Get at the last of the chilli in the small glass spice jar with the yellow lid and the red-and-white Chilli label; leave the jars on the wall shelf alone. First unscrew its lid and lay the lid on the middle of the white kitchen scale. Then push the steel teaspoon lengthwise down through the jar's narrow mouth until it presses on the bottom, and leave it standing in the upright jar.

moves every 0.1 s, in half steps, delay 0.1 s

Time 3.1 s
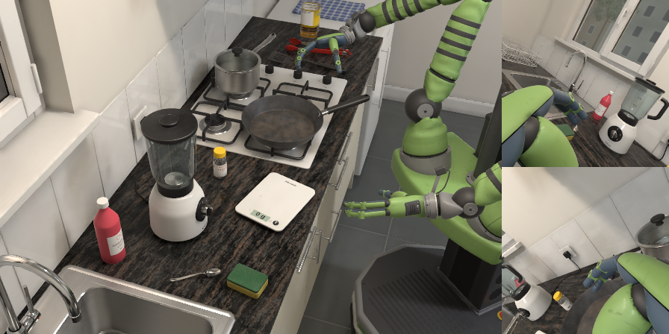C539 R556752686471542414406505534118t515472641i523610644m506610644e677689697 L573761535436544562575520563118t515527641i523390644m506390644e702686528

hold
R500494500 L500494500
R500484500e500484500 L500484500e500484500
R500466500e500466500 L500466500e500466500
R502448499e502452499 L502448499e502450499
R502436499e505446496 L502436499e507444502
R502434499e505446496 L502434499e508444504
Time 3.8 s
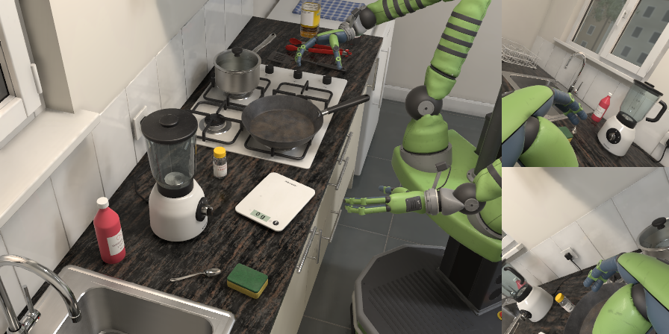C539 R556746686471542414406505534118t515472641i523610644m506610644e677683697 L573755535436544562575520563118t515527641i523390644m506390644e702680529

R503438501e501446497 L502438499e505446502
R500444500e500446500 L500444500e500446500
R500446500e500446500 L501446502e500446500
R500446500e498446501 L500446500e498446501
R500446500e500446500 L502446499e498446501
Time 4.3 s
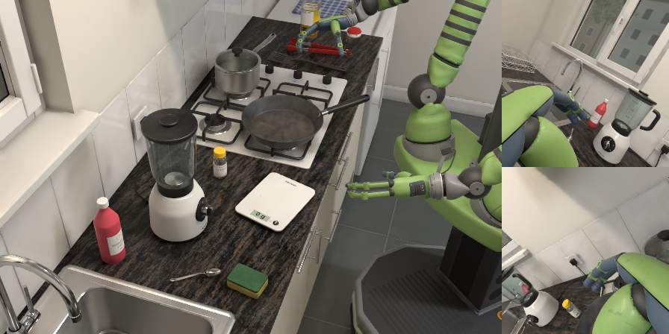C539 R556734686471542414406505534118t515472641i523610644m506610644e678672697 L573743535436544562575520563118t515527641i523390644m506390644e703669529

R502448499e498446501 L500446500e497446499
R502454499e497446503 L501454502e492446496
R502468499e496456506 L500468500e490456495
R500484500
hold
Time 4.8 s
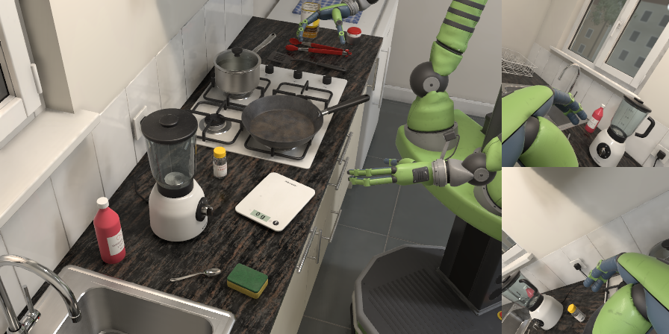C539 R556725686471542414406505534118t515472641i523610644m506610644e677662697 L573734535436544562575520563118t515527641i523390644m506390644e702659528

hold
hold
R483506487506504498500t500503501i500497500m500497500 L479512520503500501500t500498501i500503500m500503500
R463518468511506496500t500508502i500492500m500492500 L457526541504500501500t500493502i500508500m500508500
R440530449518510492500t500510502i500488500m500488500 L431544562509500501500t500492502i500502500m500501500
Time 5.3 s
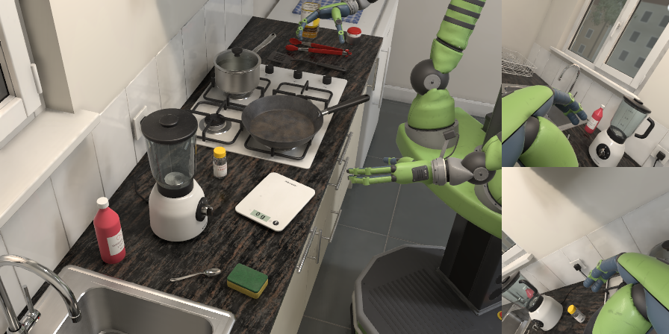C539 R554726685470544415407505535116t515476642i523607644m506607644e676661697 L571735537436543563575519563117t515525642i523393644m506393644e698659527

R426538439524512490500t500510503i500488500m500488500 L416552574511498500500t500482505i499513501m500507500
R419542433526514489500t500510501i500488500m500488500 L408558581511498500500t500496500i500504500m500504500
R416544430526516489500t500510500i500495500m500490500 L406558584511498500500
R416544430526516491500i500495500m500495500 L407558586511498500500t500497500i500503500m500503500e357530503
R415544428528516490500t500504502i500497500m500499500 L407558586511498502500t500480503i499515500m500508500e357536514
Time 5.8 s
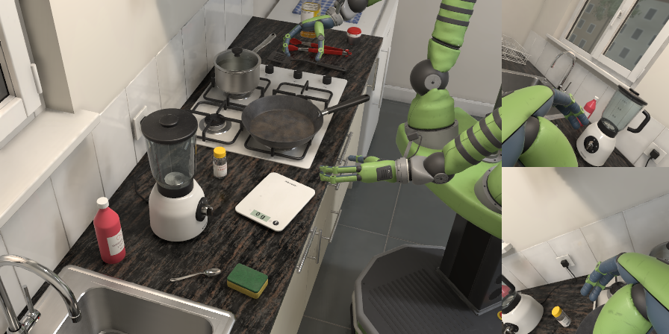C539 R537736672467560427411506545084t515492644i523592644m506590644e663659700 L552746554435538566575515565101t515515644i523401644m506399644e672663523

R417544427528516490500t500511504i499487499m500494499 L407560586511498502500t500502499i500500499m500501500e359542522
R415544428528516488500t500496500i500498500m500498500 L407558586511500502500i501495500m500499500e363548527
R415542428526516489500t500500496e379492487 L408558583511500502500t500514497i501491500
R415542428526516489500 L408558583513498502500
R417542427526514491500 L409558585513498500500
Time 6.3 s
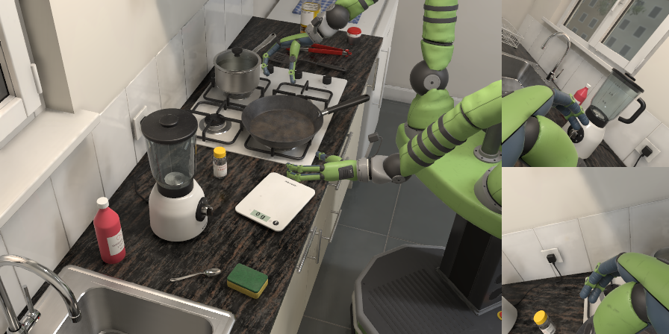C539 R519746658466576444417503555082t515491644i523588644m506588644e639657699 L532759571435532569574510566102t515518644i523401644m506401644e644673529

R417542427526514491500t500503500 L410556587511498500500
R417542427526516491500t500511503i500492499m500496499 L409556585511498500500
R415544426528516490500t500501500i501500500m500501500 L408558583511498502500
R415544426528516490500i500501500m500501500 L408558583511498502500
R415546426528514488500 L408558583511498502500e410584557
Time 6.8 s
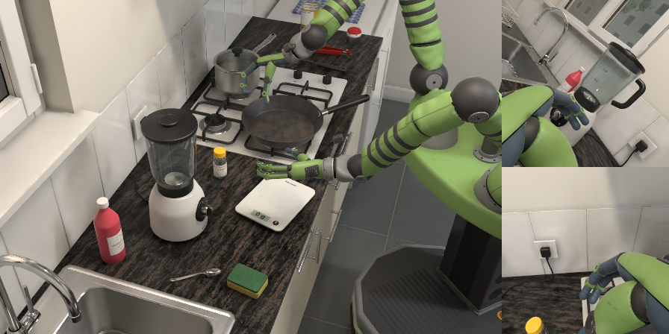C539 R501756645467587464423498564077t515496644i524587644m506588643e609662695 L513771589434526570574505567102t515518643i523401644m506401644e622688538

R417548425528514488500 L411558584511498502500e416586561
R419550425530514488500i500501500 L413560584513498502500e421592564
R424552429531514485500 L415568578513498502500
R432554433534514482500 L420576575513498502500
R445554441533512480500 L431586564511498500500
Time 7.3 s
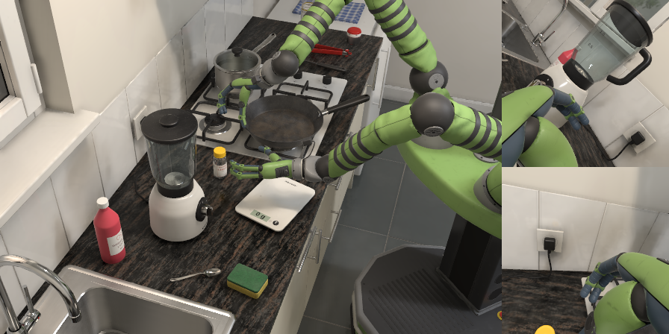C539 R484768631475596486429492570079t515494644i523588644m506588643e581675681 L494784606433519572573499568102t515518643i523401644m506401644e606707550

R456554448533510480500 L447592555511498500500
R465550455533508480500 L461588541509498501500
R472546461531506481500 L475576530509500501500
R484532472523504486500 L485550518
hold
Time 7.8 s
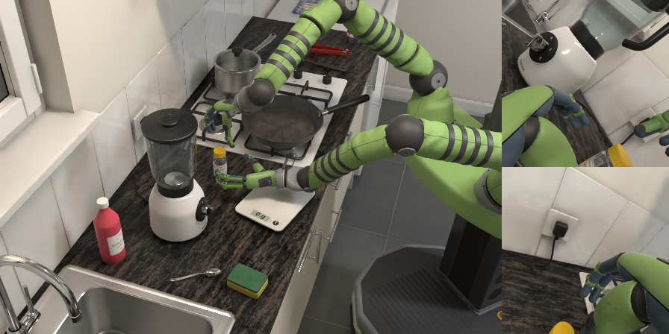C539 R477778624490599509432487572079t515494644i523588644m506588643e565691664 L485801615433514573573495568102t515518643i523401644m506401644e598727557

hold
R503498501
hold
hold
hold
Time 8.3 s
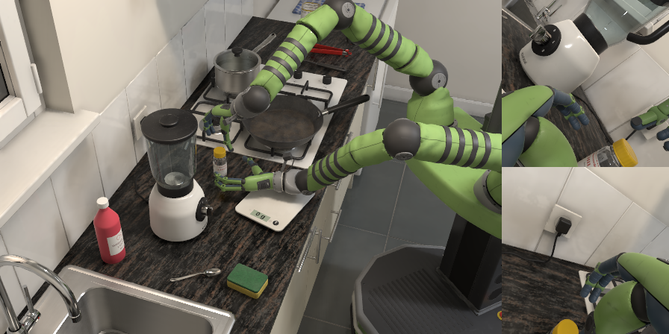C539 R476779623490599510432486572079t515494644i523588644m506588643e564692663 L485802615433514573573495568102t515518643i523401644m506401644e597728557

hold
R504494499 L506494498
R506494498
hold
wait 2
Rt500503500i500497500m500497500 L486502522t500498500i500502500m500503500
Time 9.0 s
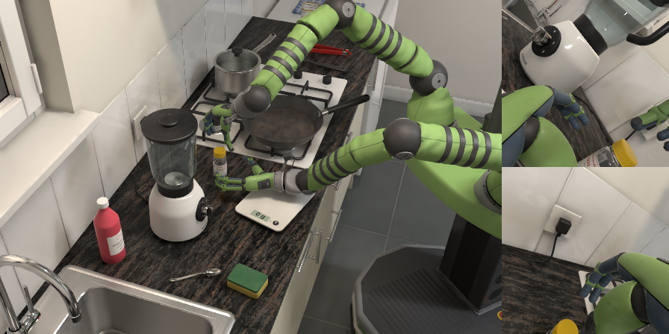C539 R477779623490599510432486572079t515494644i523588644m506588643e565691663 L485801615433514573573495568102t515518643i523401644m506401644e598728557

Rt500504501m500499500 L470506547t500497503i500504500m500505500
Rt500517503i499489499m500494499 L457510570t500496501m500505500
Rt500501500i500499500m500499500 L453510578t500497501i500504500m500505500
Rt500512502i500492499m500494499 L456510573t500500499i500504500m500505500e494556572
Rt500493499i501503501m500500501 L461508564t500501498i500504500m500505500
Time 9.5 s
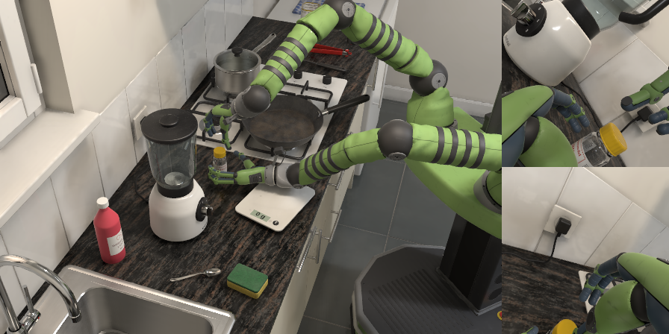C539 R477779623490599510432486572064t515504646i523582643m506584643e565691663 L477804628433514573573495568092t515514644i523407644m506408644e596737567

Rt500494499 L469506551t500501501i500504500m500505500
L476502540t500495499i500504500m500505500
Ri500501500 L486500526t500492499i500504500m500505500
L494498513i500505500m500505500
Lt500495500i500505500m500505500
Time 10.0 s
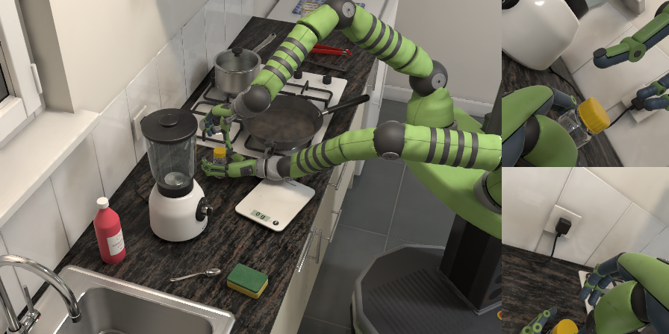C539 R477779623490599510432486572070t515498645i523583644m506584644e565692663 L472805636433514573573495568081t515510643i523413644m506415644e596743576

Lt500496500i500505500m500505500
Lt500496501i500505500m500505500
Li500505500m500505500
Lt500495501i500505500m500505500
Li500506500m500505500
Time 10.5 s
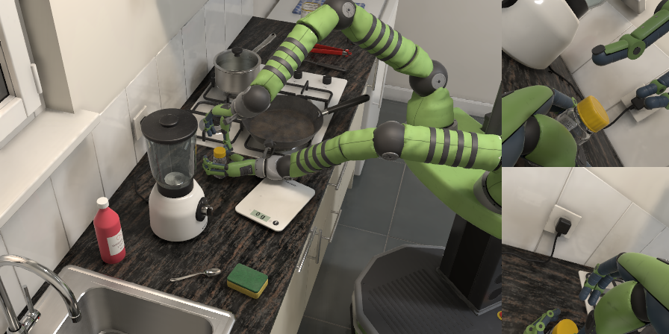C539 R477779623490599510432486572070t515498645i523583644m506584644e565692663 L472805636433514573573495568068t515505644i523421644m506423644e596744576

Lt500496501i500506500m500505500
Lt500495501i500506500m500505500
Li500506500m500505500
Lt500496500i500506500m500505500
Lt500496500i500506500m500505500
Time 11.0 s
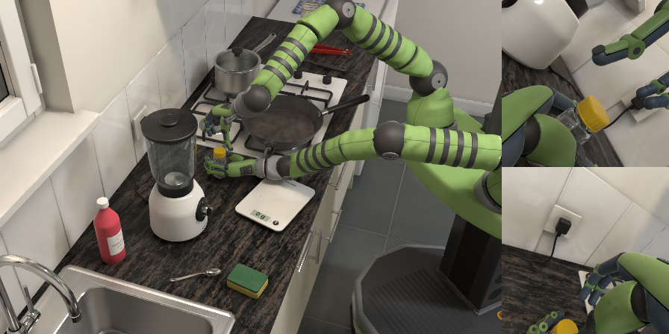C539 R477779623490599510432486572070t515498645i523583644m506584644e565692663 L472805636433514573573495568053t515498645i523430644m506431644e596744576

Lt500496501i500506500m500505500
Lt500495501i500506500m500505500
Lt500495501i500506500m500505500
Li500506500m500505500
Lt499496500i500506500m500505500
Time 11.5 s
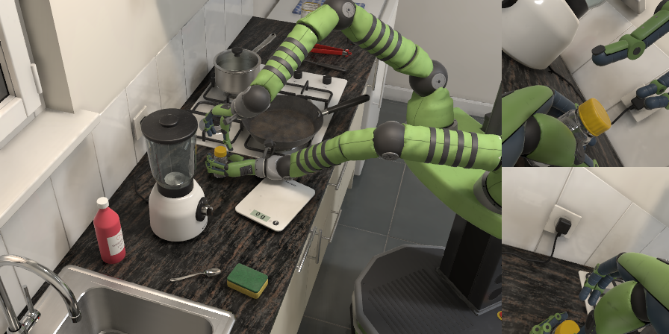C539 R477779623490599510432486572070t515498645i523583644m506584644e565692663 L472805636433514573573495568037t515491646i523439644m506439644e596744576

Lt499496500i500506500m500505500
Lt500496500i500503500m500505500
Lt500502500i500500499m500505500
Lm500505500
Lm500505500
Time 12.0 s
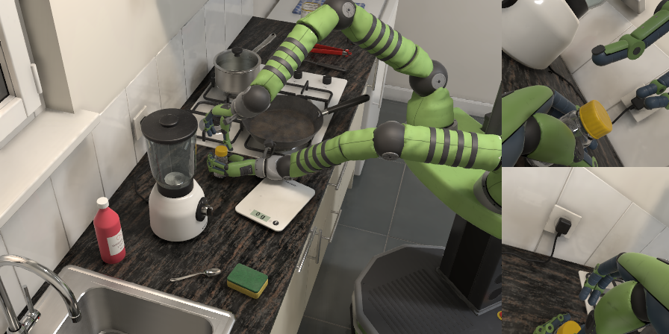C539 R477779623490599510432486572070t515498645i523583644m506584644e565692663 L472805636433514573573495568031t515490646i523443644m506447644e596744576

Lm500505500
Lm500505500
Lm500505500
Lt500493501i499504499m500502499
Lt501475502i498514495m500506496
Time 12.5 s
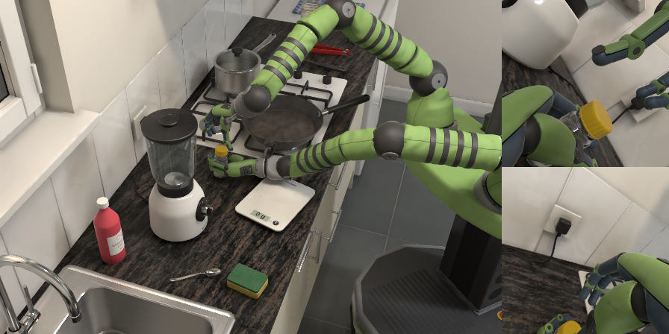C539 R477779623490599510432486572070t515498645i523583644m506584644e565692663 L472805636433514573573495568027t515490647i523443643m506454644e596744576

Lt502459499i496522490m500510493
Lt502459497i496521489m500511493
R503508501501500502500t500504501i500495500m500495500 L502496499502498499500t502463495i497521491m499512495
R502530506503500503500 L501498497506500498500i498519493m499510496
R501550508504500505500i500495500m500495500 L501498496507500495500i497516494
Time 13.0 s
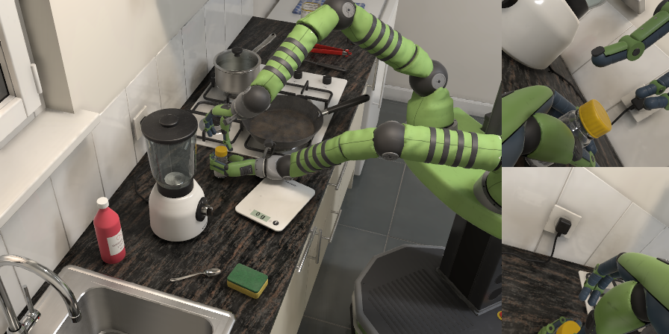C539 R477780624490599511432485572064t515501645i523580644m506580644e564692662 L471805636433514573573494568003t513474649i525453639m506458640e596744576

R500560506t500503500 L500498494509500495500t504467494i494514495
R501556504503500503500t500506501i499495499m500497499 L501498496508500493500
R503548501t500500499i500499500m500499500
R503532501t499500500i500501500 Li496517493m499508497
R504518499
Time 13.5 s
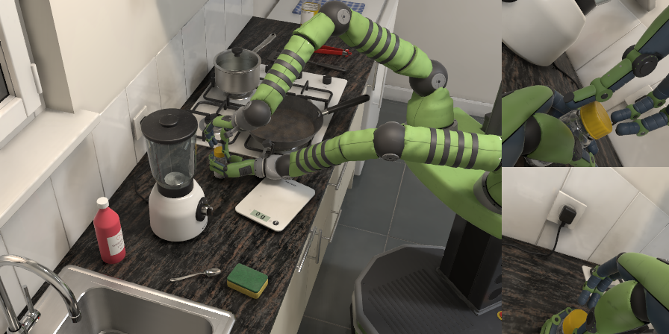C539 R476791625488598513432482571058t515504645i523576644m506577644e562696661 L471805635433513573572488568006t513476649i523451640m506459640e595743574

Ri500501500
hold
hold
R499500498t500502500i500497500m500497500
R497500499497500499500t500508501i500492500m500491500
R499500498t500511501i500488500m500488500 Lt505465495i498516494m499508497
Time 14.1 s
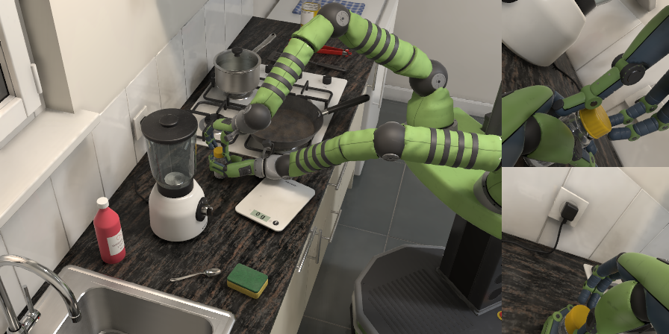C539 R476793625488598513432482571053t515506646i523574644m506574644e561697660 L471804635433513573573488568006t513476649i521451640m506459641e595743574

R503498497t500512501i500488500m500488500
R505498496t500497500i500492500m500491500
R506500494t501514501i499491497m500495497
R506500494t502532501i497483493m500491495
R508500493t503549497i497476489m500488493
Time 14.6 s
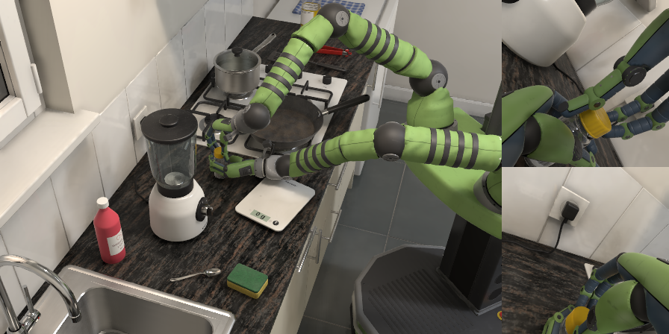C539 R476793624488599512432483572039t514514647i524567644m506568644e561697660 L471804635433512573572488568005t514474649i522451640m505458642e595743574

Rt503543497i497474489m500485493
Rt503541496i496469488m500480493
Rt503538496m499478492 Li497515494m500508496
hold
hold
R506498500500486500500 Lt503467494i498515495m499507497
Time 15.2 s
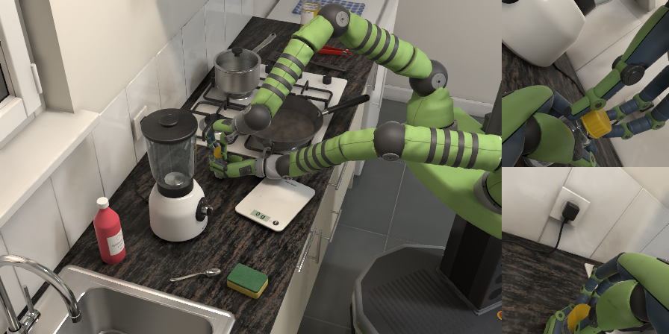C539 R476793624488598512432483572033t514521649i524569644m505570645e561697660 L471804635433513573572488568004t514474649i521451640m506459641e595743574

R507498502499470498500
R510498503499456498500
R510498503499452498500 Lt504467494m500506498
R509498501500450500500
R507498502498448501500t497537495i496468487m501481492
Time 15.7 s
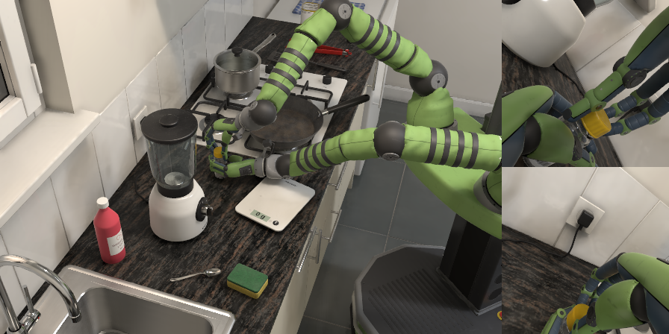C539 R477793624485598510416482552032t520521649i523569644m504567644e564692667 L471804635433513573572488569008t513477648i521450641m505458642e596743575

R507498502497448499500
R507498502497446499500t493538495m502483493
R507498502499446498500t491538495e514486552
R507498502499446498500
R507498502497446499500t488537494
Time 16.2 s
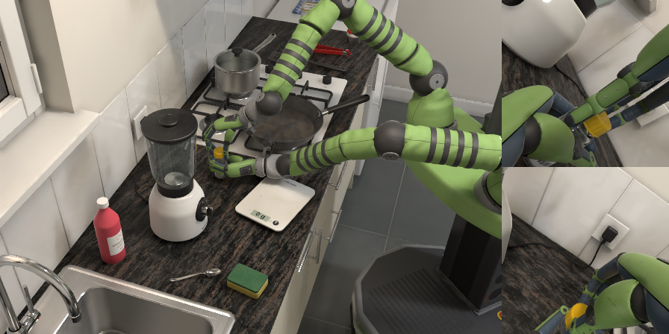C539 R477793625483598505404483521031t523521649i521570645m504566644e567688676 L471804635432513572571488570009t514477648i521449641m505458642e596743575

R505498502497444499500
R506498504497444499500t486537494
R506498504497444499500 Lt503465495i498516494m500506498
R505498509499448498500t502537496i497470488m501479491
R503498509499448498500 L503500497503502501500
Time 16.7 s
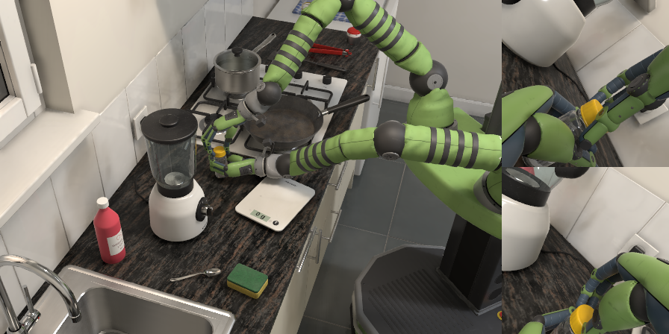C539 R477793625483598497403483484032t502522647i524568644m506571646e570687684 L471804636433513573572488569008t514477648i522449641m505457643e596743575

R503498509500450500500t511536497m500477491
R503498509500450500500 Li498515495
R503500508499454498500t512536496
R501500508499458498500
R500500506500460500500
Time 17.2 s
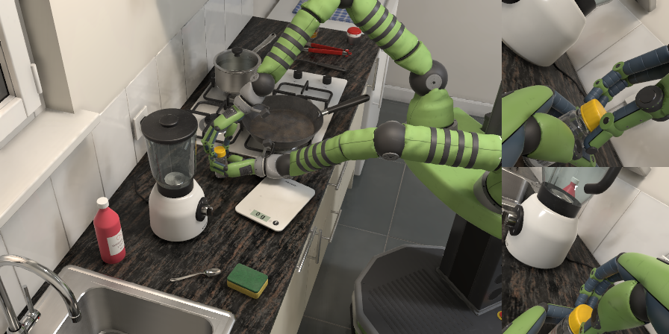C539 R477793626485598491414483453034t509520647i525568644m507570646e571685685 L471804635433513573572488568009t514476648i522449641m505457643e595743575

R502500506500458500500t509538496
R502500506502454499500t508534498i495473490m499480492
R504500505501452497500t507539496i495471488m499479491
R502500506501450497500t505533498i496473490m499481492
R502500506501452497500t503526498i497476491m500484493
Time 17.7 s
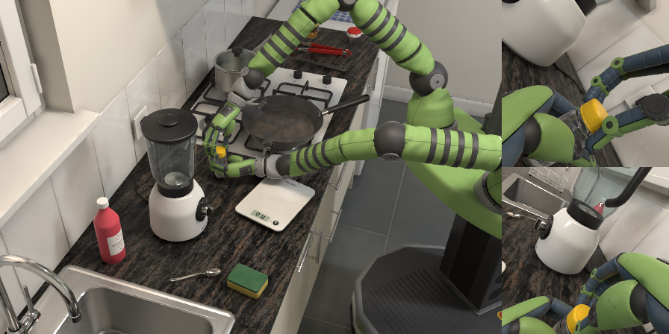C539 R476792626488598487433482428034t514519648i524568644m506569645e570685678 L471804635433513573572488568009t514476648i522449641m505457643e595743574

R500500506502450499500t504532498i496473490m500482492
R499500504502450499500t503537496i495471488m500481491
R499500504502450499500t503540496i496470488 L501500497
R499500504502452499500e466540487
R499498504502452499500
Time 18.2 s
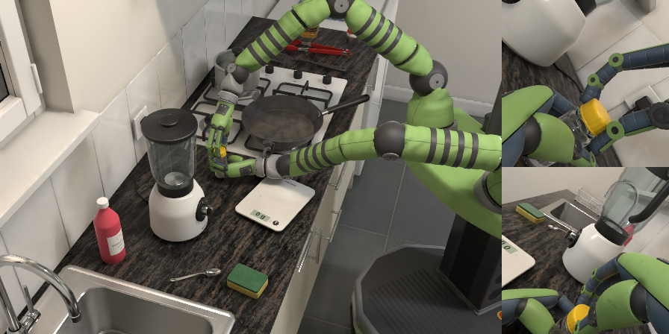C539 R476792627493598483462482409034t515519648i524568644m505569645e565692677 L471804636433513573572488568009t514476648i522449641m505457643e595743575

R499498503502450499500 Lt502465495i498515496m500506498
R497500503502450499500
R497498503502450499500
R497498503502452499500
R496498501502452499500
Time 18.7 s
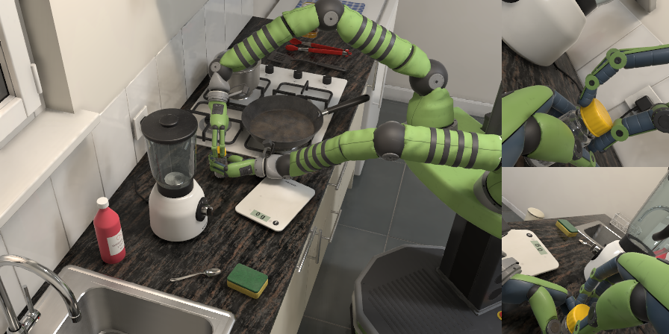C539 R475792627499598482496482402034t515519648i525568644m506569645e558702675 L471805636433512573572488568008t514474649i523447643m506456643e595743575

R496498501502450499500
R496498501502450499500
R496498501503456501500 Lt502466494i497517493
R498498501503472501500
hold
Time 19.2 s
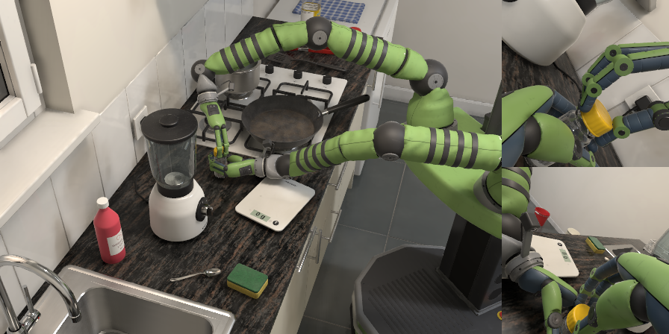C539 R475792627505598483527482406034t515519648i525568644m506569645e551715671 L471805636433512573572488568008t514475649i523449642m506456643e595743575

Li498514496
hold
hold
Rt502523499i496481494m500488496
Rt500504500i499497499m500498499
Rt500499500i500501500m500501500
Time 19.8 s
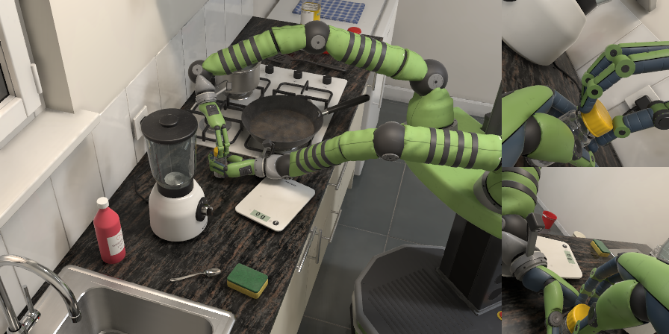C539 R475792627506598483529482406036t515518648i524569645m506570645e551716671 L471805636433512573572488568009t513475649i524448642m506456644e595743575

Rt500499500i501501500m500501500
Rt500499501i500501500m500501500
Rt500498500m500502499 Lt504465495
Rt500492499i499506499m500506499
Rt500489498i498506499 Li496516494
R504498499t500492498m500503499 Lt504467494
Ri499500500m500499500
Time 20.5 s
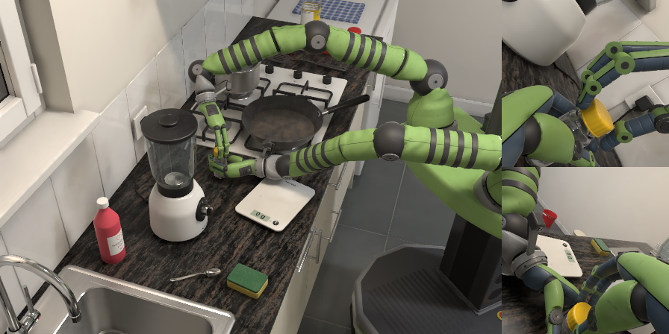C539 R474793628505599484529483406054t515508647i524577644m506577644e551716671 L471805635433512573572488568005t514472649i523448642m506456644e595743574

Ri500498500m500498500
hold
hold
Re496510508
Re495514521
Re493518530
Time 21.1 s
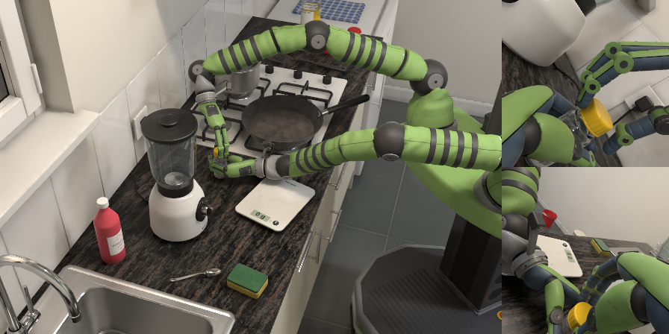C539 R475793628505599484529483406055t515506646i523576644m506575644e551716672 L471805635433512573572488568006t514473649i522448642m506456644e595743574

Re492520532
Re494520532
Re494522532
Re493522528
Re493524528
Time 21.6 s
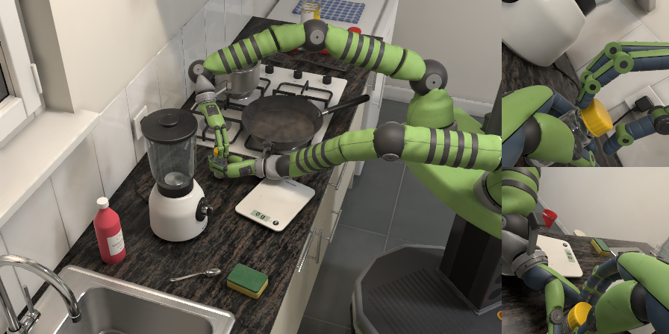C539 R475793628505599484529483406055t515506646i523576644m506575644e550719679 L471805635433512573572488568006t514473649i522448642m506456644e595743574

Re493526528
Re493530528
R503498497503500501500
R504496494508500504500e495508504
R505492490515500505500
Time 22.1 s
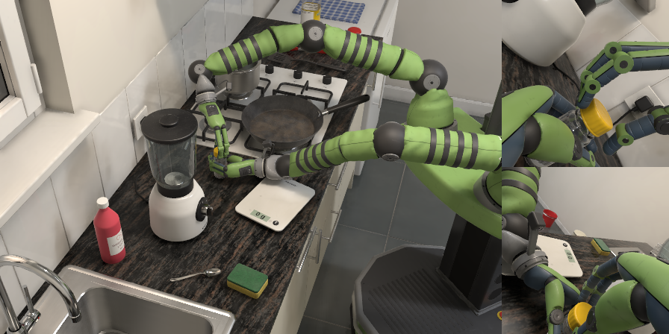C539 R474793628505599485529484406055t515506646i523576644m506575644e550722684 L471805635433512573572488568006t514473649i522448642m506456644e595743574

R507490489517500507500
R507492489519500506500
R507492489519500506500
R507494489517514505500
R506494492511542502500
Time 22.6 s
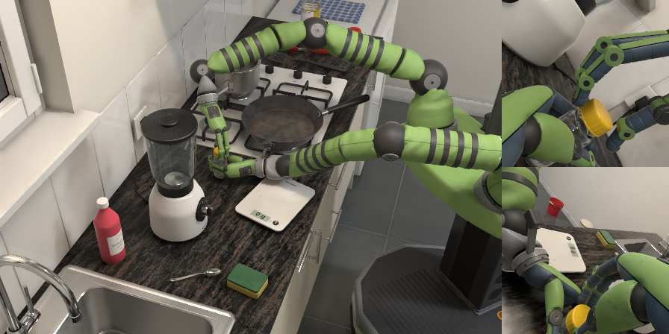C539 R475792626501600497529497404055t515506646i523576644m506575644e551717681 L471805635433512573572488568006t514473649i522448642m506456644e595743574

R505496496506578500500
R504496499503608501500
R504496499500626500500
R504496499501630502500
R506496498499624503500
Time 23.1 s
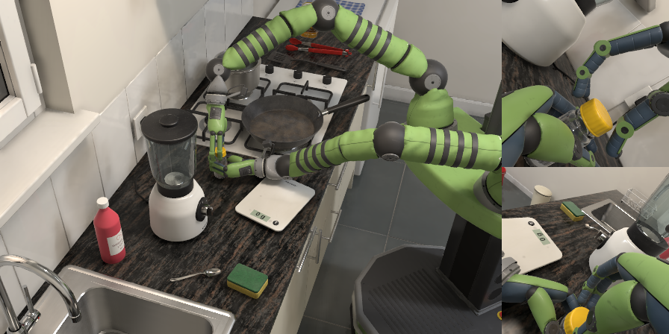C539 R475792626501600501468501405055t515506646i523576644m506575644e562697684 L471805635433512573572488568006t514473649i522448642m506456644e595743574

R504496499499610503500
R504496501499598503500
R502496499501588502500e543448385
R502496499501584502500
R501496497503584501500e542474354
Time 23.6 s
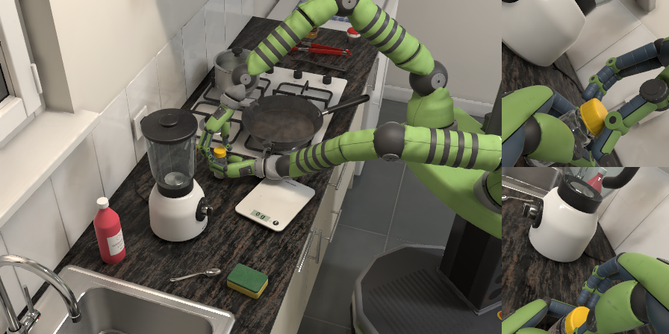C539 R476792625502600500412501452055t515506646i523576644m506575644e572683666 L471805635433512573572488568006t514473649i522448642m506456644e595743574

R501496497503584501500
R501494497503588501500e545506327
R501494497503596503500
R501492497505604502500
R501490496505618502500
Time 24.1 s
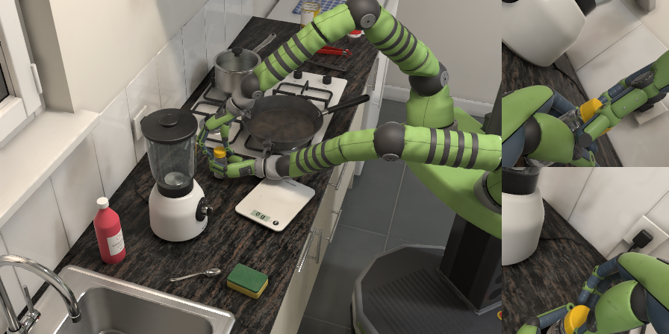C539 R476793626502600498401502513055t515506646i523576644m506575644e581685632 L471805635433512573572488568006t514473649i522448642m506456644e595743574

R502488493505626502500
R504490492503600503500
R504494492503560503500
Rt501501500
hold
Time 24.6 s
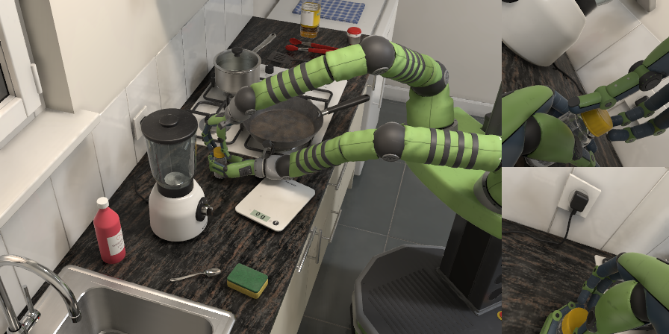C539 R475791625500600499431501572055t515506646i523576644m506575644e584699609 L471805635433512573572488568006t514473649i522448642m506456644e595743574

R503498497
hold
Rt500504501i500495500m500495500
Rt500510501i500489500m500489500
Rt500512501i500487500m500488500
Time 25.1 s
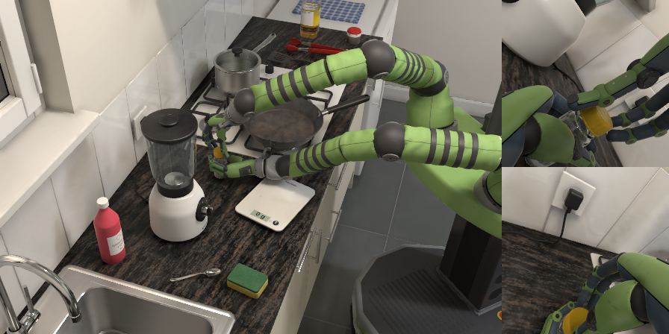C539 R475791625500600499432501573050t515508646i523573644m506573644e584700609 L471805635433512573572488568006t514473649i522448642m506456644e595743574

Rt500503500i499500499m500501499
Rt500503501i499502499
Rt500509501i499497498m500500498
Ri500494499m500495500
hold
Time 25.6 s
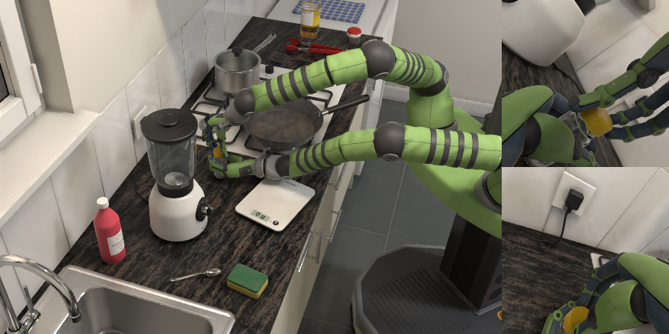C539 R476791625500600499432501573041t515513647i523569643m506569643e584700609 L471805635433513573573488568006t514473649i522448642m506456644e595743575

Rt501508501
Rt501510501i499494499
Rt501511501m500498499
Rt501512501i499493499m500497499
hold
Rt501514501i499492498
R503500501500488500500
R503500501500460500500t501516501i499491497m500496498
R503500503500426500500
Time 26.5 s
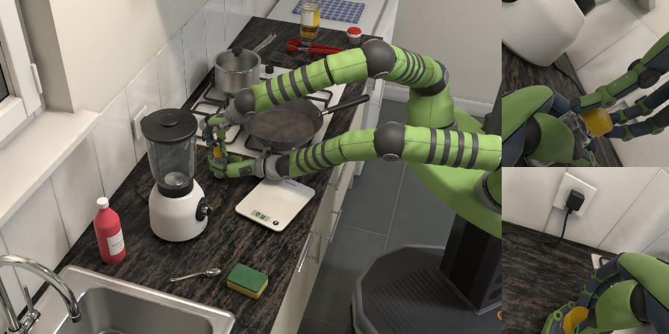C539 R476791625500600500427500568039t515513647i523567644m506567644e585698610 L471805635433513573573488568006t514473649i522448642m506456644e595743575

R503502503499394498500t501518501i499490497m500495498
R503502503500380500500
R503500503498386501500t501520501i499489497
R503500501499398503500t501521501i499488497
R503500501498408501500t501522500i499487496m500495498e448482690
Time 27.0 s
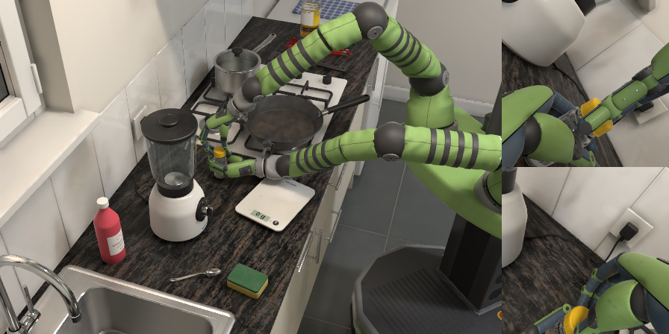C539 R476791625501600500400501501038t515514647i523567644m506566643e579682640 L471805635433513573572488568006t514473649i522448642m506456644e595744575

R502500499498412501500t501523500m500494498e448504679
R503498501498416501500e450524666
R501498502498418501500t501525501i498485496m500493498e454536647
R501498502498416501500e454550628
R502498499497412499500t502526500i498484495
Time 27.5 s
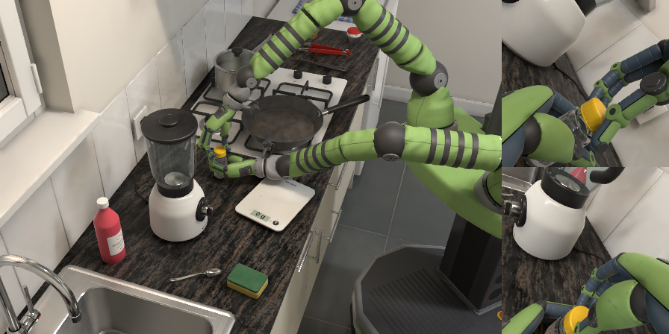C539 R476791626500600502417501445037t515515647i523568644m506567643e570685672 L471805635433512573572488568006t514473649i522448642m506456644e595744574

R500498500497406499500
R500498500497396499500
R500498500497382499500e436606548 Lt502467494i498515495
R500498500497370499500
R500498500497364499500
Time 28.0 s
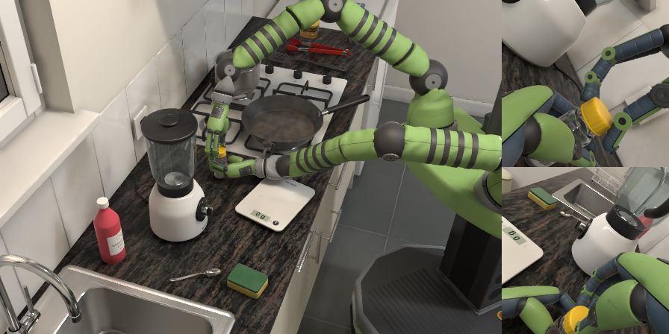C539 R475791626500600502477502403037t515516647i523568644m506567644e559702686 L471805635433512573572488568006t514473649i522448642m506456644e595743574

R502498499497384499500i498483495m500491497
R504500501497424499500
hold
hold
hold
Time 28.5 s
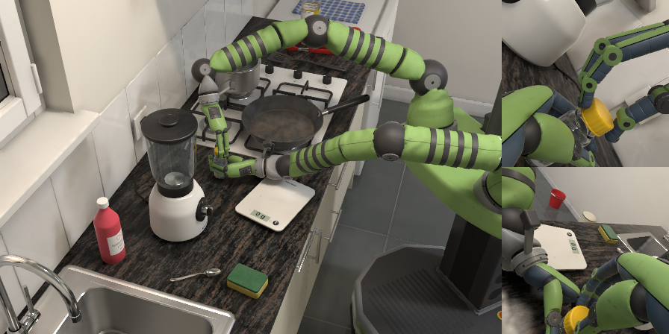C539 R475791626500600500529500404037t514516647i522568644m505567644e551717681 L471805635433512573572488568006t513473649i522448642m506456644e595743574

R504498499
hold
R504494499
R504490499
R504484499
R504482499
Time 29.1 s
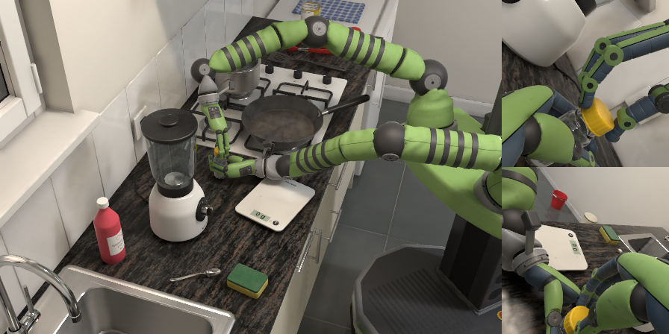C539 R475790626500600500529500404037t514516647i522568644m505567644e551717681 L471805635433512573572488568006t513473649i522448642m506456644e595743574

hold
hold
R502494499
hold
hold
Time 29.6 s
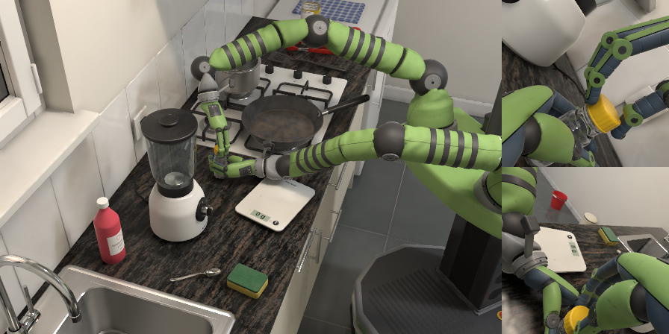C539 R475789626500600500529500404037t514516647i522569644m505567644e551716680 L471805635433512573572488568006t513473649i522448642m506456644e595743574

hold
R504490499 Lt502481498i499508498m500504498
R504480499 Lt500498500i500501500m500501500
R504466499500502500500 Lt500501500i500499500m500499500
R504458499500504500500 Lt500501500i500499500m500498500
R504460499500512500500 Lt499500500i500499500m500498500
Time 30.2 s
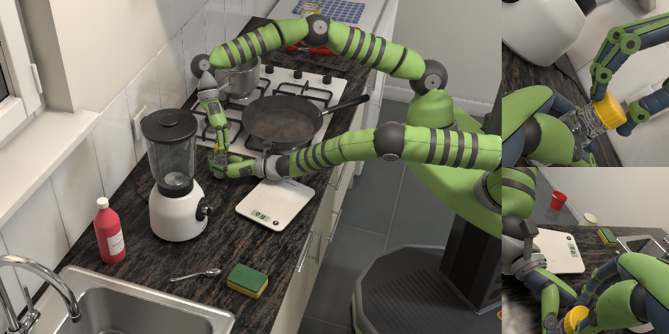C539 R475785626500600500529500404037t514516647i522569644m505567644e552714680 L471805635433512573572488568012t513477649i523446642m506454644e595743574

R505468496500520500500 Lt500501500i500498500m500498500
R507478495500524500500 Lt500510499i500489500m500488500
R506484498500526500500 Lt501522497i500481501m499475499
R506488498500526500500 Lt502530494i500474500m499471499
R506488498500528500500 Lt501524495i500480501m500474500
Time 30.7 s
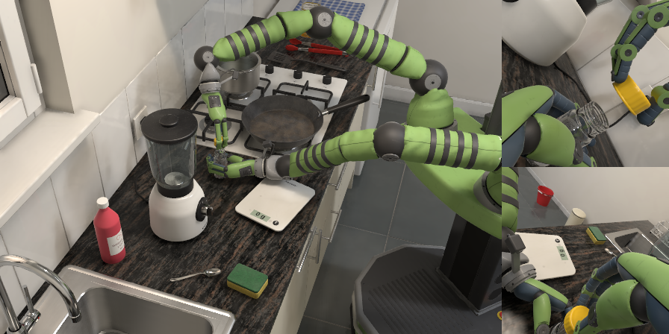C539 R475780626500600500515500401037t514516647i523569644m505567644e555708683 L471805635433512573572488568044t514492648i523431643m506435644e595744574

R508488497500528500500t503524500i499482494m500490495 Lt501517498i500484500m501479500
R508488497501528502500 Lt501508500i500489501m501485501
R506490498501528502500 Lt500505499i500493500m500491500
R506488498501526502500 Lt500504498
R506488498500526500500 Lt500500501
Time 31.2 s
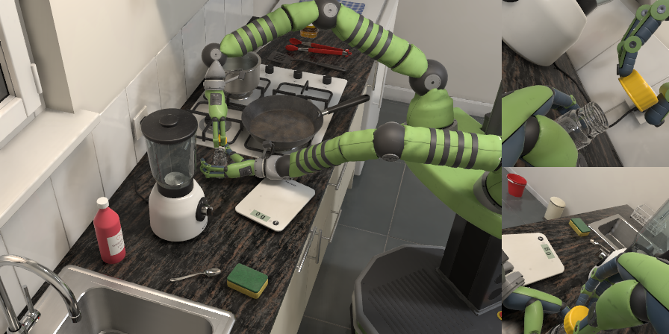C539 R476778625500600501495501400037t515516647i524568644m506567643e560701686 L471805635433512573572488568092t515514644i523408644m506408644e595743574

R505488496498526501500 Lt500497500
R505488496498528501500 Lt500495499
R507488495500528500500
R508488497500528500500
R506490498500526500500 L505496496t500499500
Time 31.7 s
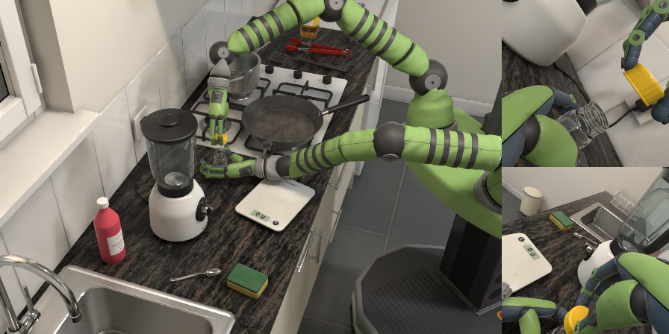C539 R476776625500600500476500403037t515516647i524568644m506567643e564695686 L471805635433512573572488568089t515511643i523408644m506407644e595744574

R506490498501526502500 L519488476
R506490498501526502500 L535478449
R507488495501528502500 L556466419
R507486495500528500500 L569458400498502501500
R506488498500528500500 L570454386488506502500e522404405
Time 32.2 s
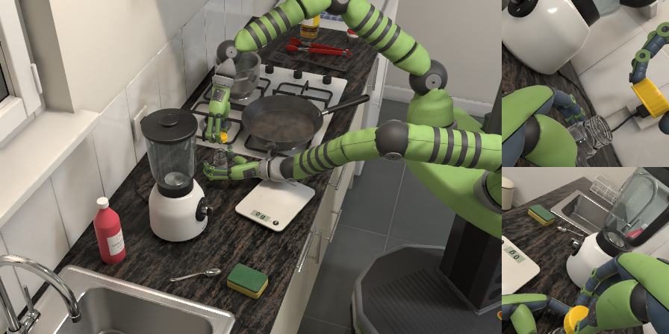C539 R477775624500600500457500410037t515516647i524568644m506567643e568689685 L477802627433512573572488568088t515510643i523408644m506407644e596733564

R508488497500526500500 L567454381477510502500
R518494490500522500500 L555456383466512501500
R531498479500518500500 L546460390458516502500
R548500462500518500500 L540464395455518503500
R564502452500520500500 L537464400453518504500
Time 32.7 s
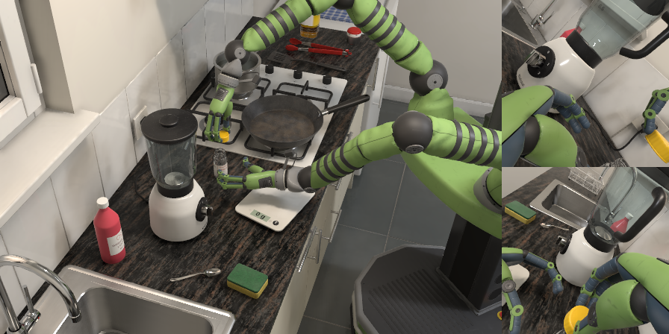C539 R480774622501600500443500418037t515516647i524568644m506567643e573683683 L488794604438526574577502564088t515510643i523408644m506407644e603714548

R573502443501522502500 L535466399453518504500
R581504440501524502500 L531466402453518504500e539442461
R583510439501524502500 L525470402453518504500
R583516439500524500500t503525501i497482494m500491497 L519472402453516504500
R579528441500522500500 L508478402453516504500
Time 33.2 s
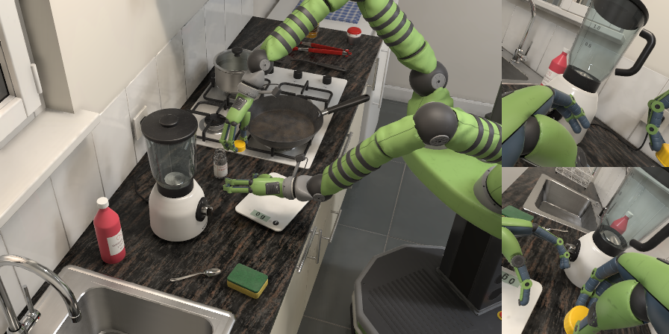C539 R494775611500600500430500428037t515516647i524568644m506567643e582674674 L495789583446548569584524549088t515510643i523408644m506407644e611702539

R575536442500520500500 L498482403452516502500
R572548445502516499500 L485490403452518502500
R567556449502514499500 L476494402453516504500
R562564453502512499500 L464502403455516503500
R559568456500510500500 L455506401455516503500e488540470
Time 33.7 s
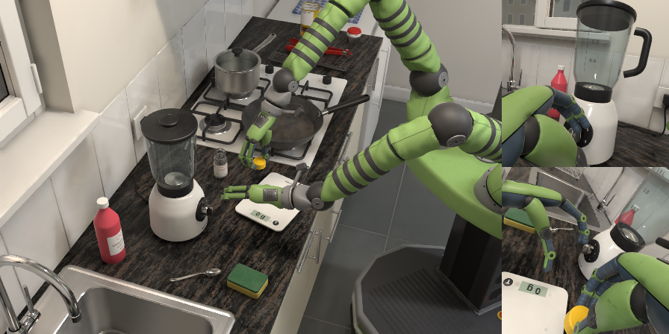C539 R509785599501600500422501438036t516517648i523569644m506567643e588670659 L493787563452569555588539528088t515510643i523408644m506407644e615701531

R556572459500508500500 L447510404455516503500
R549572466501506502500 L443512403453516504500
R538570474 L441514404453516504500
R524566485 L441516404453516504500
R513556493500502500500 L442516406453516504500
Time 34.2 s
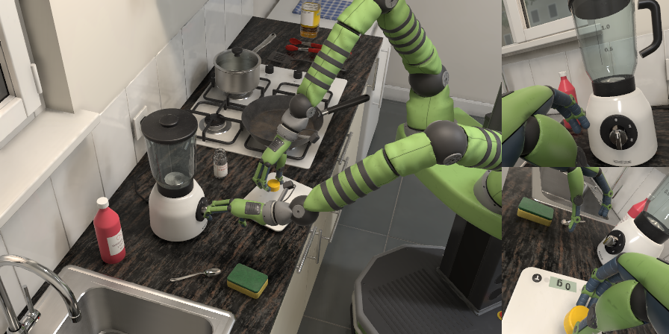C539 R518799591500600500419500442036t516517648i523569644m506567643e589673644 L481791542456582536589546503088t515510643i523408644m506407644e610712528

R506544498 L443516410453516504500
R504526501t501524499 L449514420457516504500
R503512501 L457512432463514504500
L474508456475508502500
L488502479
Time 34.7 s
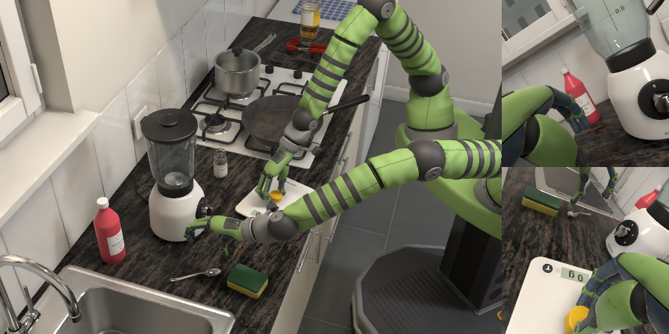C539 R519807591500600500418500442036t515516648i523568644m506567643e586676641 L470795523457589515586546479088t515510643i523408644m506407644e602729532

hold
hold
hold
hold
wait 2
L505498502
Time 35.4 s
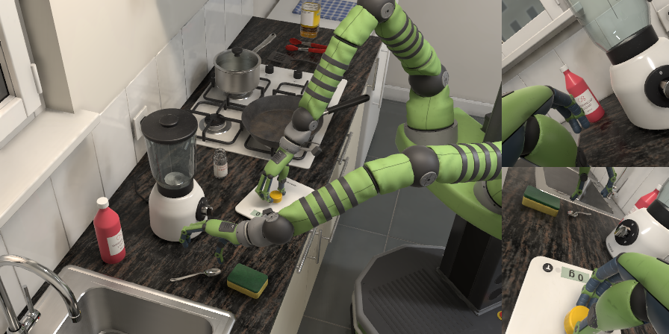C539 R519807591500600500418500442036t515516647i523568644m506567643e586676641 L469795521456589512586545477088t515510643i523408644m506407644e602730532

hold
hold
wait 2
R502500499 Lt500494501i500506500m500506500
R502502499 Lt500488502i500511500m500511500
R502504499 Lt500488502i500512500m500512500
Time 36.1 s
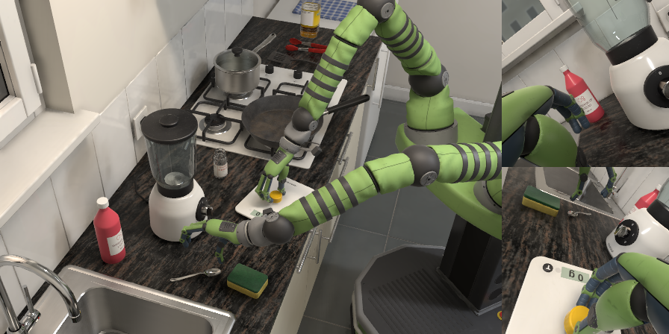C539 R519807591500600500418500442036t515516647i523568644m506567643e586676641 L469795522456589512586545477082t515507643i523411644m506410644e602729532

R503506501 Lt499488502i500512500m500512500
R503506501 Lt499488501i500512500m500512500
R503508501 Lt500488501i500512500m500512500
R503508501 Lt500488501i500512500m500512500
R503508501 Lt500495501i500503500m500502500
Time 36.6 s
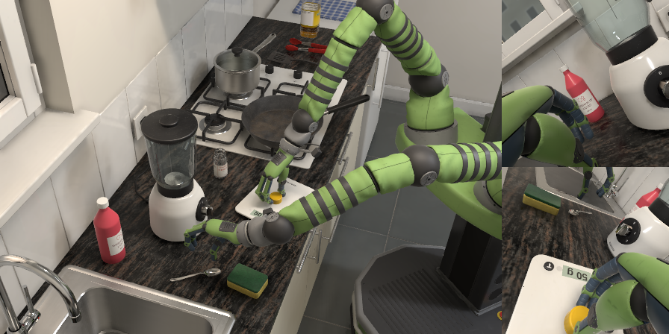C539 R519808591500600500418500442037t515516647i523568644m506567643e586676641 L469795522456589512586545477042t515487646i523431644m506430644e602729532

R503498501 Lt501481501i499511497m500506498
Lt502466498i498519493m500510496
Lt502460495i497523491m500514495
Lt502470495i498517494m500512497
Li499511496
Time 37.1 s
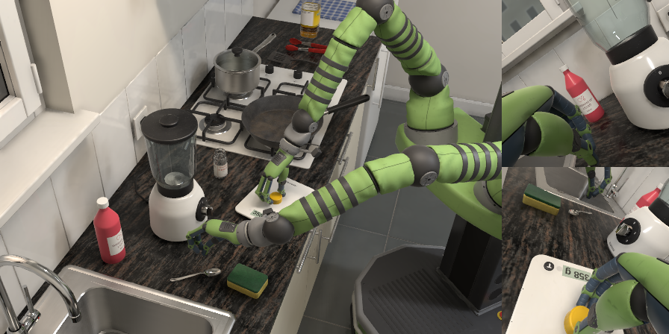C539 R519808591500600500418500442037t515516647i523568644m506567643e586676641 L469795521456589512586545477000t515456646i521448639m506444639e602730532

Lt502483497m500503500
Lt500523500i502492504m500494504
Lt499528500i501488504m500490504
hold
Lt500512500
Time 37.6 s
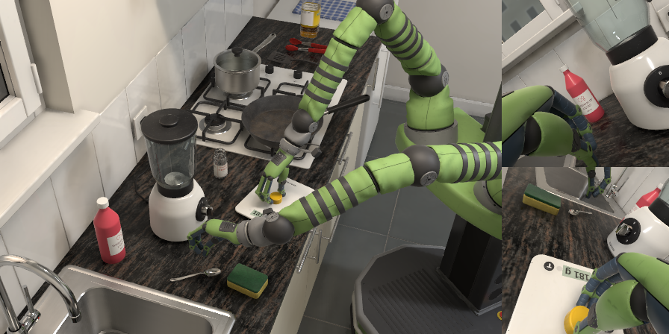C539 R519808591500600500418500442037t515516647i523568644m506567643e586676641 L469795522456589512586545477022t514476647i523439643m506439644e602729532

Rt502518501i499486496m500493498 Lm500499500
Rt501506500i500495499m500498499 L504504501
Rt500499500i500501500m500501500 L504508501
Rt500499500m500501500 L504516499t500499500
Rt500499500i499502500m500502500 L504518499i500501500
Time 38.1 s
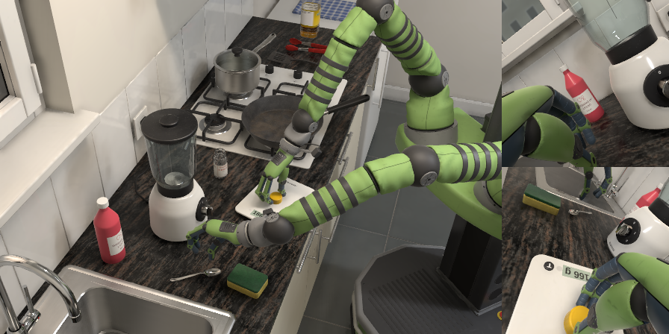C539 R519808591500600500418500442040t515514647i523570644m506569644e586676641 L469796521456589512586545477032t514483647i523436644m506437644e602730532

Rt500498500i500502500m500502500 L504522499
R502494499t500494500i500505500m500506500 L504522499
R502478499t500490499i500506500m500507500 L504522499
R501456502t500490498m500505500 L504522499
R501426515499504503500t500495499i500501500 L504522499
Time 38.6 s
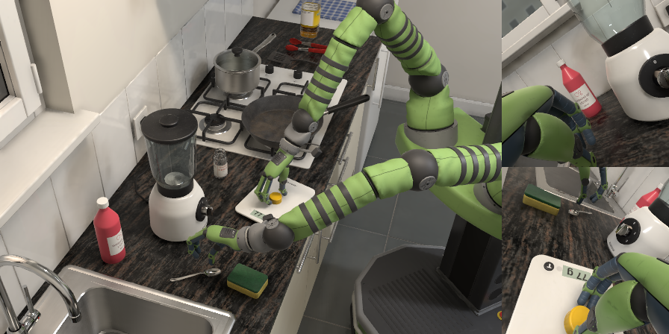C539 R519807591500600500418501442054t515507647i523576644m506576644e587675642 L469801521456589512586545477031t515482647i523437644m506437644e601733531

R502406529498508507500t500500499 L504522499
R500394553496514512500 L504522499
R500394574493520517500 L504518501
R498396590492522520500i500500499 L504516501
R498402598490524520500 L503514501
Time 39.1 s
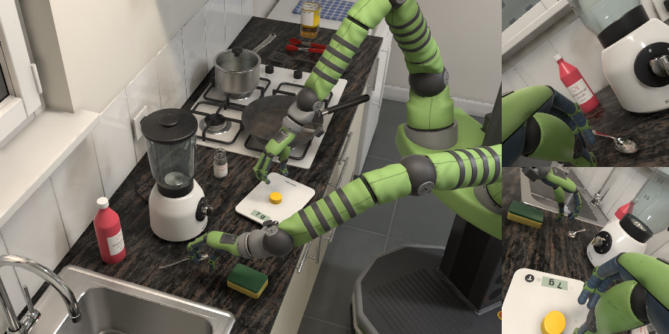C539 R518788600493600498414493449056t515506646i523576644m506576644e602664650 L469806521456589512586545477031t515482647i523437644m506437644e601736531

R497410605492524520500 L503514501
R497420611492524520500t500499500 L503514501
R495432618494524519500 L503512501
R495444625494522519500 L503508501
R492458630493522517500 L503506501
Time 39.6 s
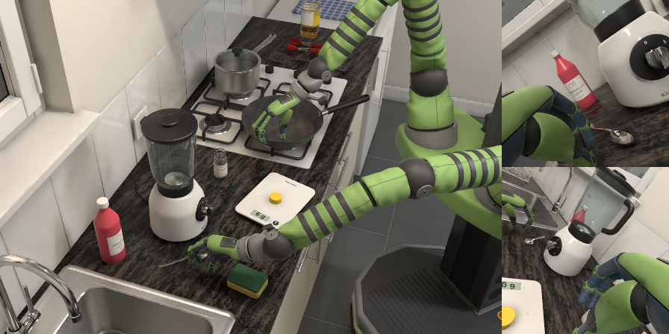C539 R517771622478597493409477465056t515505646i523576643m506576644e617656663 L469809521457589512586545477031t515482647i523437644m506437644e601739531

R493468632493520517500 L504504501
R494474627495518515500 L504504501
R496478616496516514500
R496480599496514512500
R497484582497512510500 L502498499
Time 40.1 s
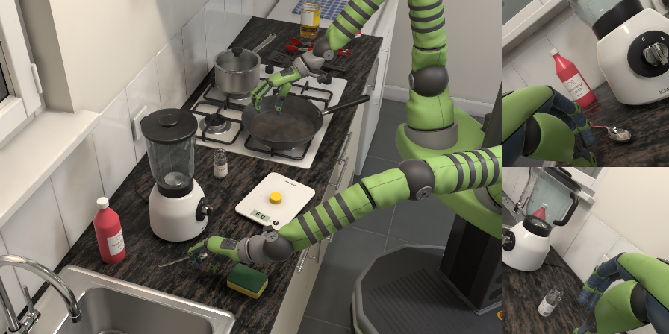C539 R514764648467594493408466479057t515505646i523576643m506576644e622655681 L469810521456589511586545477031t515482647i523437644m506437644e601740531

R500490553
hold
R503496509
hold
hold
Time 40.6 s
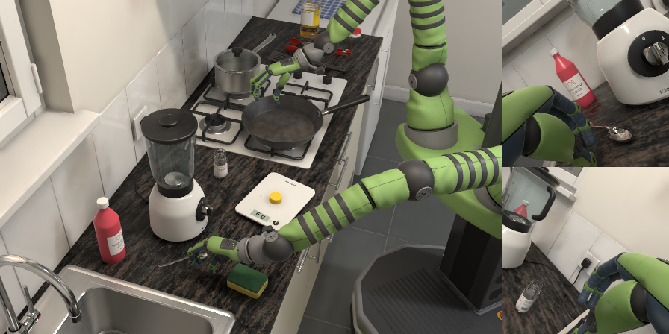C539 R513763656463593493409463483057t515505646i523576643m506576644e624656685 L469810521456589511586545477031t515482647i523437644m506437644e601740531

R504496501
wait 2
L500484506501498502500
L496470514501498504500
L487460530501496508500
L478460541501494510500
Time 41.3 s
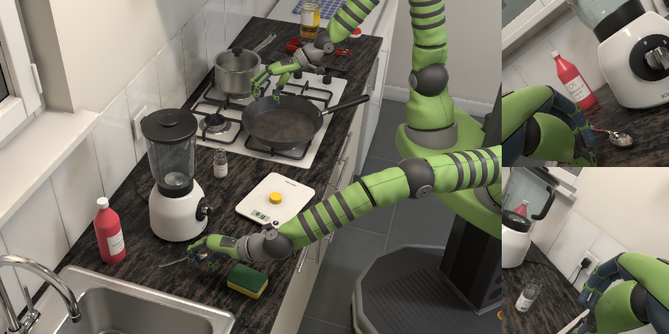C539 R513763656463593493409463483057t515505646i523576643m506576644e624656685 L468807522455588511586547478031t515482647i523437644m506437644e601737531

L470472553502492512500
L469486556504492511500
L471502550503492509500
L477512542501494508500
L485522529
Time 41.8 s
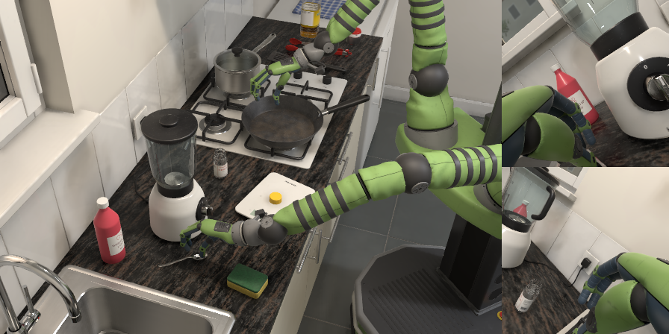C539 R513763656463593493409463483057t515505646i523576643m506576644e624656685 L461804533448585510583553484031t515482647i523437644m506437644e599739535

L493528515
L500526506501500502500
L503522501
hold
hold
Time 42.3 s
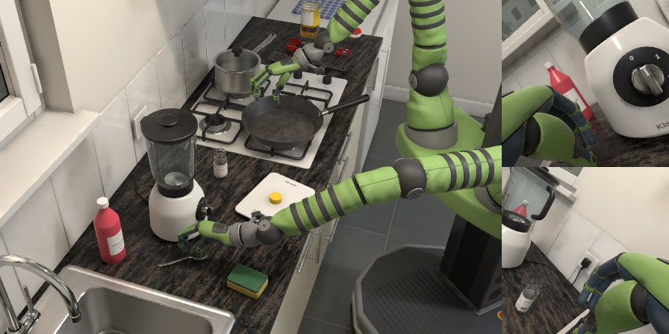C539 R513763656463593493409463483057t515505646i523576643m506576644e624656685 L460809535447584510583554484030t515481647i523437644m506437644e598744536

hold
Lt500501500
hold
hold
Lt501502500
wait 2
L516504503
L530504507
L546502511t500503499e524446447
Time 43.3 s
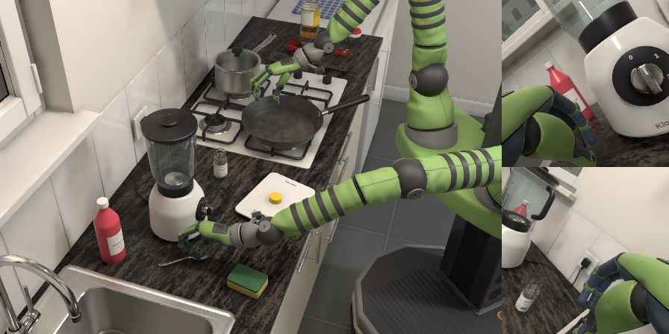C539 R513763656463593493409463483057t515505646i523576643m506576644e624656685 L461809535447584510582554484028t515480647i523437644m506437644e599742535

L559502517t500504499
L567500523t500505499
L572500525t500505499
L574500523t500505499
L573500521t500506499
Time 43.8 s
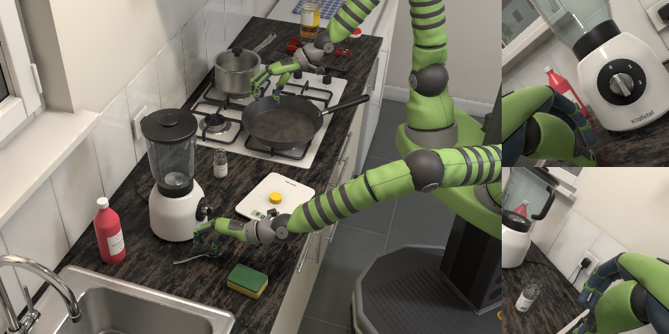C539 R513763656463593493409463483057t515505646i523576643m506576644e624656685 L473809539446584510582554484029t515480647i523437644m506437644e604726528

L573500521
L572502519
L573502521
L571502520
L569502520t500506499
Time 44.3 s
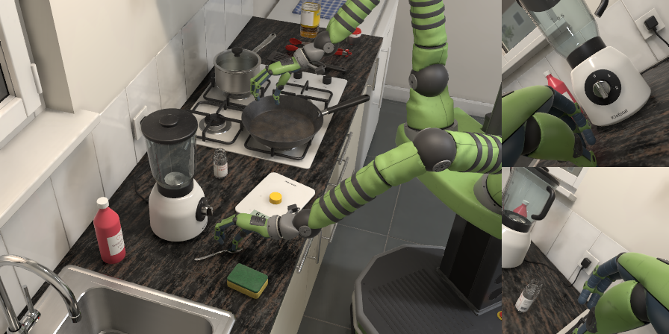C539 R513763656463593493409463483057t515505646i523576643m506576644e624656685 L488809543446584510582555484030t515481647i523437644m506437644e608713530

L564502520
L559502517
L550502516
L543502513
L533498510
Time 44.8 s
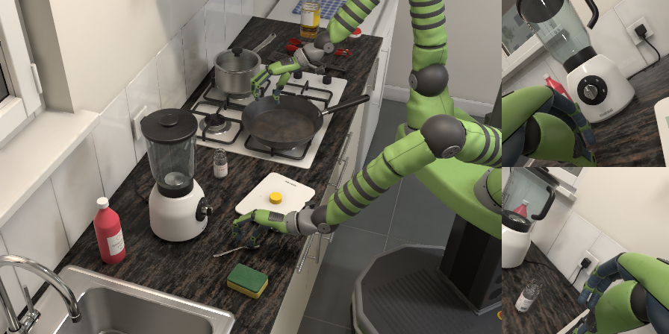C539 R513763656463593493409463483057t515505646i523576643m506576644e624656685 L499809547447584510582554484030t515482647i523437644m506437644e612706531

L524482507
L513464506499504498500
L504454505495514493500t500503500
L502458506491524486500t500499500
L503470501487530481500t500498500
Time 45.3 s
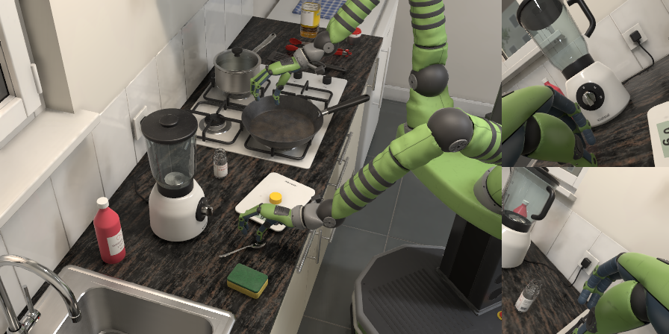C539 R513763656463593493409463483057t515505646i523576643m506576644e624656685 L501804548450586511583551478034t515485646i523437644m506437644e616701529

L503482501485532480500t500497500
L502486499485528482500
L501490497486524486500
L499490496490520489500
L499494498490518491500
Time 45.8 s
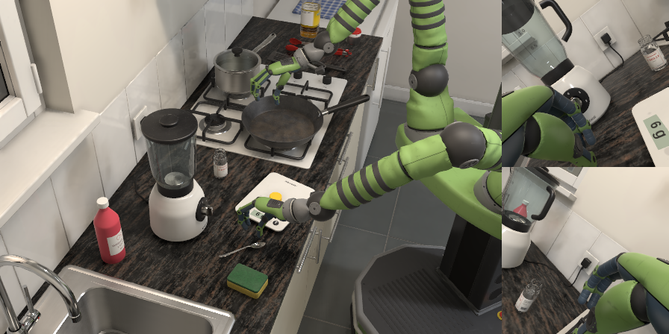C539 R513763656463593493409463483057t515505646i523576643m506576644e624656685 L502802548463592511582538458030t515482647i523437644m506437644e619705518

L501494502489522487500
L504494505486530484500
L505492507484534478500
L504492505481536477500
L504492505481536475500
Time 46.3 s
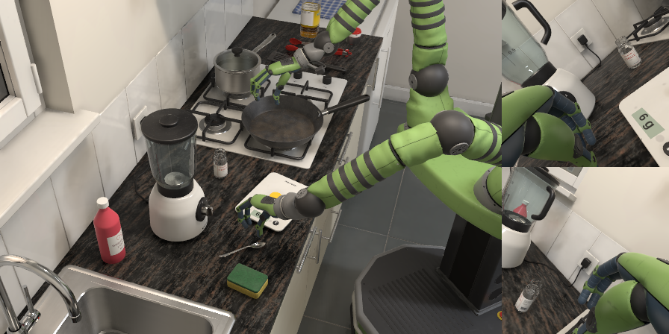C539 R513763656463593493409463483057t515505646i523576643m506576644e624656685 L502801549476597508575524439030t515482647i523437644m506437644e613702533

L503492503481536477500
L504492505481536477500
L502494506481536477500
L502492506481536477500
L502494506481534477500
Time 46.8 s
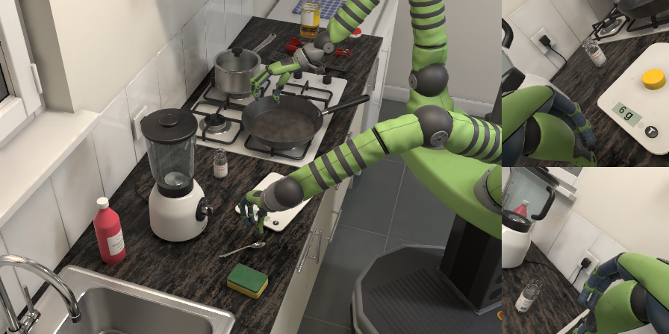C539 R513763656463593493409463483057t515505646i523576643m506576644e624656685 L503800549493600499559503419030t515482647i523437644m506437644e606710544

L502492506482534479500
L502494506482534479500
L504494505488526483500
L505498502492516490500
hold
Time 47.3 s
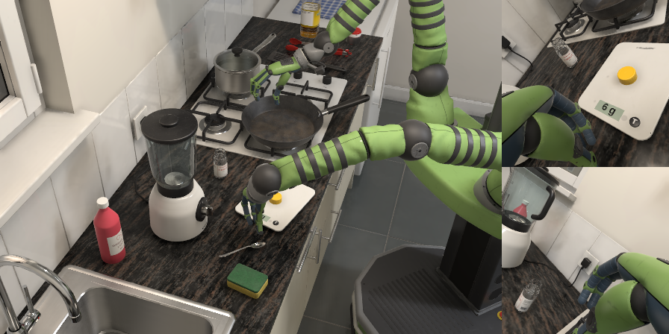C539 R513763656463593493409463483057t515505646i523576643m506576644e624656685 L504799550505599488540487409030t515482647i523437644m506437644e599724549

hold
hold
L500516494
L498534488500498500500
L497550486
L498550488
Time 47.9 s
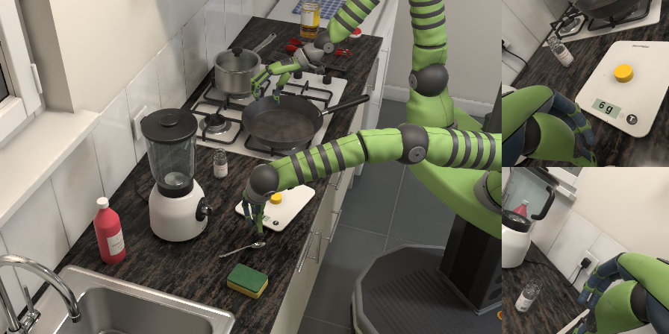C539 R513763656463593493409463483057t515505646i523576643m506576644e624656685 L503802549505599488539487409030t515482647i523437644m506437644e598729548

L499546492
L501540496
L501532497
L502524499
L504516501
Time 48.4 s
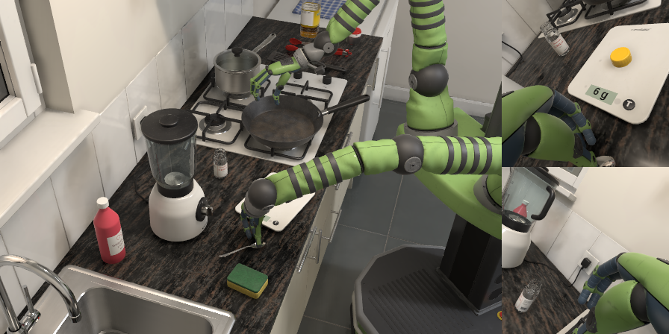C539 R513763656463593493409463483057t515505646i523576643m506576644e624656685 L503811548505599488540487409030t515482647i523437644m506437644e597734548

L504508501
hold
hold
L504500499t500495500i500505500m500505500
L504502499
Lt500495500i500505500m500505500
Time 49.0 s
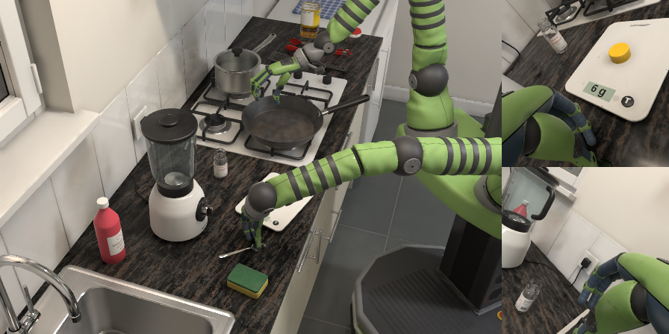C539 R513763656463593493409463483057t515505646i523576643m506576644e624656685 L503813548505599488540487409026t515480647i523439644m506439644e597734548

Lt500495500i500505500m500505500
Lt500495500i500505500m500505500
Lt499500500i500505500m500505500
Lt500501500i500505500m500505500
Li500505500m500505500
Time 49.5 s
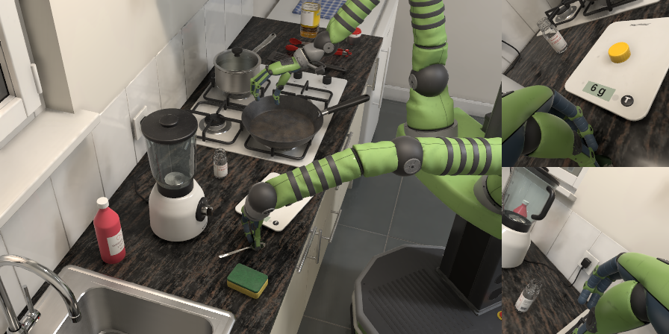C539 R513763656463593493409463483057t515505646i523576643m506576644e624656685 L503813548505599488540486409014t515476646i523447644m506447644e597735548

Li500505500m500505500
Li500505500m500505500
Lt500499500i499500500m500500499
Lt500493500i499502498m500501498
Lm500500499
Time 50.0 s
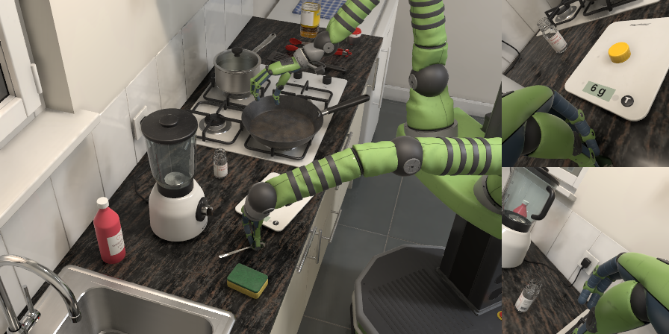C539 R513763656463593493409463483057t515505646i523576643m506576644e624656685 L503813548505599488540486409009t515477647i523453644m506452643e597735548

hold
L503494501t500494500i499502499m500501500
L503488501t500493500i499503499m500502499
L503478501t501491500i499504499
L503468501t501495500i500503500m500502500
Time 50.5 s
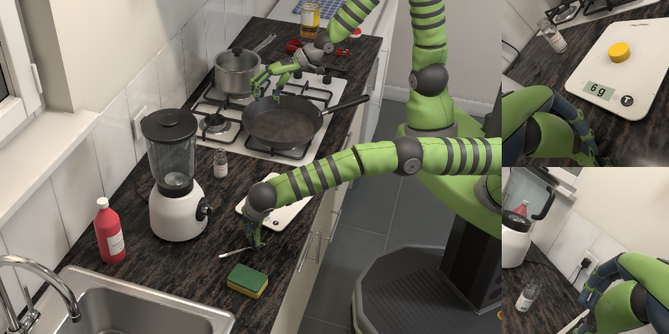C539 R513763656463593493409463483057t515505646i523576643m506576644e624656685 L503812548505599488540486409003t515472646i522454642m506453642e597734548

L504458499t501495500i500504500m500503500
L504454499t500494500i499505499m500504499
L504462499t500492500i499506498m500505499
Lt500491500
Lt501490499i499506497m500505498
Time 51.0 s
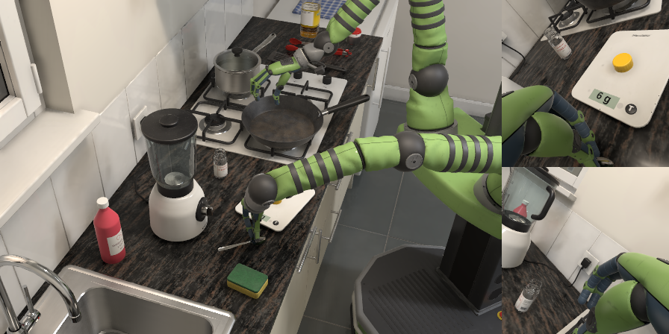C539 R513763656463593493409463483057t515505646i523576643m506576644e624656685 L503805548505599488540487409000t515470647i523456643m506455644e598730548

Lt501488499i498507497
Lt501487499i498508497m499505497
Lt501485499i498509496m499506497
L505486507506494498500
L508466523515486495500t502483499i497509496m500507497
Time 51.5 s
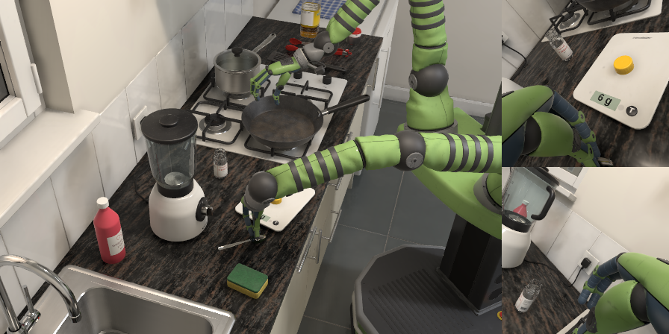C539 R513763656463593493409463483057t515505646i523576643m506576644e624656685 L503804548505599488540487409000t515470646i524457643m506455644e598730548

L511444538525476491500
L515430550530470489500t502481499i496510495m500508496
L517422554534466488500
L517422555536466487500t502479498i497511494
L517422555536466487500i497512493m499508495
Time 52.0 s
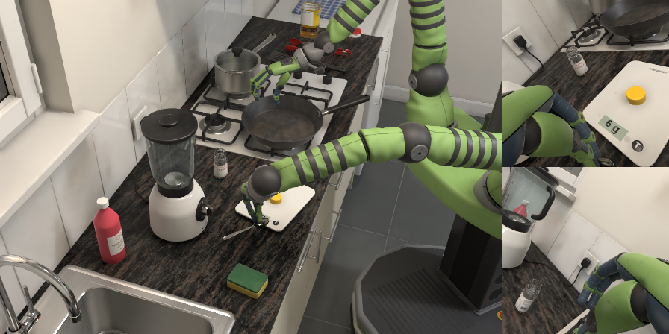C539 R513763656463593493409463483057t515505646i523576643m506576644e624656685 L505793557512599507555499417000t515469647i523457643m507456644e601720548

L519422553536466487500t503478498i496513493m499509495
L517424554534466488500e529436492
L512428553534466488500
L504436554534466488500
L496444550534466488500
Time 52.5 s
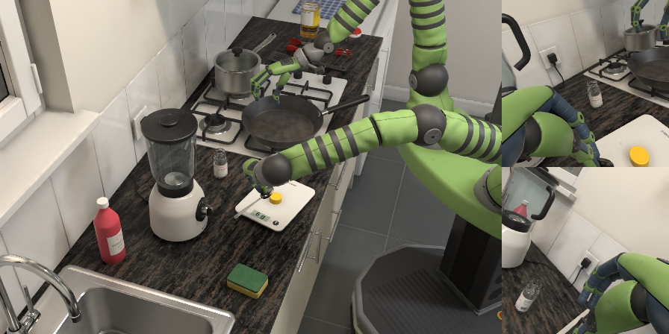C539 R513763656463593493409463483057t515505646i523576643m506576644e624656685 L508778570516592535574512434000t515469647i522457643m507456644e607707547

L488452551536468487500
L481458549536466487500
L474464547534466488500
L469468545534466488500
L465474544534466488500
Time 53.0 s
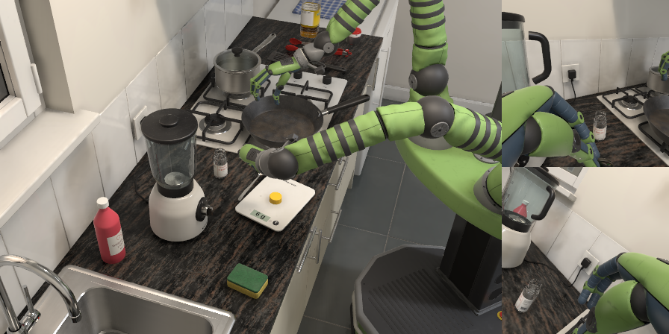C539 R513763656463593493409463483057t515505646i523576643m506576644e624656685 L504768582512579559589518458000t515469647i522457643m507456644e609704547

L460478544534466488500
L459480546534466488500
L457482547535466490500
L457482547535466490500
L457482547534466488500m498510494
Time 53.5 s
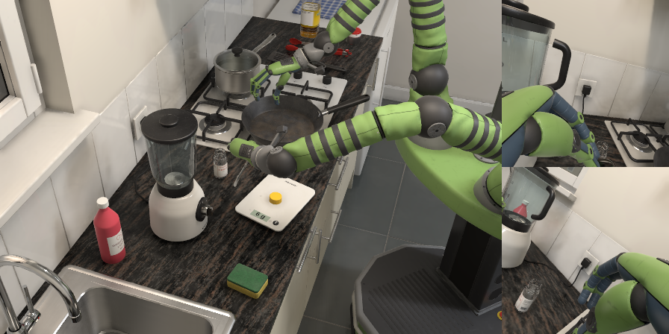C539 R513763656463593493409463483057t515505646i523576643m506576644e624656685 L494763593502562579597517484000t515469647i522457643m507456644e607705549

L457480547534466488500
L460480548534464488500
L460482550534464488500
L462484549536466487500
L463488551534466488500
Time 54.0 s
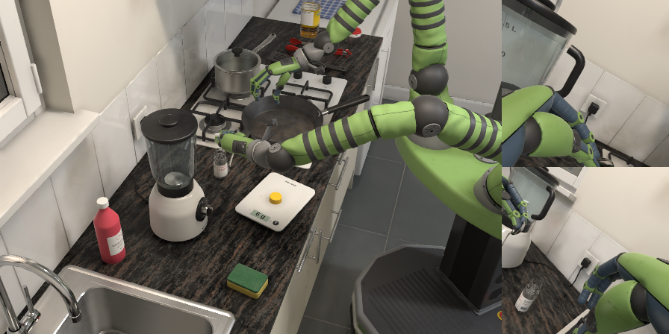C539 R513763656463593493409463483057t515505646i523576643m506576644e624656685 L484758603486542590599508512000t514469647i522457643m506456644e606706552

L467492550534466488500
L472498552534464488500
L477504555534464488500
L483512555534466488500
L487516553532468489500
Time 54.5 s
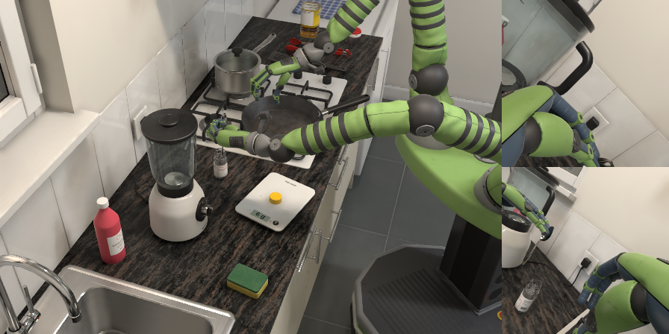C539 R513763656463593493409463483057t515505646i523576643m506576644e624656685 L476757614466521592593494536000t514469647i522457643m506456644e605708556

L489514542526474491500
L494508525
hold
hold
hold
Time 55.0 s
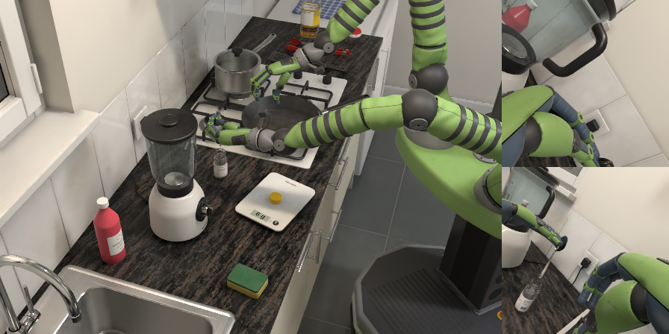C539 R513763656463593493409463483057t515505646i523576643m506576644e624656685 L473759621455511588587483547000t515469647i522457643m506456644e604709562

hold
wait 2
L503496497
hold
hold
L504496499
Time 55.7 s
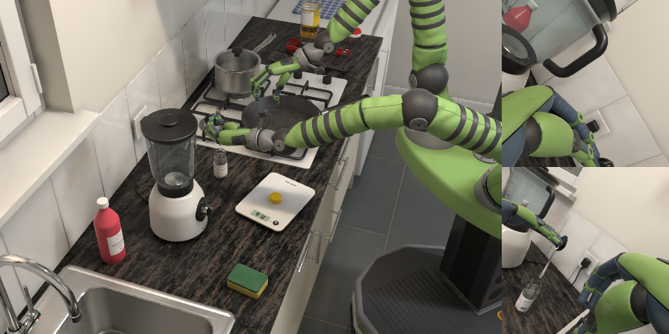C539 R513763656463593493409463483057t515505646i523576643m506576644e624656685 L473758621455511588587483547000t515469647i522457643m506456644e604709562

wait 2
L504510499
L504524499
L504544499
L504554499
L504564499
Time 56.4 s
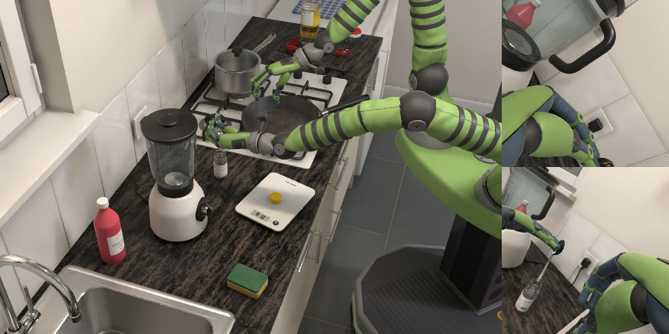C539 R513763656463593493409463483057t515505646i523576643m506576644e624656685 L473764621455511588587483547000t515469647i522457643m506456644e603712563

L504568499
L502566499
L502564499
L504556499
L504550499e489534510
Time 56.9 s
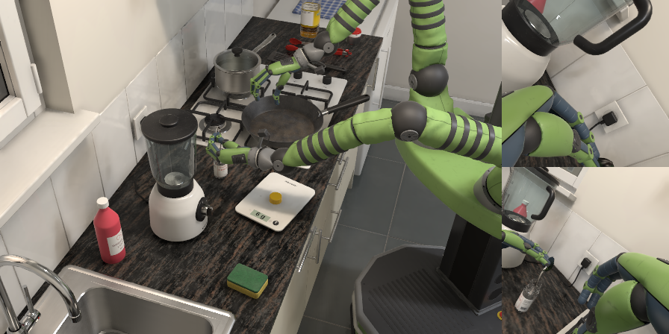C539 R513763656463593493409463483057t515505646i523576643m506576644e624656685 L473778621455511588587483547000t515469647i522457643m506456644e600720563

L504540499
L502532499
L502520499
L504510499
hold
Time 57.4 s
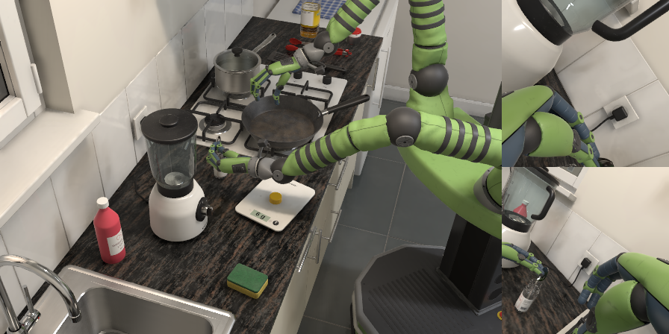C539 R513763656463593493409463483057t515505646i523576643m506576644e624656685 L473785621455511588587483547000t515469647i522457643m506456644e598725565

hold
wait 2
L502500499
L502504499
L502508499
L504510499
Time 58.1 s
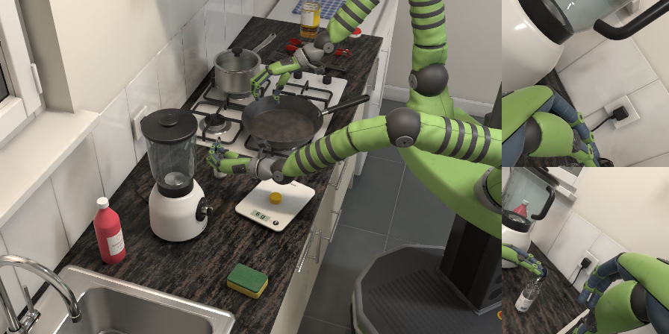C539 R513763656463593493409463483057t515505646i523576643m506576644e624656685 L473786621455511588587483547000t515469647i522457643m506456644e598725565

L504510499
L504510499
L504510499
L504510499
L504510499
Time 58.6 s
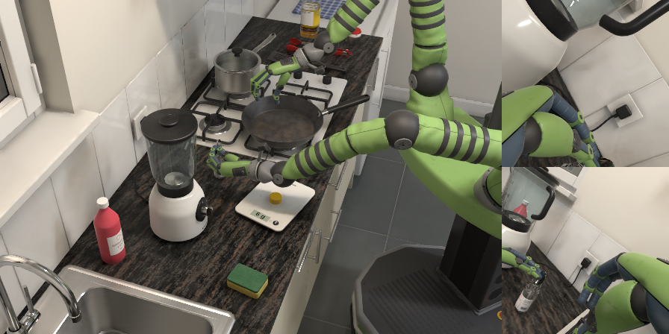C539 R513763656463593493409463483057t515505646i523576643m506576644e624656685 L473788621455510588587483547000t515469647i522457643m506456644e598727565

L504512499
L504516499
L504518499
L502498499500500500500
L504496499
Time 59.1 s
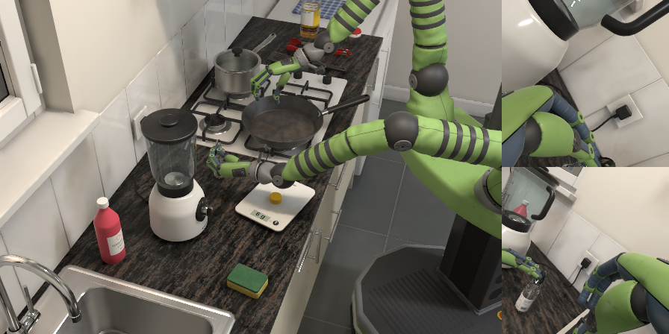C539 R513763656463593493409463483057t515505646i523576643m506576644e624656685 L473788621454510588587484547000t516469647i522457644m506457643e597728565

hold
hold
hold
hold
L504498499499500498500t501483498i498510494m500507496
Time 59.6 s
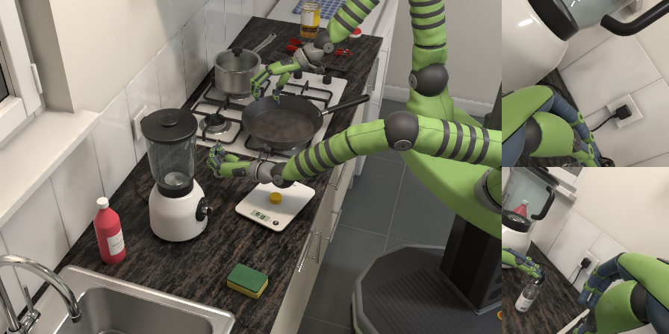C539 R513763656463593493409463483057t515505646i523576643m506576644e624656685 L473788621454510588587483547000t515469647i522457643m506457643e598727564

Lt500494500i499504498m500502499
Lt500501500i500499500m500499500
Lt500501500
Lt500501500i500498500m500498500
Lt500502501i500498500m500498500
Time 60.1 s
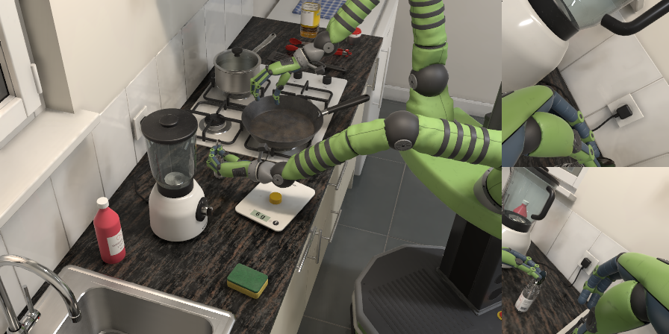C539 R513763656463593493409463483057t515505646i523576643m506576644e624656685 L473788621455510588587483547002t515472647i522455644m506455644e598727564

Lt500506501i500492500m500492500
Lt500513500i500485500m500481500
Lt500517499i500481500m499473500
Lt500518498i501480500m499471498
Lt500518498i501481500m499474497
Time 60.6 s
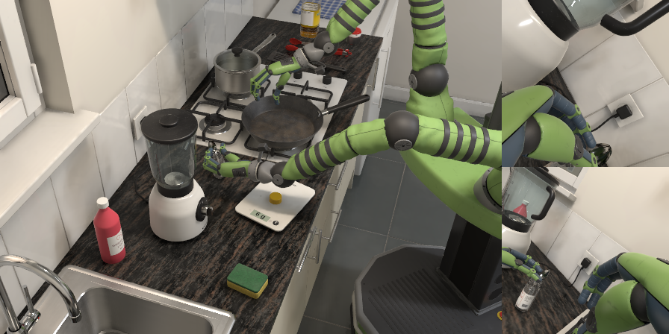C539 R513763656463593493409463483057t515505646i523576643m506576644e624656685 L473788621455510588587483547043t515489646i522434644m506428643e598727564

Lt500511498m499480497
Lt500505499
Lt500499500m500501501
Lm501510503
Lm501513503
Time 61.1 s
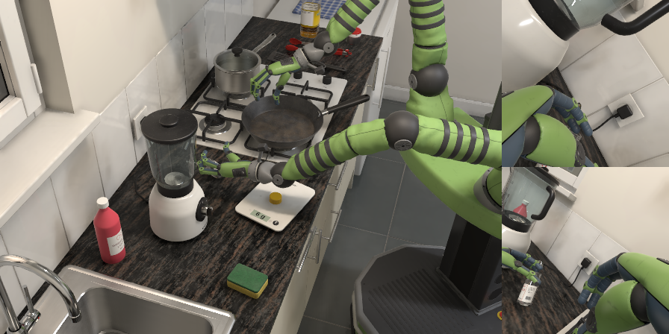C539 R513763656463593493409463483057t515505646i523576643m506576644e624656685 L473788621455511588587483547066t515498645i523422644m505413642e598727564

hold
Lm500506501
hold
hold
hold
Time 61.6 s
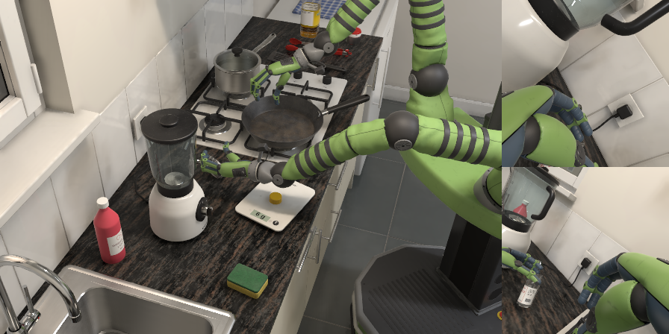C539 R513763656463593493409463483057t515505646i523576643m506576644e624656685 L473788621455510588587483547060t516497645i523422644m506423644e598727564

hold
Lm501500500
L503496501
Lm500499499
L503494501
L504492499
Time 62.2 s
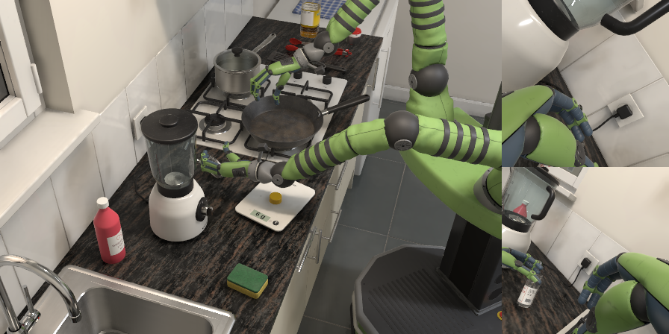C539 R513763656463593493409463483057t515505646i523576643m506576644e624656685 L473788621455511588587483547061t516497645i523422644m506422644e598727564

L506482494
L509470488
L516450480496500499500
L527434469493500498500
L545426453485500493500
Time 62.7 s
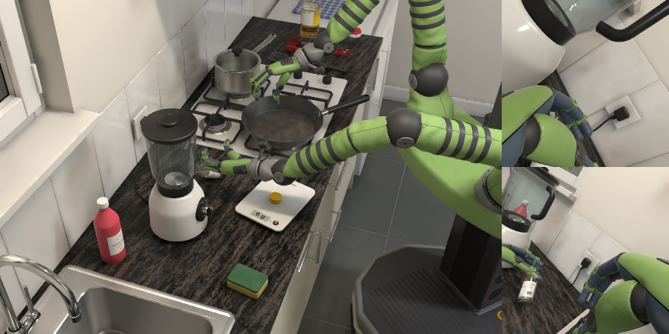C539 R513763656463593493409463483057t515505646i523576643m506576644e624656685 L475783619454511588587483547061t516497645i523422644m506422643e600720562

L562430440479500488500e551384469
L570438433474500486500e558384471
L569448438474500486500
L563456444476502487500
L552464454480502490500
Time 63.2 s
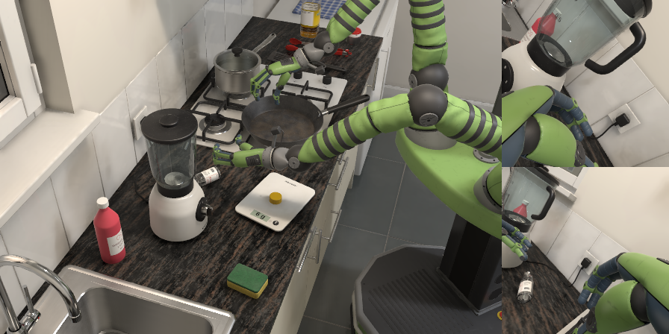C539 R513763656463593493409463483057t515505646i523576643m506576644e624656685 L486771607455528585585484550061t516497645i523422644m506422643e611697556

L536476468
hold
L509496495497500499500
hold
hold
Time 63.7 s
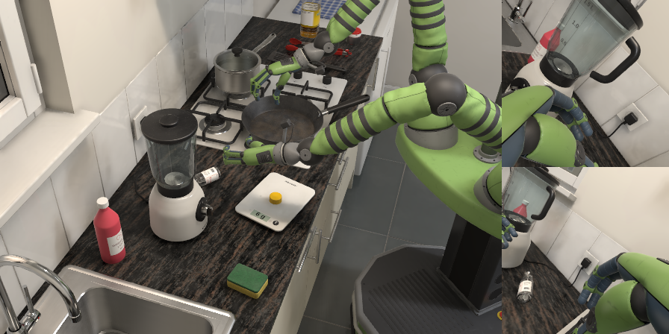C539 R513763656463593493409463483057t515505646i523576643m506576644e624656685 L492768602457536583585484551061t516497645i523422644m506422643e615692554

hold
R493498492497506499500t500494499i500506500m500506500 L516494480
R481500483495514498500 L530490460
R470504475490520497500 L544488438e528472458
R458508464487528494500 L557488421e537466447
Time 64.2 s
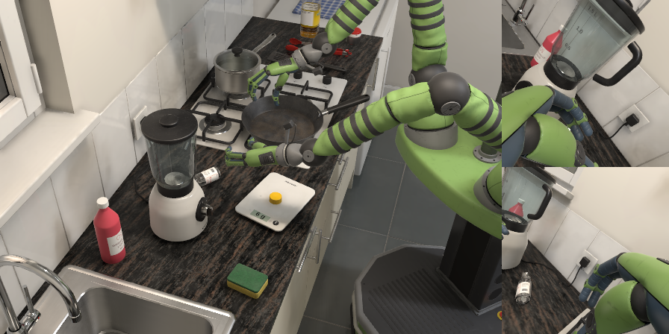C539 R511763654464593493408463489067t515500645i523582643m506582644e621655680 L495767597457536583585485551061t516497645i523422644m506422643e617690550

R446512455485534493500 L569486406e548462437
R438514450482540491500 L577484394e556462425
R435516447482542491500 L582482389e561464421
R433514447480542492500 L582482389e562468423
R433516447480542492500 L579482392e562472429
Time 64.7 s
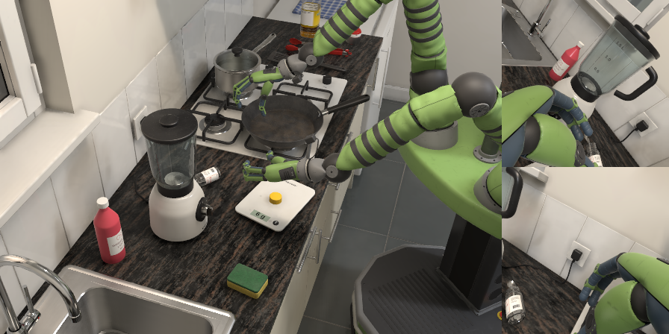C539 R498767645468594491407470519068t515499645i523582643m506582644e612659651 L510764576456536583584485551061t516497645i523422644m506422643e629682537

R435518447480542492500 L573484400e559476437
R435520447483544493500 L564486412e554482447
R435526447483544493500 L555488426e544486457
R434532445483542493500 L545490442
R434542445480542492500e461638353 L529494462
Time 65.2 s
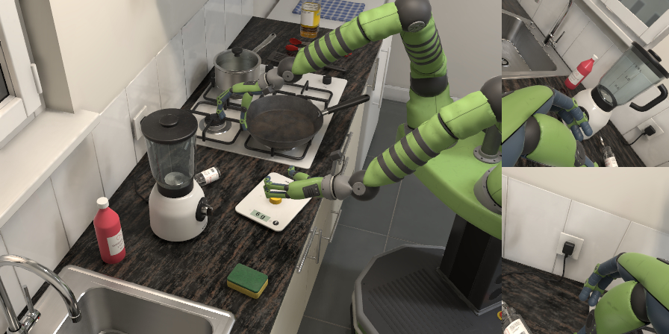C539 R484772634470595487416480550068t515499645i523582643m506582644e605677616 L522762558456536583585485551061t516497645i523422644m506422643e640677526

R436552444480542492500 L516496484
R440568443481542494500
R442580442483540493500
R449588446485536493500
R455586450485532495500
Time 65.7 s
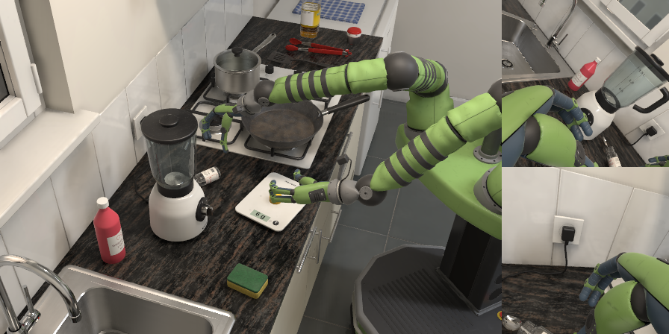C539 R471786621471594483433493574068t515499645i523582643m506582644e595708594 L524761555457536583585484551061t516497645i523422644m506422643e641677525

R465576459488528496500
R472560468490522497500
R483538481493514498500 L503498501
hold
hold
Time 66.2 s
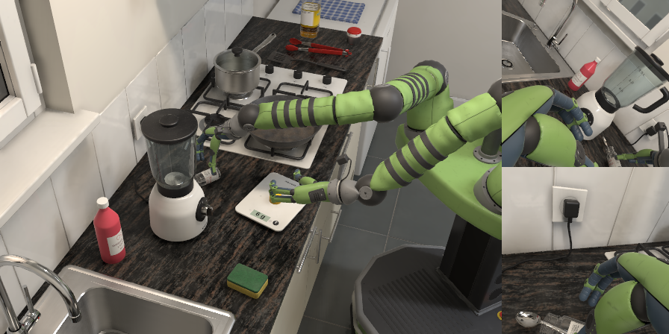C539 R465798615471594481445500583068t515499645i523582643m506582644e589724591 L524762555457536583585484551061t516497645i523422644m506422643e641677525

hold
R503498501500500500500
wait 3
R501498502 L501500504
hold
hold
L501498504
hold
hold
R496516499
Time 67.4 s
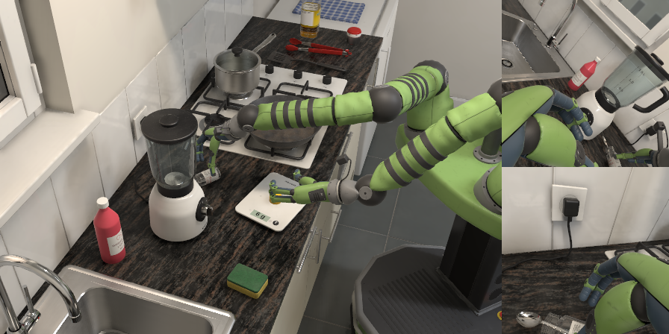C539 R465798615471594481445500583068t515499645i523582643m506582644e589724591 L524762556457536583585484551061t516497645i523422644m506422643e641677525

R490534495
R487548494
R488550496
R492546496
R497540499
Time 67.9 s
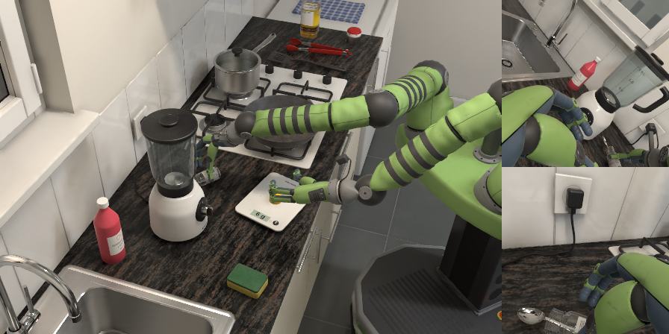C539 R463805614471594481445500583068t515499645i523582643m506582644e586730591 L524762556457536583585484551061t516497645i523422644m506422643e641677525

R500532500
R503526501
R503516501
hold
hold
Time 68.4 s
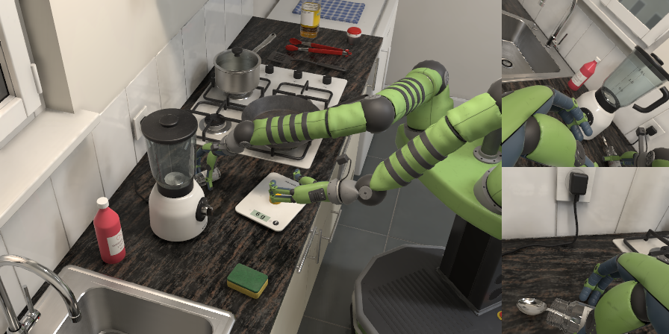C539 R462811614471594481445500583068t515499645i523582643m506582644e586732591 L524762556457536583585484551061t516497645i523422644m506422643e641677525

hold
Rt500503501i500498501m500497500
Rt500508501i500492500m500491500
Rt500512501i500488500m500488500
Rt500511501i500488500m500488500
Rt500512501i500488500m500488500
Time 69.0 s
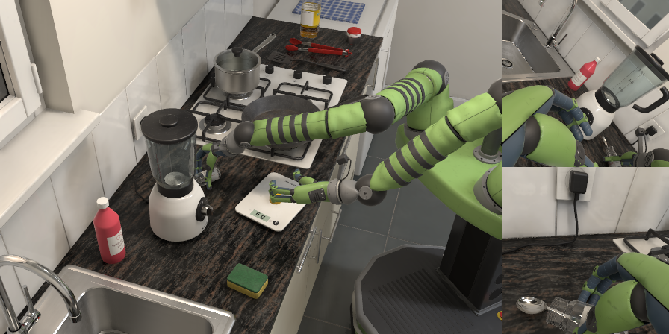C539 R462812614471594481445500583048t515509646i523572644m506572644e586732591 L524762556457536583585484551061t516497645i523422644m506422643e641677525

Rt500503501i500498500m500499499
Rt501510502i499495498m500498498
Rt501518502i499491496m500495496
Rt501519501i499488496m500493497
Rt501518500i499487496m500492497
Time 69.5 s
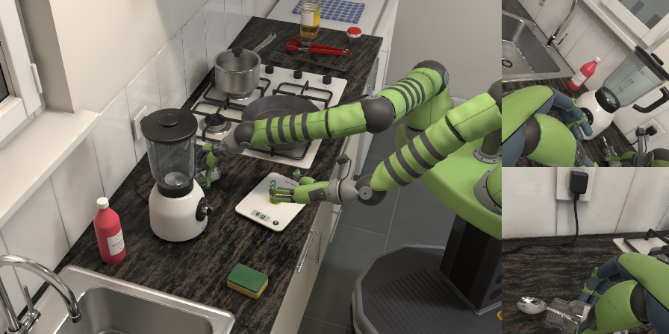C539 R463812613471594481445500583043t515514647i523572644m506572644e586732591 L524762556457536583585484551061t516497645i523422644m506422643e641677525

Rm500491497
hold
hold
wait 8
R509492507495494504500
R518484515493486509500
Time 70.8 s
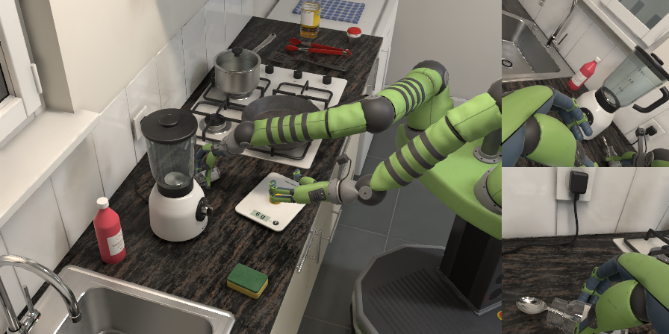C539 R463812614471594481444500583043t515513647i523572644m506572644e586732591 L524762556457536583585484551061t516497645i523422644m506422643e641677525

R530480525491476512500e503398533
R538482531491468512500e488364568
R542490536494466506500
R544496535497466503500
R544496533500466500500
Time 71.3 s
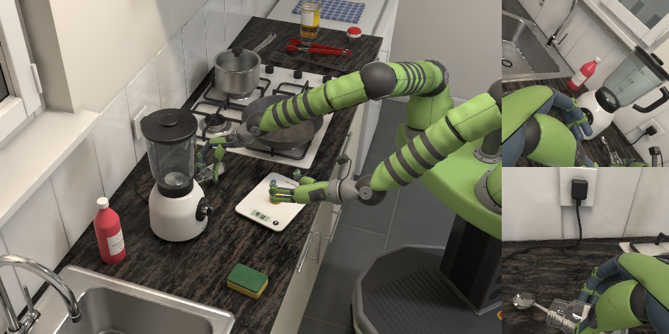C539 R469809619471591470429500570043t515513647i523572644m506572644e583705606 L524762556457536583585484551061t516497645i523422644m506422643e641677525

R545496531500464500500
R542494530502462499500
R536496525505464496500
R530502519509470495500
R524510513510478492500
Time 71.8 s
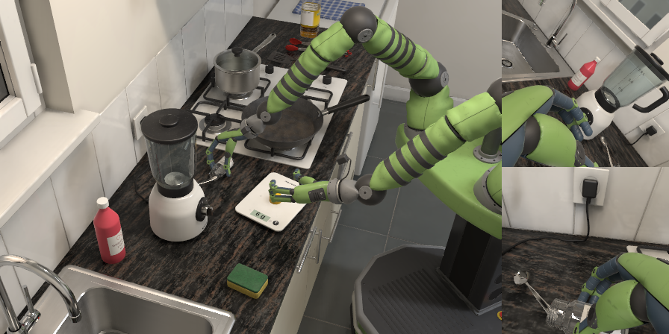C539 R478810624480592466414499550043t515513647i523572644m506572644e574687639 L524762556457536583585484551061t516497645i523422644m506422643e641677525

R519512510509486495500
R512508509505492496500
hold
hold
hold
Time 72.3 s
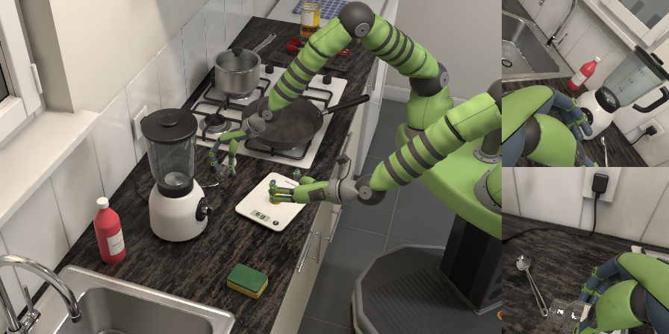C539 R480812626485594469411500545043t515513647i523572644m506572644e574687641 L524762556457536583585484551061t516497645i523422644m506422643e641677525

hold
hold
hold
R501498497
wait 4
R503502501498500501500t501508501i499493499m500495499
R503502501497500503500t500501500i500500501m500499500
R503502503493500505500t500499500i500501500m500501500
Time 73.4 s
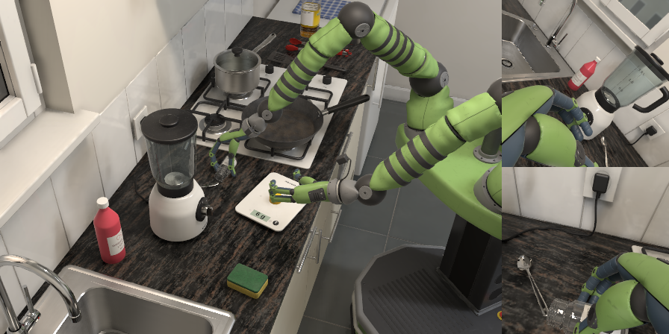C539 R480812626484594468411500545044t515513647i523572644m506572645e573687642 L524762556457536583585484551061t516497645i523422644m506422643e641677525

R503504503492500503500t500499500i500501500m500502500
R503504503494500502500t500498500i500502499m500502499
R503502501500500500500t500498500i500503500m500503500
R502502499511500496500t500494499i500505499m500504499
R501500497526500489500t500493499i500503500
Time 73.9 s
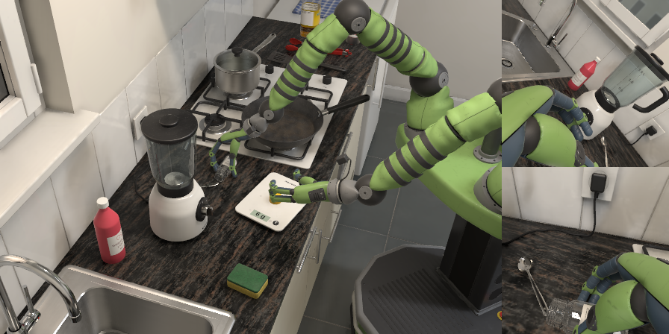C539 R480812626483592466411500545052t515509646i524576644m506576644e572687645 L524762556457536583585484551061t516497645i523422644m506422643e641677525

R500498494535502486500t500493499i500501500 L502498499
R499492490542502485500t500497499
R496488489544502487500t500501500e573612292
R496486489546502486500t500500499m500501501e568626324
R497488491546502486500t500501500e554634358
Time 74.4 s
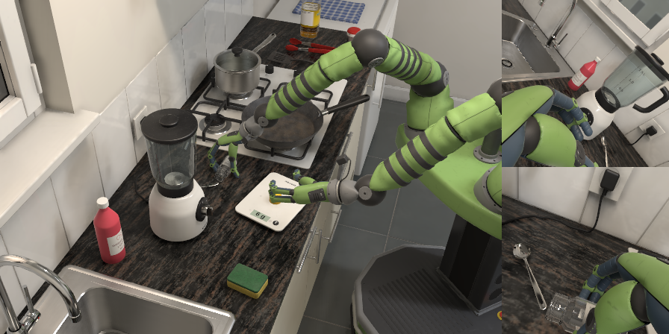C539 R480813626493599490411498545060t515503645i524578644m506578643e585703606 L523762555457536583585484551061t516497645i523422644m506422643e641677525

R499492492548502485500m500499500
R499494492548502485500m500499500
R499498492547502483500
R499500492545502484500
R497502492545502484500
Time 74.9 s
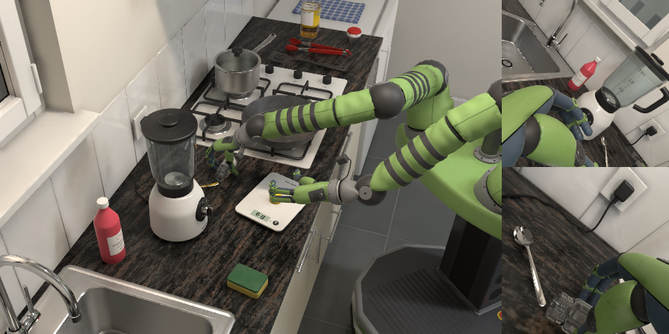C539 R480811626504597522411493545059t515504645i524578644m506577644e591728588 L524762555457536583585484551061t516497645i523422644m506422643e641677525

R498502494545502484500
R500502494547502483500
R500504494545502484500
R498504494545502484500
R499504496536502487500
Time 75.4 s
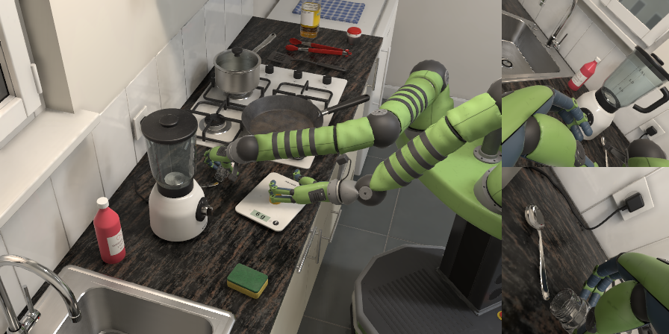C539 R480811625515584552410489543059t515504645i524578644m506577644e589746587 L524762555457536583585484551061t516497645i523422644m506422643e641677525

hold
hold
hold
hold
hold
hold
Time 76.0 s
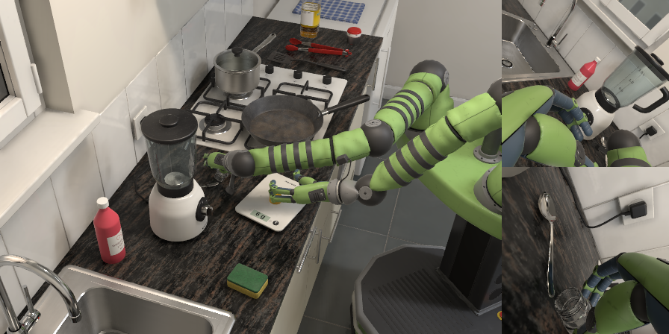C539 R480811626519576562410488542059t515504645i524578644m506577644e587750588 L524762555457536583585484551061t516497645i523422644m506422643e641677525

hold
R499498504
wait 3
Rt500501500i500499500m500499500
R500496500t500507501i500493500m500493500
Rt500512501i500488500m500488500
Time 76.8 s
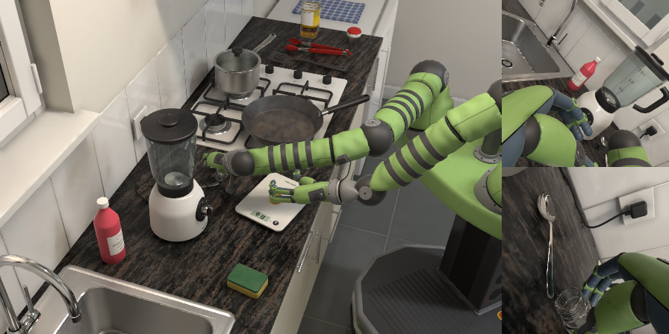C539 R480811626519576562410488542057t515504646i524577644m506577644e587750588 L524762555457536583585484551061t516497645i523422644m506422643e641677525

Rt500499500i500488500m500492500
R501498502t500503501i499498499m500499499
Rt500511501i498494497m500497497
Rt501524502i498491496m500497497
Rt501524502i499487497m500494498
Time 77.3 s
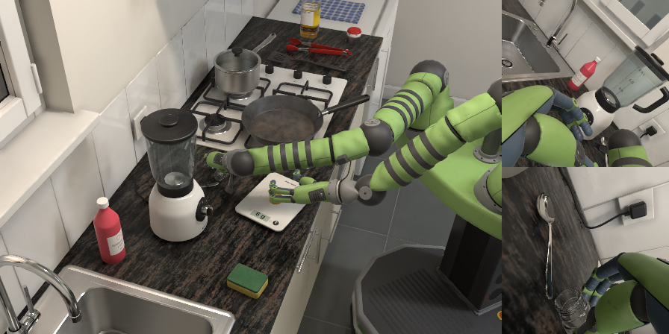C539 R480811626519576562410488543048t515509646i523572644m506573644e587750588 L524762555457536583585484551061t516497645i523422644m506422643e641677525

Ri499484496m500491498
Ri498482495m500490497
Rm500489497
Rt500516500
hold
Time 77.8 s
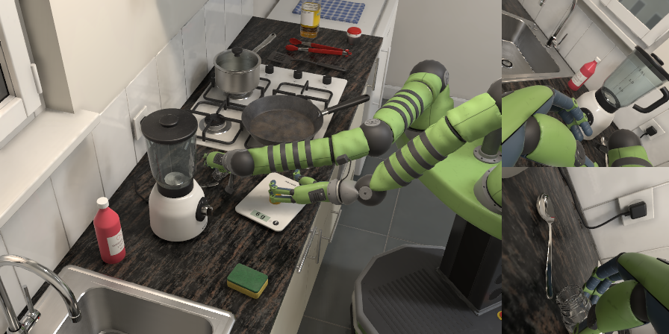C539 R480811626519576562410488542042t515515648i523573644m506573644e587750588 L524762555457536583585484551061t516497645i523422644m506422643e641677525

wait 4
R505500502
hold
hold
hold
R501500502
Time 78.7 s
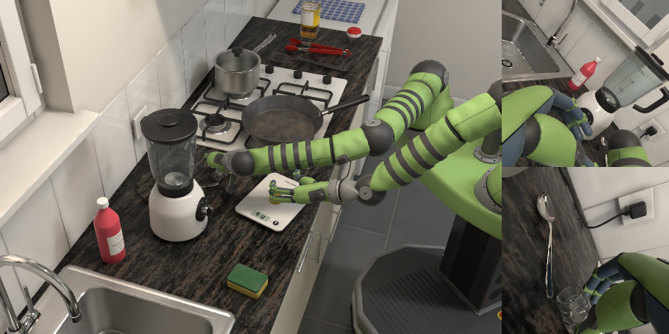C539 R480811626519576562410488542042t515515648i523573644m506573644e587750588 L524762555457536583585484551061t516497645i523422644m506422643e641677525

hold
R501494502492502503500
R499482504482504508500
R498472507471508514500
R496466508466510518500
R494464506462512520500
R493466505462510520500e506444504
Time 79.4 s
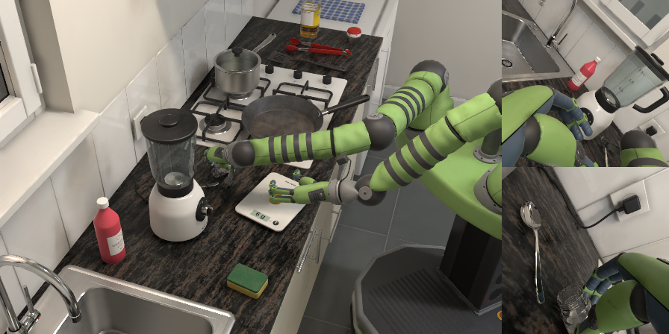C539 R479808626515586549413488548042t515515648i523572644m506572644e588741588 L524762555457536583585484551061t516497645i523422644m506422643e641677525

R491466505463510521500
R493470505463510521500
R492470503464512523500t501516500i499483495m500491497
R492476501464512523500
R492478501466512523500
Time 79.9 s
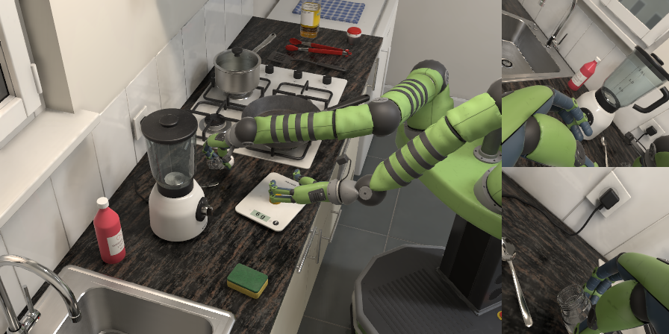C539 R476803625504597524419489558043t514515648i523572644m506572644e590729589 L524762555457536583585484551061t516497645i523422644m506422643e641677525

R492482501466512525500
R494484500466510525500
R494488502466510525500
R494488502466510525500
R494492502467512526500
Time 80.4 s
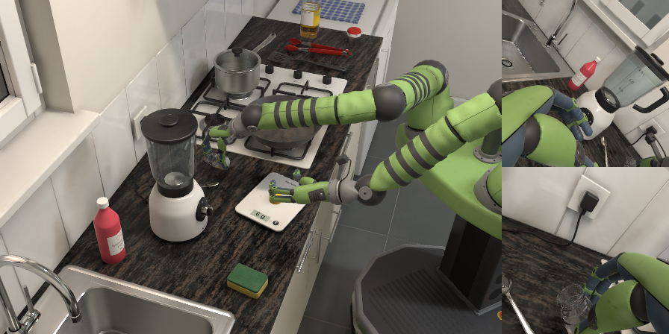C539 R474800623488599500425491566043t514514647i524572644m506572644e592719591 L524762555457536583585484551061t516497645i523422644m506422643e641677525

R496494501467512526500
R499496503467510526500
R501496504468510528500
R502498506468510528500
R505502507468512528500
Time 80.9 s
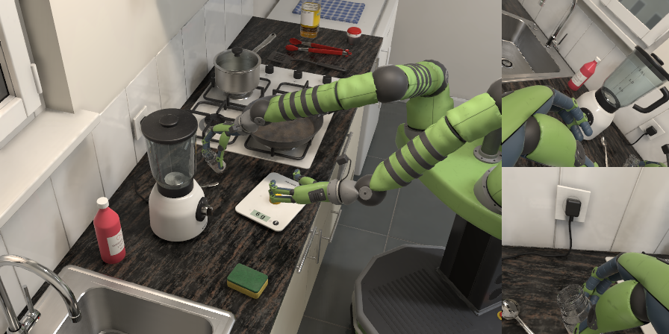C539 R472799622469592478432494573043t514514647i524572644m506572644e591706598 L524762555457536583585484551061t516497645i523422644m506422643e641677525

R507504508469512528500
R510506509469512528500t502516500m500492498
R512504509470512530500
R512502511471510531500
R514502510471510533500
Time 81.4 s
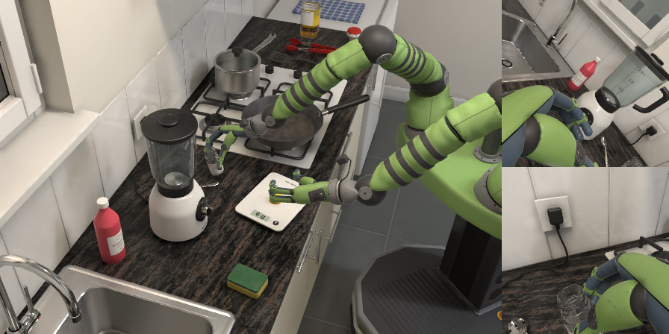C539 R472800623449578464440498580044t515514647i524572644m506572644e581689624 L524762556457536583585484551061t516497645i523422644m506422643e641677525

R513502508476508528500
R510500503483504517500
R506498500
hold
hold
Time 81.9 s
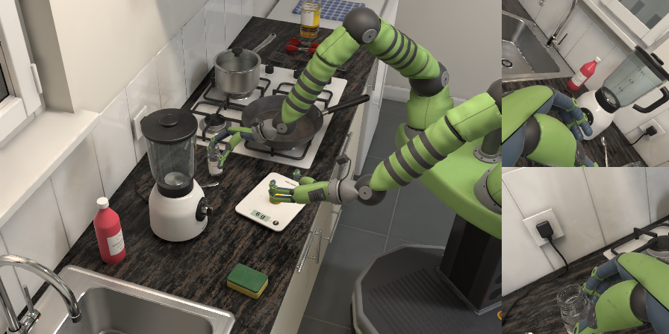C539 R473800624437564457443500582044t515514647i524572644m506572644e576688634 L524762556457536583585484551061t516497645i523422644m506422643e641677525

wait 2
R504500501505500502500
R507500502508500504500
R509504501512500504500
R509506501512500504500
R506506500
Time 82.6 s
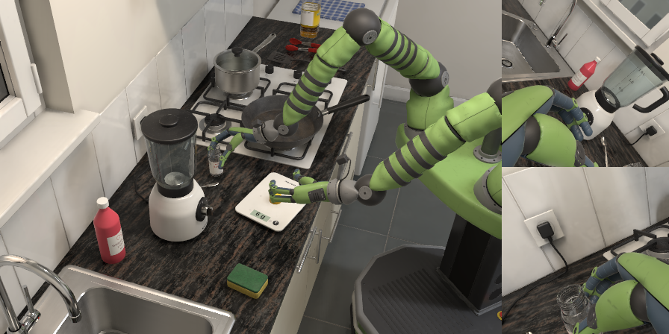C539 R474801624436565459443495582044t515514647i524572644m506572644e577689631 L524762556457536583585484551061t516497645i523422644m506422643e641677525

R504506501
R503506501501500502500
R503508501
R503508501
R503508501
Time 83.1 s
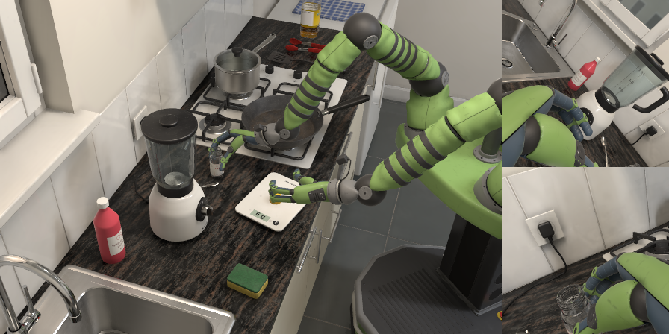C539 R474802624435565461443492582044t515514647i524572644m506572644e576690629 L524762556457536583585484551061t516497645i523422644m506422643e641677525

R501506502
R501506502
R501506502
R503508501
R503498501
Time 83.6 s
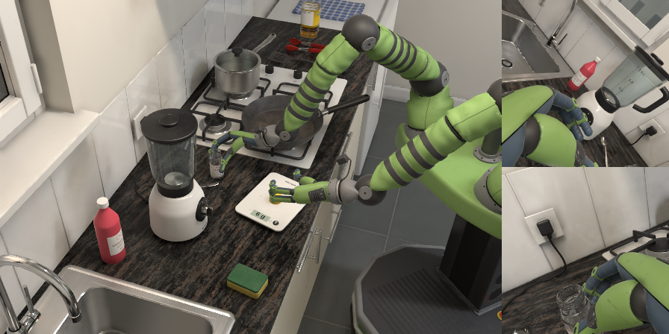C539 R474804624435565461443492582044t516514647i524572644m506572644e576691629 L524762556457536583585484551061t516497645i523422644m506422643e641677525

hold
hold
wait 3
R502496499
R503494501
R508492499500504500500
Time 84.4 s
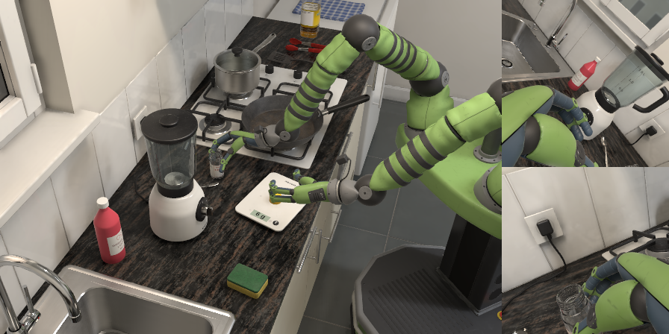C539 R474804624435565461443492582044t516514647i524572644m506572644e576691629 L524762556457536583585484551061t516497645i523422644m506422643e641677525

R515492499500506500500
R522494497500510500500
R527496497500512500500
R528498496500514500500
R528498496500516500500
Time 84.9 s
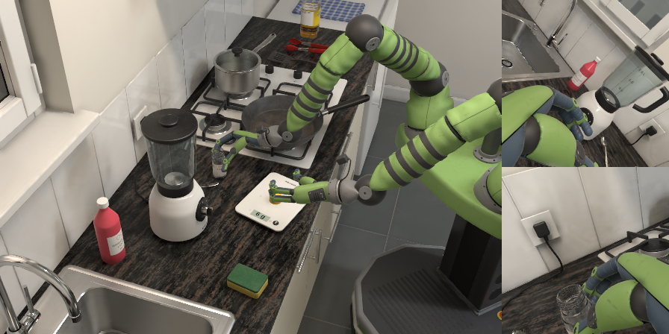C539 R477803624433565465448492585044t516514647i524572644m506572644e579690626 L524762556457536583585484551061t516497645i523422644m506422643e641677525

R526500495500514500500
R522500497500512500500
R516502498
R509502501
hold
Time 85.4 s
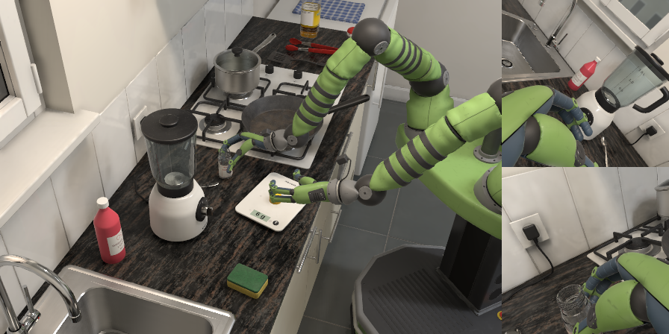C539 R481803623430565470455493589044t516514647i524572644m506572644e582690622 L524762555457536583585484551061t516497645i523422644m506422643e641677525

hold
Rt500516501i498484496
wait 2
Rt500507500i499492498m500496499
Rt500499500i500500499m500499500
Rt500498500i500501500m500501500
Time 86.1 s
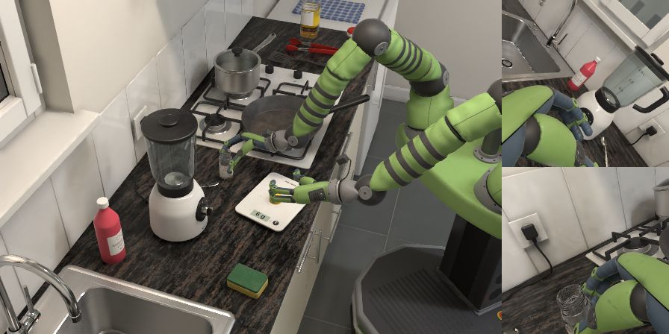C539 R481803623430565471455492589044t515514647i524573645m506573645e582690621 L524762555457536583585484551061t516497645i523422644m506422643e641677525

Rt500499500i500501500m500502500
Rt500499500i500502500m500502500
Rt500498500i500503500m500503500
Rt500490498i500508499m500507499
Rt500487497i500509499m500509499
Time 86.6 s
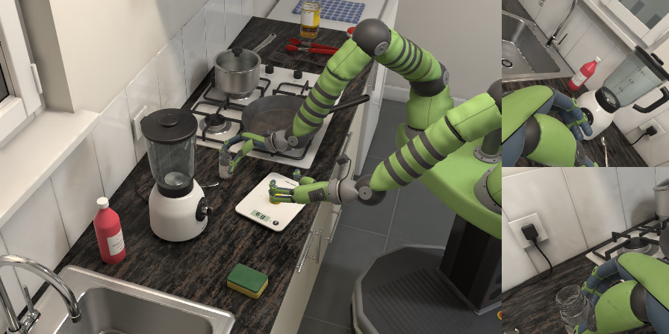C539 R481804623430565471455492589052t515510647i524576645m506576645e582690621 L524762555457536583585484551061t516497645i523422644m506422643e641677525

Rt500490497i499506499
Rt500495499m500503500
hold
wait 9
R505492502
R513476506
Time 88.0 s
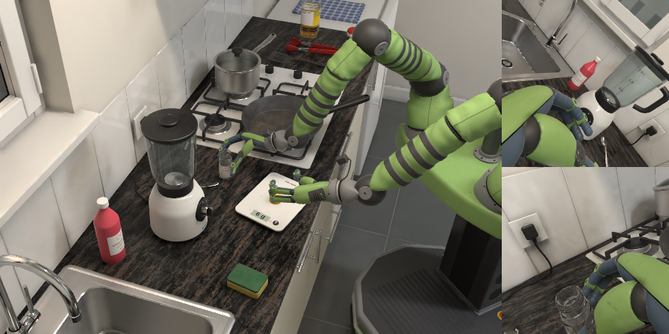C539 R481804623430565471455493589071t515498645i523584643m506584644e582690622 L524762556457536583585484551061t516497645i523422644m506422643e641677525

R518454509
R523432511501500497500
R515418507504502492500
R497412497505504483500
R473416484507504476500
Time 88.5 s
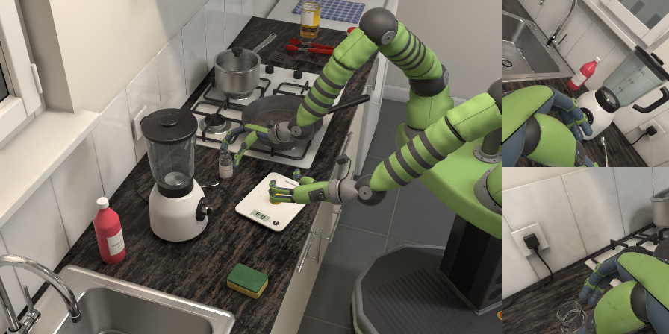C539 R485793625432567472456492589071t515498645i523584643m506584644e590680626 L524762556457536583585484551061t516497645i523422644m506422643e641677525

R453430468508502474500
R441448457507502472500e476498534
R429470449507502472500e443520543
R422492447507504470500
R422518447507504472500
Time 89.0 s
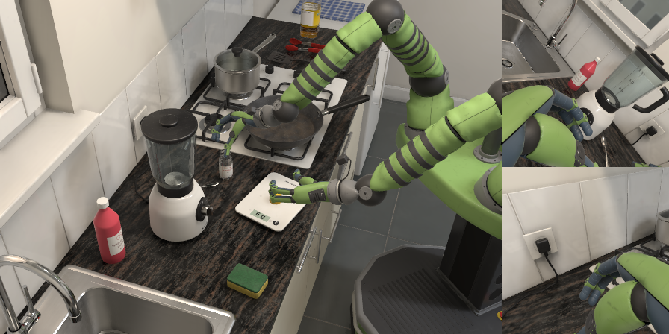C539 R474782618444580477457496590071t515498645i523584643m506584644e586680632 L524762555457536583585484551061t516497645i523422644m506422643e641677525

R429540449506502475500
R446562460503502480500
R462572471503500484500
R477572483
R483564487502500493500
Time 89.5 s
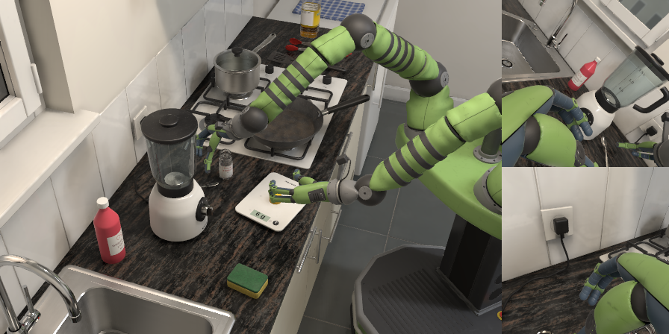C539 R462793609458589482459499591071t515498645i523584643m506584644e571696631 L523762556457536583585484551061t516497645i523422644m506422643e641677525

R491546493
hold
hold
hold
R501498502
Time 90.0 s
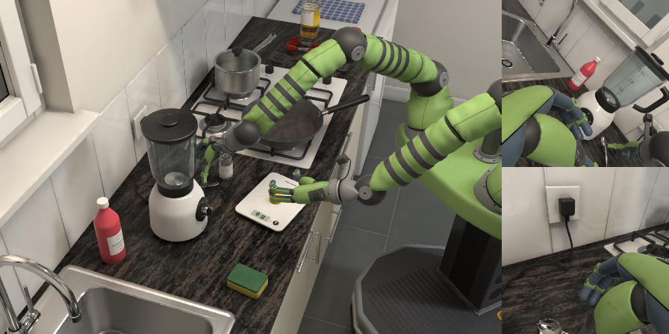C539 R460800608460590482459500591071t515498645i523584643m506584644e568701630 L524762556457536583585484551061t516497645i523422644m506422643e641677525

hold
R501500502t500504501i500496501m500495500
R500506500501500496500t500510501i500490500m500490499
R497512499502500493500t500511501i500488500m500488499
R496518499505502490500t500511501i500488500m500488500
R495520498505502490500t500512501i500488500m500489500
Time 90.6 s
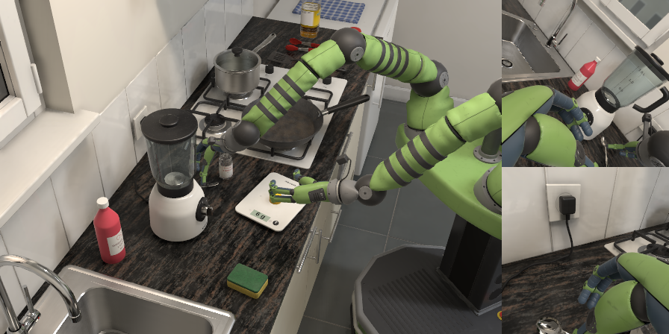C539 R460802608462591483459500591050t515508646i523573644m506573643e567703630 L524762556457536583585484551061t516497645i523422644m506422643e641677525

R495522498505502490500t500512500i500489500m500489500e484536491
R496524499504502492500t500506501i500497499m500499500
R497522499502500495500t500501500i500499500m500499500
R500520500502500495500t500501500i501500500
R500518500501500497500t500510500i500494499m500496499
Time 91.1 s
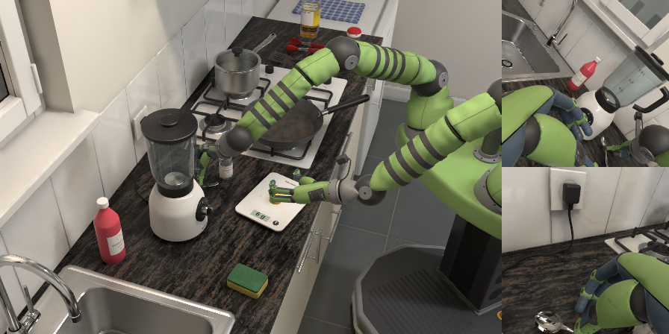C539 R459807607468594486460500592031t515519647i523564644m506564644e564709629 L524762556457536583585484551061t516497645i523422644m506422643e641677525

R500518500t500501500i500499500m500499500
R503518501t500502500i499498500m500499500
R503516501t500497500i500501501m500499501
R503512501
R503510501
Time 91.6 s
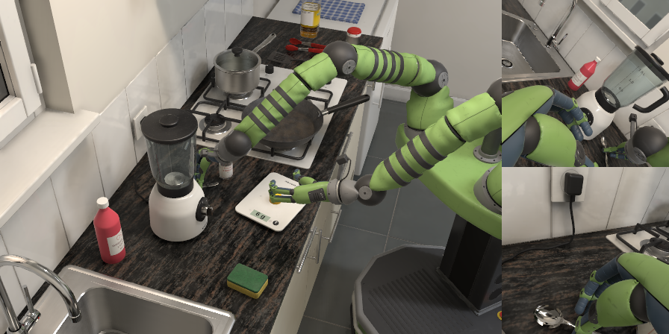C539 R459811607469594486460500592024t515522647i523561644m506562644e563711628 L524762556457536583585484551061t516497645i523422644m506422643e641677525

R503508501m500499500
R503506501
hold
hold
hold
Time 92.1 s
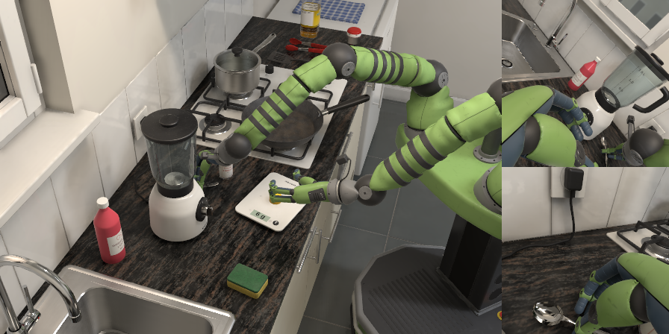C539 R459813607468594486460500592024t515522647i523561644m506560644e563712628 L524762556457536583585484551061t516497645i523422644m506422643e641677525

Rt500503500i500495500m500495500
Rt500504500
Ri500494500m500495500
Rt500504500i500494500m500495500
Ri500494500m500495500
Rt500503500i500494500m500495500
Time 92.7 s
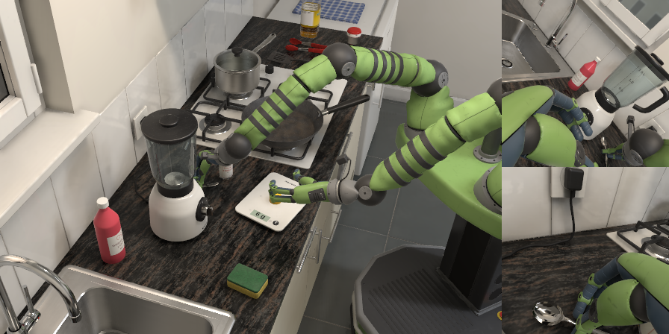C539 R459813607469594486460500592011t515527647i523552644m506553644e563712628 L524762556457536583585484551061t516497645i523422644m506422643e641677525

Rt500503499i500494500m500495500
Rt500503499i500494500m500495500
Rt500503499m500495500
Rt500503500i499497498m500499499
Rt500509500i498495496m500498498
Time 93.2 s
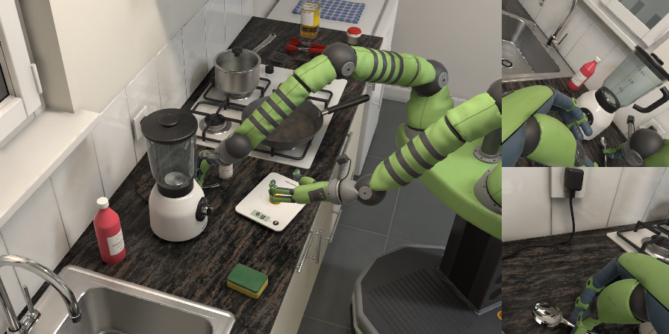C539 R459812607468594486460500592003t515529646i524546645m506547644e563712628 L524762556457536583585484551061t516497645i523422644m506422643e641677525

Rt501515499i498492495m500497497
Rt501513500i498493497
Rt501511500i499495499
hold
Rt501509500m499496499
hold
hold
Rm500497498
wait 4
R500494500
R500488500
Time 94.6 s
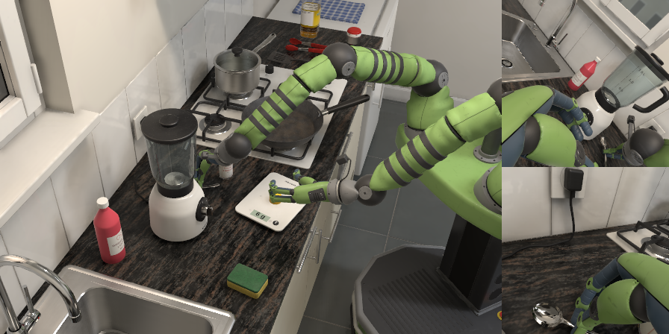C539 R459812607468594486460500592001t515530647i523544643m506547643e563712628 L524762556457536583585484551061t516497645i523422644m506422643e641677525

R499478503
R499474504t500508499i499498499
R499478504t500505499i499497498m500498499
R501488502i499496498m500499500
Rt501505499i499495498m500498500
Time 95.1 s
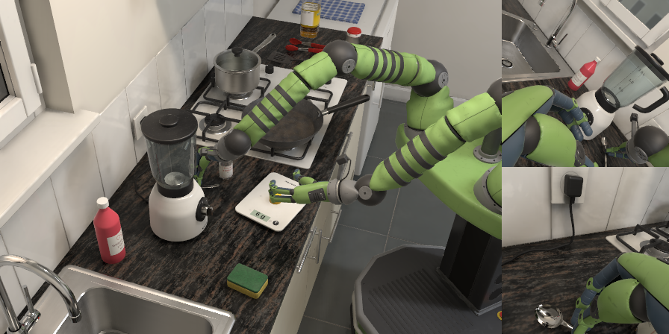C539 R458809608468594486460500592000t515534646i523544643m506545642e563710629 L524762556457536583585484551061t516497645i523422644m506422643e641677525

Rt501507499i499495498
Rt501509500i499495498m500497500
Rt501510499i498494497m500497499
R501496502502492499500t501511499m500496499
R499492503508478497500t501504500i499497499m500499500
R495488504511464496500t500501500i500499500
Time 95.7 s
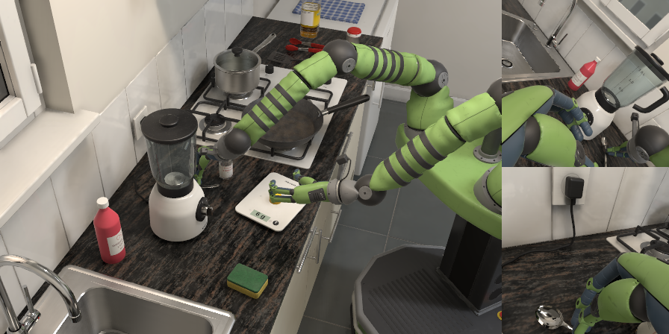C539 R458808608470594486456499590000t514535646i522544643m506544643e563710629 L524762556457536583585484551061t516497645i523422644m506422643e641677525

R495486504514458493500
R493486505514454493500
R493486505514454493500
R492488503515452495500
R492486501513454495500t501503500
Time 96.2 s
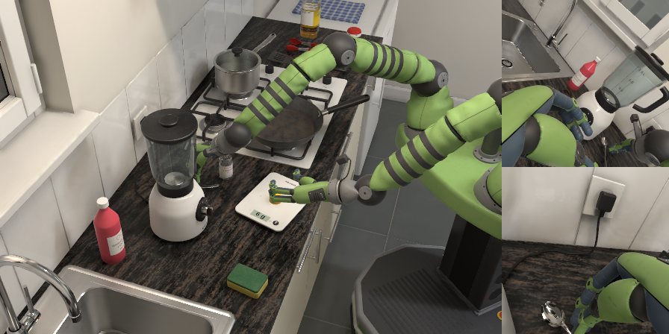C539 R457806608479597488430493571000t514533646i523544644m506544643e563706635 L524762556457536583585484551061t516497645i523422644m506422643e641677525

R490488497514454493500
R486490496514454493500
R481490494514454493500e485510524
R477494489513452495500
R474496486513454495500
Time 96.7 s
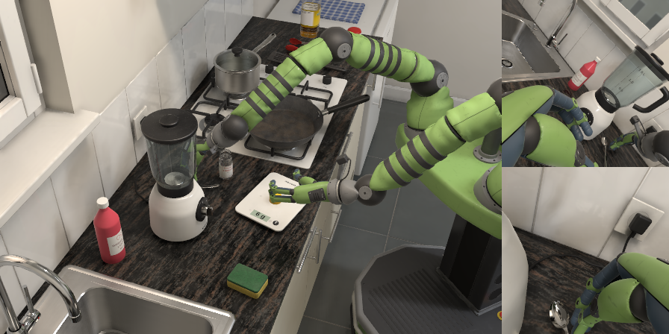C539 R454805607487599493410491544000t515533646i523544644m506544643e560706640 L524762556457536583585484551061t516497645i523422644m506422643e641677525

R470498481515454495500
R467502480514454493500
R467508478513454493500
R473518484509464495500
R484528491506478498500
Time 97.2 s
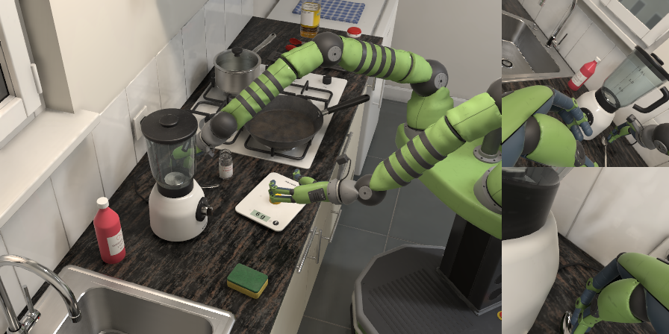C539 R447806604493600499401493512000t515533646i523544644m506544643e555714645 L523762556457536583585484551061t516497645i523422644m506422643e641677525

R494526496
hold
R502506499
hold
hold
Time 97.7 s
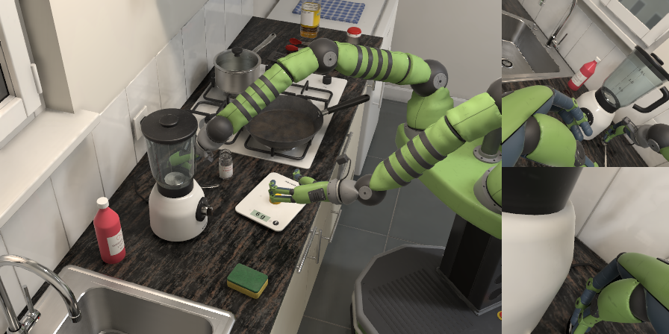C539 R446810603493600500401493508000t515533646i523544644m506544643e553718645 L524762556457536583585484551061t516497645i523422644m506422643e641677525

hold
R503496501500498500500
hold
R503498501
R502502499
R502506499
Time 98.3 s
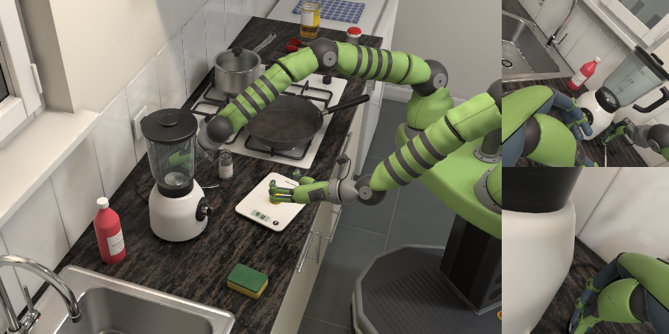C539 R446810603493600500401493507000t515533646i523544644m506544643e553718646 L524762556457536583585484551061t516497645i523422644m506422643e641677525

R503506501
R503506501
R503506501
R503508501t500505500i499497499
R503510501t501509499i499494497m500498499
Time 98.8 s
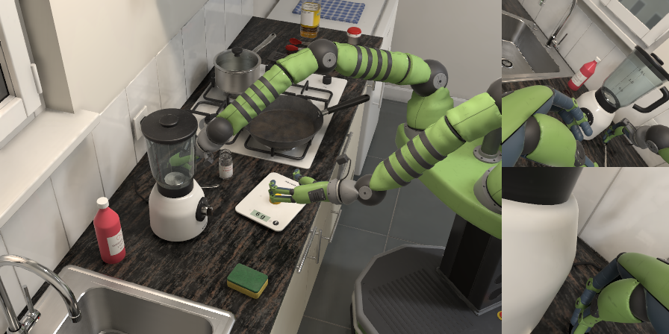C539 R446811603493600500401493507000t515533646i523544644m506543643e553719645 L524762556457536583585484551061t516497645i523422644m506422643e641677525

R503498501t501514499i498492496m500497499
hold
hold
hold
hold
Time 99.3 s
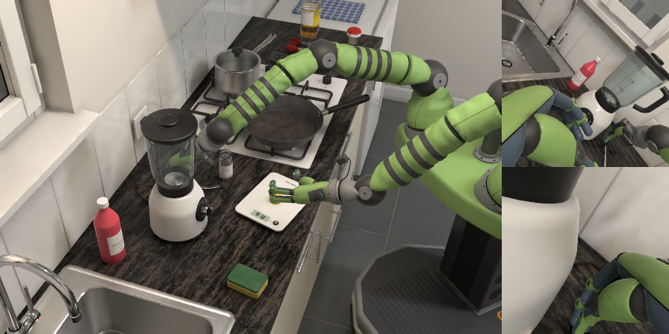C539 R446812603493600500400493507000t514536646i523543643m506544643e553719646 L523762556457536583585484551061t516497645i523422644m506422643e641677525

hold
R503498501t501510499i498495497
R503500501m499497498
R497500510500494500500t501507500i499496498m499498499
R492500520500486500500t501505500i499497499
R485500535500478500500t501506500i499496499
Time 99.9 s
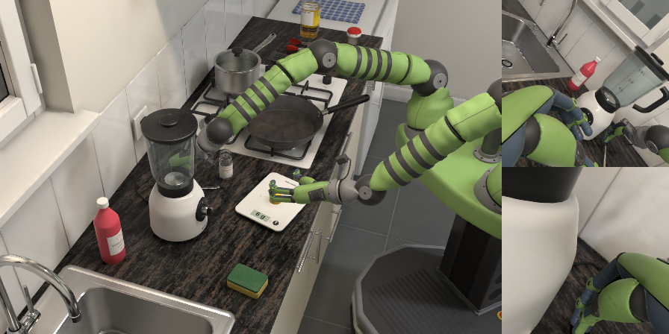C539 R446812604493600500400493506000t514535646i523544643m506544643e552719647 L524762556457536583585484551061t516497645i523422644m506422643e641677525

R483500542500472500500t501508499i498495498
R482500546500468500500t501509499i498494497
R486498545498470501500t501511499i498493497m500497499
R489498540498474501500t502512499i498493496m500496498
R492496532498478501500t502514499i498492496
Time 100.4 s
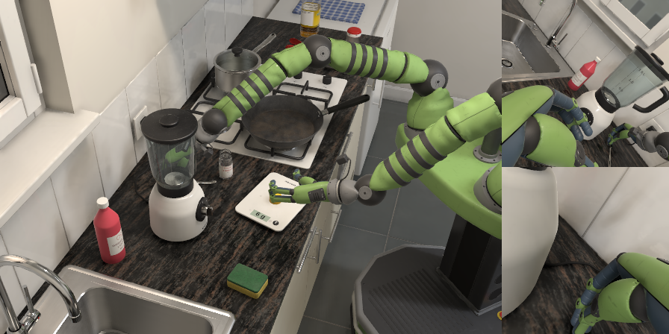C539 R442812612494600499401493486000t514536646i523544643m506544643e549721660 L524762556457536583585484551061t516497645i523422644m506422643e641677525

R497498520
hold
hold
hold
Rt502511499i498493497m500497498
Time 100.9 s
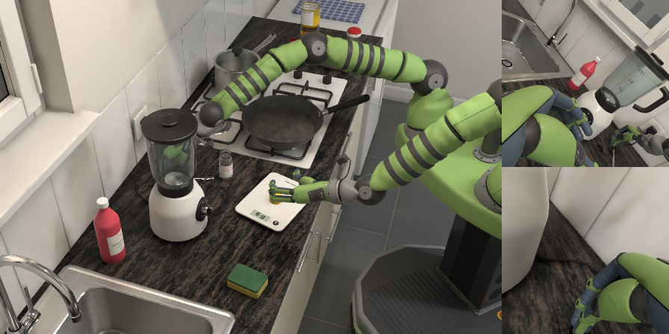C539 R441812615494600498403493479000t514536646i523543643m506544643e549722664 L524762556457536583585484551061t516497645i523422644m506422643e641677525

hold
hold
R502496499m500496498
Rt502512499
R503496497t501509499i498494497m500497499
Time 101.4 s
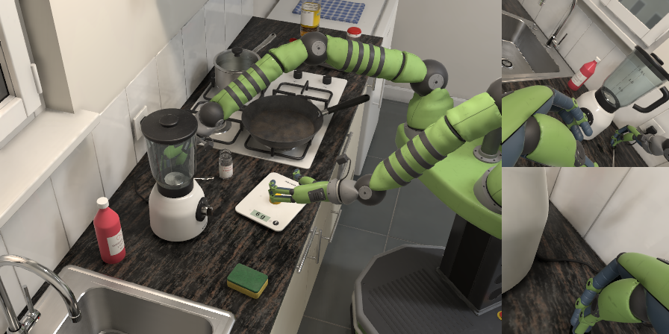C539 R441812615494600498403493479000t514536646i523544644m506544643e549722664 L523762556457536583585484551061t516497645i523422644m506422643e641677525

Rt502511499i498493496m500496498
R504496499t502513499i498492496
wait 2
R503500501
R502504499t501509499i498494497m500496498
Rt500501500i500499500m500499500
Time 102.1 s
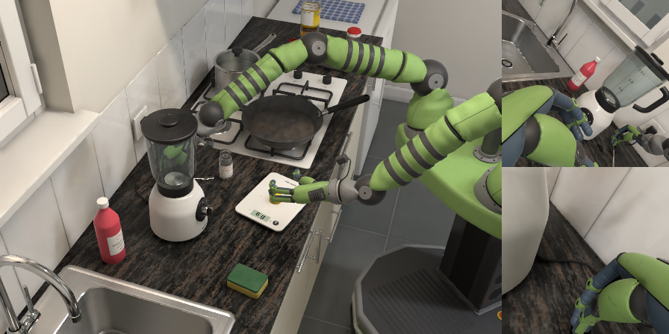C539 R441812615494600498403493479000t514537646i523544643m506544643e549722664 L524762556457536583585484551061t516497645i523422644m506422643e641677525

Rt500500499
Rt501506499i499496498m499498499
Rt501513499i498493496m499496498
Rt502514499i497492496
Rm500496498
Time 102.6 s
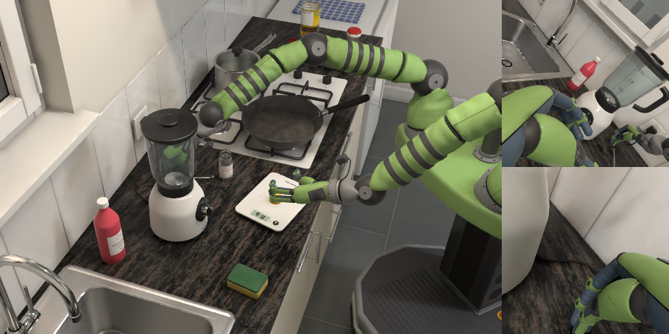C539 R441812615493600498403493479000t514536646i523543643m505544643e549723664 L524762556457536583585484551061t516497645i523422644m506422643e641677525

hold
hold
R501500510500494500500
R499500522500488500500
R496502537500482500500
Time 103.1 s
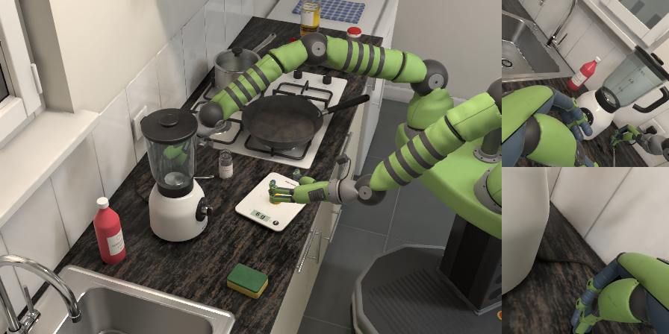C539 R441812615493600498403493477000t514537646i522544643m505544643e548723666 L524762556457536583585484551061t516497645i523422644m506422643e641677525

R496502550500476500500
R505502556500474500500
R515502556500472500500
R531500551500474500500
R541500543500476500500e511504585
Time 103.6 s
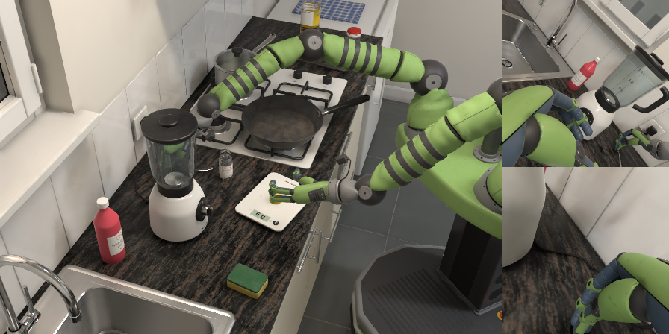C539 R441812625494600497408493461000t514537646i522544643m505544643e548726680 L524762556457536583585484551061t516497645i523422644m506422643e641677525

R544500535500480500500e511504579
R542500530500482500500e511510573
R538500523500486500500e510510558
R531496517500490500500e508510546
R521478512e506500530
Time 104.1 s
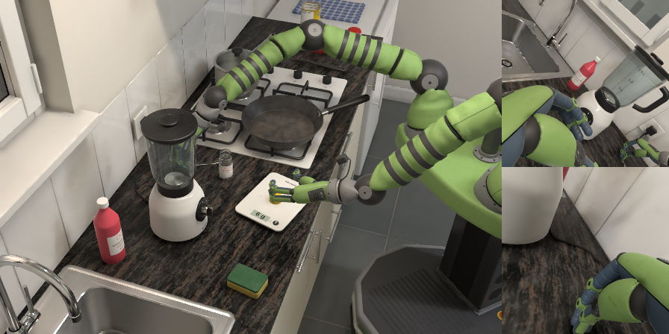C539 R449812631494600496414493450000t514537646i522544644m505544643e551725694 L523762556457536583585484551061t516497645i523422644m506422643e641677525

R513458506499500498500e509484514
R505452502499514496500t502511499
R503460503500530494500t502513499
R501474502500542494500
R499480503500546494500
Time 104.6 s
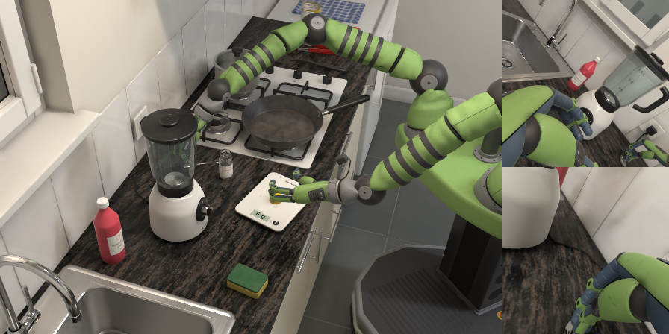C539 R451806633496600496410495457000t514537646i522544644m505544643e553718693 L523762556457536583585484551061t516497645i523422644m506422643e641677525

R499486504500548494500
R499490504500548494500
R499490504500548494500t502505500i499495498m500497499
R499490504501548496500t501499500i501499500m500499500
R499490504500550494500
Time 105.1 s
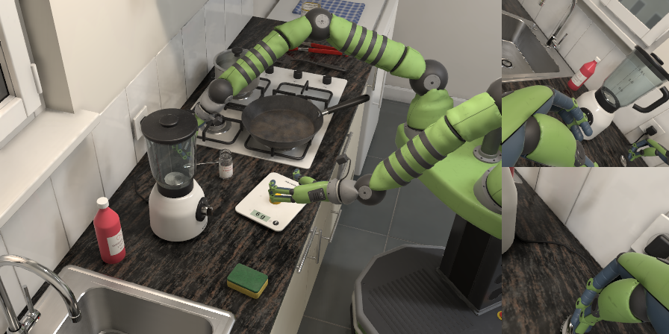C539 R450804634500600496401499490000t514536646i523544644m505544644e554712683 L523762556457536583585484551061t516497645i523422644m506422643e641677525

R499490504500550494500t500500499i500499499
R499490504500550494500
R499492504500548494500
R499490504500548494500
R501490504500548494500t500501500
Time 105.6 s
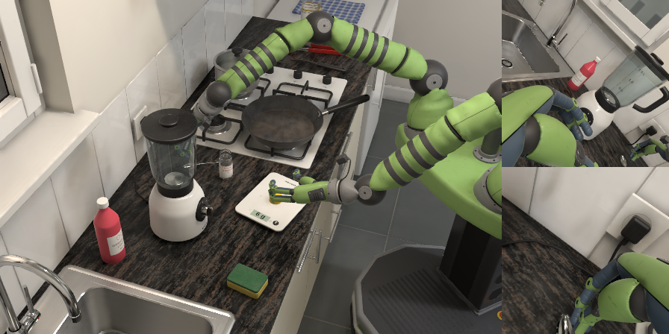C539 R450802635503600495403504525000t514535646i524545644m505544644e553711674 L523762556457536583585484551061t516497645i523422644m506422643e641677525

R500490506500548494500
R500490506500548494500
R499490504500548494500
R500490506500548494500
R502492506500548494500
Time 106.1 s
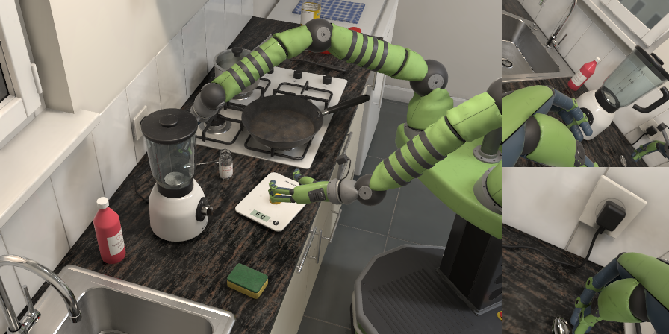C539 R449801636506600493418509556000t514535646i524545644m505544644e551715666 L523762556457536583585484551061t516497645i523422644m506422643e641677525

R502490506500548494500
R502492506500548494500i499498499
R501490504500546494500t500502500
R501494504499532496500
R503496501499518498500
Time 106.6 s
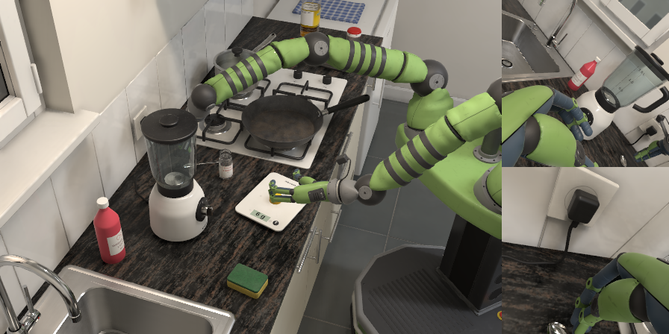C539 R449799636507599490441512580000t514535646i523545644m505544644e549723659 L523762556457536583585484551061t516497645i523422644m506422643e641677525

Rm501499499
hold
hold
R502506499500504500500
R499514498500508500500t500497500i500503500m500504500
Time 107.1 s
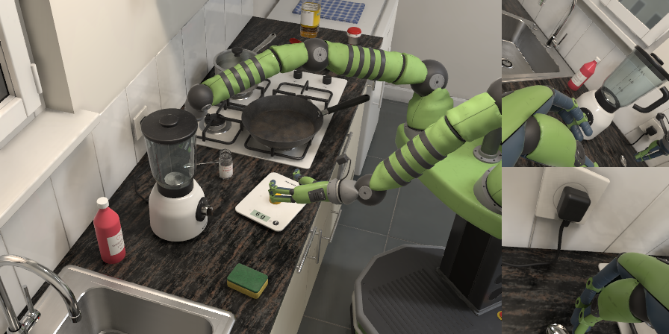C539 R449799636507599489446513583000t514535646i523545644m506544644e549725658 L524762556457536583585484551061t516497645i523422644m506422643e641677525

R499524496500510500500t500489501i502512501m500512501
R498526494500512500500t500484500i501517500m500519501
R501526496500510500500t500486500i500515500m500515500
R501526496500508500500t501492500
R501524497500506500500i499503500
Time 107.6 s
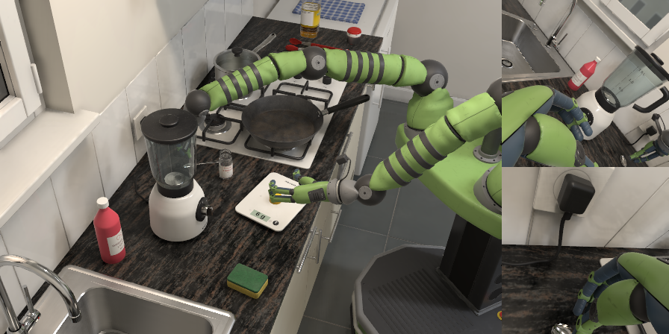C539 R448804636507599489452513587025t514522647i524562644m506563644e547731654 L523762556457536583585484551061t516497645i523422644m506422643e641677525

R501522497
R504520499500504500500
R504518499
R504518501
R503514501
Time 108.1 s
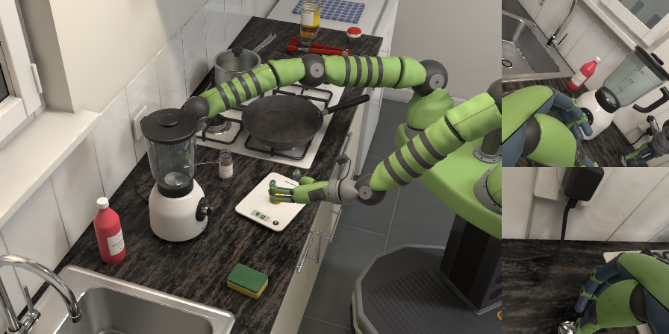C539 R448809635507599488454513588029t515519647i523563644m506564644e547736653 L524762556457536583585484551061t516497645i523422644m506422643e641677525

R503512501
R503512501
R504510501
R504508501
R504504499
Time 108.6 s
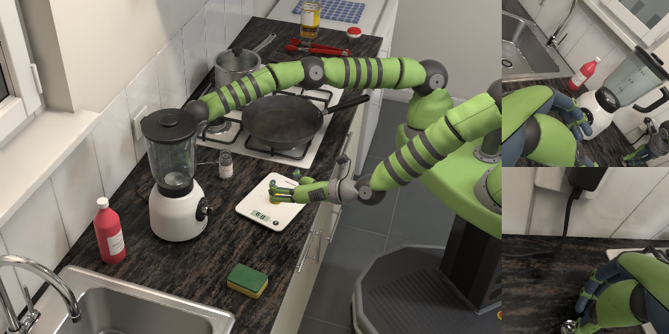C539 R448812635507599488454513588029t515519647i523563644m506564644e547737653 L523762556457536583585484551061t516497645i523422644m506422643e641677525

hold
hold
hold
hold
hold
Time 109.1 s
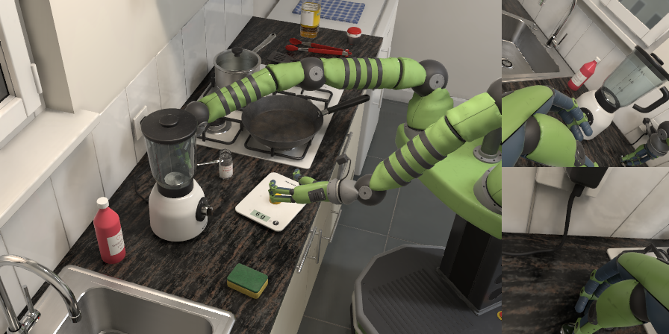C539 R448813635507599488454513588029t515519647i523563644m506564644e547738652 L524762556457536583585484551061t516497645i523422644m506422643e641677525

R504500501t500503500i500497500m500497500
Rt500505500i500495500m500495500
Rt500505500
Rt500505500i500496500m500495500
Rt500505500i500496500m500495500
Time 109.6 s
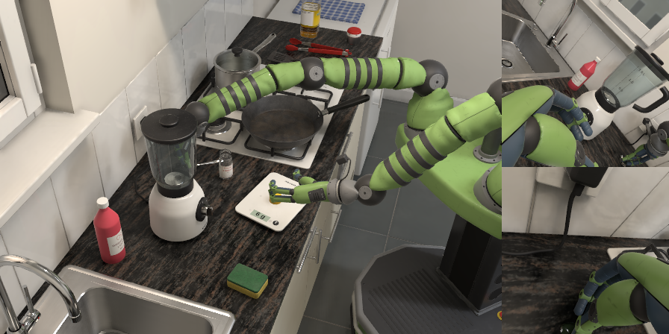C539 R448813635506599488454513588020t515524647i523558644m506558644e547737653 L524762556457536583585484551061t516497645i523422644m506422643e641677525

Rt500505500i500496500m500495500
Rt500505500i500496500m500495500
Rt500505500i500495500m500495500
Ri500495500m500495500
Rt500504499i500495500m500495500
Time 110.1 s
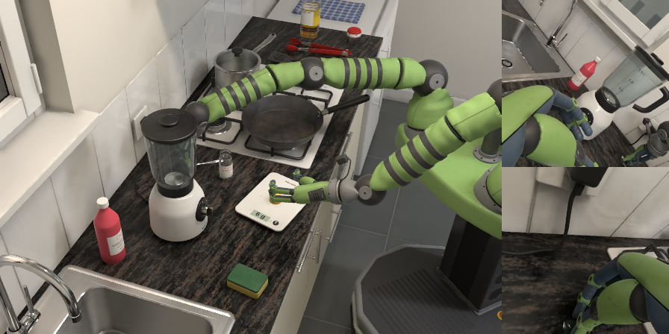C539 R448813635507599488454513588007t515529646i523551644m506550644e547737653 L524762556457536583585484551061t516497645i523422644m506422643e641677525

Rt500504499i500495500m500495500
Rt500504500i499498499m500499499
Rt501512500i498493496m499497497
Rt501520499i497489494m499494496
R504494501t502523498i497488494
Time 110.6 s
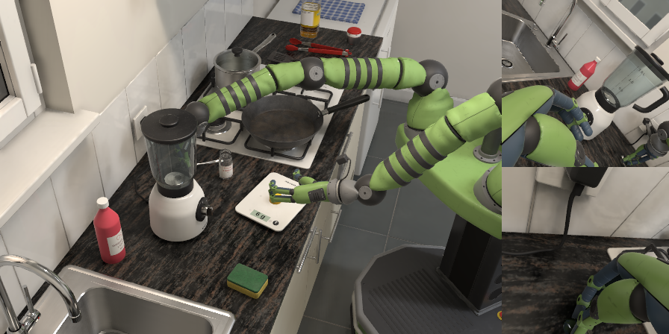C539 R448813635507599488454513588003t515531646i523549643m506548643e547737653 L524762556457536583585484551061t516497645i523422644m506422643e641677525

R503490501m500493497
R503478501i498487494
R503466501
R504456501
R504452501
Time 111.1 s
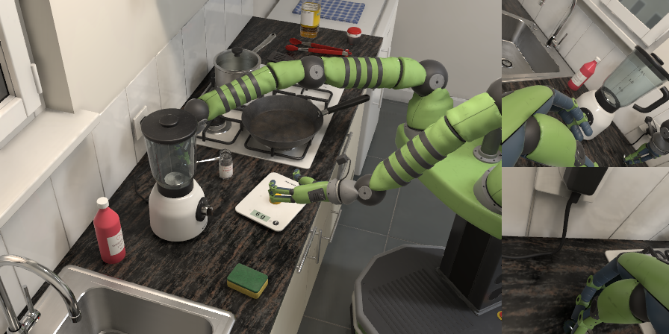C539 R448809635506599488454513588001t514532647i524548643m507549644e547735653 L523762556457536583585484551061t516497645i523422644m506422643e641677525

R504462501
hold
hold
hold
hold
R512474498500506511500e510450509 L507498495
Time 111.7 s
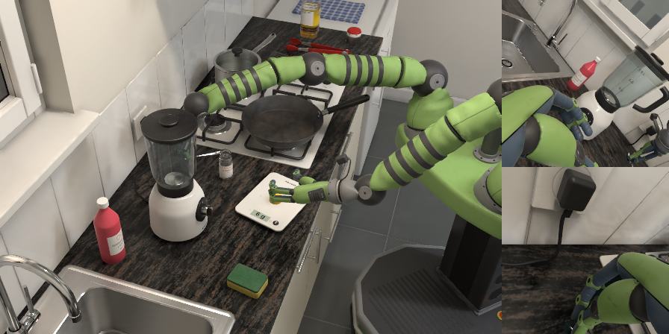C539 R448804635507599488454513588001t514532647i524548643m507549644e547733653 L523762556457536583585484551061t516497645i523422644m506422643e641677525

R520450497501510521500 L512498492
R530422496500516532500 L518498485
R539408495500520536500 L524498483
R542402494499522540500i496489495m499491496 L524500479
R544400493500522542500 L527498476
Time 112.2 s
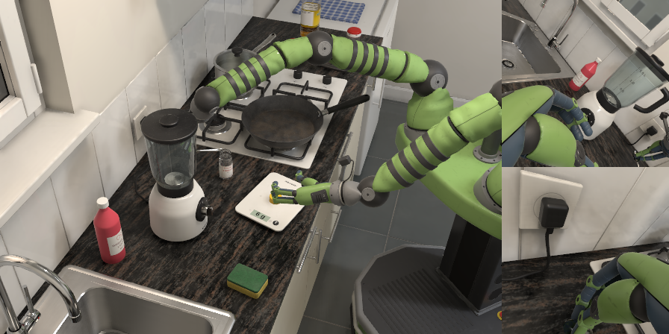C539 R451793634488599489461506592001t514532647i524548643m507549644e554709658 L526762553457536583585484551061t516497645i523422644m506422643e643676523

R544404493500522542500 L527498476
R544412493500522542500 L528498477
R544422491498524543500 L526498478
R544434491500524542500 L524498479
R545442489500524542500 L522498479
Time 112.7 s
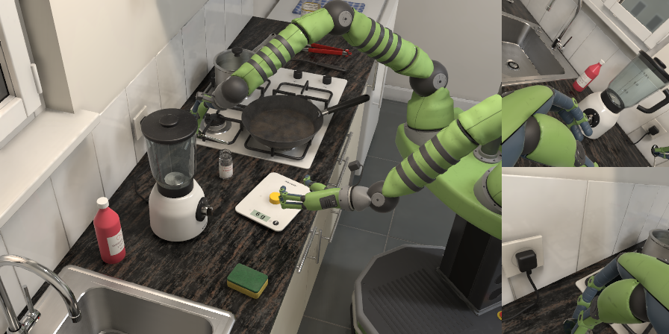C539 R458774633457590493476496597001t514532647i522549643m506548644e566690659 L531762549457536583585484551061t516497645i523422644m506422643e647675521

R545450489500524542500 L522498484
R545456490500524542500 L520498485
R545462490501524544500 L519498487
R545468489501522544500 L515498488
R544472487501522544500 L513498489
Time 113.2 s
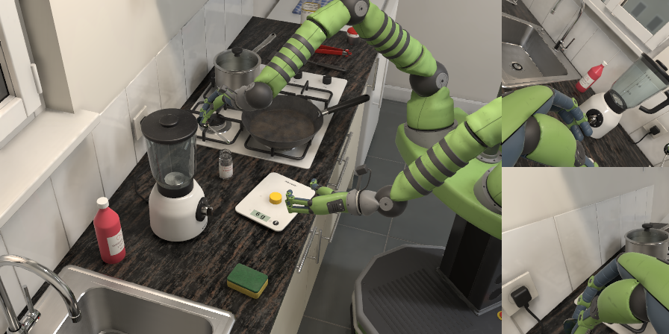C539 R465764631431573503494491599001t514532647i522549643m506548644e574683654 L535762545457536583585484551061t516497645i523422644m506422643e649674520

R545474489500522542500 L510498492
R545476489500524542500
R543480489498524543500
R542484487499524545500
R540490488501524544500
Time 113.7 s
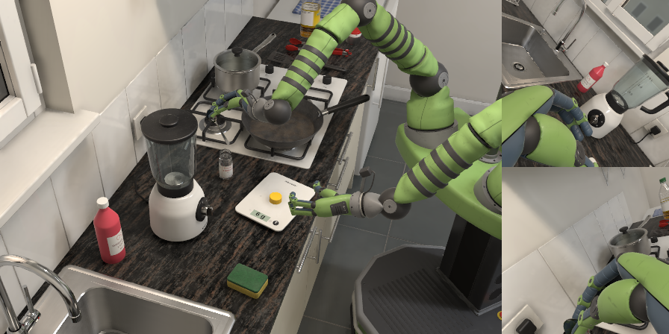C539 R473758629414548515513493599001t514532646i522549643m506548644e576683646 L536762544457536583585484551061t516497645i523422644m506422643e650674519

R540494488501524544500
R540504488501524544500 L503498501
R538514489500524542500
R529516492499518534500
R517512494499512522500
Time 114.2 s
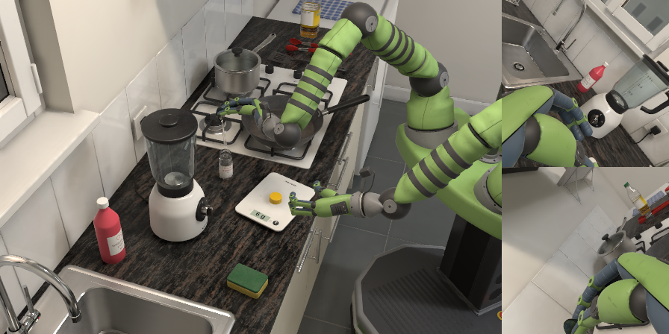C539 R480757627407520530531499595001t514532646i522549643m506548644e574689635 L536762544457536583585484551061t516497645i523422644m506422643e650674519

hold
hold
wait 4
R501498504
hold
hold
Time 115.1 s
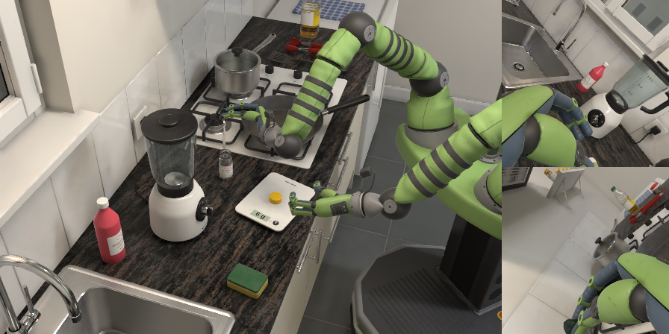C539 R481758627407514534534502594001t514532646i522549643m506548644e574691634 L536762543457536583585484551061t516497645i523422644m506422643e650674519

hold
R501500504
R505508507
R508520510
R507538508
R504552505
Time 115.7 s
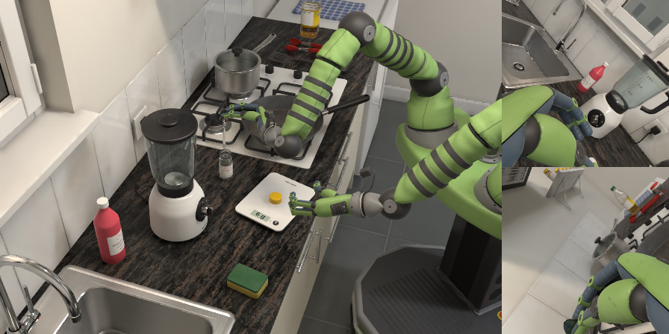C539 R482760628407514534534502594001t514532646i522549643m506548644e573692633 L536762544457536583585484551061t516497645i523422644m506422643e650674519

R503564501
R502570499
R501570497
R501566497
R501558497
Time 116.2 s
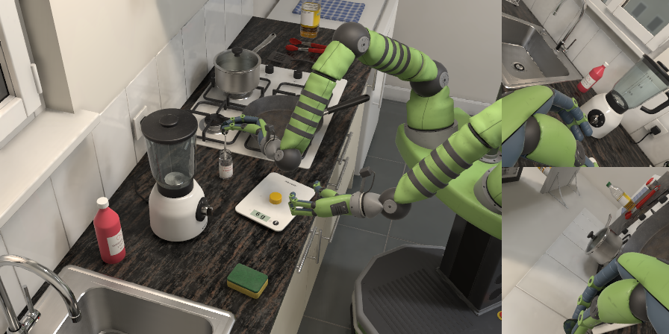C539 R482773628407514534534502594001t514532646i522549643m506548644e569700629 L536762543457536583585484551061t516497645i523422644m506422643e650674519

R501552497
R502544499
R502536499
R503522501
hold
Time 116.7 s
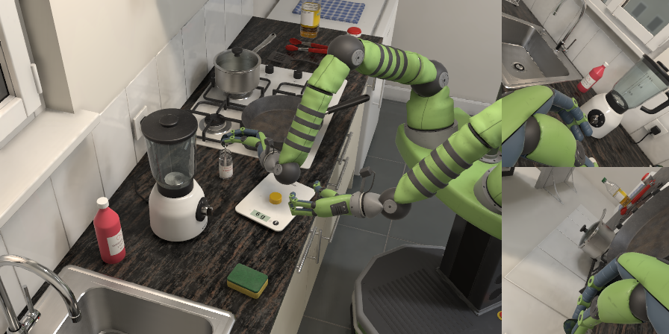C539 R482783627407514534534502594001t514532646i522549643m506548644e566706626 L536762543457536583585484551061t516497645i523422644m506422643e650674519

hold
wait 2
R500500500
R500504500
R501506502
R503506501
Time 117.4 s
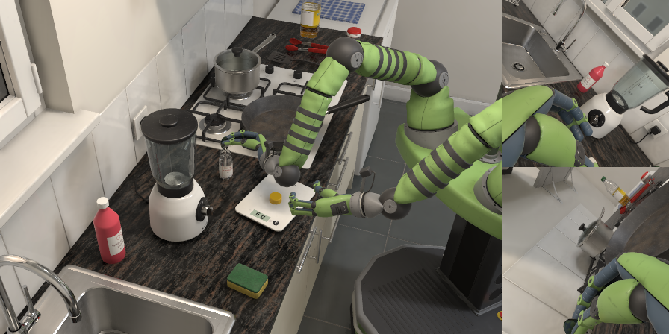C539 R482785627407514534534502594001t514532646i522549643m506548644e566707626 L536762543457536583585484551061t516497645i523422644m506422643e650674519

R503506501t503521497i499489495m500491494
R503506501
hold
R501504502
R500504500
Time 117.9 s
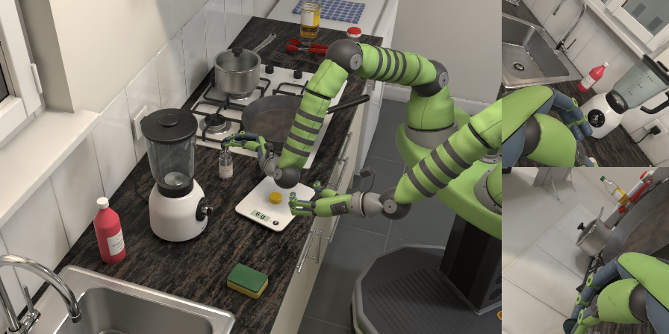C539 R482786627407514534534502594001t515532646i524548643m507548643e566708626 L536762543457536583585484551061t516497645i523422644m506422643e650674519

R500504500
R503504501
R503506501
hold
hold
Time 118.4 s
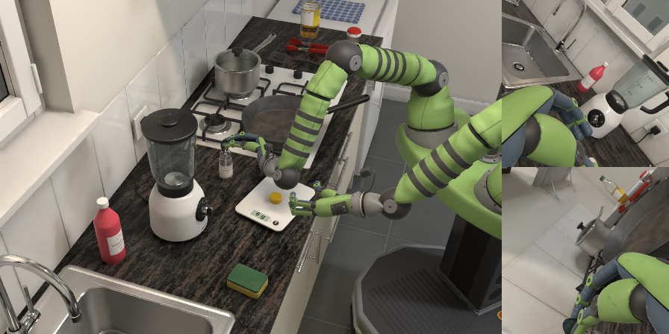C539 R482787627407514534534502594001t516532646i524549644m507549643e565709626 L536762544457536583585484551061t516497645i523422644m506422643e650674519

R503498501
R503492501
R503490501
R503492501 L503498501
hold
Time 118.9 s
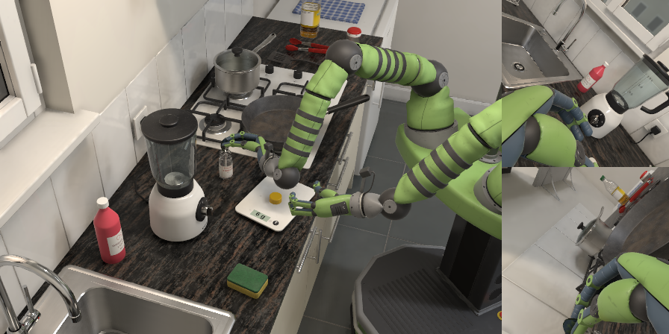C539 R482786627407514534534502594001t515532646i524549644m507549643e566708626 L536762543457536583585484551061t516497645i523422644m506422643e650674519

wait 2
Rt501510500i498494498m499495498
Rt501500500i500499500m500499500
Rt500499500i500501500m500501500
Rt500499500i500502500m500502500
Rt500498500i500502499m500502499
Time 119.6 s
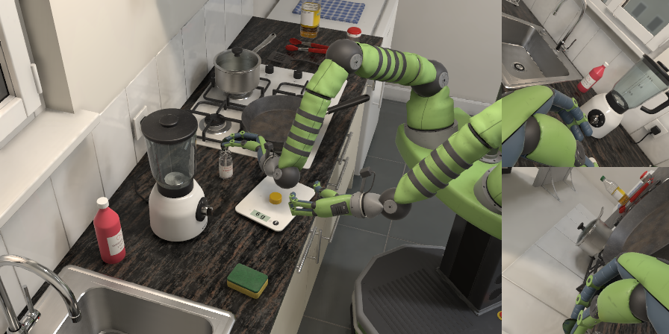C539 R482786627407514534534502594005t515531646i524550644m507550644e566708626 L536762543457536583585484551061t516497645i523422644m506422643e650674519

Rt500497500i500503499m500503499
Rt500491501i500508500m500508500
Rt500486500i499513500m500513500
Rt500483500i499516501m500517501
Rt500486499i499515500m499515500
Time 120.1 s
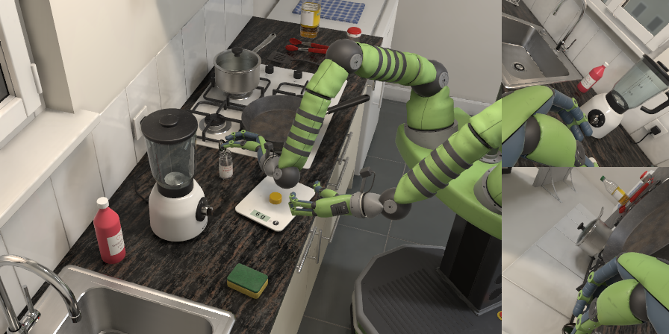C539 R482786627407514534534502594026t515520647i524561643m507561643e566708626 L536762543457536583585484551061t516497645i523422644m506422643e650674519

hold
hold
hold
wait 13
R501488497t500494499i500505500m500505500
R500478494t500489498i500510500m500510500
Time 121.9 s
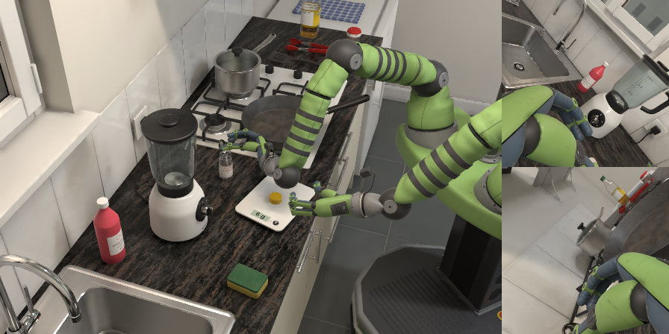C539 R482786627407514534534502594051t515508646i523574644m506574644e566708626 L536762543457536583585484551061t516497645i523422644m506422643e650674519

R501462491
R506450492t500493499
R516436490499500496500
R527426486497500492500
R543424483495500487500
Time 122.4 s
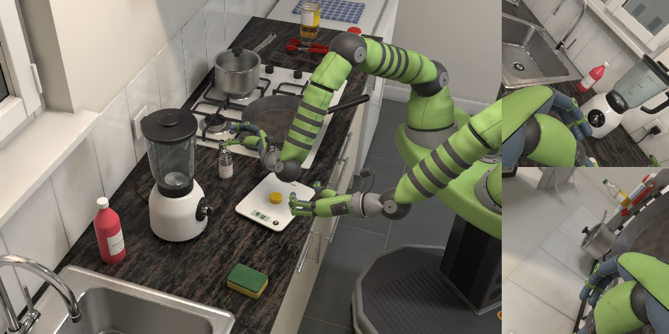C539 R483776625407516533534502594070t515498645i523583644m506583644e569701628 L536762543457536583585484551061t516497645i523422644m506422643e650674519

R553430481494500483500
R557438482493500479500
R555444483493500479500
R550452485493500481500
R542458487495500485500
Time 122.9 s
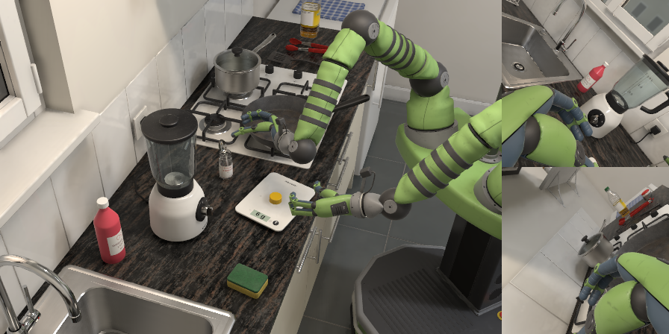C539 R494764621410530532534502594070t515498645i523583644m506583644e577687634 L536762543457536583585484551061t516497645i523422644m506422643e650674519

R528472490497500491500
hold
hold
hold
hold
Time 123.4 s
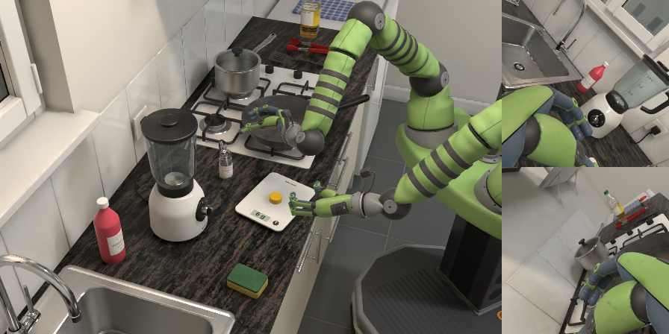C539 R497761619411534532534501594070t515498645i523583644m506583644e579684635 L536762543457536583585484551061t516497645i523422644m506422643e650674519

hold
hold
hold
hold
hold
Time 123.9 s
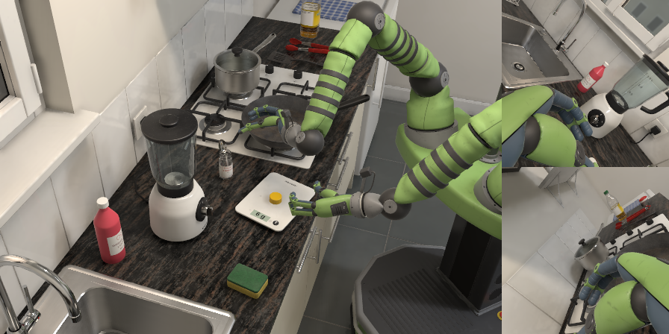C539 R497761619411534532534501594070t515498645i523583644m506583644e579684635 L536762543457536583585484551061t516497645i523422644m506422643e650674519

done
